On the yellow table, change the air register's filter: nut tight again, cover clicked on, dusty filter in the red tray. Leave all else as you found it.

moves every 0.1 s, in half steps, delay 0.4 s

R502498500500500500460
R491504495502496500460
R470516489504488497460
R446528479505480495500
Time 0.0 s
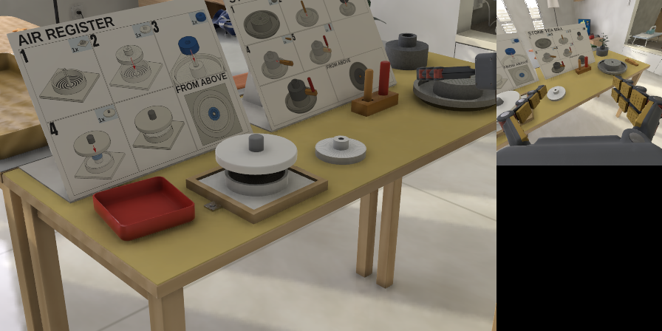C525 R584590532480532593598502521132e626468474

R424540472507474493463
R413548468507468491500
R407550467507466491500
R409550467509466490500
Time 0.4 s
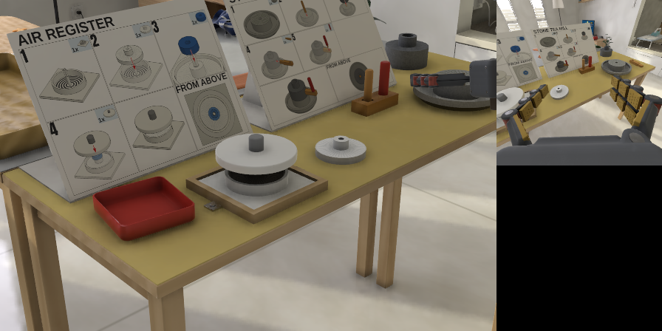C525 R579592531475530592597500526124e624470473

R409550467509466490500
R411548466507466491500e447550497
R413546468507466491500
R429540474505470493500
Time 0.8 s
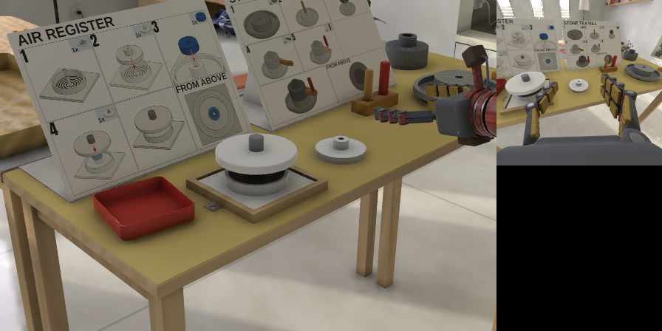C525 R557605524456526586587490548090e609484469

R448526480503478495500
R472512489502486498500
R491502493
hold
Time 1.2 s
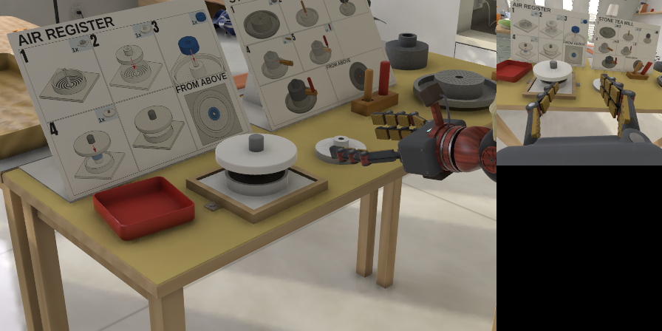C525 R539615517440526575574481565090e599495469

hold
hold
hold
hold
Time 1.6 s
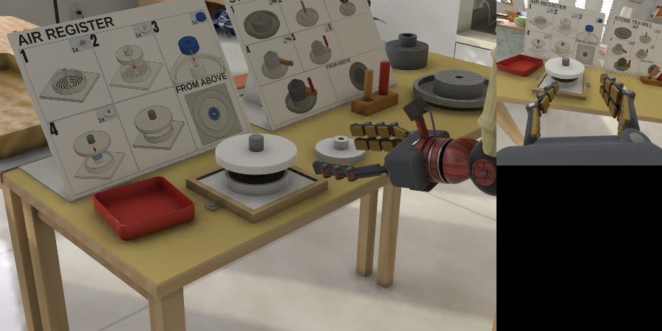C525 R535618516435526572569480569090e598497469

R504494499
hold
R504494499
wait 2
R492510512502500502500
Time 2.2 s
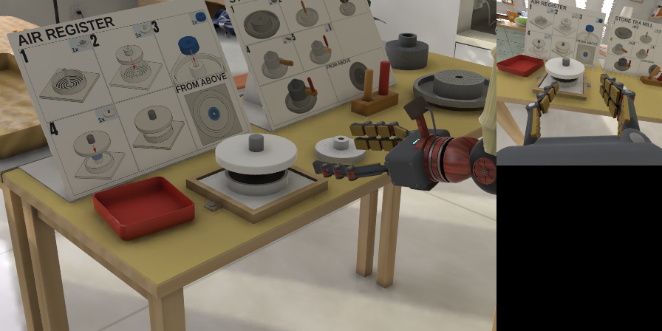C525 R535617516435526572569480569090e598496469

R478524524505500503500
R468536536507500505500
R462540541507500507500
R467532542
R472518537
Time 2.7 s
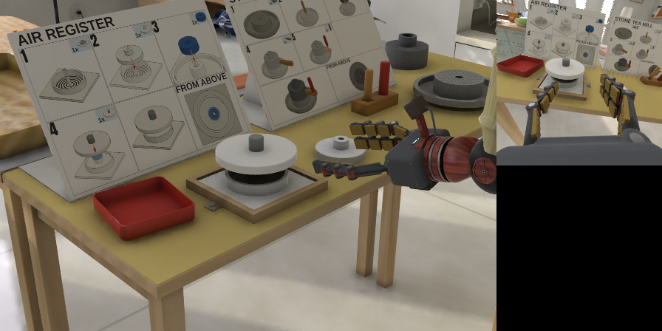C525 R534618516435525572569480569090e597498470

R475506533500500502500
R475504531
R472504529
R476504528498498498500
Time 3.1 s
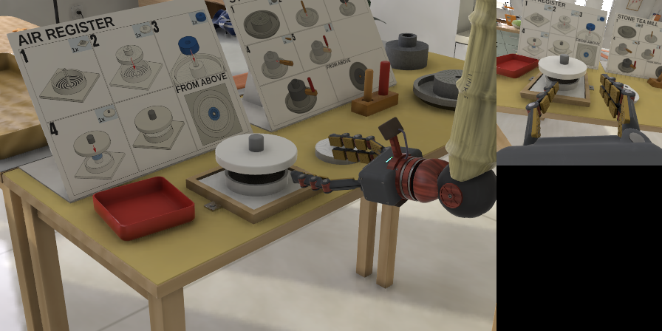C525 R526627525435520573570479568090e590510476

R485504521493498493500
R492504513488500488500
R495500505484500487500
R499500504484500487500
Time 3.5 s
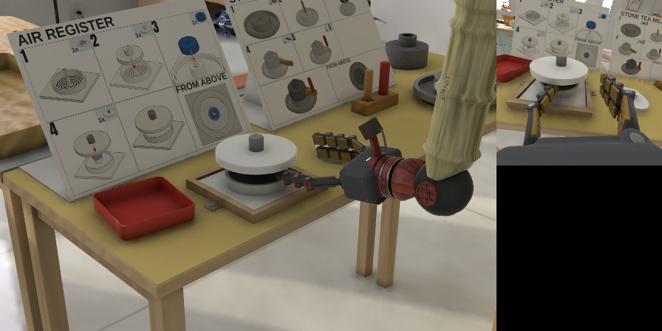C525 R520629532435519573571480568090e587513481

R501500504486500486500
R499500504486500486500
R501502504486500488500
R501500504488500490500
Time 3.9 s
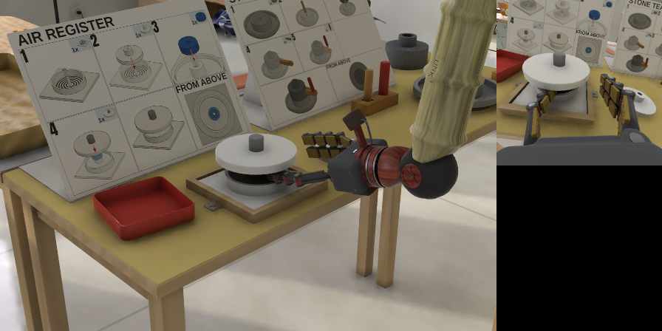C525 R517630535436529571569480570090e588508485

R502500502495500493500
hold
hold
R509496494504502501500
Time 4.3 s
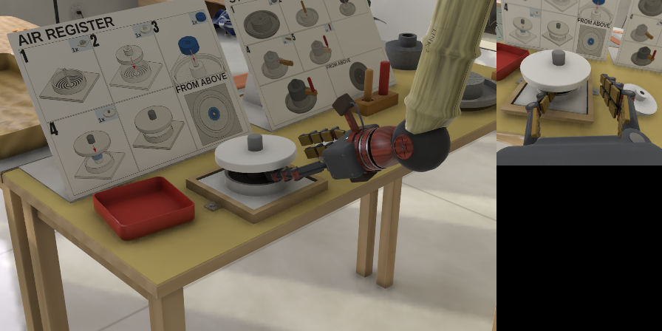C525 R516631536439542567567482572090e589501487

R514490487507502505500
R524480476507500505500
R531474466507500503500
R538470459
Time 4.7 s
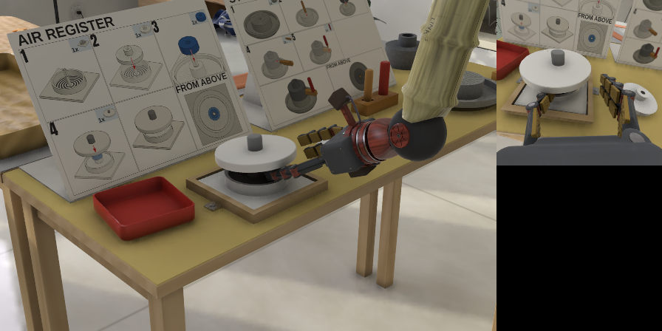C525 R516631536440546566566482573090e590499488

R538468459500500502500
R525450465496502501500
R506436475489504498464
R481444485481508495500
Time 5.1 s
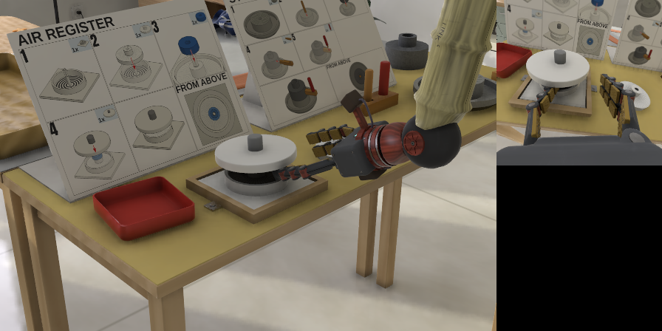C525 R520628532439541568567481572090e592498484

R462464492473512494500
R451476496469514495500
R449478496468514493500
R447484511473512494500
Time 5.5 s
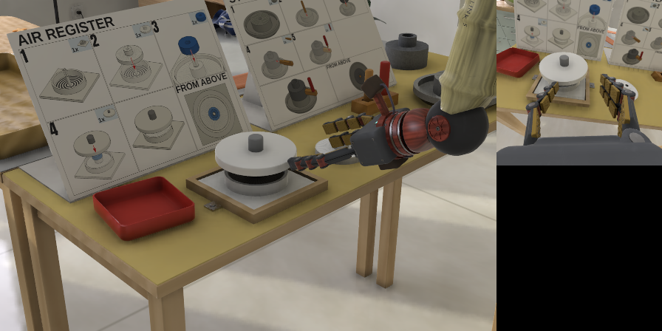C525 R525618524440544567568483571090e598488479

R442492528479508495500
R450502541488504498500
R461508543496500501460
R477512534500500500460
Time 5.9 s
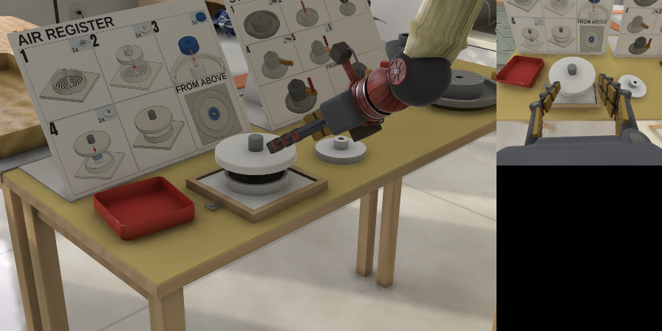C525 R516613523449560562574495567079e599478481

R486510523500500500460
R493502509500500502460
R500498502
R504496499502498502460
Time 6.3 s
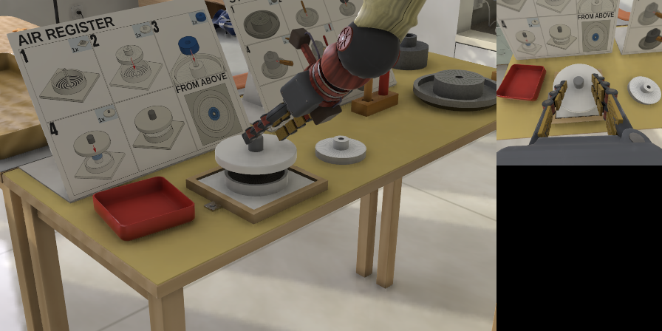C525 R504614530453567557577500564054e593478486

hold
R504496499500500500500
hold
hold
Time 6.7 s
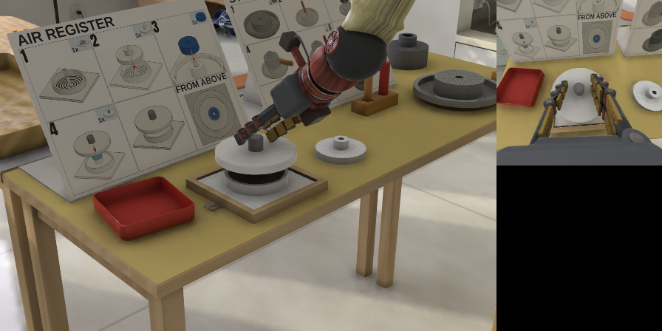C525 R502616533453567557577500563047e591480488

R504484499
R507468503
R523462516500504500500
R542464533500510500500
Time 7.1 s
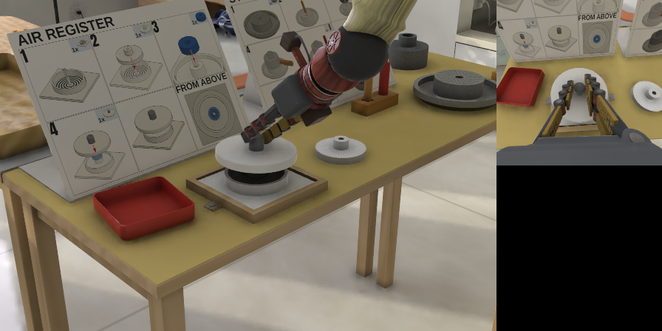C525 R502616533452567557577500564024e591480488

R564482552500514500500
R580502566500518500500
R589516572500520500500
R589516572502522500500
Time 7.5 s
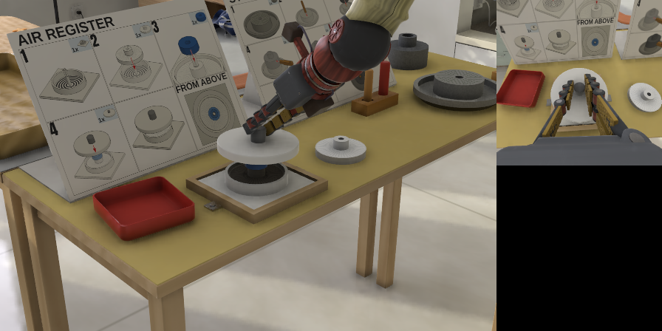C525 R504611535453567558578500563023e594477489

R587516571502522500500
R589516570502520500500
R589516572502520500500
R589516572500520500500
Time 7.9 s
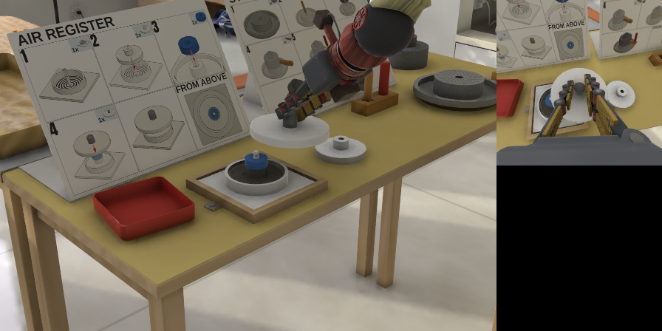C525 R519611548460567562584501554023e600474494

R589514572500522500500
R589514570502522500500
R589516570502520500500
R589518570500520500500
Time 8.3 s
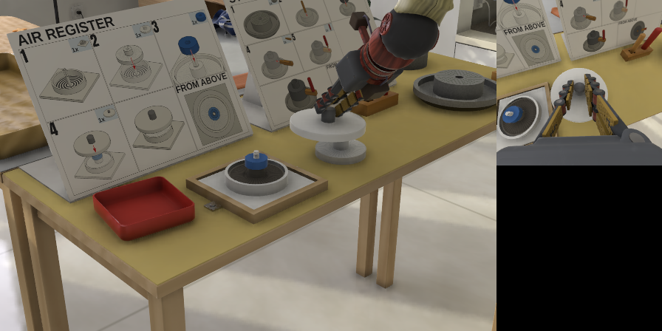C525 R540616565471567569592500539023e606476503

R584516567500520500500
R575520558502518500500
R549534536502512500500
R521544515
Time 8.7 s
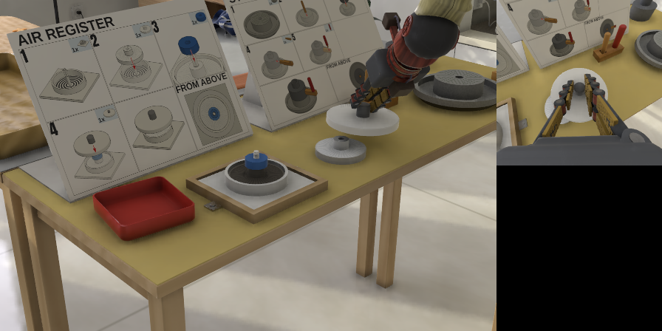C525 R556619579480567572596500527023e609478509

R506538501
R502522498500500500530
R502508500
hold
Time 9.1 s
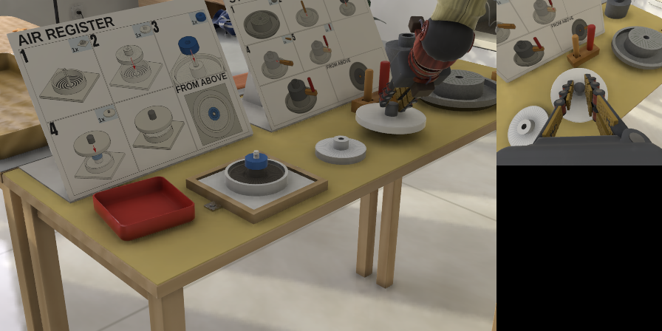C525 R571625591489567573599501515023e612482517

hold
R502498500
hold
hold
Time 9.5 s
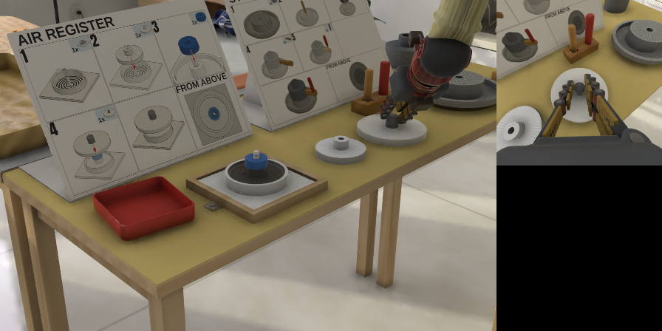C525 R571631592490566574599500514023e609487519

hold
hold
hold
R502484500
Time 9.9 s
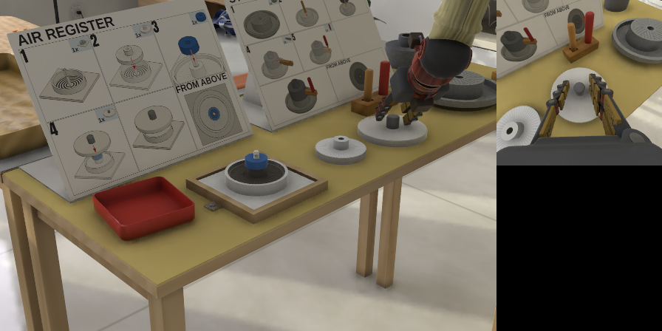C525 R571632592489567574599500514048e609487519

R502470498
R494446491498504502500
R483434483494510503504
R460446470487518506500
R444474455479526508500
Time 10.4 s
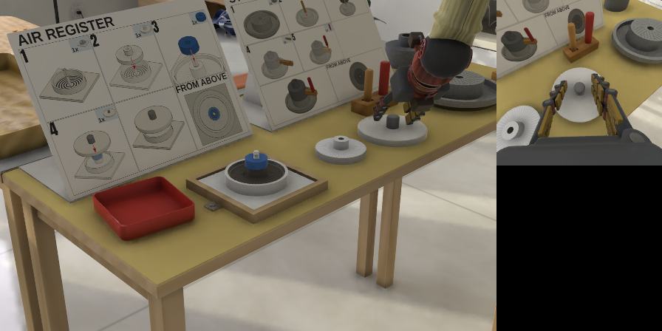C525 R571631592489567574599500514053e610486519

R434488446477530510500
R432490445477530510500
R434488444476530512500
R434486444476532512500
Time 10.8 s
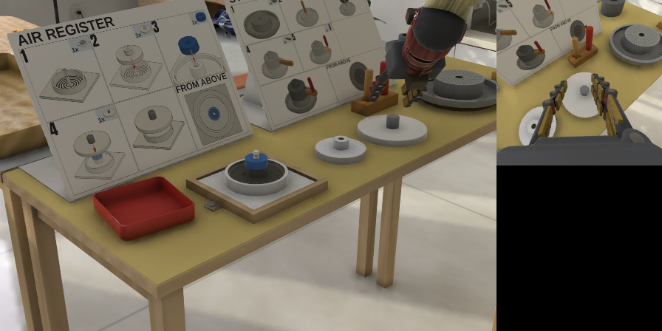C525 R567620588492570571600504507053e610477514

R434486444476532512500
R434488444475530510500
R434490444475530510500
R434490444476530512500
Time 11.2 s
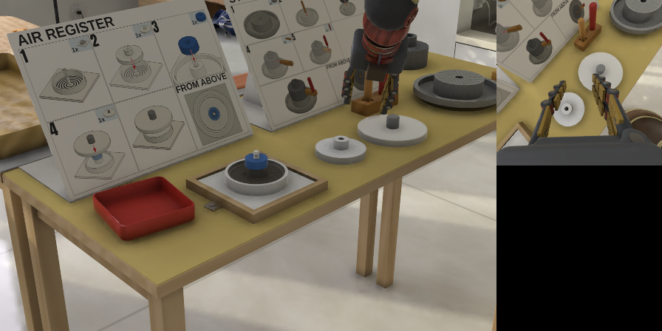C525 R552618576502580560598510484057e600472511

R434488444476530512500
R434486444476530512500
R431486443476530512500
R433488442476530512500
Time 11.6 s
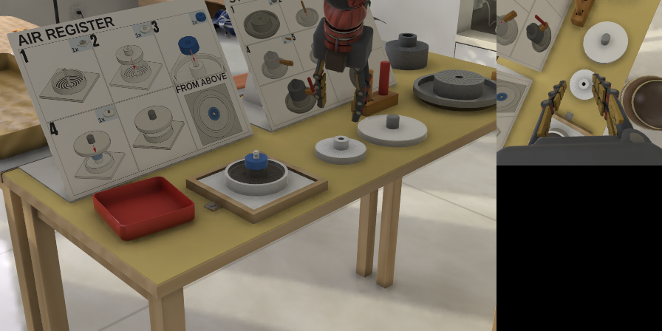C525 R538616565507589544591513460057e593470510

R434488444476530512500
R434488444476530512500
R434486446478530512500
R439488449477528510500
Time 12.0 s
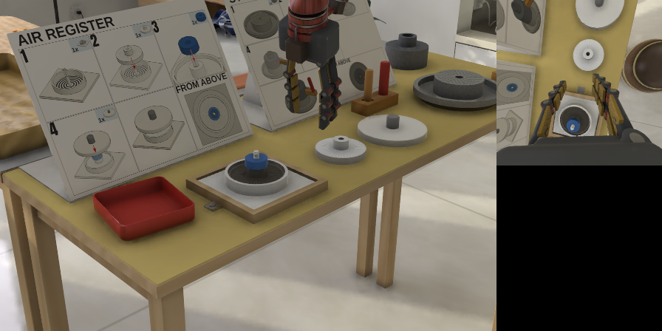C525 R523614553508596527578511438057e587470509

R453490459481522509500
R469492473487514506500
R486494486493508505500
hold
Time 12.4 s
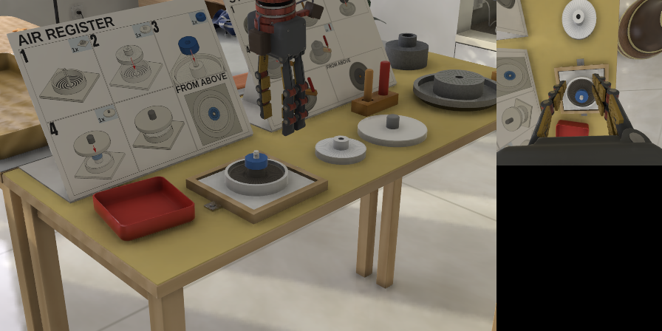C525 R509612541504599510561505421057e582473508

hold
R502496500
R502500498
R502518498
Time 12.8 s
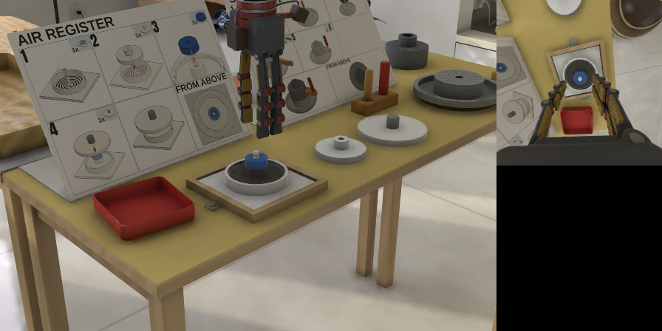C525 R501611535500600500551500414057e580475508

R501538496
R501554496
R499556496500500500468
R501546496
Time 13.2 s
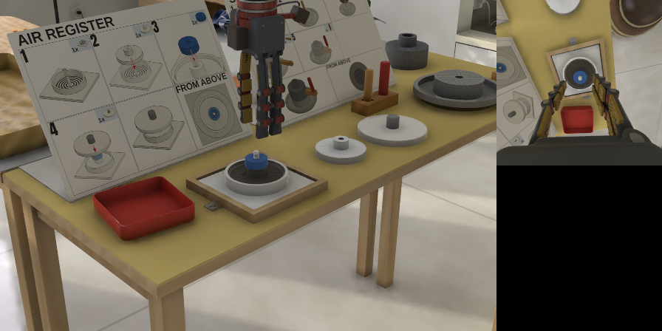C525 R501611535500600500551500414057e580476509

R504532497
R504514499
hold
hold
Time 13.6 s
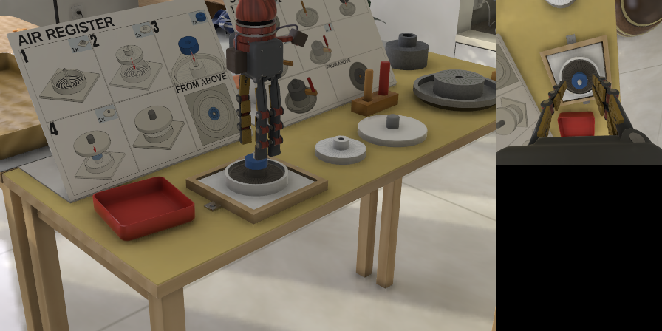C525 R500622534501600500551500414057e576482509

hold
hold
hold
R502496498500454500500
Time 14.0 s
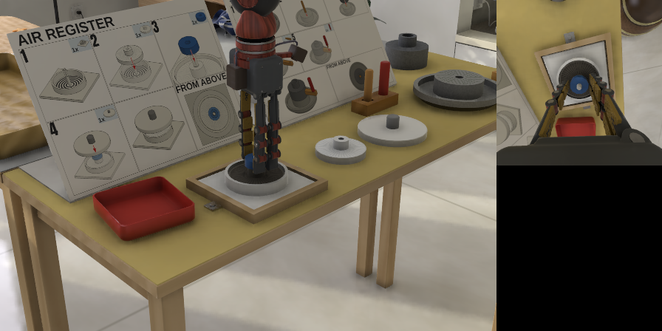C525 R501627534500600500551500414041e575485510

R502496498500408500500
R502496500502388500500
R502496500502388500500
R504496499500388500500
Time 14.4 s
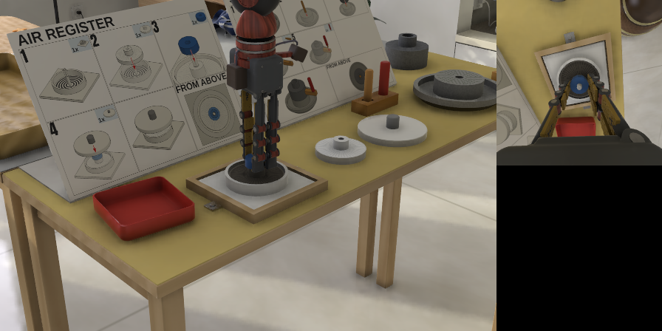C525 R501626534500600500551500414037e575485510

R504496499500388500500
R504496499502390500500
R502496500502390500500
R502496500502388500500
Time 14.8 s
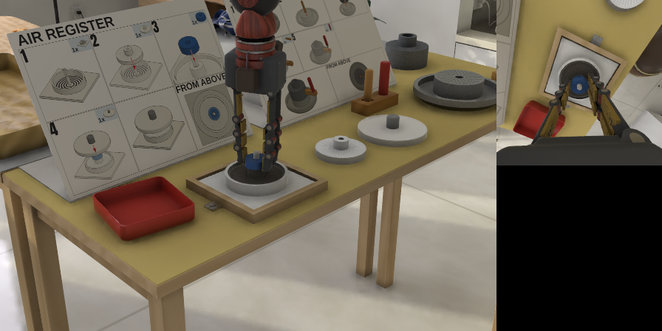C525 R500626534500600500596500472036e575485510

R502496500502396500511
R504496499502434500500
hold
R504496499502496500500
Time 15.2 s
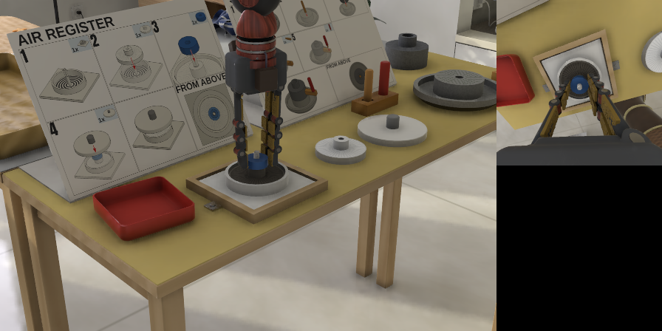C525 R500626534500600500586500551036e575485510

hold
R502496500500500500500
hold
R502496500
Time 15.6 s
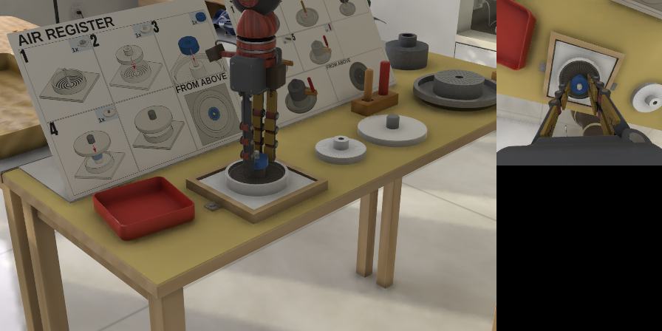C525 R501626534500600500550500586042e575484510

hold
hold
hold
R504496499500546500500
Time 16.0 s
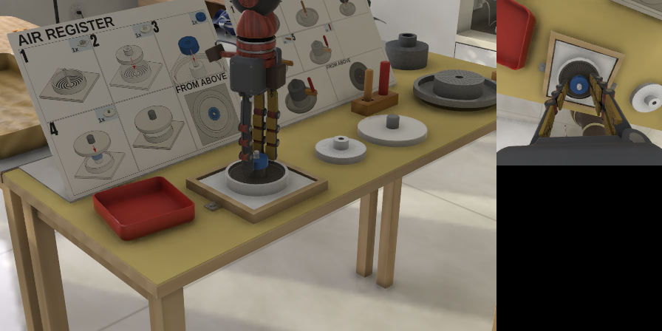C525 R501626534500600500550500587048e575485510

R502496500500594500500
R502496500500612500500
R502496500500612502500
R504496499500612502500
R504496499498612500500
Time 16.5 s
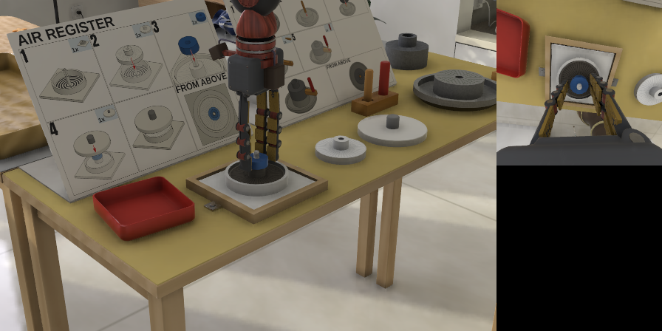C525 R501626534500600500569500573048e575485510

R502496500498612500500
R502496500500612500500
R504496499500612500500
R504496497500612502500
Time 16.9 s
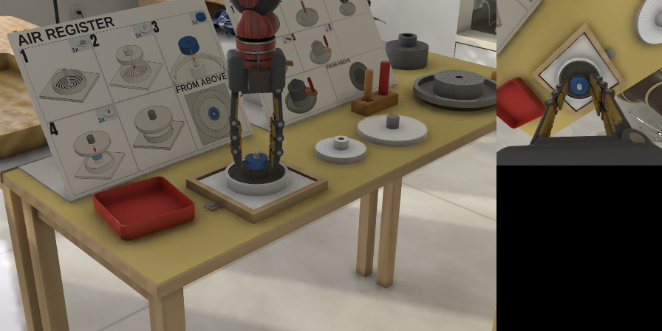C525 R501626534500600500599500488048e575485510

R504496499500614502500
R502496500500614500500
R502496500498612500500
R502496500498612500500
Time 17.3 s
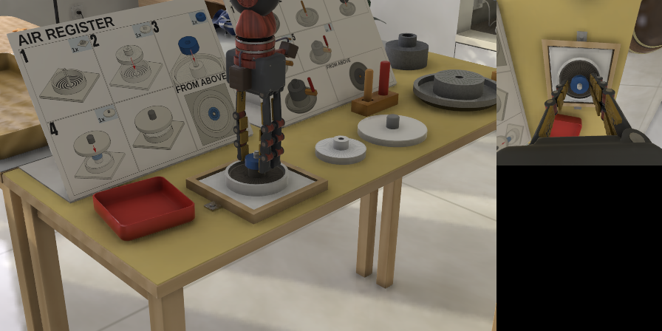C525 R501626534500600500566500424048e575485510

R504496499500612500500
R504494499500612500500
R502496498500612502500
R502496500500612502500
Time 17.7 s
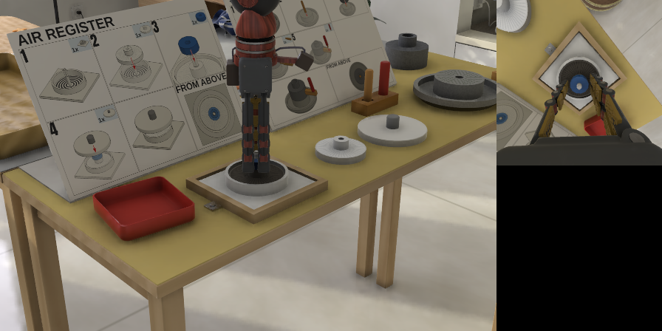C525 R500626534500600500477500403048e575485510

R504496499498612500500
R504496499498612500500
R502496500500612500500
R502496500500612502500
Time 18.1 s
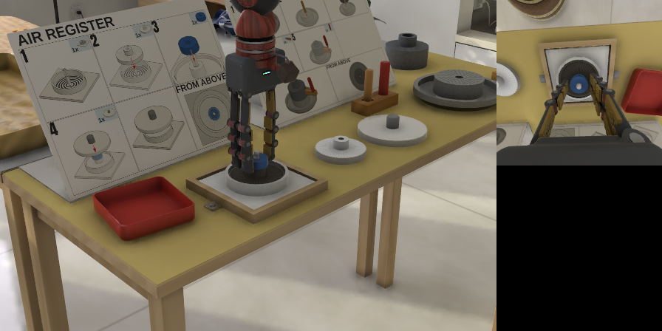C525 R500626534500600500418500443048e575485510

R502496498500612502500
R504496497500612500500
R504496499500612500500
R502496500500612502500
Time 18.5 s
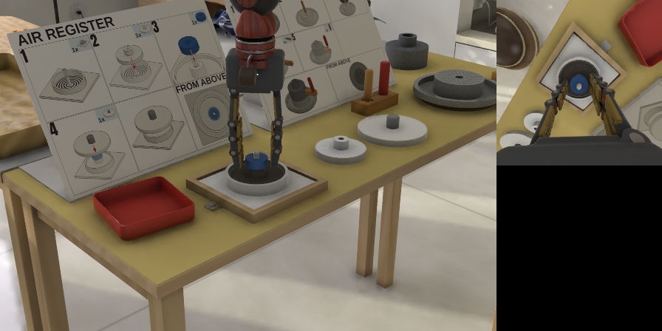C525 R500626534501600500403501523048e575485510

R502496500500612502500
R504496499498606502500
R504496499498566500500
R502496500500524500500
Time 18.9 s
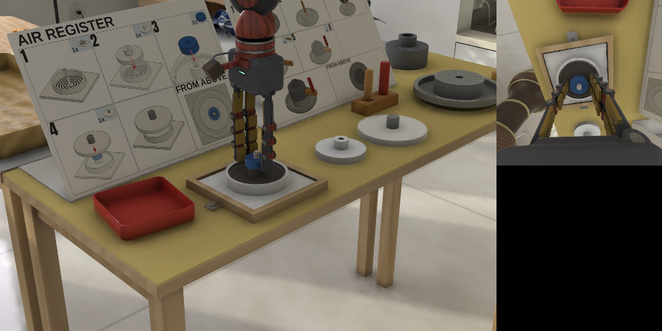C525 R501626534500600500452500588048e575485510

hold
R502496498500500500478
hold
R504496499
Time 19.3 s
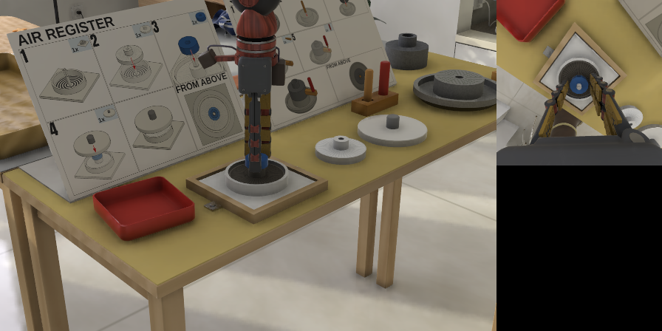C525 R500626534500600500511500599048e575485510

hold
hold
hold
hold
hold
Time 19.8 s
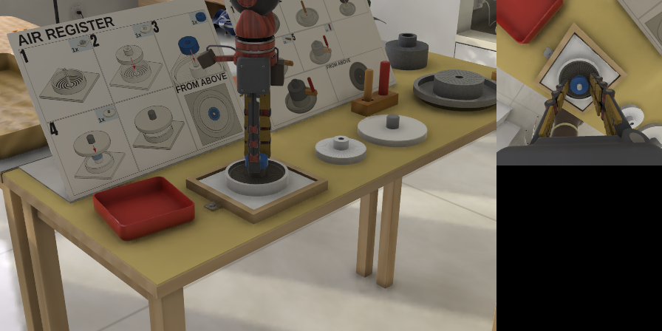C525 R500626534500600500511500599048e575485510

hold
hold
R502496500500492502500
R502496500500452500500
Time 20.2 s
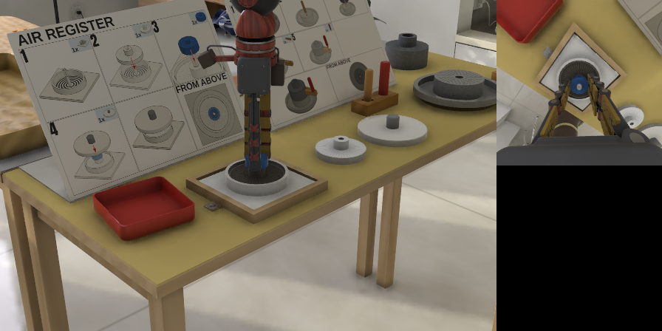C525 R501626534500600500511500599037e575485510

R502496500500412500500
R504496499502392500500
R504494499502388500500
R504496499502388500500
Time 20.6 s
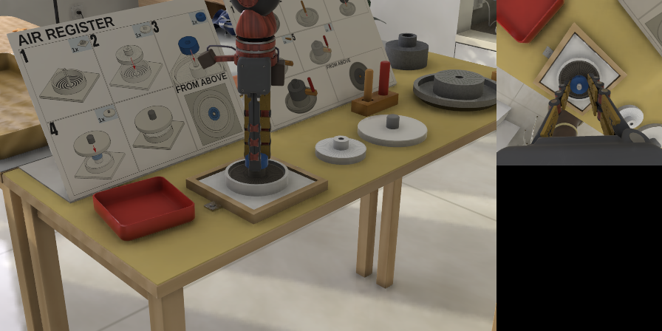C525 R500626534500600500504500600037e575485510

R504496499502388500500
R502496500502388500500
R502496500502386500500
R502496502502386500500
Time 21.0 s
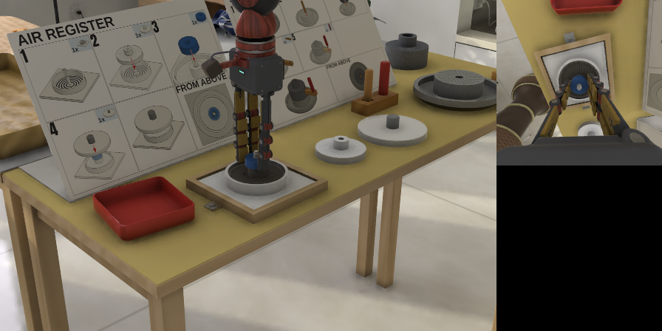C525 R500626534500600500440500580036e575485510

R502494502502388500500
R502494500502388500500
R502494500502388502500
R502496500502388502500
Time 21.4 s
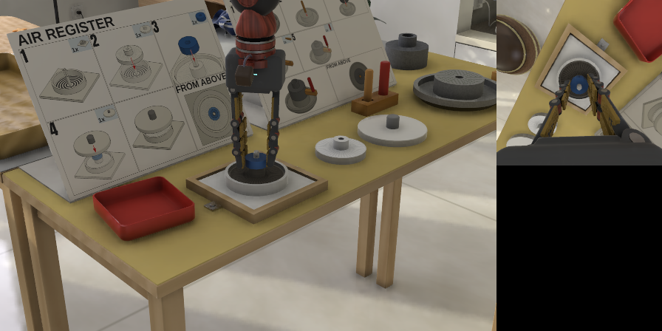C525 R501626534500600499400500498036e575485510

R502496500502388500500
R502496500502386500500
R502496500502386500500
R502496500502388500500
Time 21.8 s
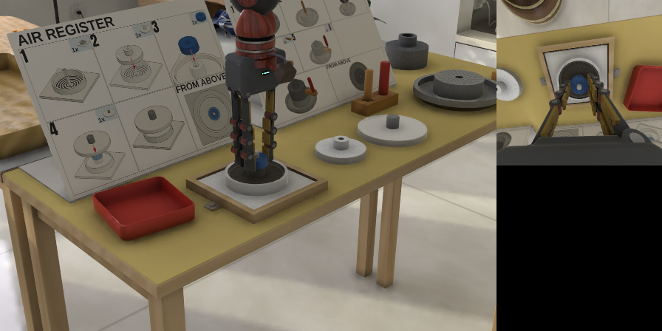C525 R501626534500600499427500432036e575485510

R502496500502388502500
R502496500502388502500
R502496500502388500500
R502496500500388500500
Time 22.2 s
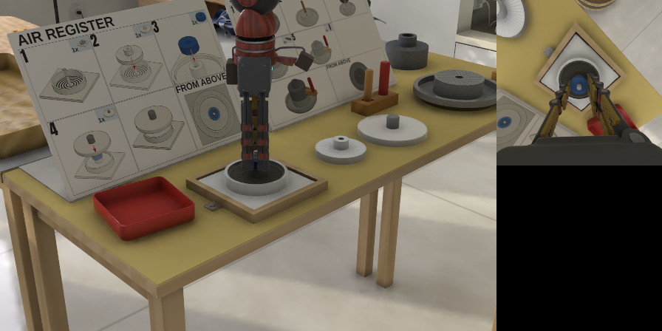C525 R501626534501600500502500400036e575485510

R504496499500386502500
R504494497502386502500
R504496497502388502500
R502496500500388500500
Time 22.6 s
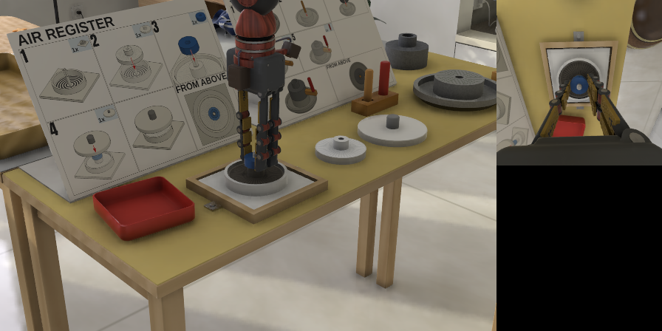C525 R500626534501600500582499442036e575485510

R502496500500388500500
R502496500500388500500
R504494499500394502511
R504494499500434502500
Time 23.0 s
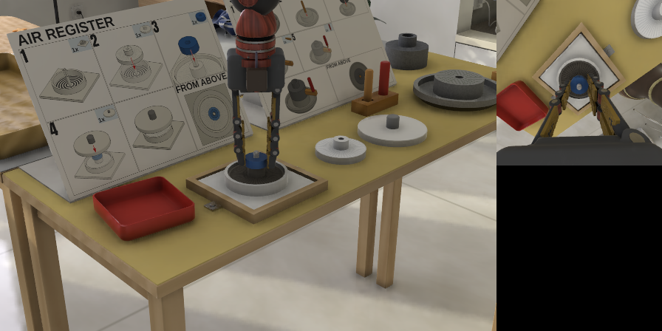C525 R501626534500600500599500512036e575485510

R504496499502476500500
hold
hold
hold
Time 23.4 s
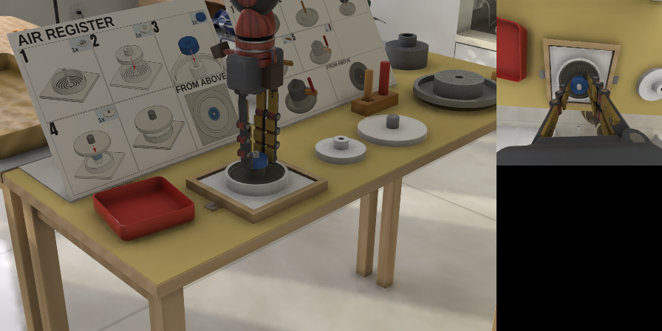C525 R500626534500600500559500581036e575485510

hold
R502496500
hold
hold
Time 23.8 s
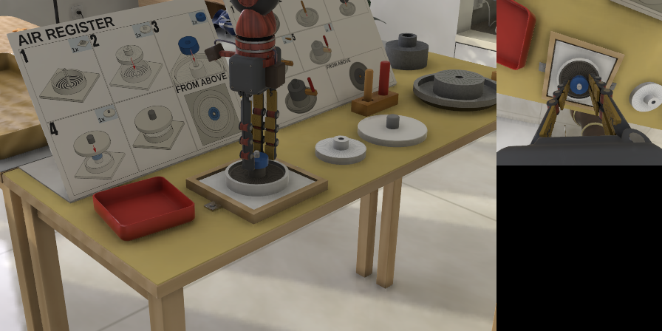C525 R501626534500600500550499587047e575485509

hold
R504496499498546502500
R504496499498592502500
R504496499500612500500
R502496500500612500500
R502496498500612500500
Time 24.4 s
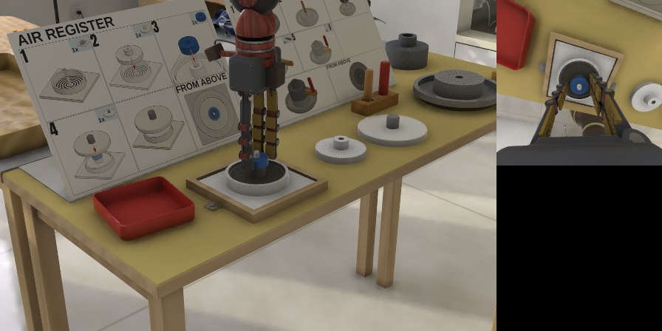C525 R500626534500600500553500585047e575485510

R502496500500612502500
R502496500500614502500
R504496499498614500500
R504496499498612500500
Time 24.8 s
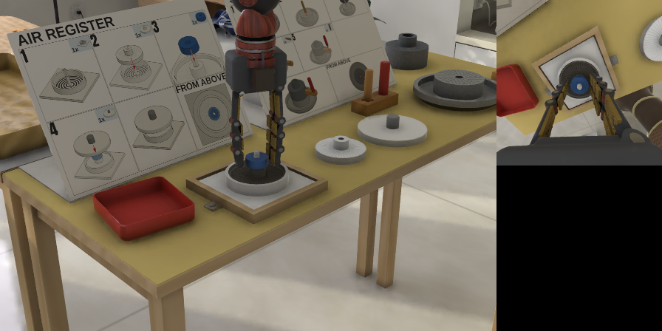C525 R501626534500600500598500519047e575485510

R502496500500612500500
R502496500500612500500
R502496500500612500500
R504496499500612502500
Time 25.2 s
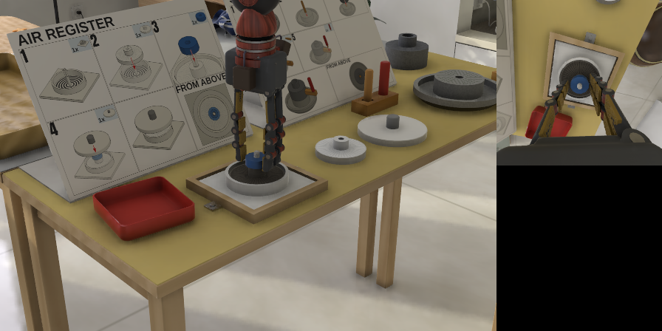C525 R501626534500600500579500439047e575485510

R504496499500612502500
R504496497498612500500
R502496500498612500500
R502496500500612500500
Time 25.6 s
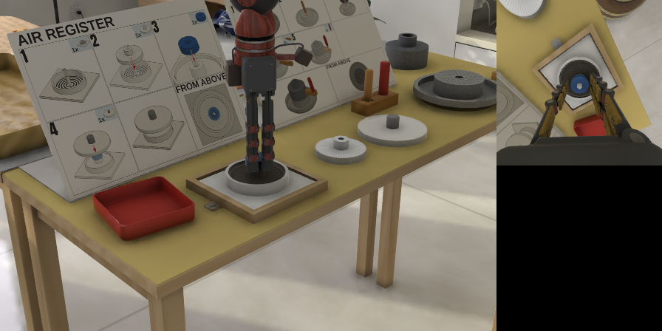C525 R500626534501600500508500400047e575485510

R502496500500612502500
R504496497500612502500
R504496499498612500500
R504496499498612500500
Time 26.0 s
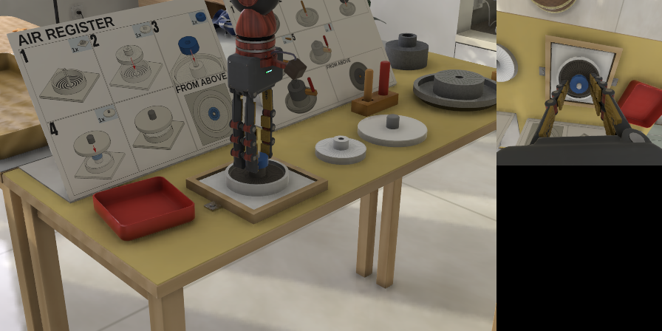C525 R500626534500600500432500427047e575485510

R502496500500614500500
R502496500500614502500
R502496498500612502500
R504496499500612500500
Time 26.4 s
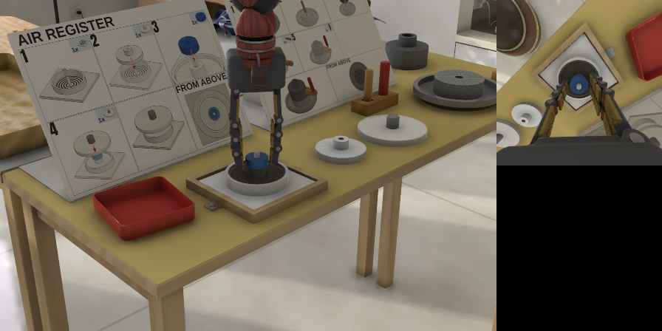C525 R501626534500600500401500512047e575485510

R504496499500612500500
R502496500500612502500
R502496500500604502500
R504496497500566500500
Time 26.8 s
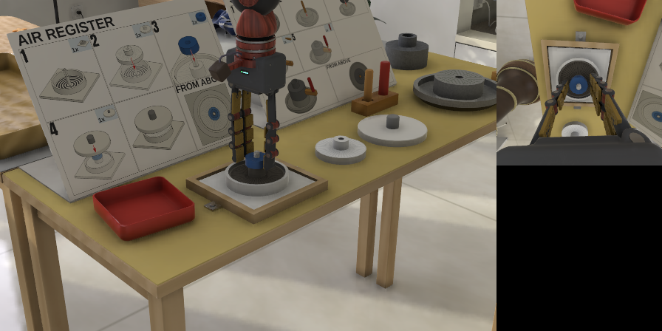C525 R501626534500600500443500582047e575485510

R504496499500524500500
hold
R502496500500500502479
hold
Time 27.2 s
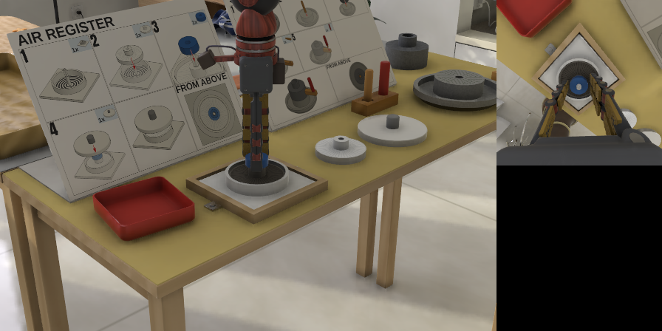C525 R501626534500600500506500600047e575485510

hold
hold
hold
hold
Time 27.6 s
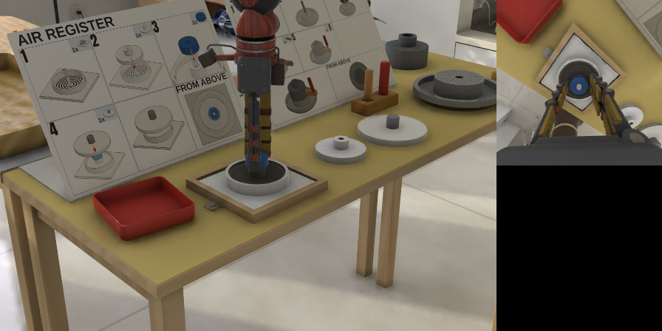C525 R500626534500600500511500599047e575485510

hold
hold
hold
hold
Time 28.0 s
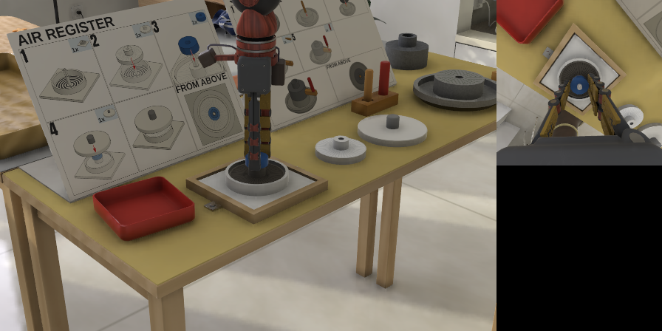C525 R500626534500600500511500599038e575485509

R504496499500492500500
R504496499500452500500
R502496500500412500500
R502496500500392498500
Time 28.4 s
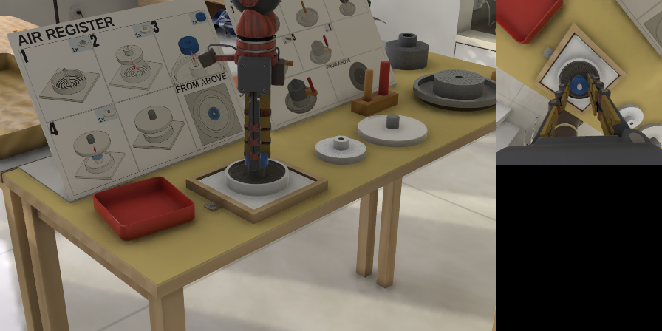C525 R500626534500600500511500599037e575485510

R502496500502388498500
R502496500502388500500
R502496500500388500500
R502496500500386500500
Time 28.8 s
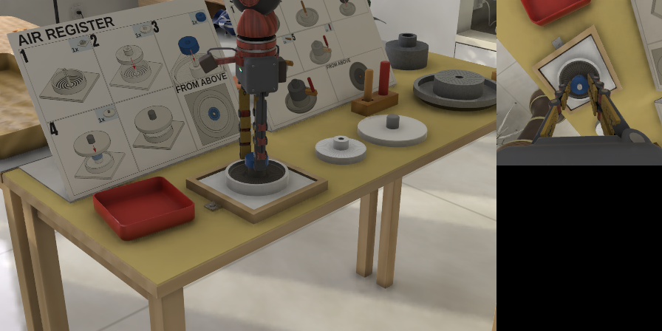C525 R500626534500600500468500595037e575485510

R502496500500386500500
R502496500500388500500
R502494500500388500500
R502496500500388500500
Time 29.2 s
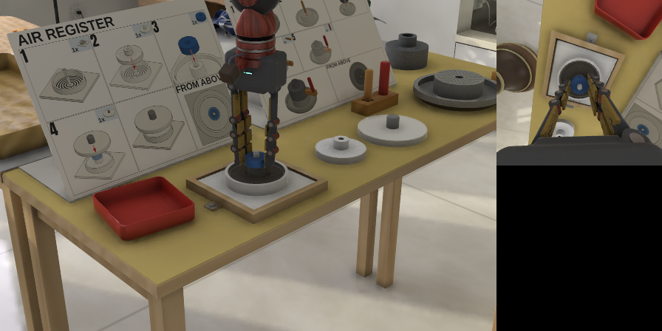C525 R501626534500600500408500539037e575485510

R502496500502388500500
R502494500502388500500
R502496500502386500500
R502496500500386500500
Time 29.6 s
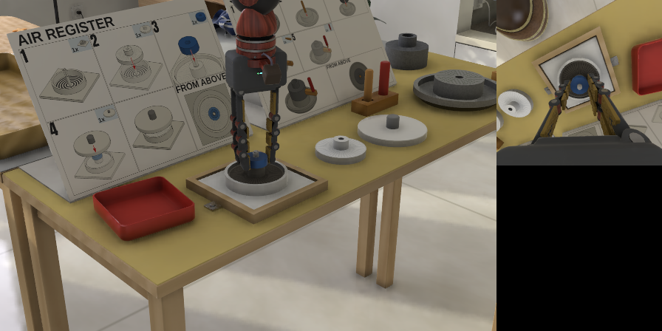C525 R501626534500600500409500458037e575485510

R502496500502388500500
R502494500502388500500
R504496497502388500500
R504496499502388500500
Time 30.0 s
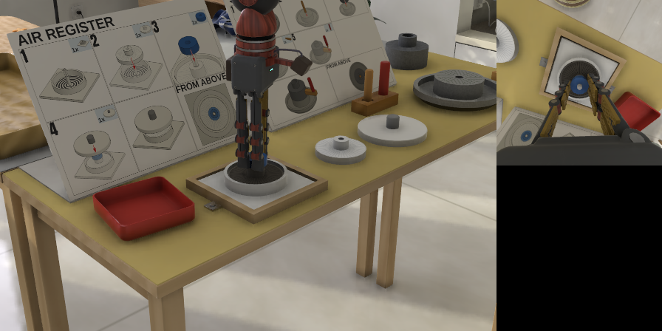C525 R500626534500600499481499402037e575485510

R504496499502386500500
R502496500502386500500
R502496500502388500500
R502496500502388500500
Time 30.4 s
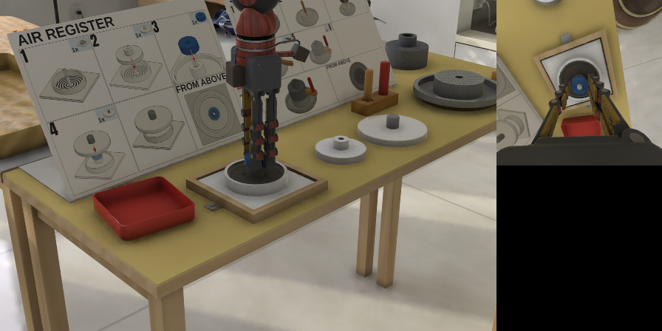C525 R500626534500600500551500414037e575485510

R504494499500388502500
R504494499500388500500
R504496499500388500500
R502496498500386500500
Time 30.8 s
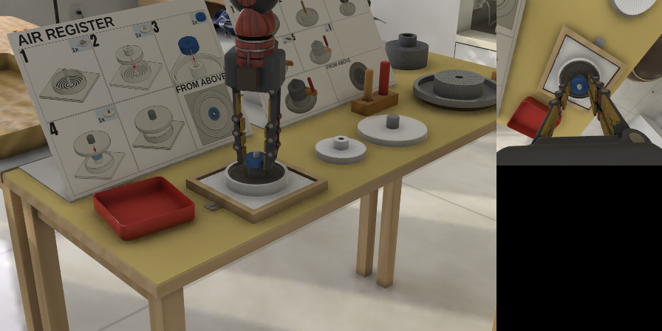C525 R500626534501600500598499481037e575485510

R502494500500394500510
R502496500500434500500
hold
hold
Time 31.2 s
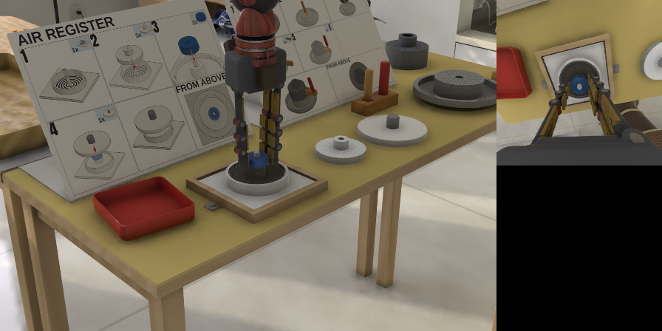C525 R501626534500600500580500560037e575485510

R504496499500500500500
hold
hold
hold
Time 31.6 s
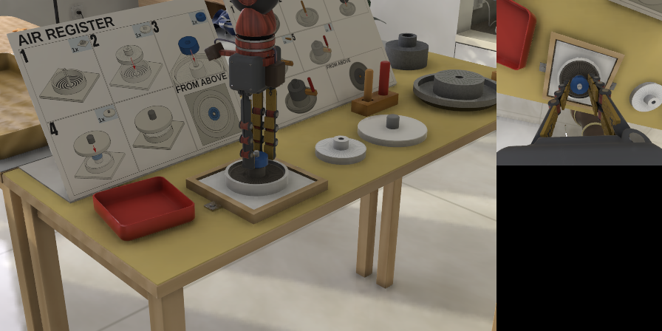C525 R500626534500600500550500586041e575485510

R502496500500546502500
R502496500500594502500
R504496499500612500500
R504496497500612500500
R502496498500612500500
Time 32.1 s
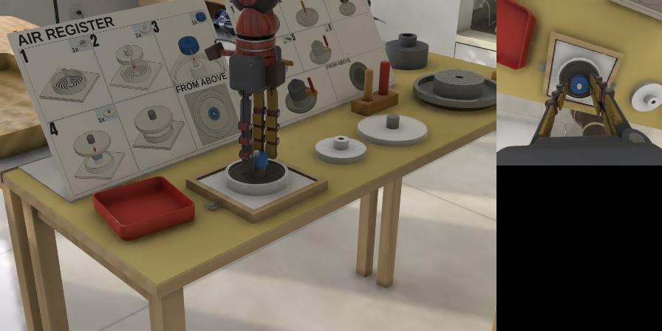C525 R500626534500600500553500585047e575485510

R502496500500612502500
R502496500500612502500
R504496499498612500500
R504496499498612500500
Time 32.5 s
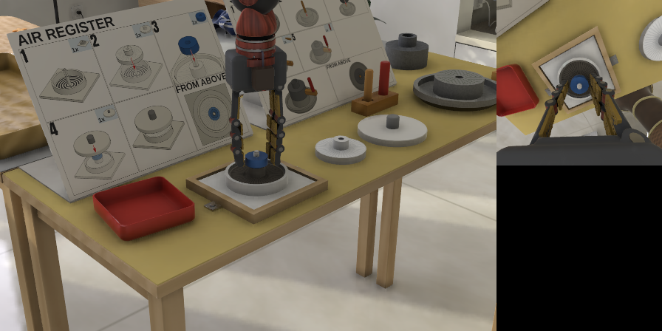C525 R500626534500600500598500519047e575485510

R502496500500612500500
R502496500500612500500
R502496500500614502500
R504496499500614502500
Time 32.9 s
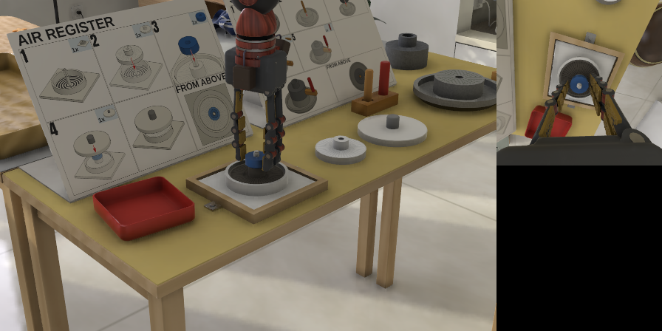C525 R501626534500600500573500432047e575485510

R504494499500612500500
R504494499498612500500
R502496500498612502500
R502498500500612502500
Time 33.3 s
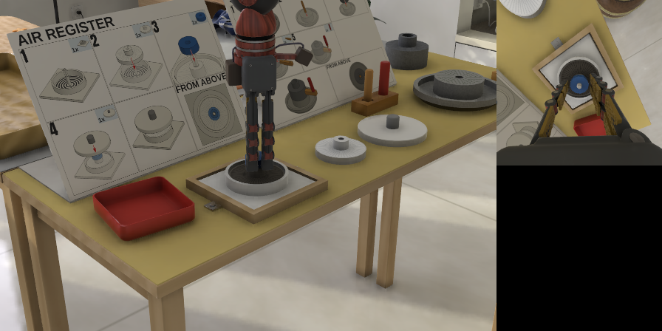C525 R500626534500600500508500400047e575485510

R502496500500612500500
R504496497498612500500
R504496499498612500500
R504496499500612500500
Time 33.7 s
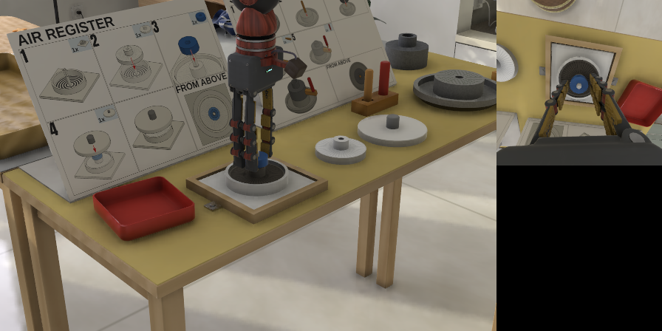C525 R500626534500600500431500427047e575485510

R502494500500612502500
R502496498500612502500
R502496500500612500500
R502496500500612500500
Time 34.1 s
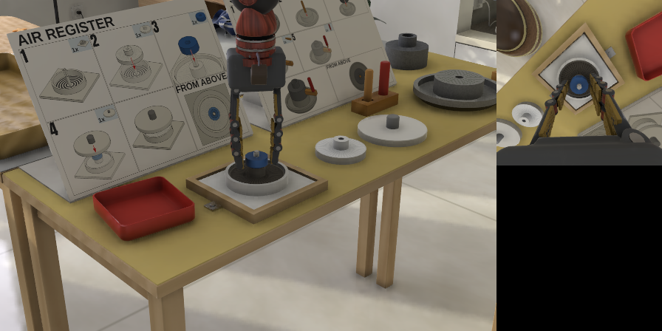C525 R501626534500600500400501502047e575485510

R502496500500612502500
R504496497500612502500
R504496499498606502500
R502496500500566502500
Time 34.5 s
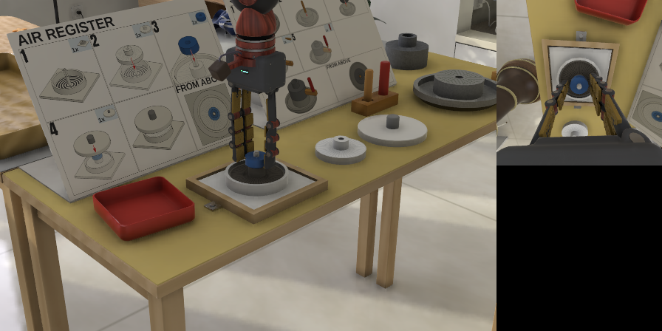C525 R500626534501600500434500576047e575485510

R502496500500524500500
hold
R504496499500500500479
R504496499
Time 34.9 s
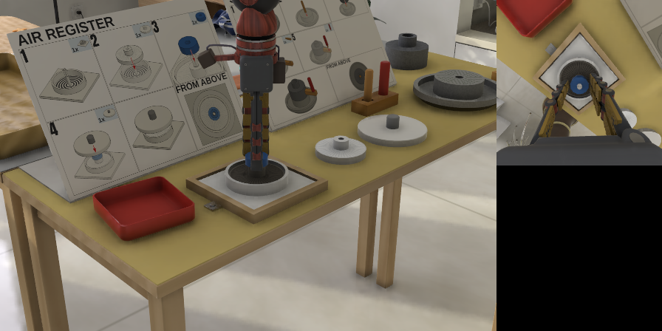C525 R501626534500600500509500600047e575485510

hold
hold
hold
hold
hold
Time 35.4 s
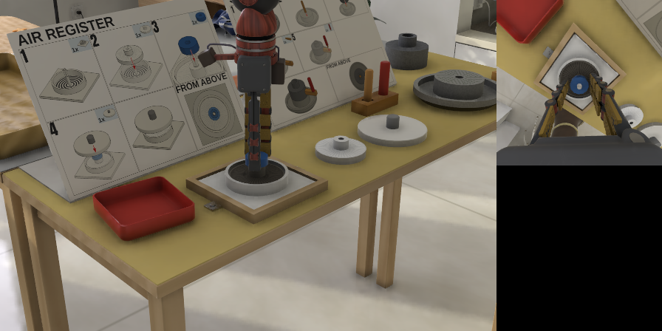C525 R501626534500600500511500599045e575485510

hold
R502496500500492500500
R502496500500452500500
R502496500500412500500
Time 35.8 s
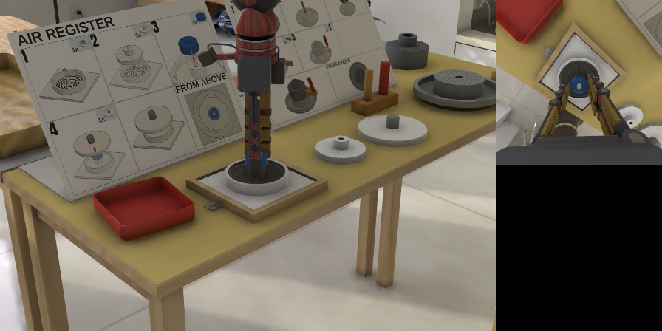C525 R501626534500600500511500599036e575485510

R502496500500392500500
R502496500500388500500
R502494500502388500500
R502494500502388500500
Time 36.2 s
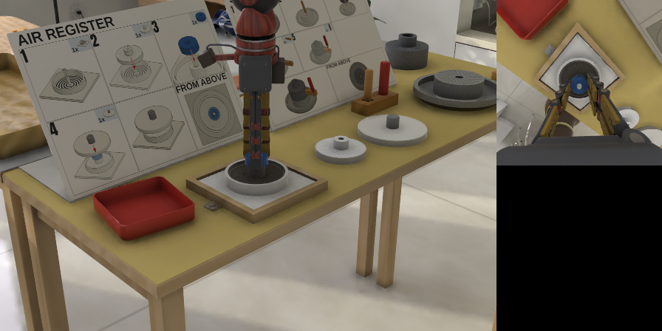C525 R500626534500600500496500600036e575485510

R502494500502388500500
R504494499500386500500
R504494499502386500500
R502494500502388500500
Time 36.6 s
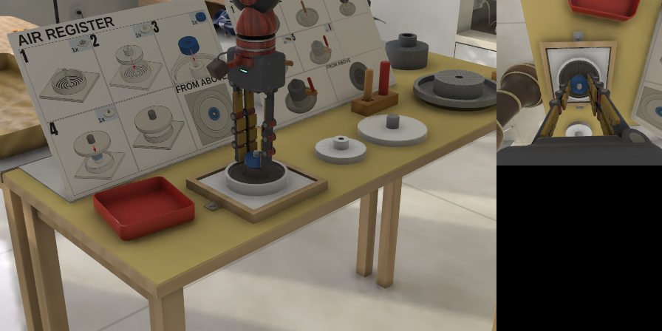C525 R500626534500600500425500566036e575485510

R502494500502388500500
R502496500500388500500
R502496500500388500500
R502494500502388500500
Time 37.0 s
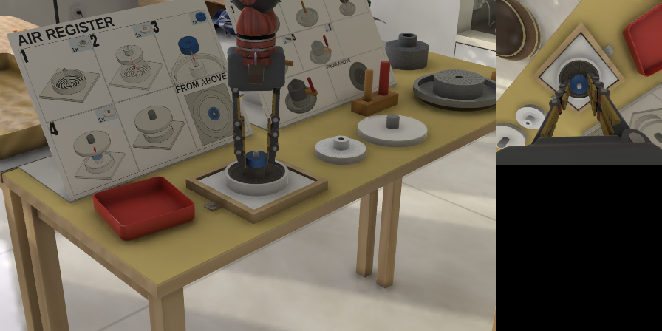C525 R501626534500600500401500488036e575484510

R502494500502386500500
R502494500502386500500
R504494499502388502500
R504494499502388502500
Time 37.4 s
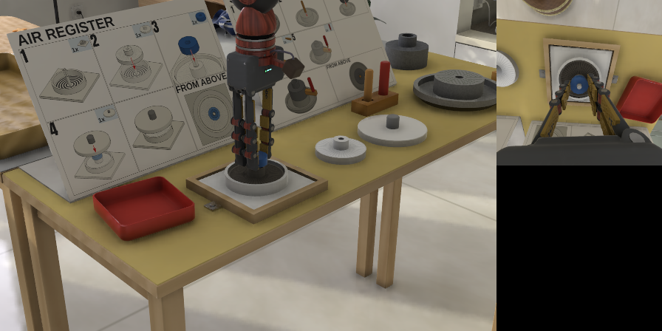C525 R500626534500600499442499418036e575485510

R502494500502388500500
R502496500502388500500
R502496500500388500500
R502494500500386500500
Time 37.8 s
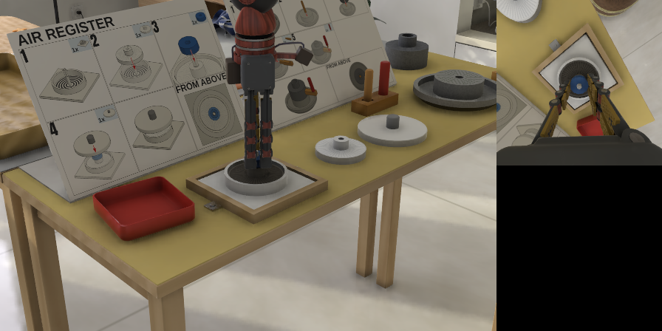C525 R500625534500600500522500403036e575484510

R502494500502386500500
R504494499502388502500
R504494499500388502500
R504494499500388500500
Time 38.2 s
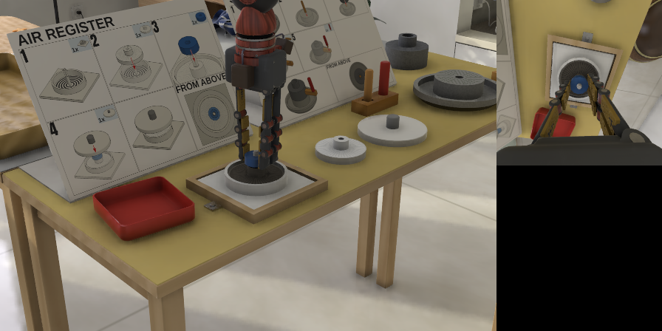C525 R500625534500600500587500451036e575484510

R502494500500388500500
R502496498500394500500
R504494499500434500500
R504492499500476500500
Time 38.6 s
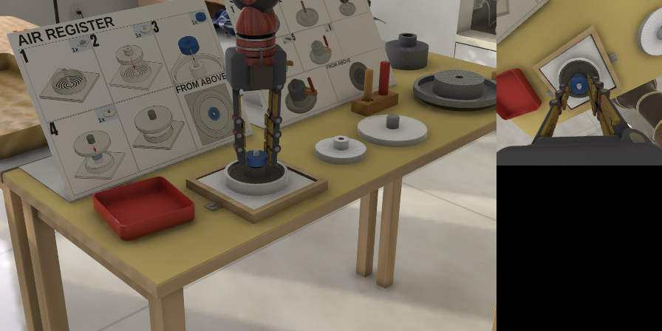C525 R501625534500600500595500532036e576484509

hold
hold
hold
R502474500
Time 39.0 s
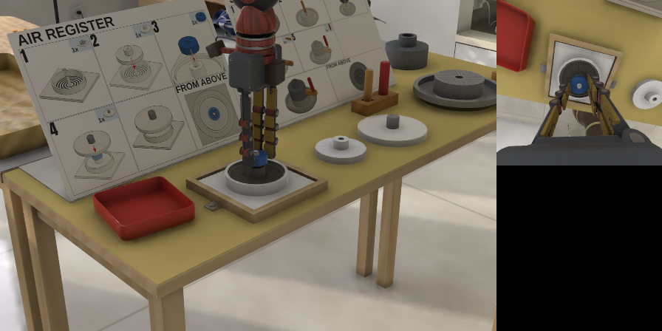C525 R500625534500600500550500586036e576484510

R504456501
R507450517500508500500
R514466536500516500500
R517492564500524500500
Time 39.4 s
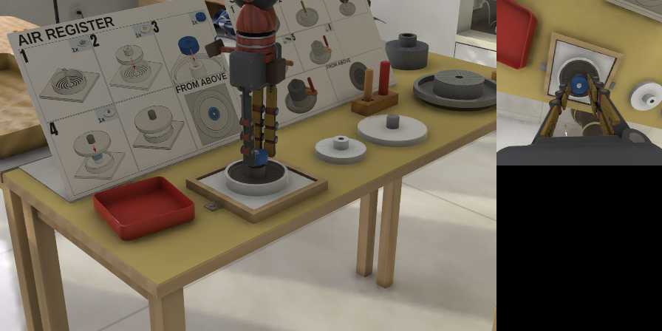C525 R500623534500600500550500587036e576483509

R524518583500530500500
R528532593500534500500
R526530593502536500500
R526528591502536500500
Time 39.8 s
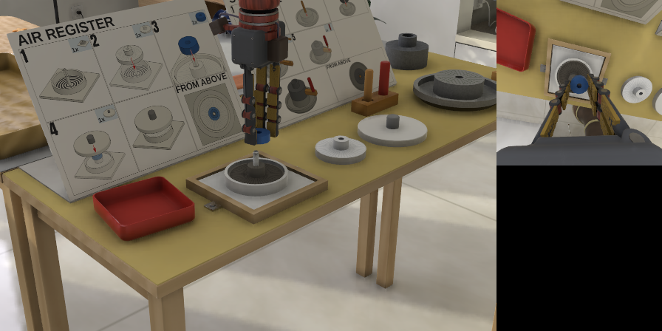C525 R502616539500600500557500582036e579479511

R527528589502536502500
R526530581502532502500
R522532569502526502500
R513540542502516500500
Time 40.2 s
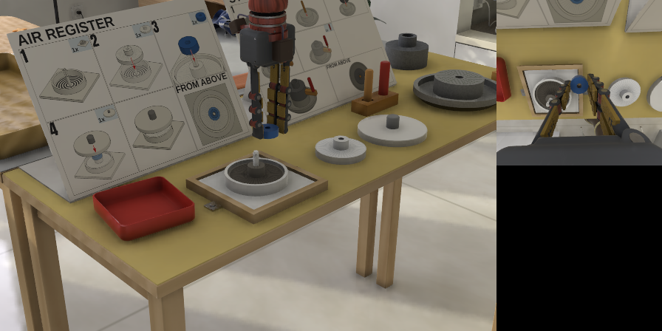C525 R507624562501600499578500563036e579487524

R507544515
R502534500502502500500
R502518498502500502522
R502504500500500502500
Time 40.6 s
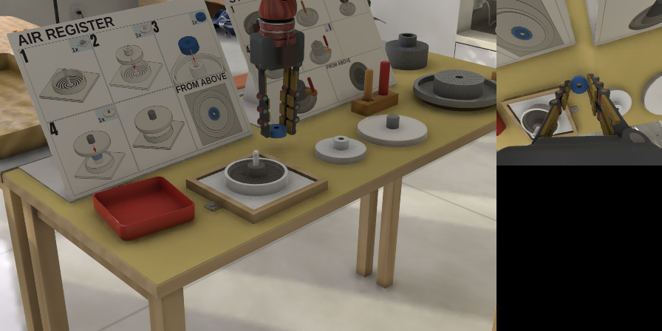C525 R511631576500600499588500547036e580492532

hold
hold
hold
hold
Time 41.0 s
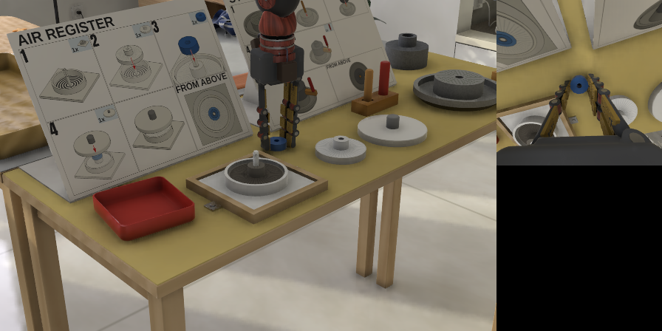C525 R511638576500600500589500546036e578498534

hold
hold
hold
hold
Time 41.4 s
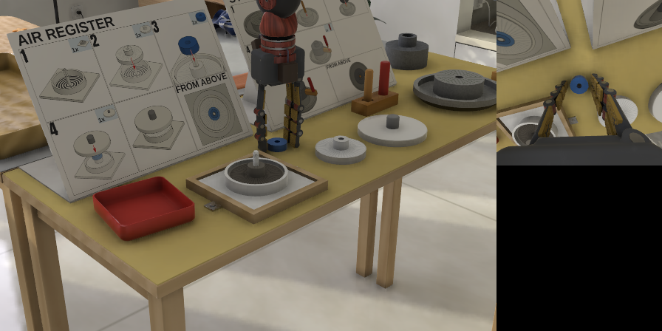C525 R511638577500600500589500546055e578498534

R504490497
R504478497
R501452494502500502500
R499432484507498505500
R498440462516494510500
R498462440525492516500
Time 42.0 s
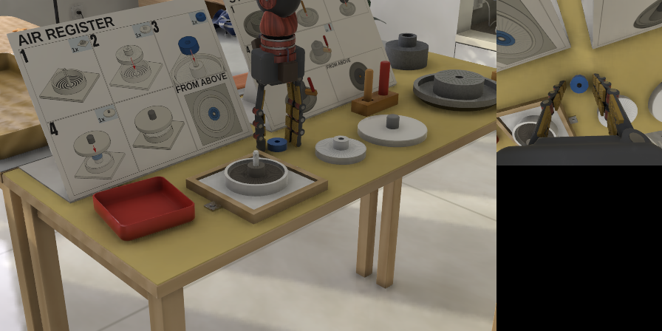C525 R511637576500600500589500546058e579497534

R496476428530492519500
R494476428530492519500
R494476430529492517500
R495476432527492518500
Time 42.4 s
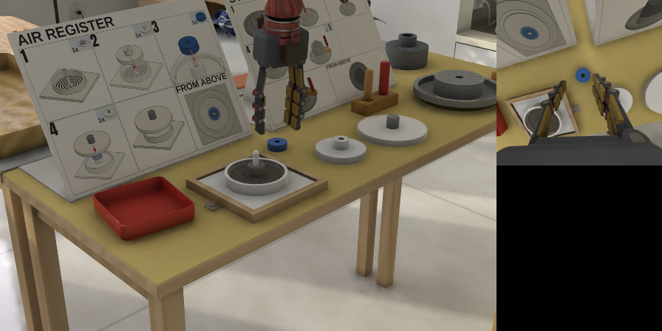C525 R511626571494599508588501548058e582487528

R494478430528492520500
R494476430528492520500
R494474428528492520500
R494474430530494519500
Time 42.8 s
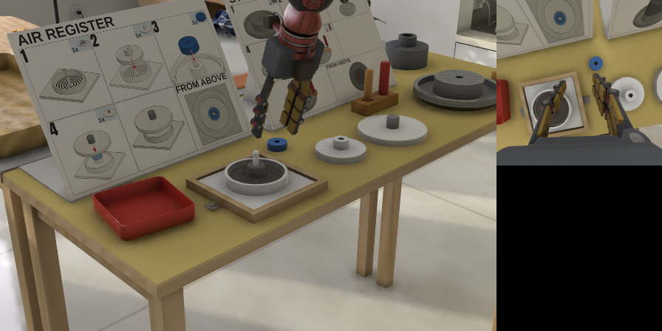C525 R509622556479593529584502554058e587477512

R497478432530494519500
R495480436528492520500
R498482450521494515500e516526465
R500486464514496510500
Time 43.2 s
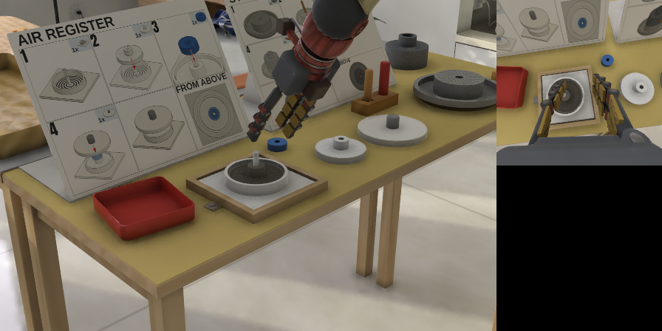C525 R507617541465582546580502559058e599481496

R499492482507498507500
R501498494
hold
hold
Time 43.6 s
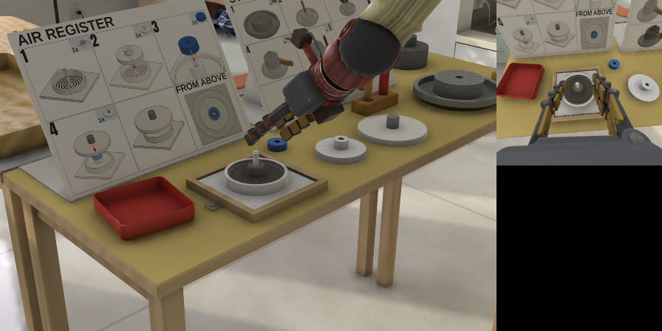C525 R506614528453567557578500563058e608488485

hold
hold
R497518509
R490540516
R487554520
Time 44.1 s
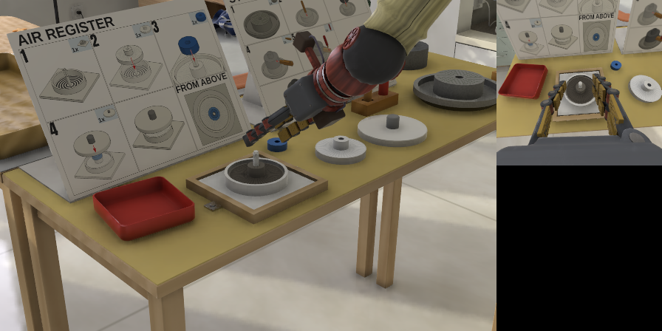C525 R506614527452565558577500564058e609489484

R485550521500500500460
R491542518500500500460
R494528513500498502460
R499512504
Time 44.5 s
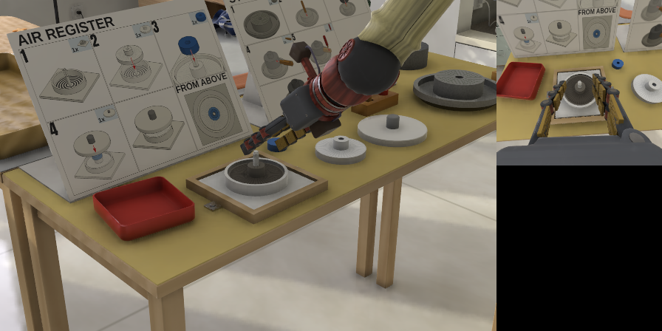C525 R504620529452565558577500563058e606493484

R502502500500500500461
hold
hold
hold
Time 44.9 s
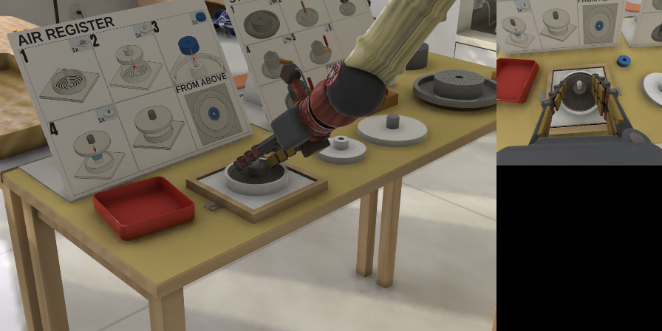C525 R502629533452565558577500564053e601500487

hold
hold
hold
R504478499
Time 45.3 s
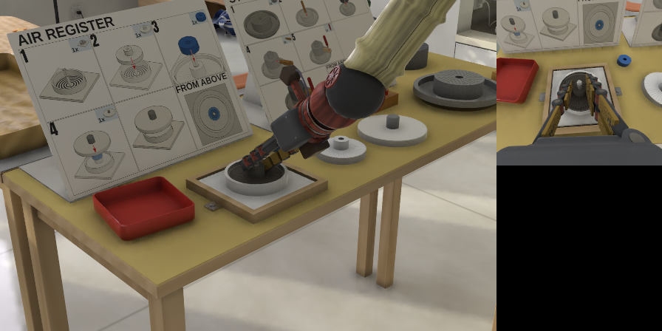C525 R502629533452566558577500563029e601501487

R504460499
R502446500
R504446499
R502442500
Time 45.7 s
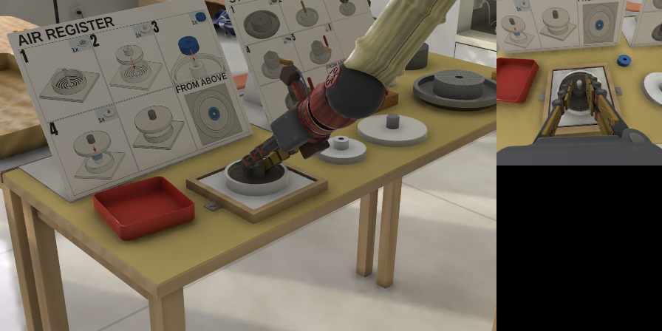C525 R502629533452566558577500563028e601501487

R500444498
R489448494502498500500
R473456484502496500500
R448478470500492500500
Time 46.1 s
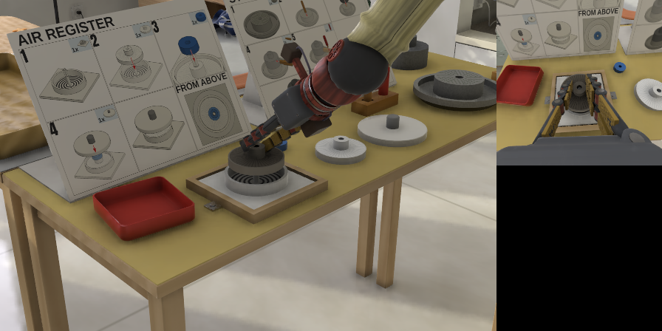C525 R502617533452566558577500564028e605492486

R428498459500490500500
R419506455500488502500
R419506455500486502500
R426502458500486502500
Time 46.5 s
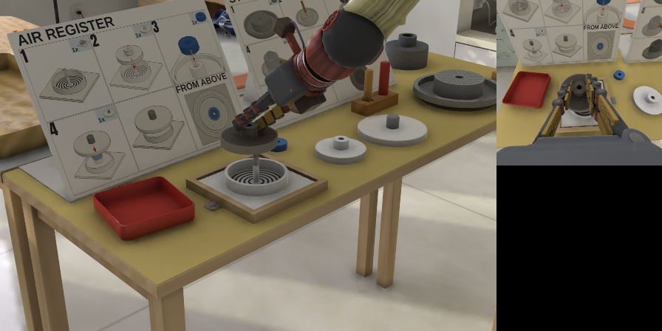C525 R495609529450565557575500566028e603488485

R435502462498488502500
R450500470498492502500
R468500479500494502500
R486496490500496502500
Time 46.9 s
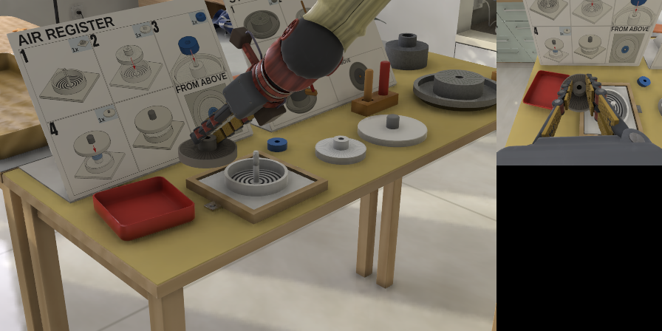C525 R478611520446565553569499572028e592493482

hold
hold
hold
R485502492
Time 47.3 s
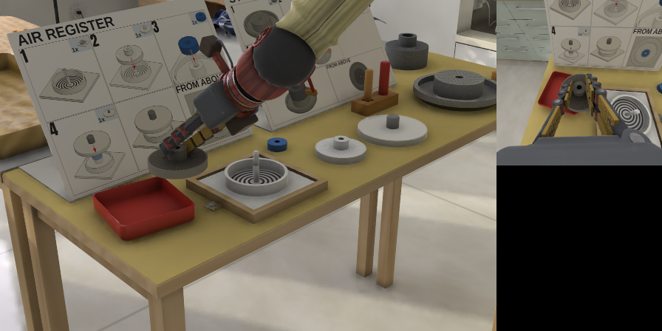C525 R470612515443565550566500575028e588496481

R465510486
R448520478
R443528477
R459538483
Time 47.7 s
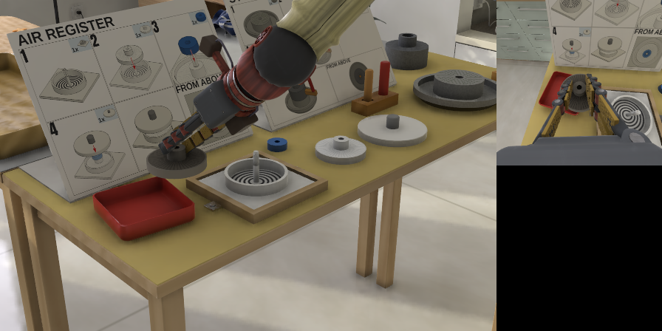C525 R468612515443565550566500575028e587497481

R480546491
R497548496
R504542497
R504532497
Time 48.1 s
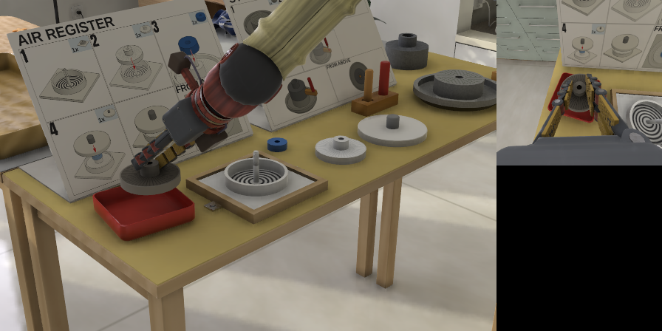C525 R457620511444566550566499575028e577505479

R502520500500500500529
R504508499
hold
hold
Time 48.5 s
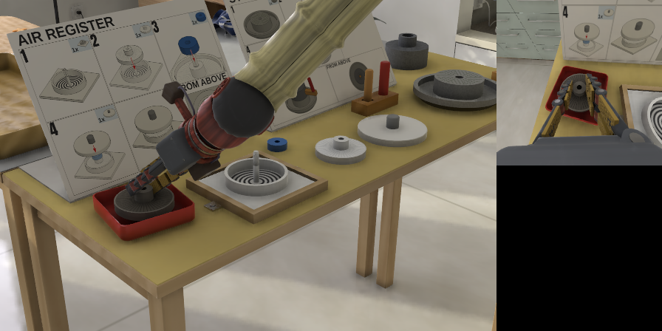C525 R456629510443565550566500575028e575512479

hold
hold
hold
hold
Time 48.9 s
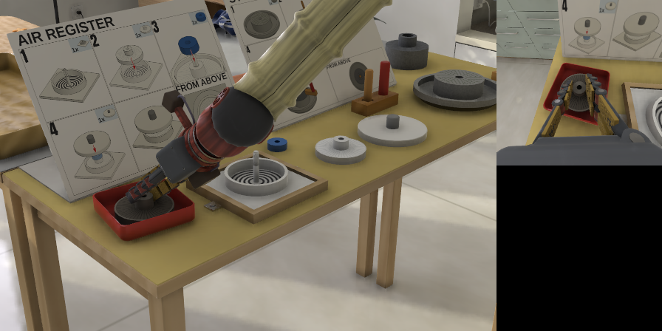C525 R456631510443565550566500575029e574514478

hold
hold
hold
hold
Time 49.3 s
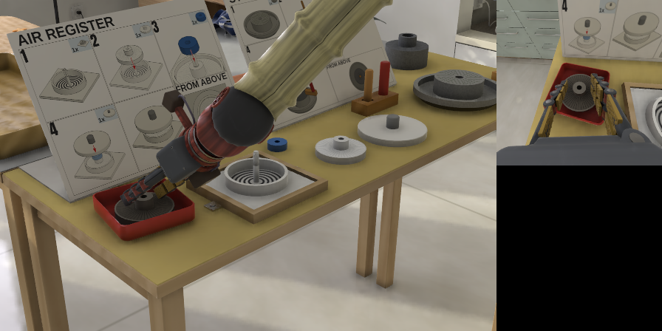C525 R456631510443565550566500575055e574514478

hold
R504484499
R504468499
R507438503
R518420509500502500500
R549432526500506500500
R583464545500512500500
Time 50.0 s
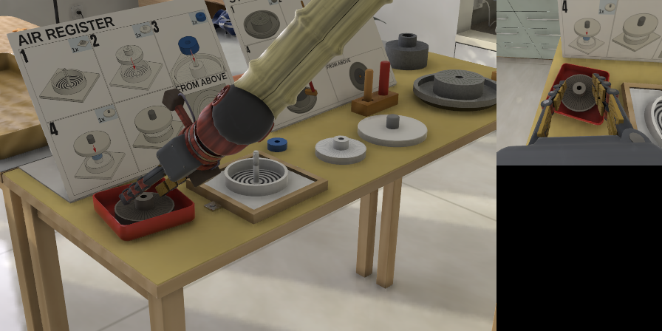C525 R456629510443565550566500575057e574514478

R601486556498516498500
R601492560498516498500
R601494560500516498500
R603496560502518498500
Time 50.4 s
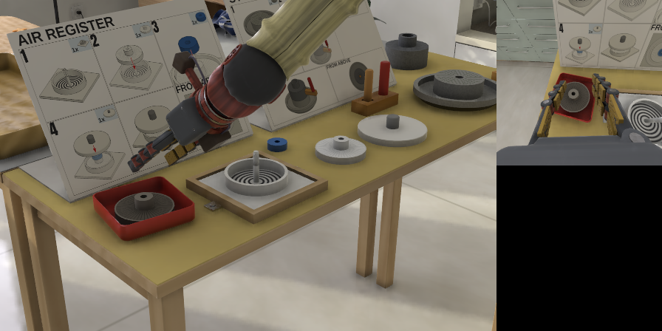C525 R465616515445565552569500573057e582500480

R603496558500518498500
R603498558500516498500
R603500560500516500500
R603502560500518500500
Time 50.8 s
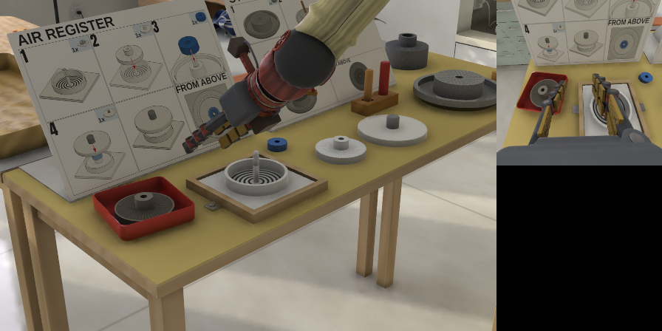C525 R484615526450566556575501566057e591494484

R603504558500518498500
R603504558502516498500
R603508558502516498500
R603508558500518498500
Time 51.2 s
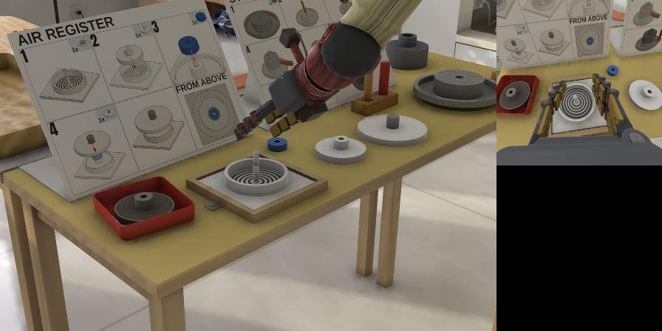C525 R505615539457566561582501557057e601489488

R599506556500516498500
R592506551500514498500
R573504538500512500500
R551502526502510500500
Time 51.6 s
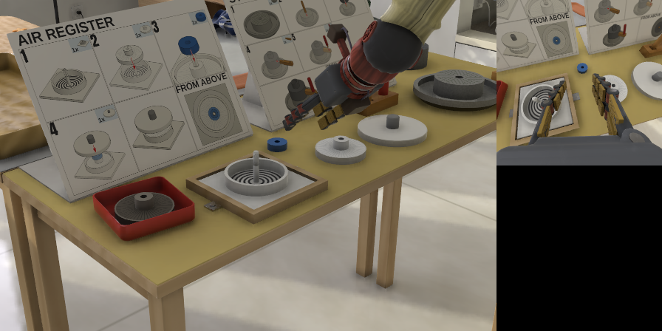C525 R529617553466567566589501546057e613486493

R527498514
hold
hold
hold
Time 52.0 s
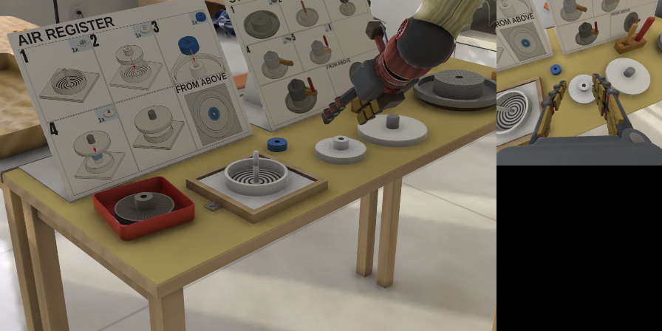C525 R543619561471568568592501539057e619485495

R497516507e476512512
R492534515e459524521
R491546520e451530524
R491542518500500500460e455530524
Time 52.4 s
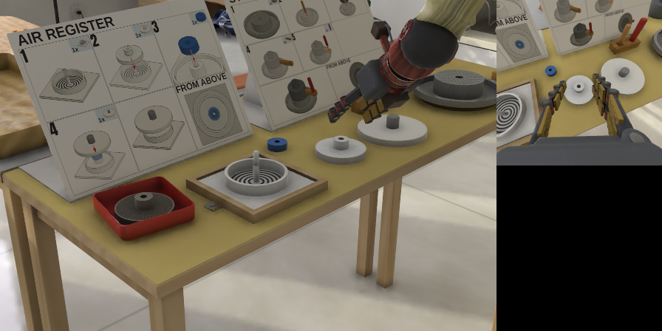C525 R545619562472567569593500538057e619485496

R494534515e461526523
R498524512
R499510506
hold
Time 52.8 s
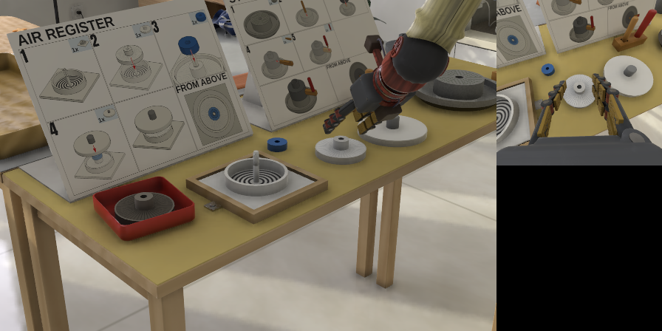C525 R543628566473567569593499537057e611490500

hold
hold
R502498500
hold
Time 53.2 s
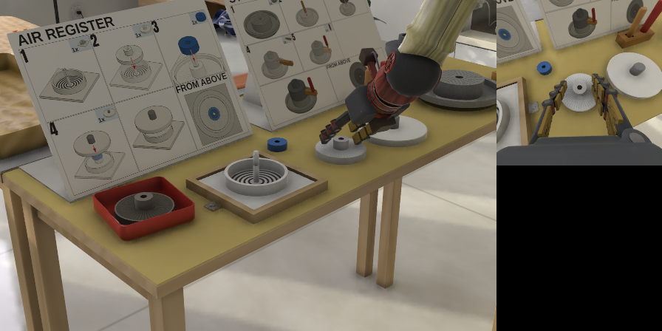C525 R542632568473567569593500537051e608493502

hold
R502476500
R499452496
R483432483500496502500
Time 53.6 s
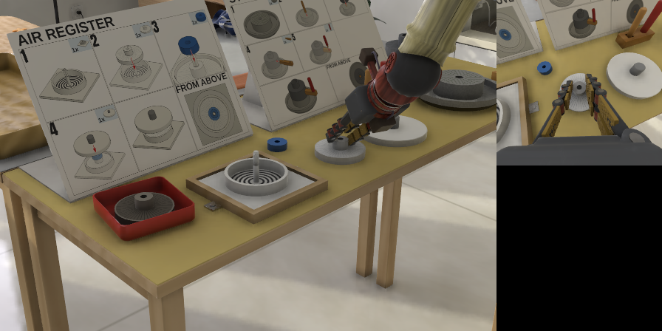C525 R542632567473567569593500537027e608493502

R466430465500492500500
R443442451500488500500
R429460439500484500500
R422470436500484500500
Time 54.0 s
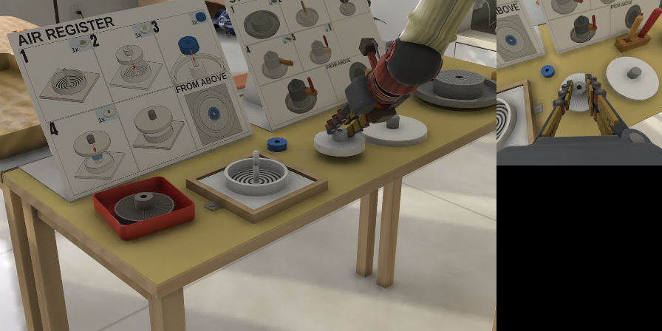C525 R541624566471567568592500539026e610487500

R424472434498482500500
R426472433498482500500
R428474435500482502500
R429480437500482502500
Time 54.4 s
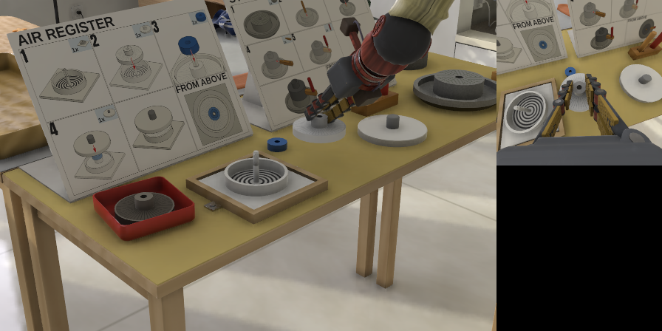C525 R529616556466567566588499547026e609482496

R435490442498484500500
R450496454498488500500
R466498469500492502500
R485496484500494502500
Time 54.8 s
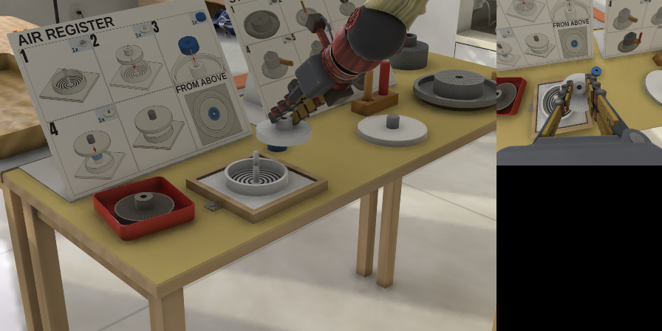C525 R512611542458567561582500557026e604480491

hold
hold
hold
R502504500
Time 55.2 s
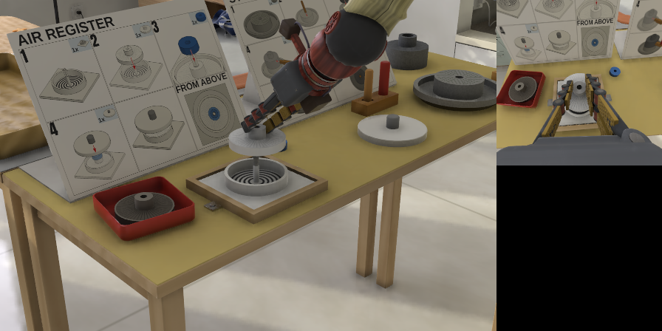C525 R502611533453567557578500563026e599481487

R502514500
R504518499502500502500
R504520499
R504530499
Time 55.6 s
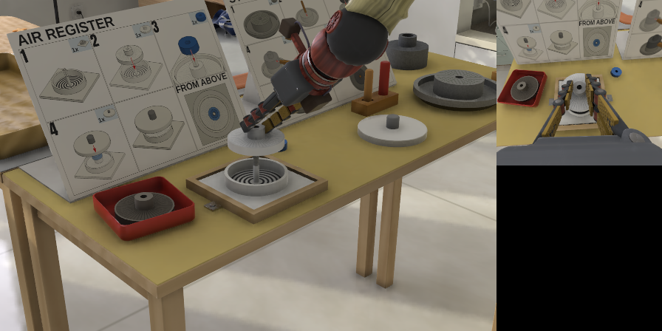C525 R502611533453567557577500564026e599481487

R504540499
R502544500
R504546497
R502536498
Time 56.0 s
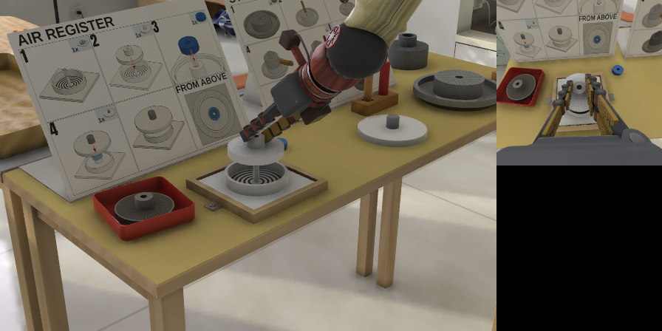C525 R502616533452567557577500564026e598484487

R504524499
R504510499
hold
hold
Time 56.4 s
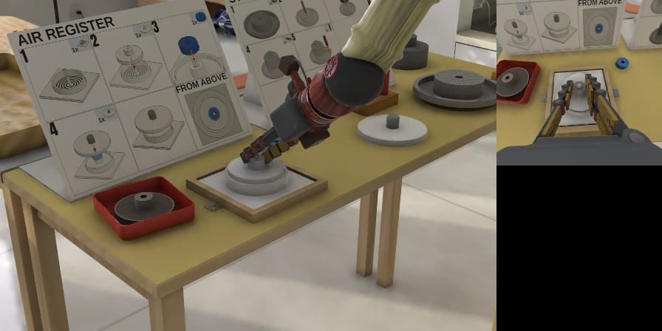C525 R502626533453567557577500564026e594492488

R504498499500500500531
hold
hold
hold
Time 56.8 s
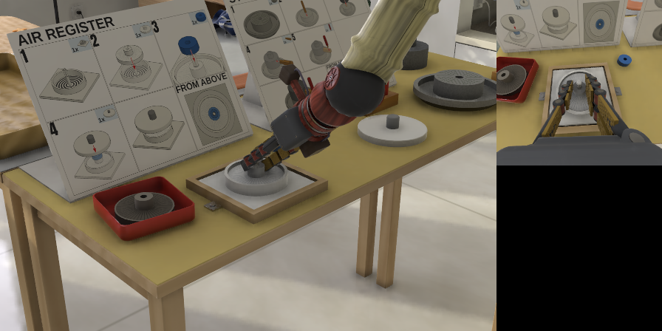C525 R502629533452566557577500564026e593495488

R502496500
hold
hold
hold
R502488500
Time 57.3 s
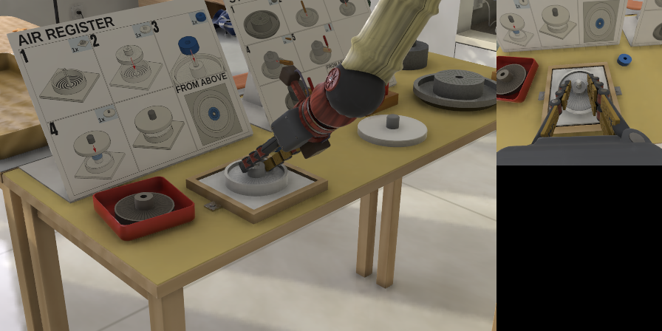C525 R502629533452567557577500564039e593495488

R502474500
R502450502498502498500
R505428507497504496500
R508436525494508489500
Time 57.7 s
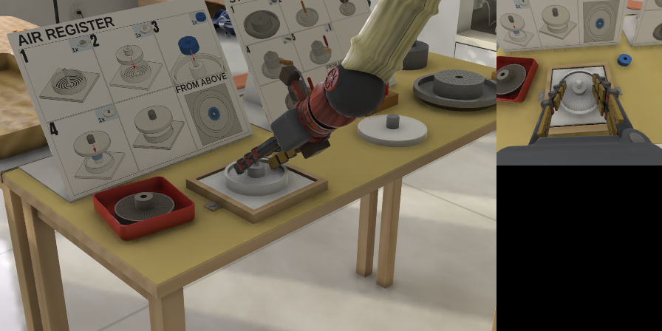C525 R502629533452567557577500564057e593495488

R514472548490516479500
R515502564485520474500
R517514566481520471500
R519512566477518471500
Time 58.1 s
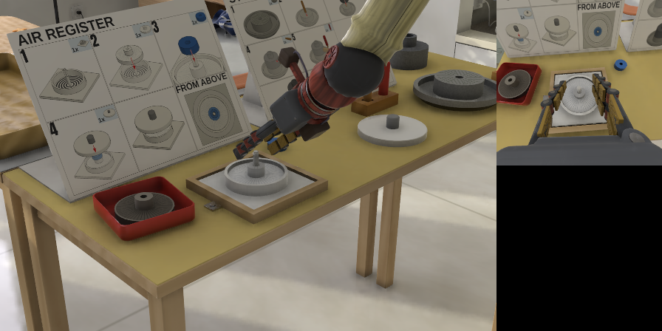C525 R502620533454568557578500563057e596487488

R521510561473514474500
R521508561470510479500
R518508560468508481500
R518510560467508483500
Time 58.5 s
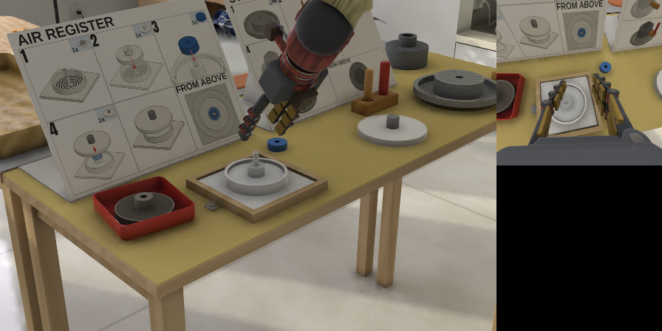C525 R504618545473580554584492553057e587480495

R516512560465506488500
R514510560464506492500
R516508556463506496500
R514506546467504499500
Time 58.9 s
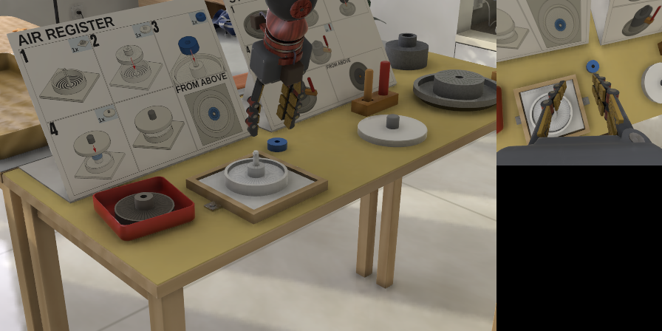C525 R508621558492592537587488548057e580478510

R512504534478502502500
R507500519486500502500
R503498508494500501500
hold
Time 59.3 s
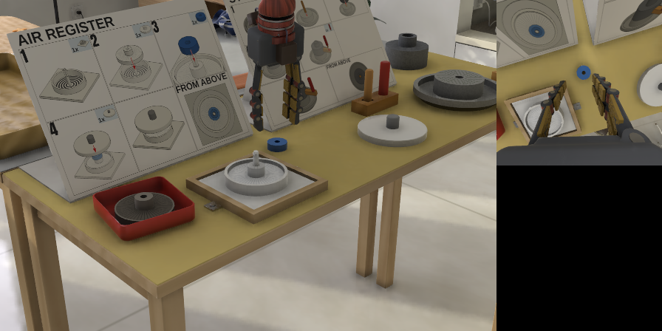C525 R510624571501599512588494546057e579483526

hold
hold
R504514499
R504532499
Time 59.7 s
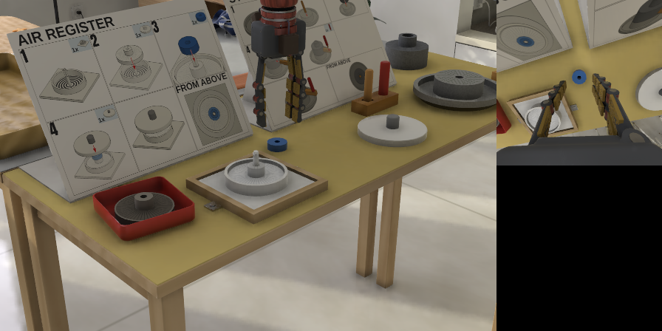C525 R511625576500600500589500546057e580487533

R504546497
R502544500500500500468
R502538498
R502526500
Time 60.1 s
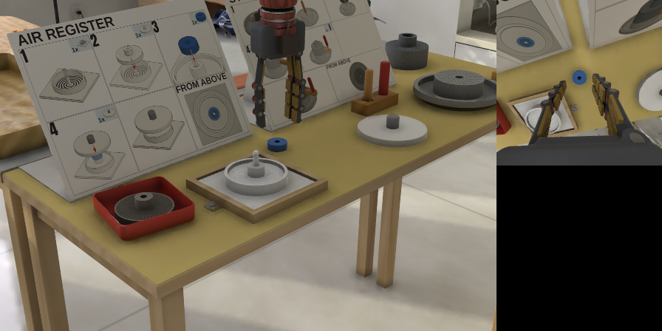C525 R511627576500600500589500546057e579490534

R504512499
hold
R504496497
hold
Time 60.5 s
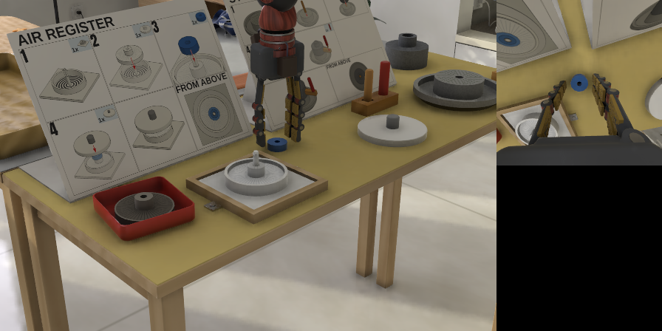C525 R511637576501600500589500546057e577496535

hold
hold
R502474498
R501448494500498500500
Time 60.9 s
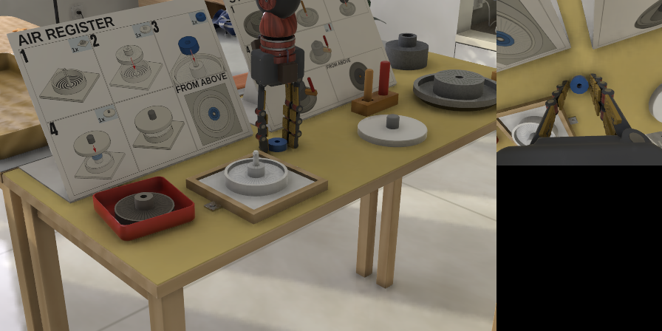C525 R511638576500600500589500546037e577496535

R496422476500492502500
R492418453500484500500
R483434426500472500500
R478456406500466498500
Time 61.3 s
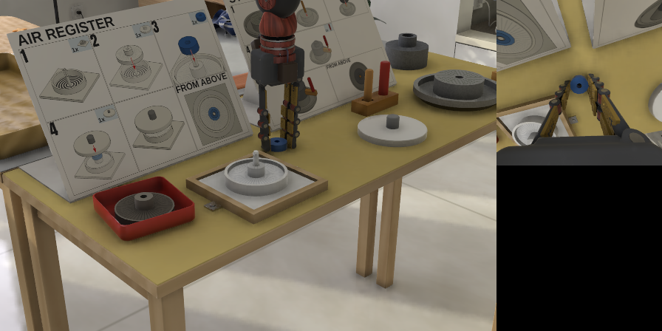C525 R511637576500600500589500546036e577495535

R475470399500464498500
R475472399500462500500
R477478402498464500500
R481484410498468500500
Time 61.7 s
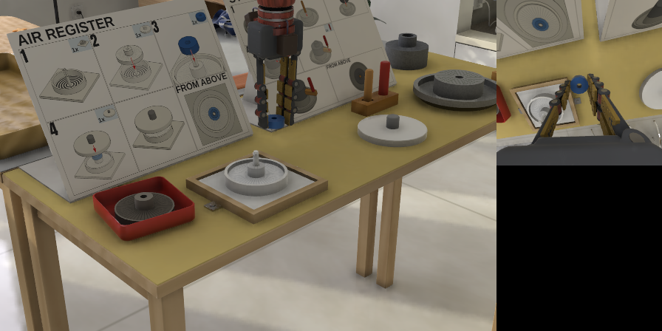C525 R509622567499600500583500556036e580483527

R484492430498474500500
R490498453498482500500
R498500476498490500500
hold
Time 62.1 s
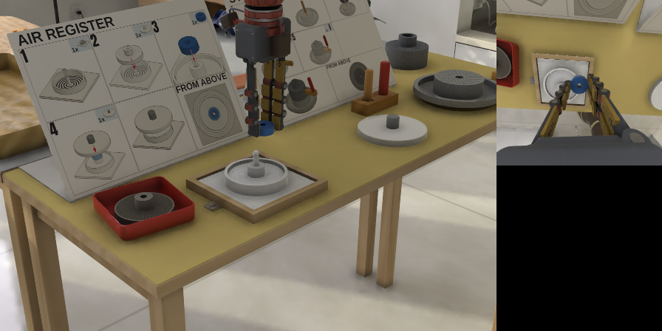C525 R503617545500600501565499576036e578478515

hold
hold
R501504496
R501512494
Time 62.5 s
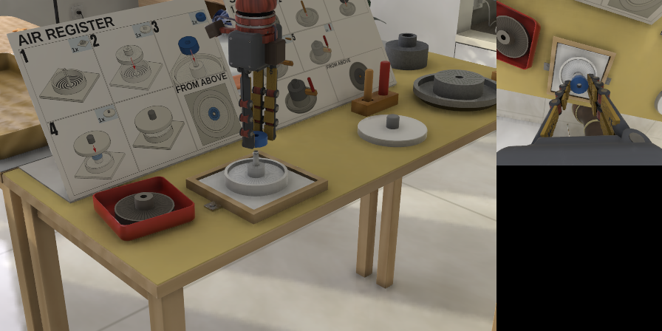C525 R500617534500600500553500585036e577477509

R501518496
R502518500
R504518499
R504518499
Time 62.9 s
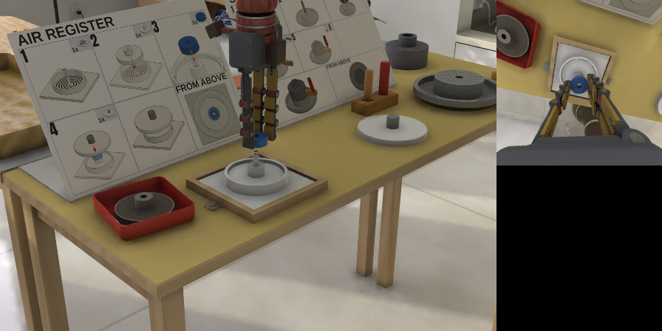C525 R500618534500600500553500585036e576478509

R502518500
R502514500500508500500
R502506500500546502500
R502498500500588502500
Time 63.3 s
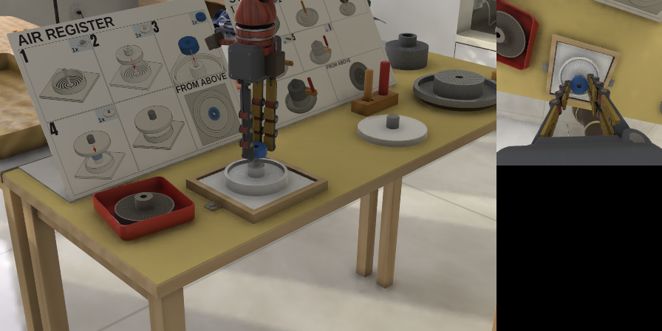C525 R500622534500600500553500585036e574481510

R502498500500610502500
R502498500500612502500
R502498500500612502500
R502498500500612502500
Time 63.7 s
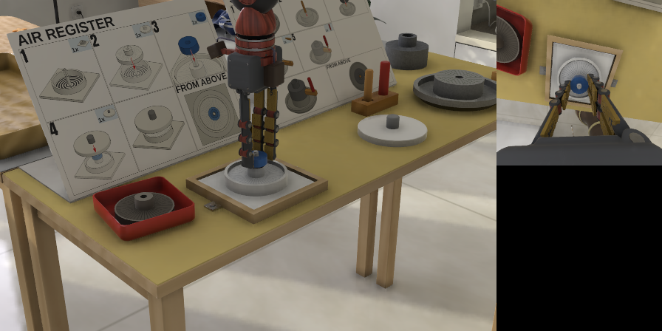C525 R500626534500600500564500577036e574482510

R502498500498612502500
R502498500500612502500
R502498500500614502500
R502498500500614502500
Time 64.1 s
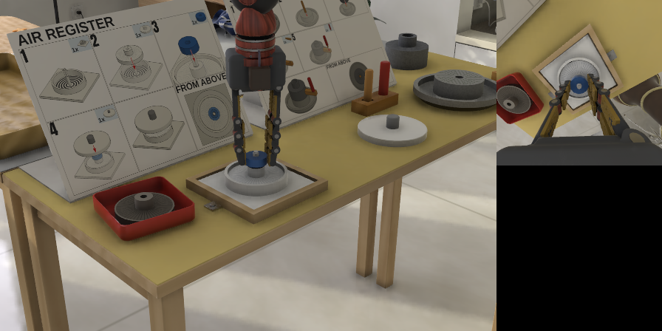C525 R500626534500600500600500505036e573483510

R502498500500612502500
R504498499500612502500
R504498499500612502500
R504498499501612504500
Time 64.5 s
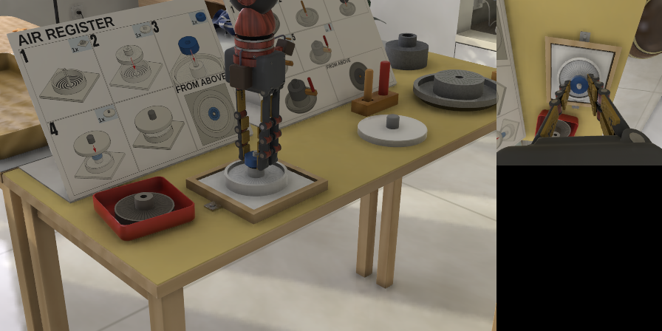C525 R500626534501600500571499429036e573483510

R504498499500612502500
R502498500500612502500
R502498500500612502500
R502498500500614502500
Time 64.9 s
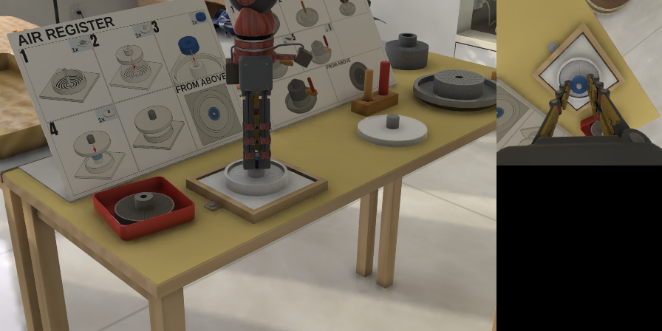C525 R500626534501600500485500401036e573483510

R502498500500614502500
R502498500500612502500
R502498500500612502500
R502498500500612502500
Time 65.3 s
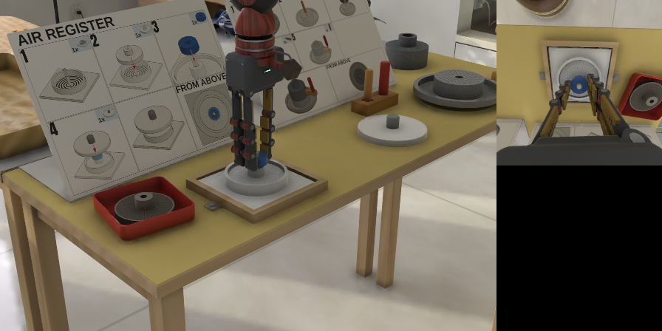C525 R500626534500600500416500445036e573483510

R502498500500612502500
R502498500500612502500
R502498500500612502500
R502498500500614502500
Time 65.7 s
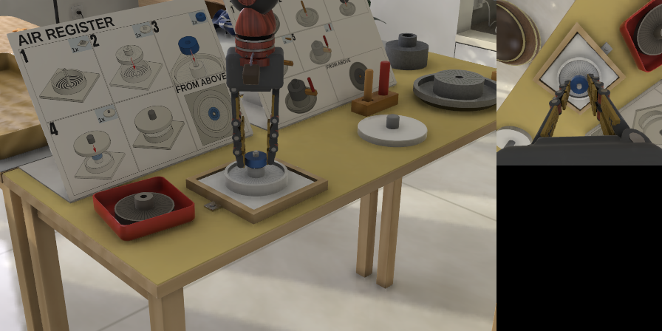C525 R500626534500600500403501526036e574483510

R502498500500614502500
R502498500500604502511
R502498500500566502500
hold
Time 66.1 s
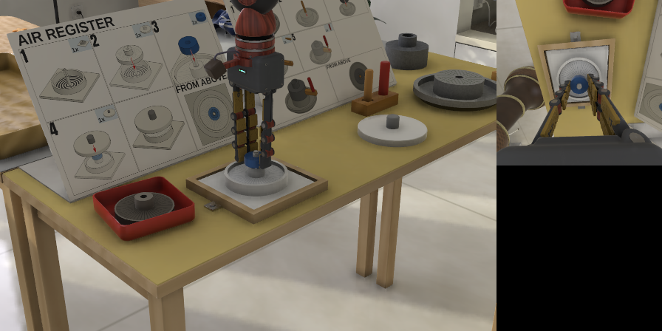C525 R500626534500600500445501584036e574483510

hold
hold
hold
R504494497500500500500
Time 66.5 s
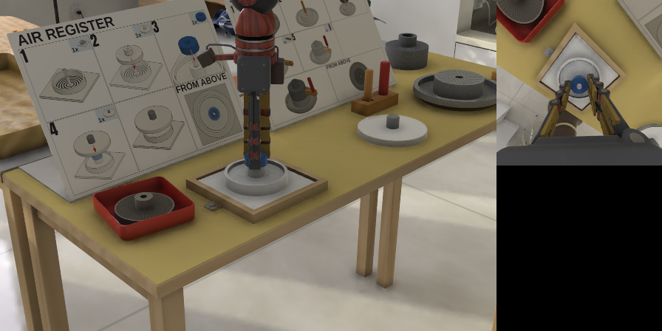C525 R500626534500600500514500599036e574484510

hold
R502496500
hold
hold
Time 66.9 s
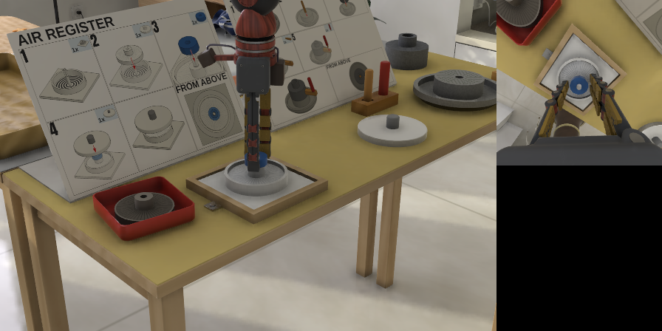C525 R500626534500600500513500599047e574483510

R502496500500454500500
R502496500502408500500
R504496499502388500500
R504494497500386500500
R502494500500388500500
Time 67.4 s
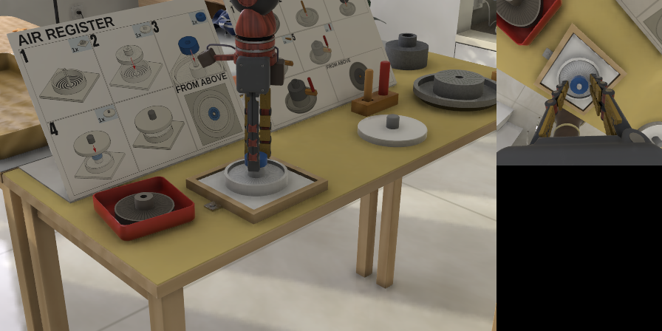C525 R500626534500600500514500599047e574483510

R502496500500388500500
R504496499500388500500
R504496499500388500500
R502496500500388500500
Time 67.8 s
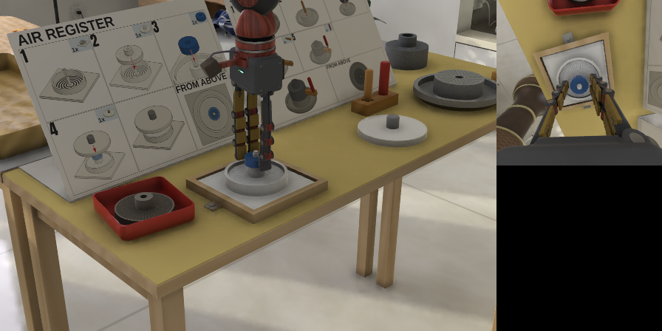C525 R500626534500600500442500581047e574483510

R502496500502388500500
R504496499502388500500
R504496499500388500500
R504496499500388498500
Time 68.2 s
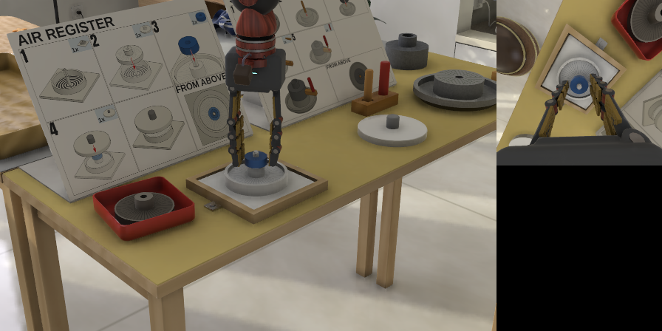C525 R500626534500600500401500512047e574483510

R502496500502388500500
R502496500502386500500
R504496499500386500500
R502496500500388500500
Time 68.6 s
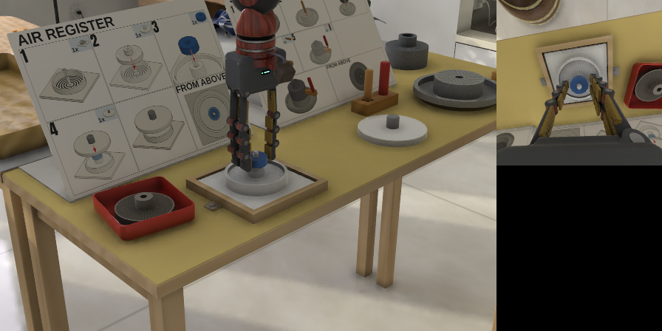C525 R500626534500600500425500434047e574483510

R502496500500388500500
R502496498502388500500
R504496499502388500500
R504496499502388500500
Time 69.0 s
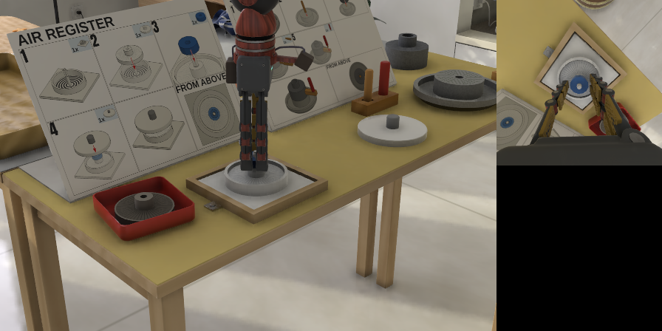C525 R500626534500600500499500400047e574483510

R504496499500388500500
R502496498500388500500
R502496500500388500500
R504496499502388500500
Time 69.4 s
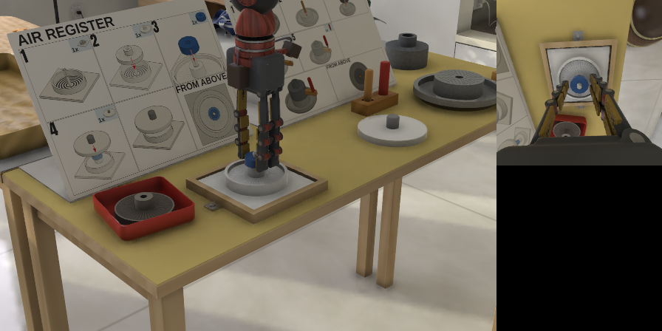C525 R500626534500600500574500432047e574483510

R504496499502388500500
R502496498500388500500
R502496500500394500500
R504496499500434500500
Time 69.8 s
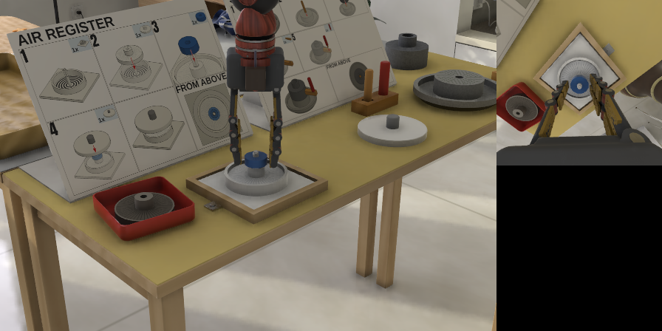C525 R500626534500600500598500519047e574483510

R504496499500476500500
hold
R502496500500500500479
hold
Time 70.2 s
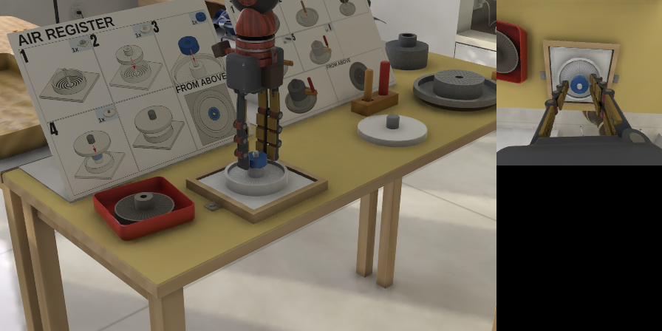C525 R500626534500600500556500583047e574483510

hold
hold
hold
hold
hold
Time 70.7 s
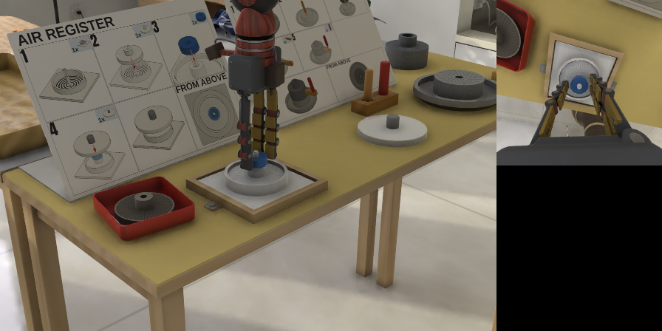C525 R500626534500600500552500585046e574484510

hold
R504496499500508500500
R504496499500548500500
R504496499500590500500
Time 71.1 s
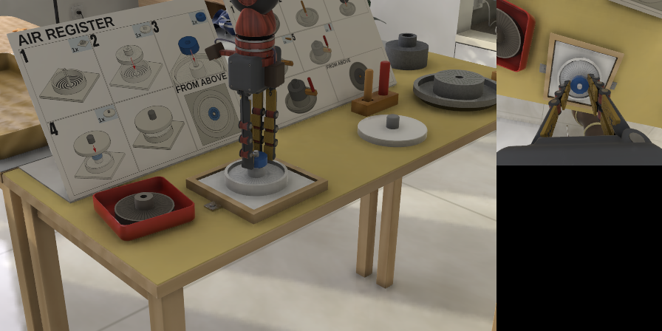C525 R500626534500600500552500585037e574484510

R502496500500608502500
R502496500500612502500
R502496498500612502500
R502496498498612502500
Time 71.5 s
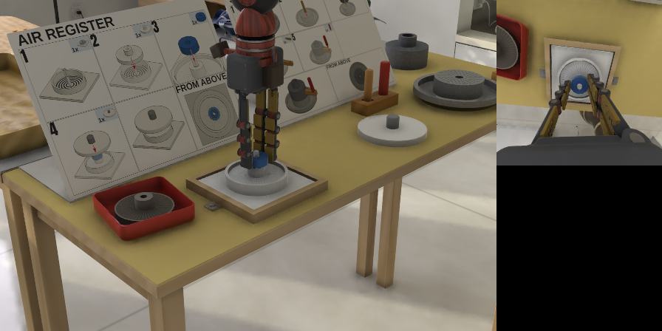C525 R500626534500600500578500563036e574484510

R502496500498612502500
R502496500500612502500
R502496500500612502500
R502496500500614502500
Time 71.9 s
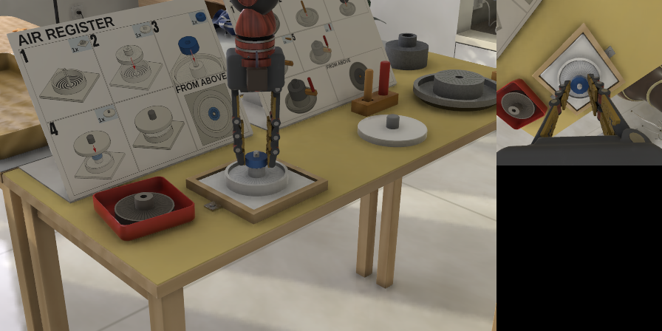C525 R500626534500600500600500495036e574484510

R502496500500614502500
R502496500500612502500
R502496500500612502500
R502496500500612502500
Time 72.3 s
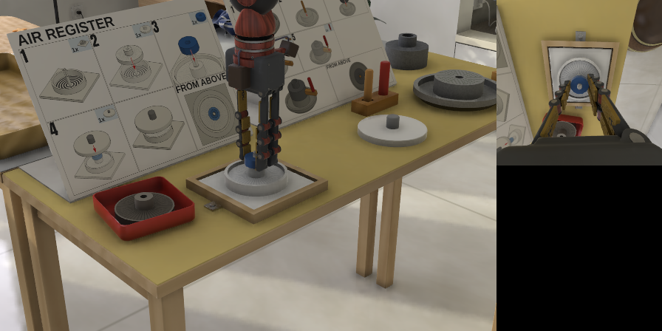C525 R500626534501600500563499423036e574484510

R502496500500612502500
R502496500500612502500
R502496500500614502500
R502496500500614502500
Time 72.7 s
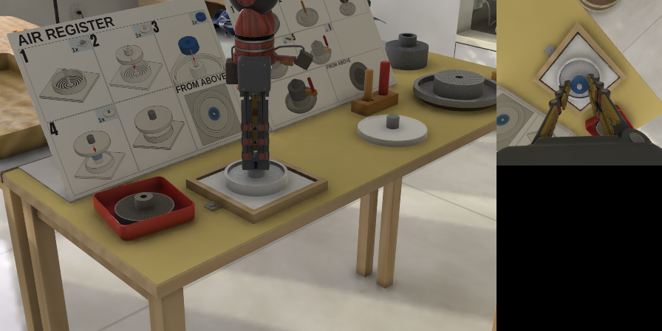C525 R500626534501600500485500401036e574484510

R502496500500612502500
R502496500500612502500
R502496500500612502500
R502496500500612502500
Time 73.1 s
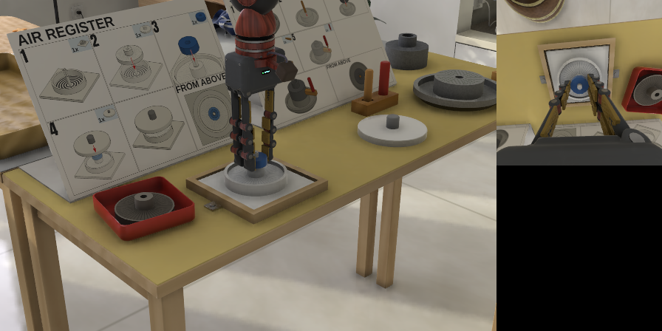C525 R500626534501600500416500446036e574484510

R502496500500612502500
R502496500500614502500
R502496502500614502500
R502496502500612502500
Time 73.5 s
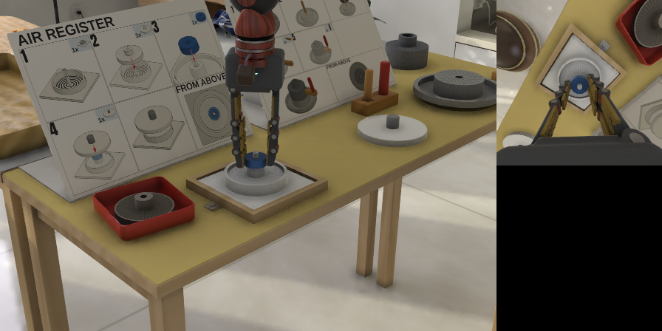C525 R500626534501600499406501535036e574484510

R502496500500612502500
R502496500500604502511
R502496500500566500500
R502496500500524500500
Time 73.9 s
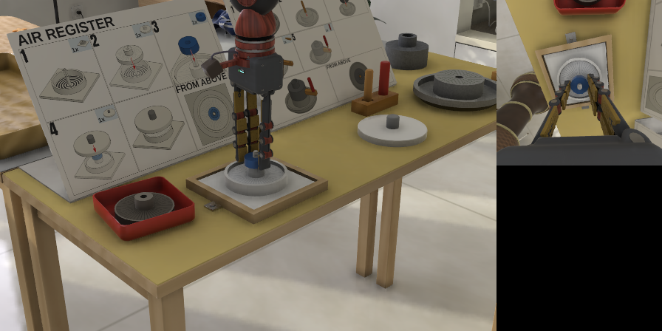C525 R500626534500600499455501589036e574484510

Re488500502
R504496499
hold
hold
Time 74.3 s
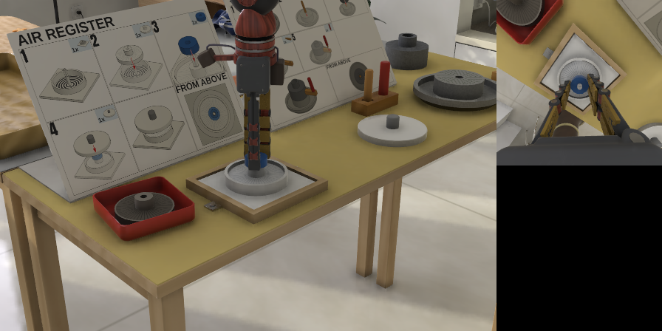C525 R500626534500600499513501599037e574484510

hold
hold
R502496500502454500500
R502496500502408500500
R502496498500388500500
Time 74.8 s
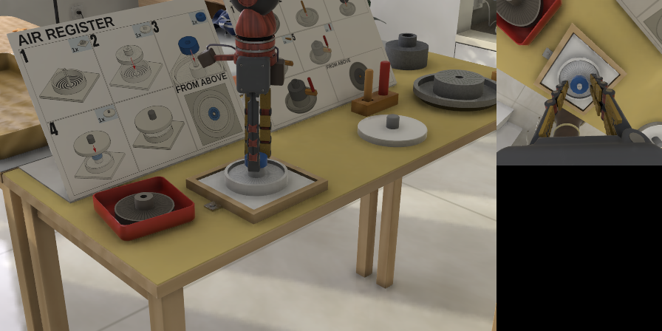C525 R500626534500600499513500599048e574484510

R504494499500388500500
R504494499500388500500
R504496499500388500500
R502496500500388500500
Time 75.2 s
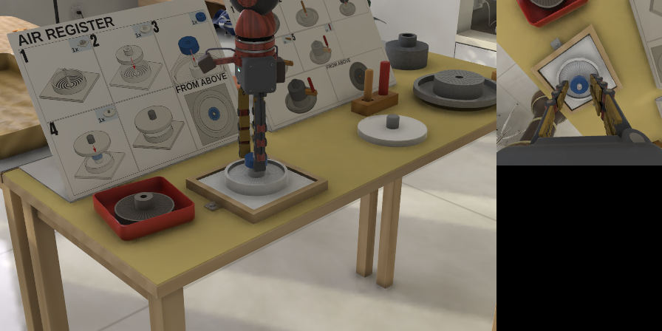C525 R500626534500600500460500592048e574484510

R502496500500388500500
R502496500500388500500
R504496499502388500500
R504496499502388500500
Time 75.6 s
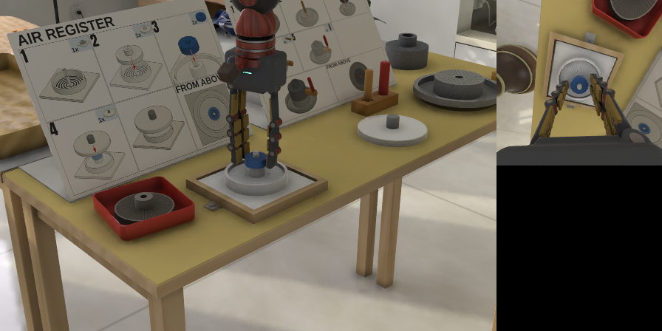C525 R500626534500600500405500532048e574483510

R504496499500386500500
R502496500500386500500
R502496500502388500500
R504496499502388500500
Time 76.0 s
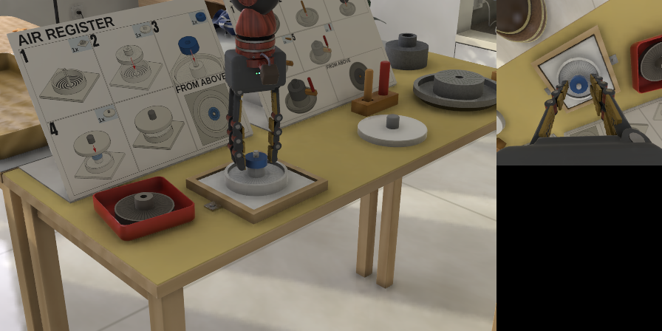C525 R500626534500600500413500451048e574483510

R504496497500388500500
R502496500500388500500
R502496500502388500500
R504496499502388500500
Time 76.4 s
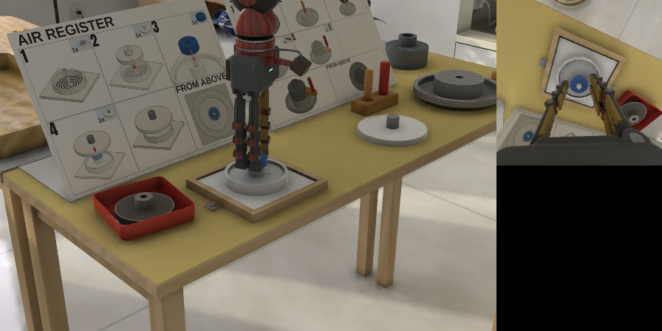C525 R500626534500600500478500402048e574483510

R504496499502388500500
R502496500500388500500
R502496500500388500500
R502496500502388500500
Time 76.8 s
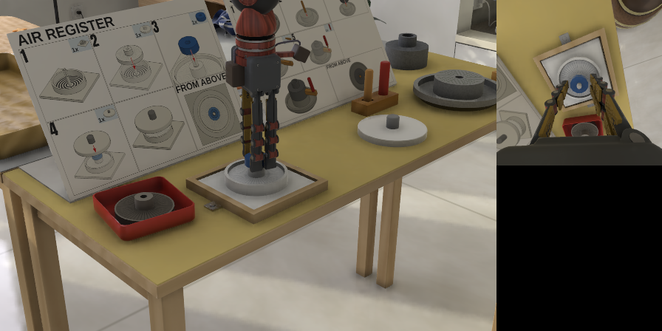C525 R500626534500600500558500418048e574483510

R504496499502388500500
R504496497500388500500
R504496499500388500500
R502496500502388500500
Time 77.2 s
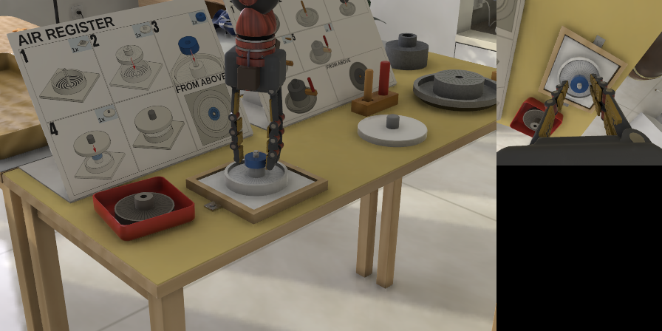C525 R500626534500600500598500478048e574483510

R502496500502394500500
R502494498500434500500
R504496499500476500500
hold
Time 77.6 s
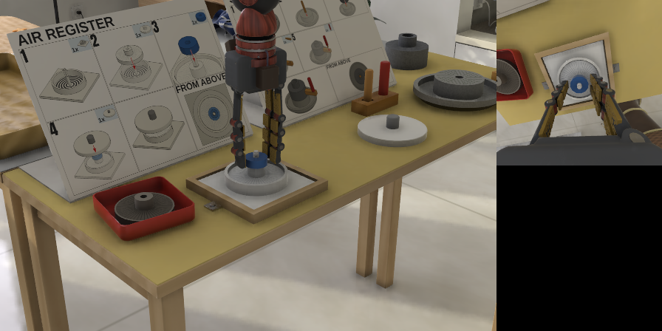C525 R500626534500600500582500558048e574483510

R504496499500500500478
hold
hold
hold
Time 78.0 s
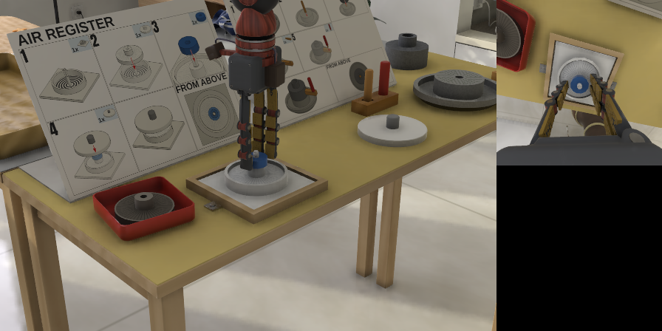C525 R500626534500600500552500585048e574483510

hold
hold
hold
hold
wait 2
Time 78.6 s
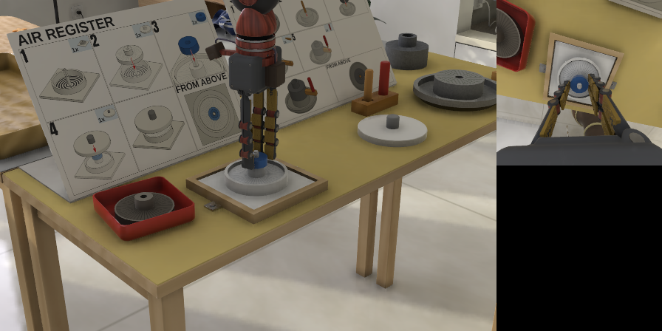C525 R500626534500600500552500585037e574483510

R502496500500508500500
R502496500500548500500
R502496500500588500500
R502496500498608502500
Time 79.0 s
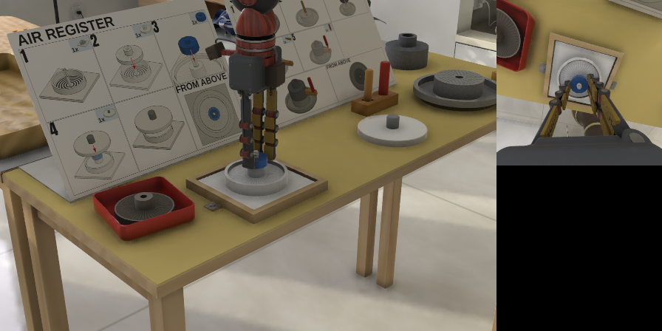C525 R500626534500600500552500585036e574483510

R502496500498612502500
R502496500500612502500
R502498500500612502500
R502496500500614502500
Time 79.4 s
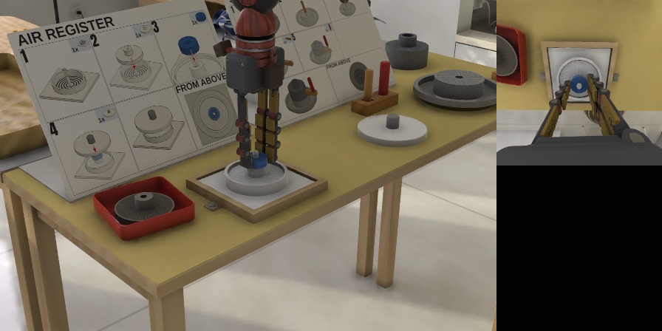C525 R500626534500600500578500563036e574484510

R502496500500614502500
R502496500500612502500
R502496500500612502500
R504496499501612504500
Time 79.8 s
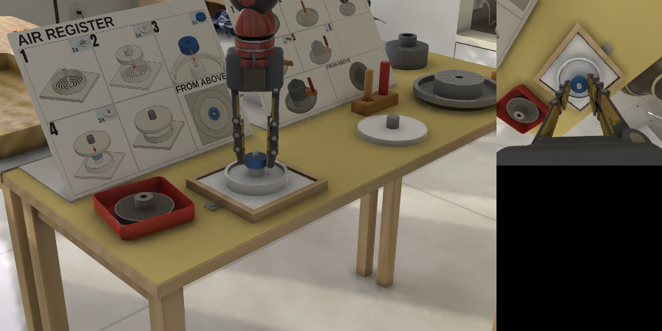C525 R500626534501600500599499485036e574484510

R504496499501612504500
R502496500500612502500
R502496500500614500500
R502496498500614500500
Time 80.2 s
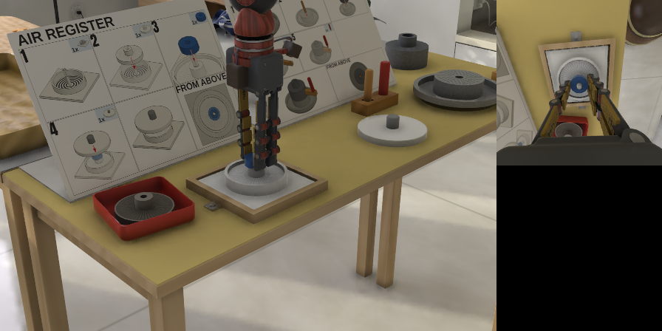C525 R500626534501600500555499416036e574484510

R502496498500612500500
R502496500500612500500
R502496500500612502500
R504496499500612502500
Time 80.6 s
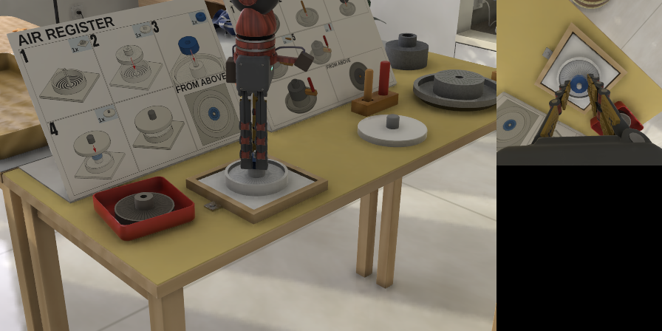C525 R500626534500600500464500407036e574484510

R502496500500612502500
R502496500500614502500
R502496500500614502500
R502496500500612502500
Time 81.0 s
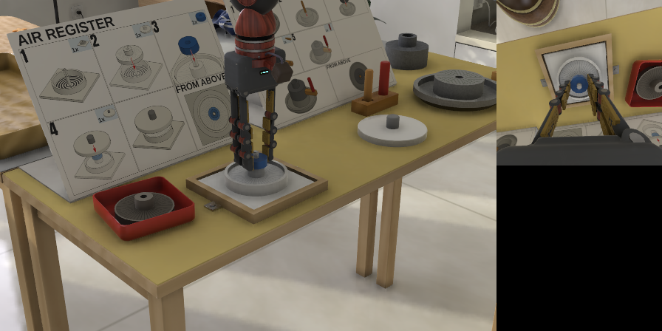C525 R500626534500600500407500464036e574484510

R502496500500612502500
R502496500500612502500
R502496500500612502500
R502496500500612502500
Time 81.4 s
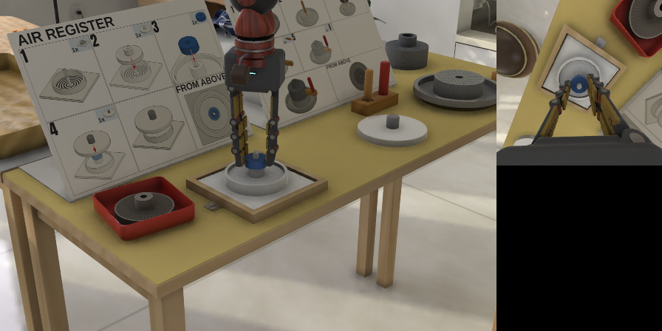C525 R500626534501600500411501545036e574484510

R502496500500606502511
R502496500500566502500
R502496500500524502500
hold
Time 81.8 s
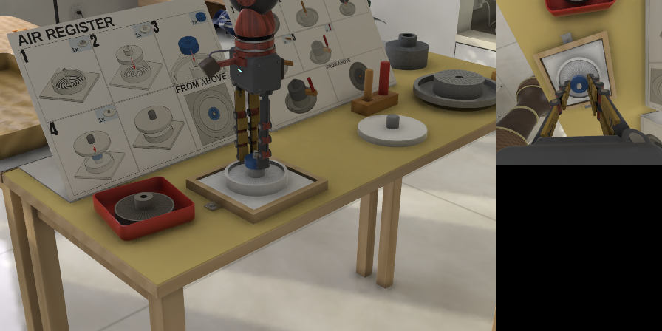C525 R500626534501600499474501596036e574484510

hold
hold
hold
hold
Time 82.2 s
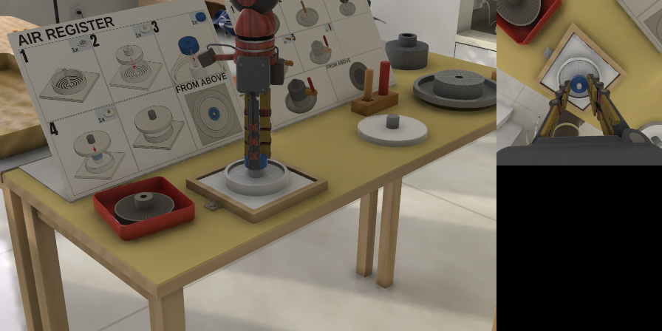C525 R500626534501600499514500599036e574484510

hold
hold
R502496500502462500500
R502496500502422500500
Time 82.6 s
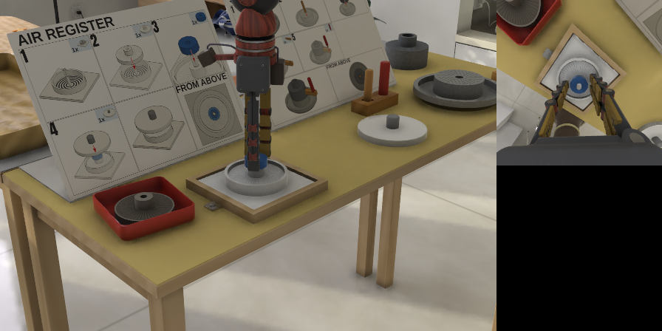C525 R500626534500600500513500599047e574484510

R504496497500406500500
R504496499500406500500
R504496499500408500500
R502496500500408500500
R502496500500406500500
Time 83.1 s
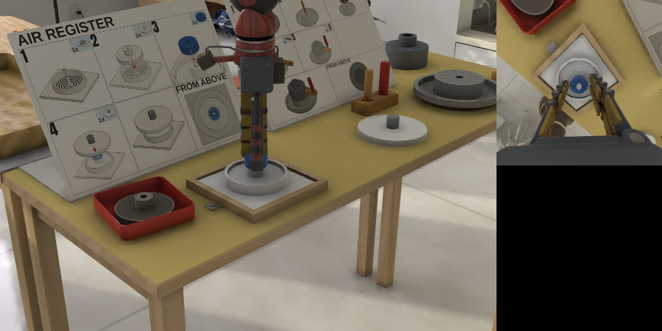C525 R500626534500600500486500599047e574484510

R502496500500406500500
R504496499500406500500
R504496499502406500500
R504496499502406500500
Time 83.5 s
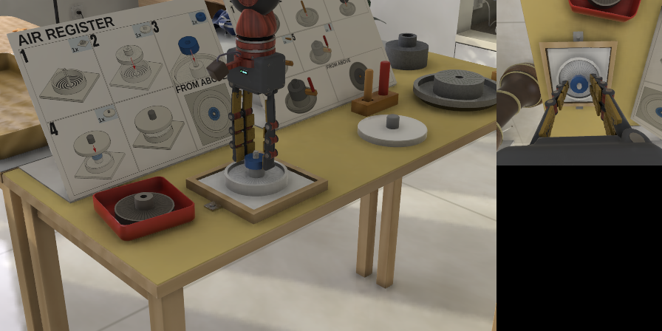C525 R500626534500600500426500567047e574484510

R502496498500414500500
R502496500500446500500
R502496500500480500500
hold
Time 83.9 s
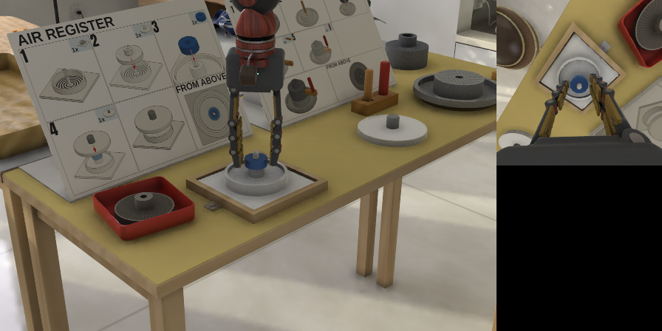C525 R500626534500600500400500503047e574484510

R502496500500500500479
hold
R504496499
hold
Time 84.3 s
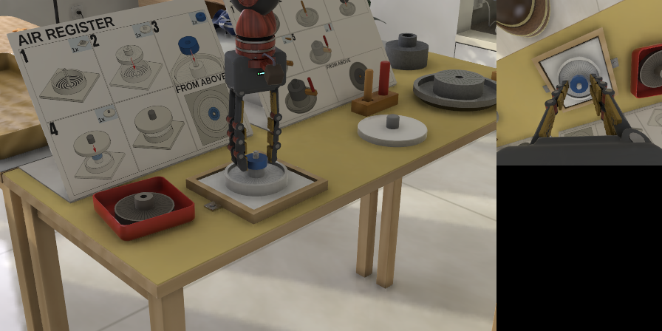C525 R500626534500600500408500462047e574484510

hold
hold
hold
hold
R502496500500508500500
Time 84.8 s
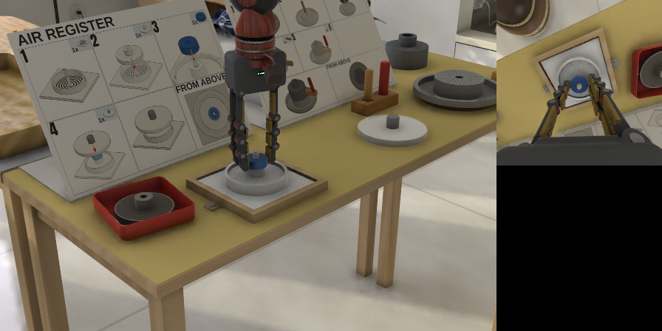C525 R500626534500600500408500462038e574484510

R502496500500542500500
R502496500500576500500
R502496500500594502500
R502496500500598502500
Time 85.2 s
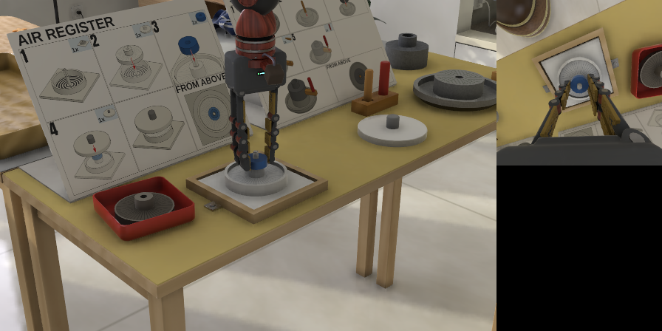C525 R500626534500600500408500462037e574484510

R502496500500598502500
R502496500500596502500
R502496500500596502500
R502496500500598502500
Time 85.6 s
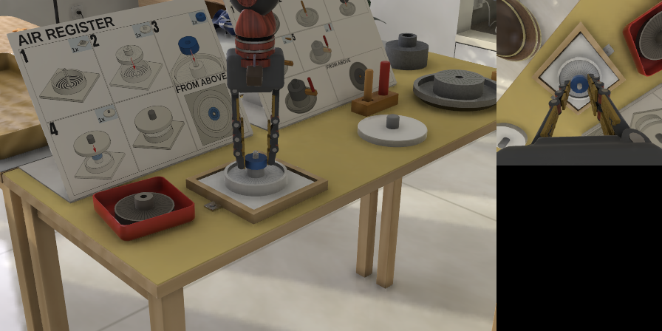C525 R500626534501600500402501517037e574484510

R502496500500598502500
R502496500500596502500
R502496500500590502500
R502496502500578502500
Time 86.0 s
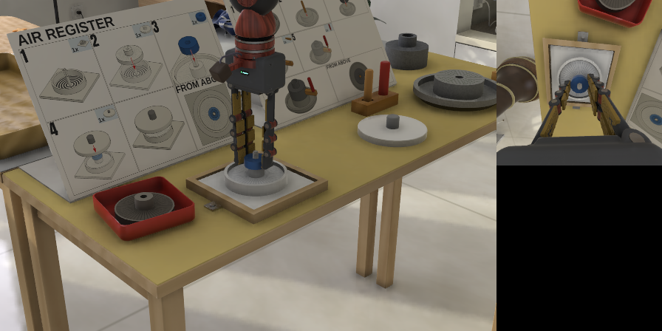C525 R500626534501600500431501572037e574484510

R502496502500548500500
hold
hold
R508496499500502500500
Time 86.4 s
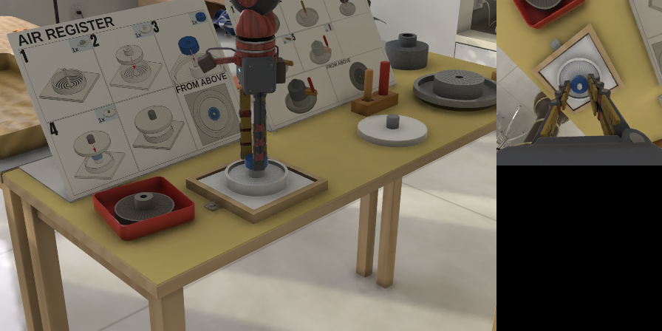C525 R500626533500600500492500600037e574484510

hold
R506496499502500500512
hold
R506496499
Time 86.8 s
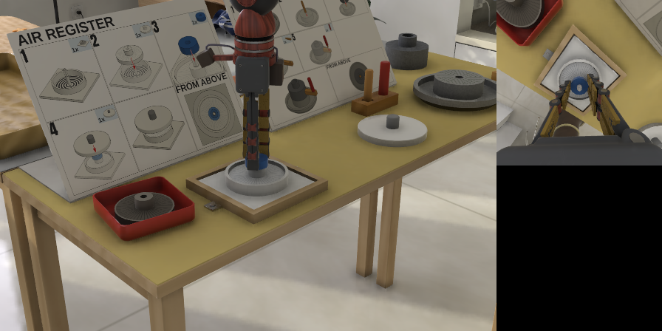C525 R500626534500600500513500599035e574484510

hold
hold
R502496500500500500500
R502496500500492500500
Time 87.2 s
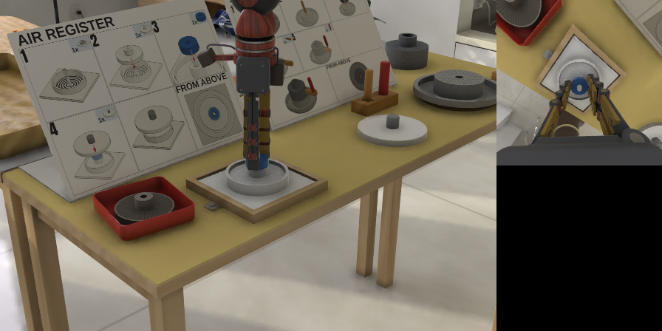C525 R500626534499600500513500599035e574484510

R502496500500454500500
R502496498500412500500
R504496499500392500500
R504496499500396500500
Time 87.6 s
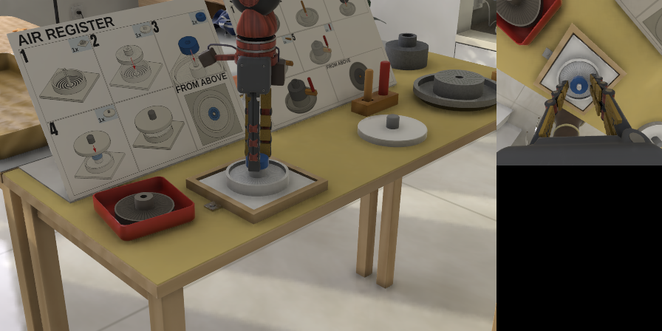C525 R500626534500600500513500599047e574484510

R502496500500434500500
R502496500500476500500
hold
R504496499500500500478
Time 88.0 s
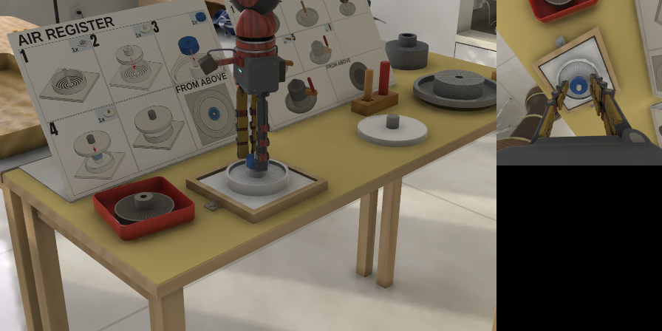C525 R500626534500600500452500587047e574484510

hold
hold
hold
hold
hold
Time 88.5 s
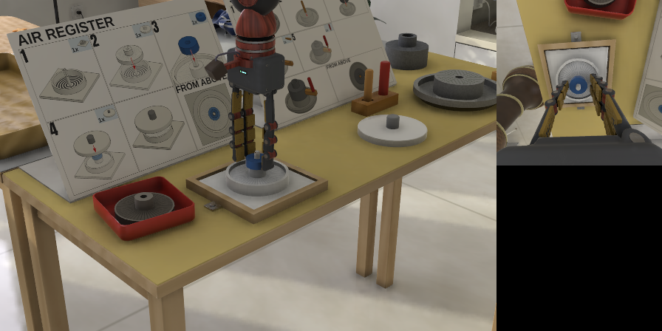C525 R500626534500600500435500576047e574484510

hold
hold
hold
hold
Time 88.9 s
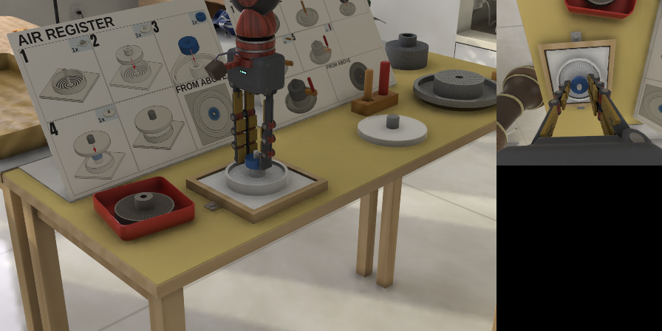C525 R500626534500600499435500576037e574484510

R502496500500506500500
R502496500500532500500
R504496499500560500500
R506496499500574500500
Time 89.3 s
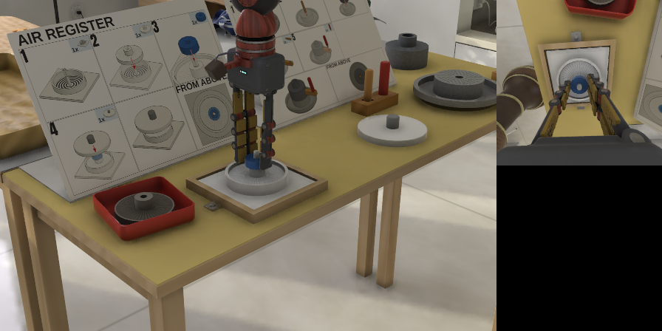C525 R500626534500600500435500576036e574484510

R506496501500580500500
R506496501500582500500
R506496501500578500500
R504496499500552502500
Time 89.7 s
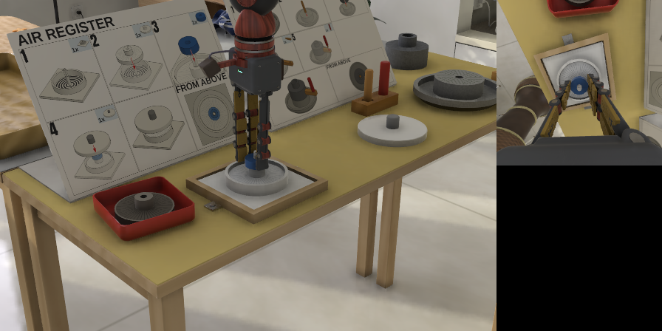C525 R500626533500600500458500591036e574484510

R500496500
hold
hold
R498494502500508500500
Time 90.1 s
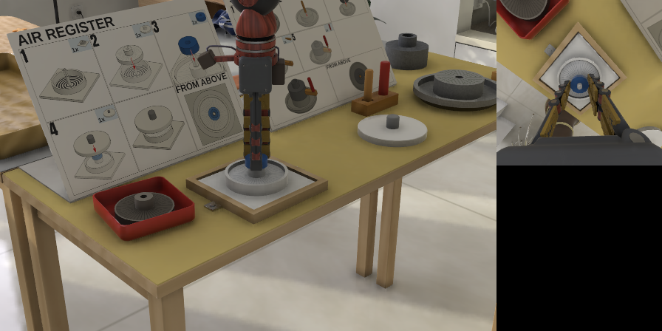C525 R501626533500600500511500599037e574484510

R498494502500512500500
R502496502500512500500
R504496501500508502500
hold
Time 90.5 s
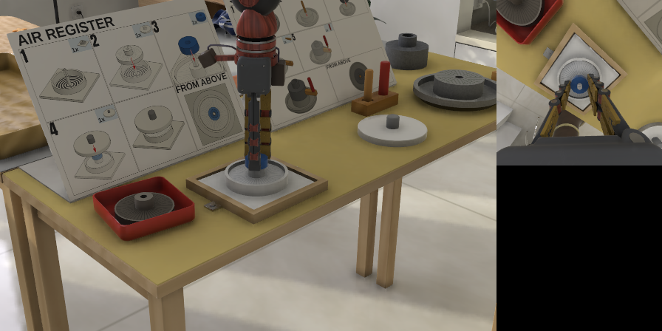C525 R500626533500600500513500599036e574484510

hold
R504496501500502500517
hold
hold
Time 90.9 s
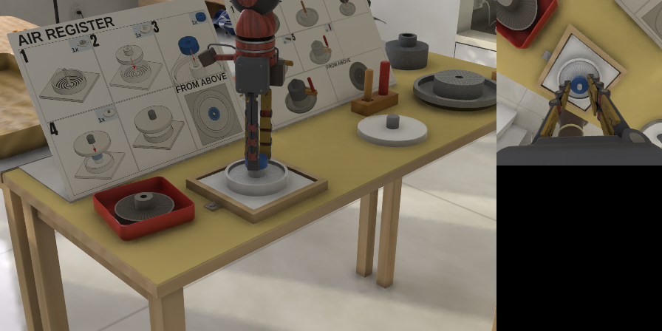C525 R500626534500600499519501598036e574484510

hold
hold
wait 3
R500492498
R496484501
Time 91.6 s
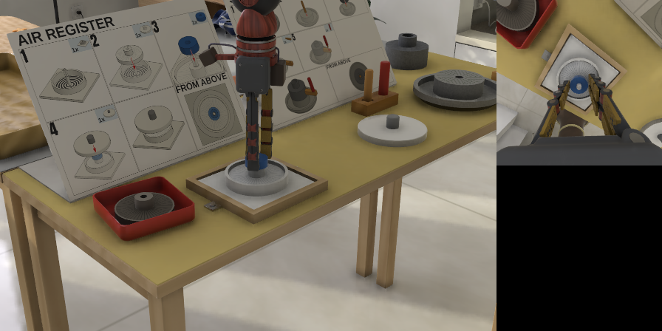C525 R501626534500600499519501598045e575484510

R496478501
R506480499
R516464501500500502500
R526442510499502504500
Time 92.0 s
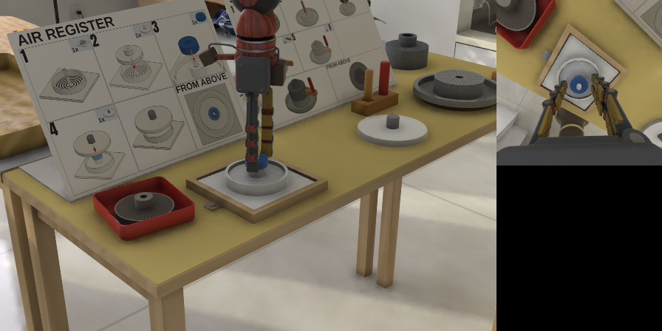C525 R500626534500600499520501598053e574484510

R545448529492502512500
R573478547487502518500
R589500558486502523500
R590502562488502522500
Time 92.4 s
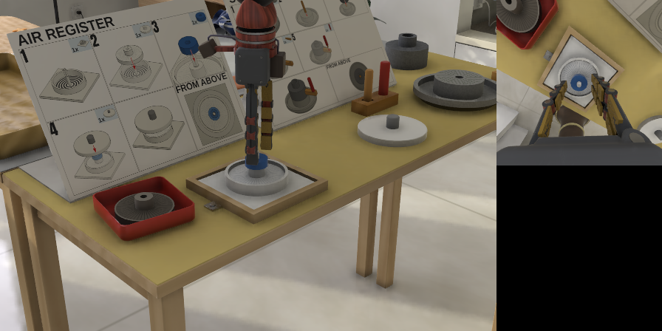C525 R501620534499600499520501598053e579478510

R587502558490502524500
R584500555496504525500
R582500553500504526500
R578500552505504528500
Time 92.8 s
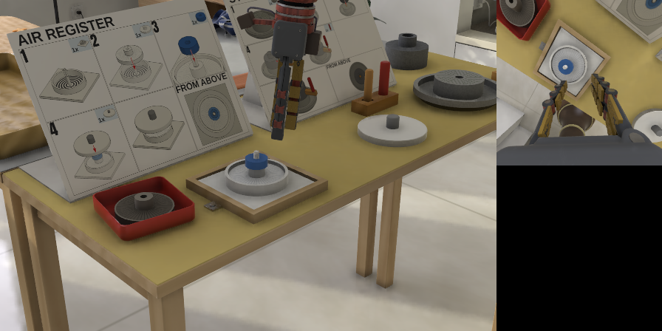C525 R516616545485598491521512597053e593469519

R580500553509504527500
R582500555511506527500
R585500557511508527500
R585500559515508526500
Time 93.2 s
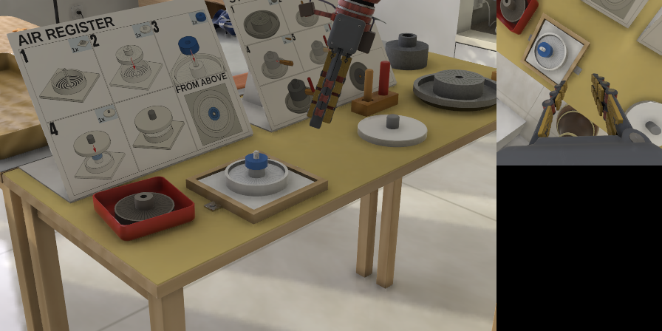C525 R531616555468594488520519596053e605467524

R588500562518510525500
R587502560518514521500
R587502560519516519500
R583502559521518517500
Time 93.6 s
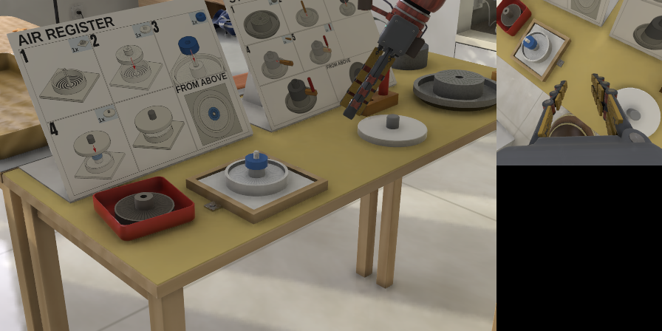C525 R551617569447585498522516596053e628473524

R573500550520516513500
R555498537515512508500
R534498523511510504500
R514498510
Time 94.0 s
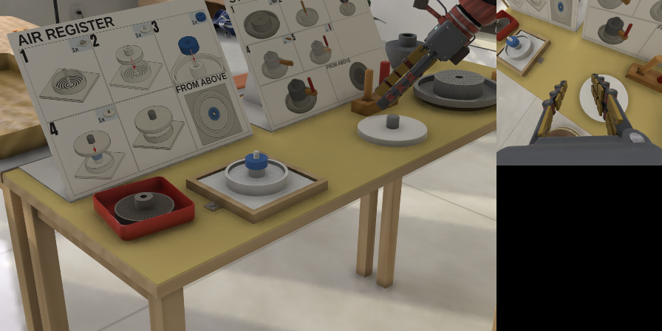C525 R567618581435575512528509596053e640479521

R504498501
Re471454582
R502496498
hold
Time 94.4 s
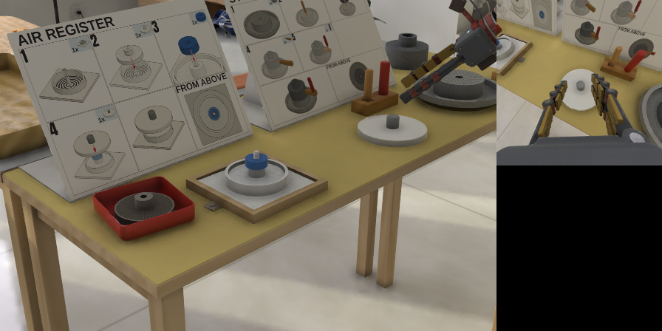C525 R579618590432568527537500593053e647484517

hold
hold
R490516502e486510525
R479534506e475522543
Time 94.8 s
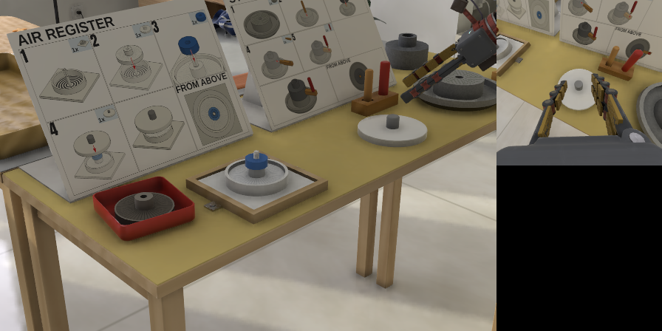C525 R579618590432568527537500593053e647484517

R473546507e470530548
R473544507500500502460e471530545
R480536503500500502460e476528540
R488524502500500502460e477520532
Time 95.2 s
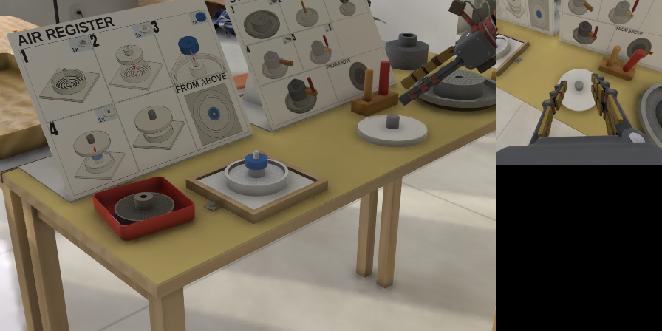C525 R578621590432568527537500593053e646484518

R494512501e485512521
R500502500502500500465e491506510
hold
hold
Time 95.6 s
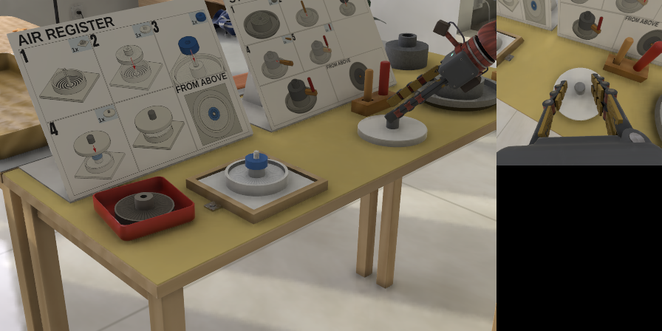C525 R572631592431568527537501593048e640491529

hold
hold
R500474498
R495452495
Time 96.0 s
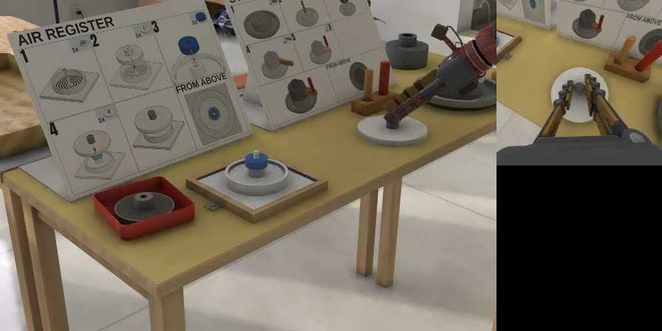C525 R572631592432568527537500593024e639491530

R479434481500494500500
R457434461498488500500
R436450446498484500500
R422470436500482500500
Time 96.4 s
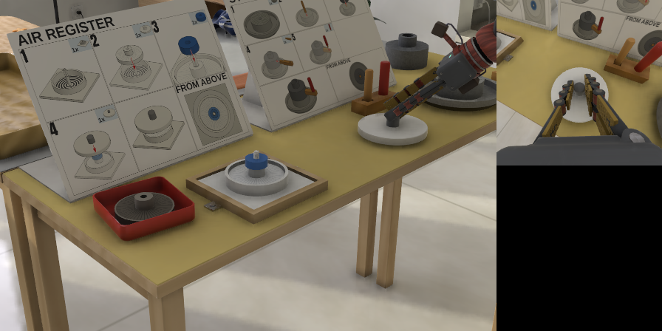C525 R571628592432568528537500593023e639490529

R418480433500480502500
R419480430500480502500
R421480430498482502500
R421478430498482502500
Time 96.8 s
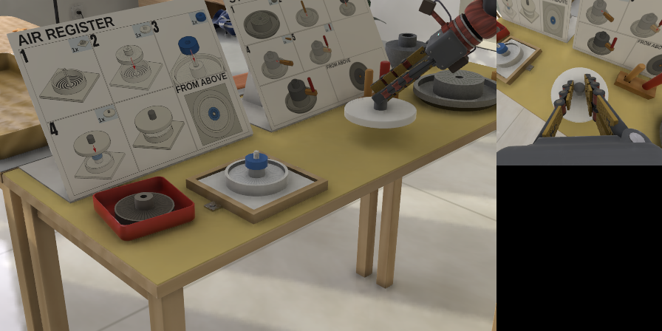C525 R561618583430568522529500596023e638480523

R421480430500480502500
R420480432500480502500
R420480432498480502500
R421482430498480502500
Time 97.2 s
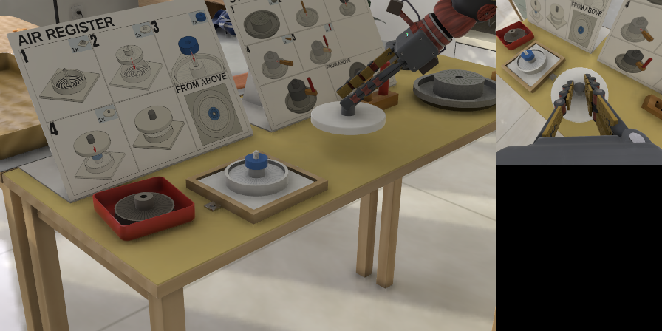C525 R543614569428568512517500599023e631478518

R421486430500480502500
R422488432500480500500
R424492434498482500500
R431494439498484502500
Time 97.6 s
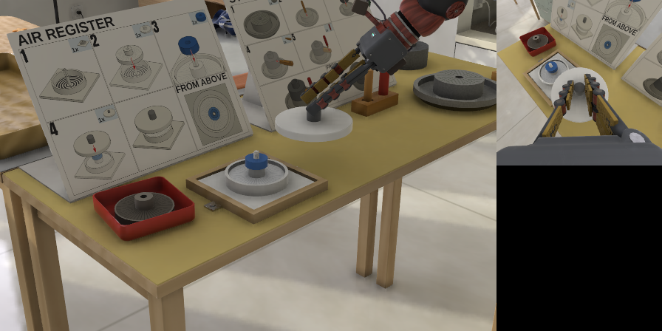C525 R526611554427568502503500600023e623477515

R447496452500486502500
R466496467500490502500
R483494485
R497496494
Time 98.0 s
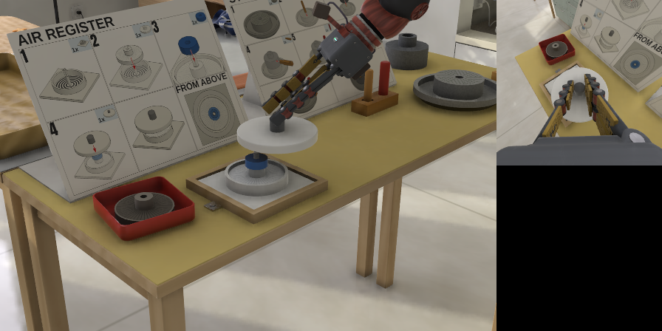C525 R509610540428569492489500599023e614478512

hold
hold
R502504500502500500500
R500512500
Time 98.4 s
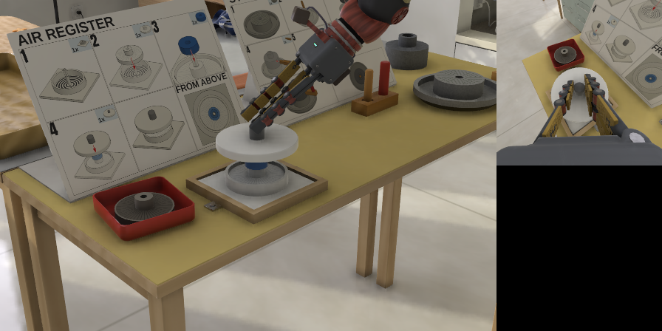C525 R502610534428568488483500599023e608479511

R500516500
R502518500
R504518499
R504516499
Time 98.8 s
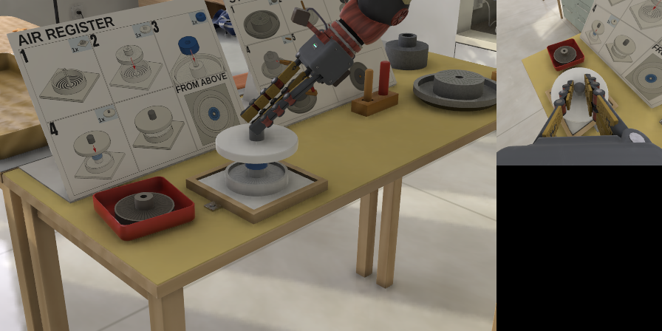C525 R502612534428568488483499599023e608481511

R504518499
R504526499
hold
hold
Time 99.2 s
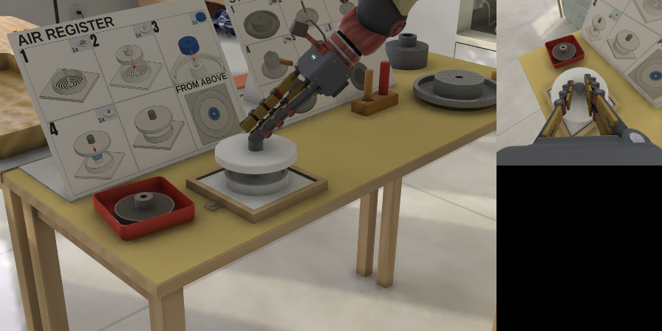C525 R501616534428568488483500599023e607484512

R504514497
R504504497501502496500
R504496497
R504488497
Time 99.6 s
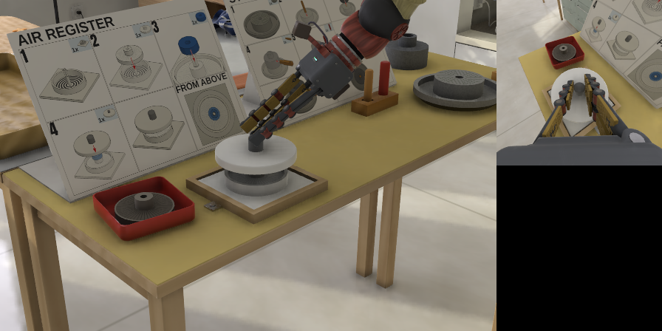C525 R502616534426567488483499599023e606485512

R504486499
hold
hold
hold
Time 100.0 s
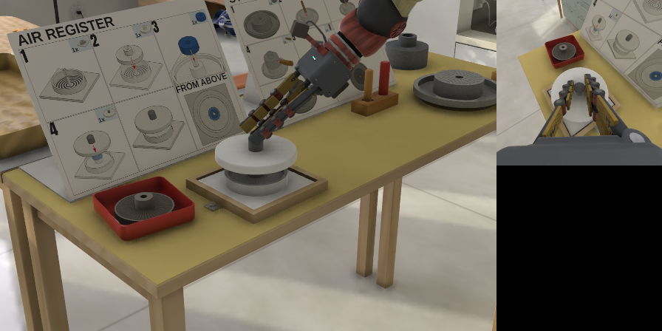C525 R501616534428568488483499599023e606484512

hold
R502500500
R502504500500500500529
R502502500
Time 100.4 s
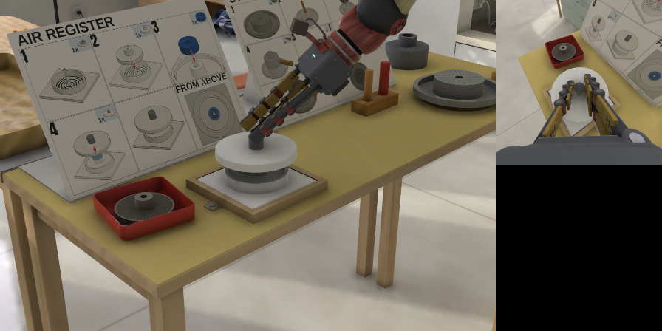C525 R502615534428568489484499599023e607483511

R504498499
hold
hold
hold
hold
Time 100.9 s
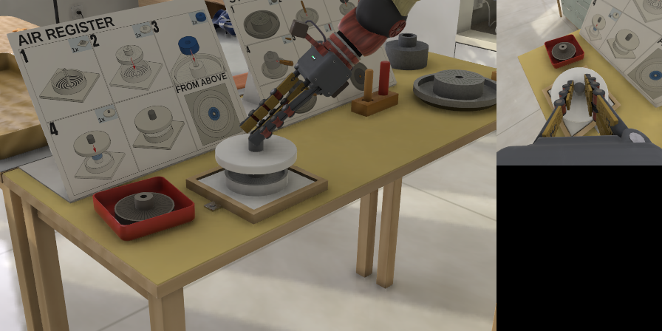C525 R502616534428568489484499599023e606484512

hold
hold
hold
R504492499500500500540
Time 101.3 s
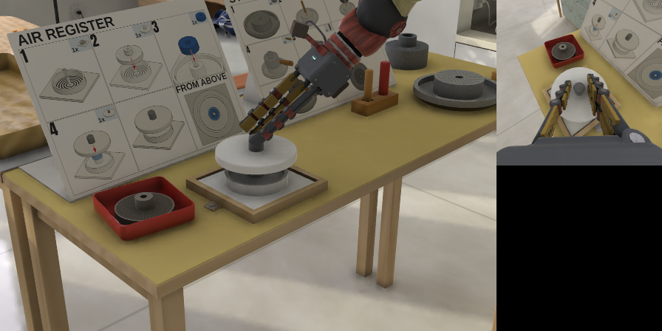C525 R502616534428568489484499599039e607484512

R512472500500500500540
R527450504500500502540
R552430507500500502540
R575422510500500500540
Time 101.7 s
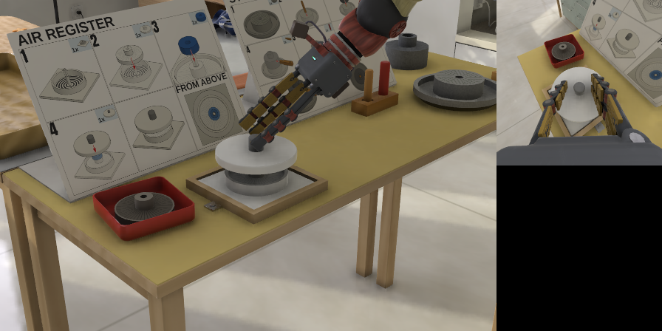C525 R502616534428568489484499599052e607484512

R583422512500498498540
R583430512500498498540
R567448511500500498540
R546464506500500500540
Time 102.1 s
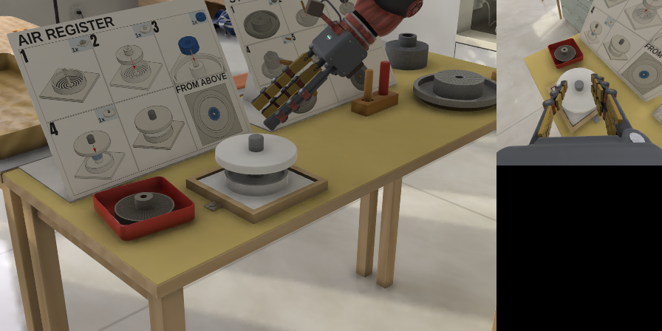C525 R509605535427568489484499599052e613476510

R523482502500498500540
R508494501500498498540
R502498500498500498540
R504496499498500500535
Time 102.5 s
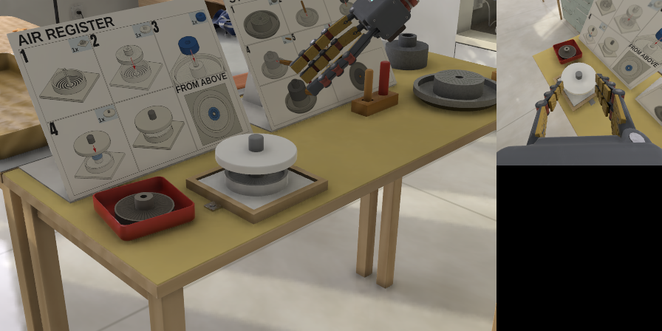C525 R525592538427568490484498599074e627463506

hold
hold
hold
hold
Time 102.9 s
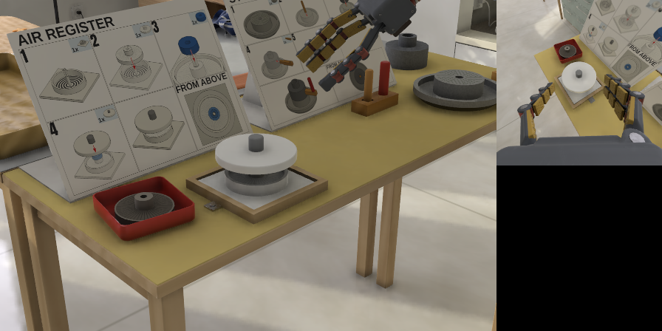C525 R526591538428568489484499599109e628462506

hold
hold
hold
hold
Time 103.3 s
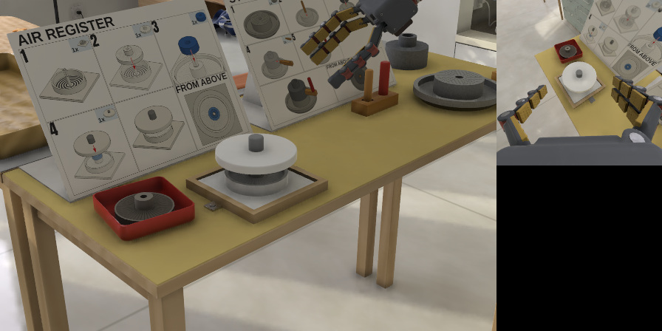C525 R526591538428568489484499599131e629462506

hold
hold
hold
hold
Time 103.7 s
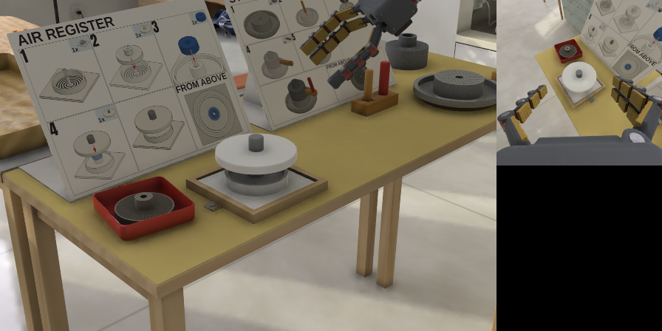C525 R526591538428568489484499599131e629462506

hold
hold
hold
hold
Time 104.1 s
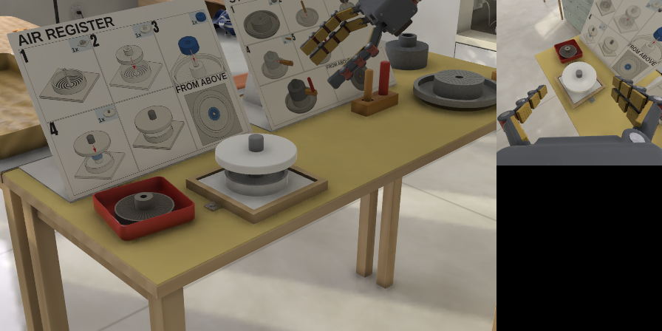C525 R526591538428568489484499599131e629462506

done
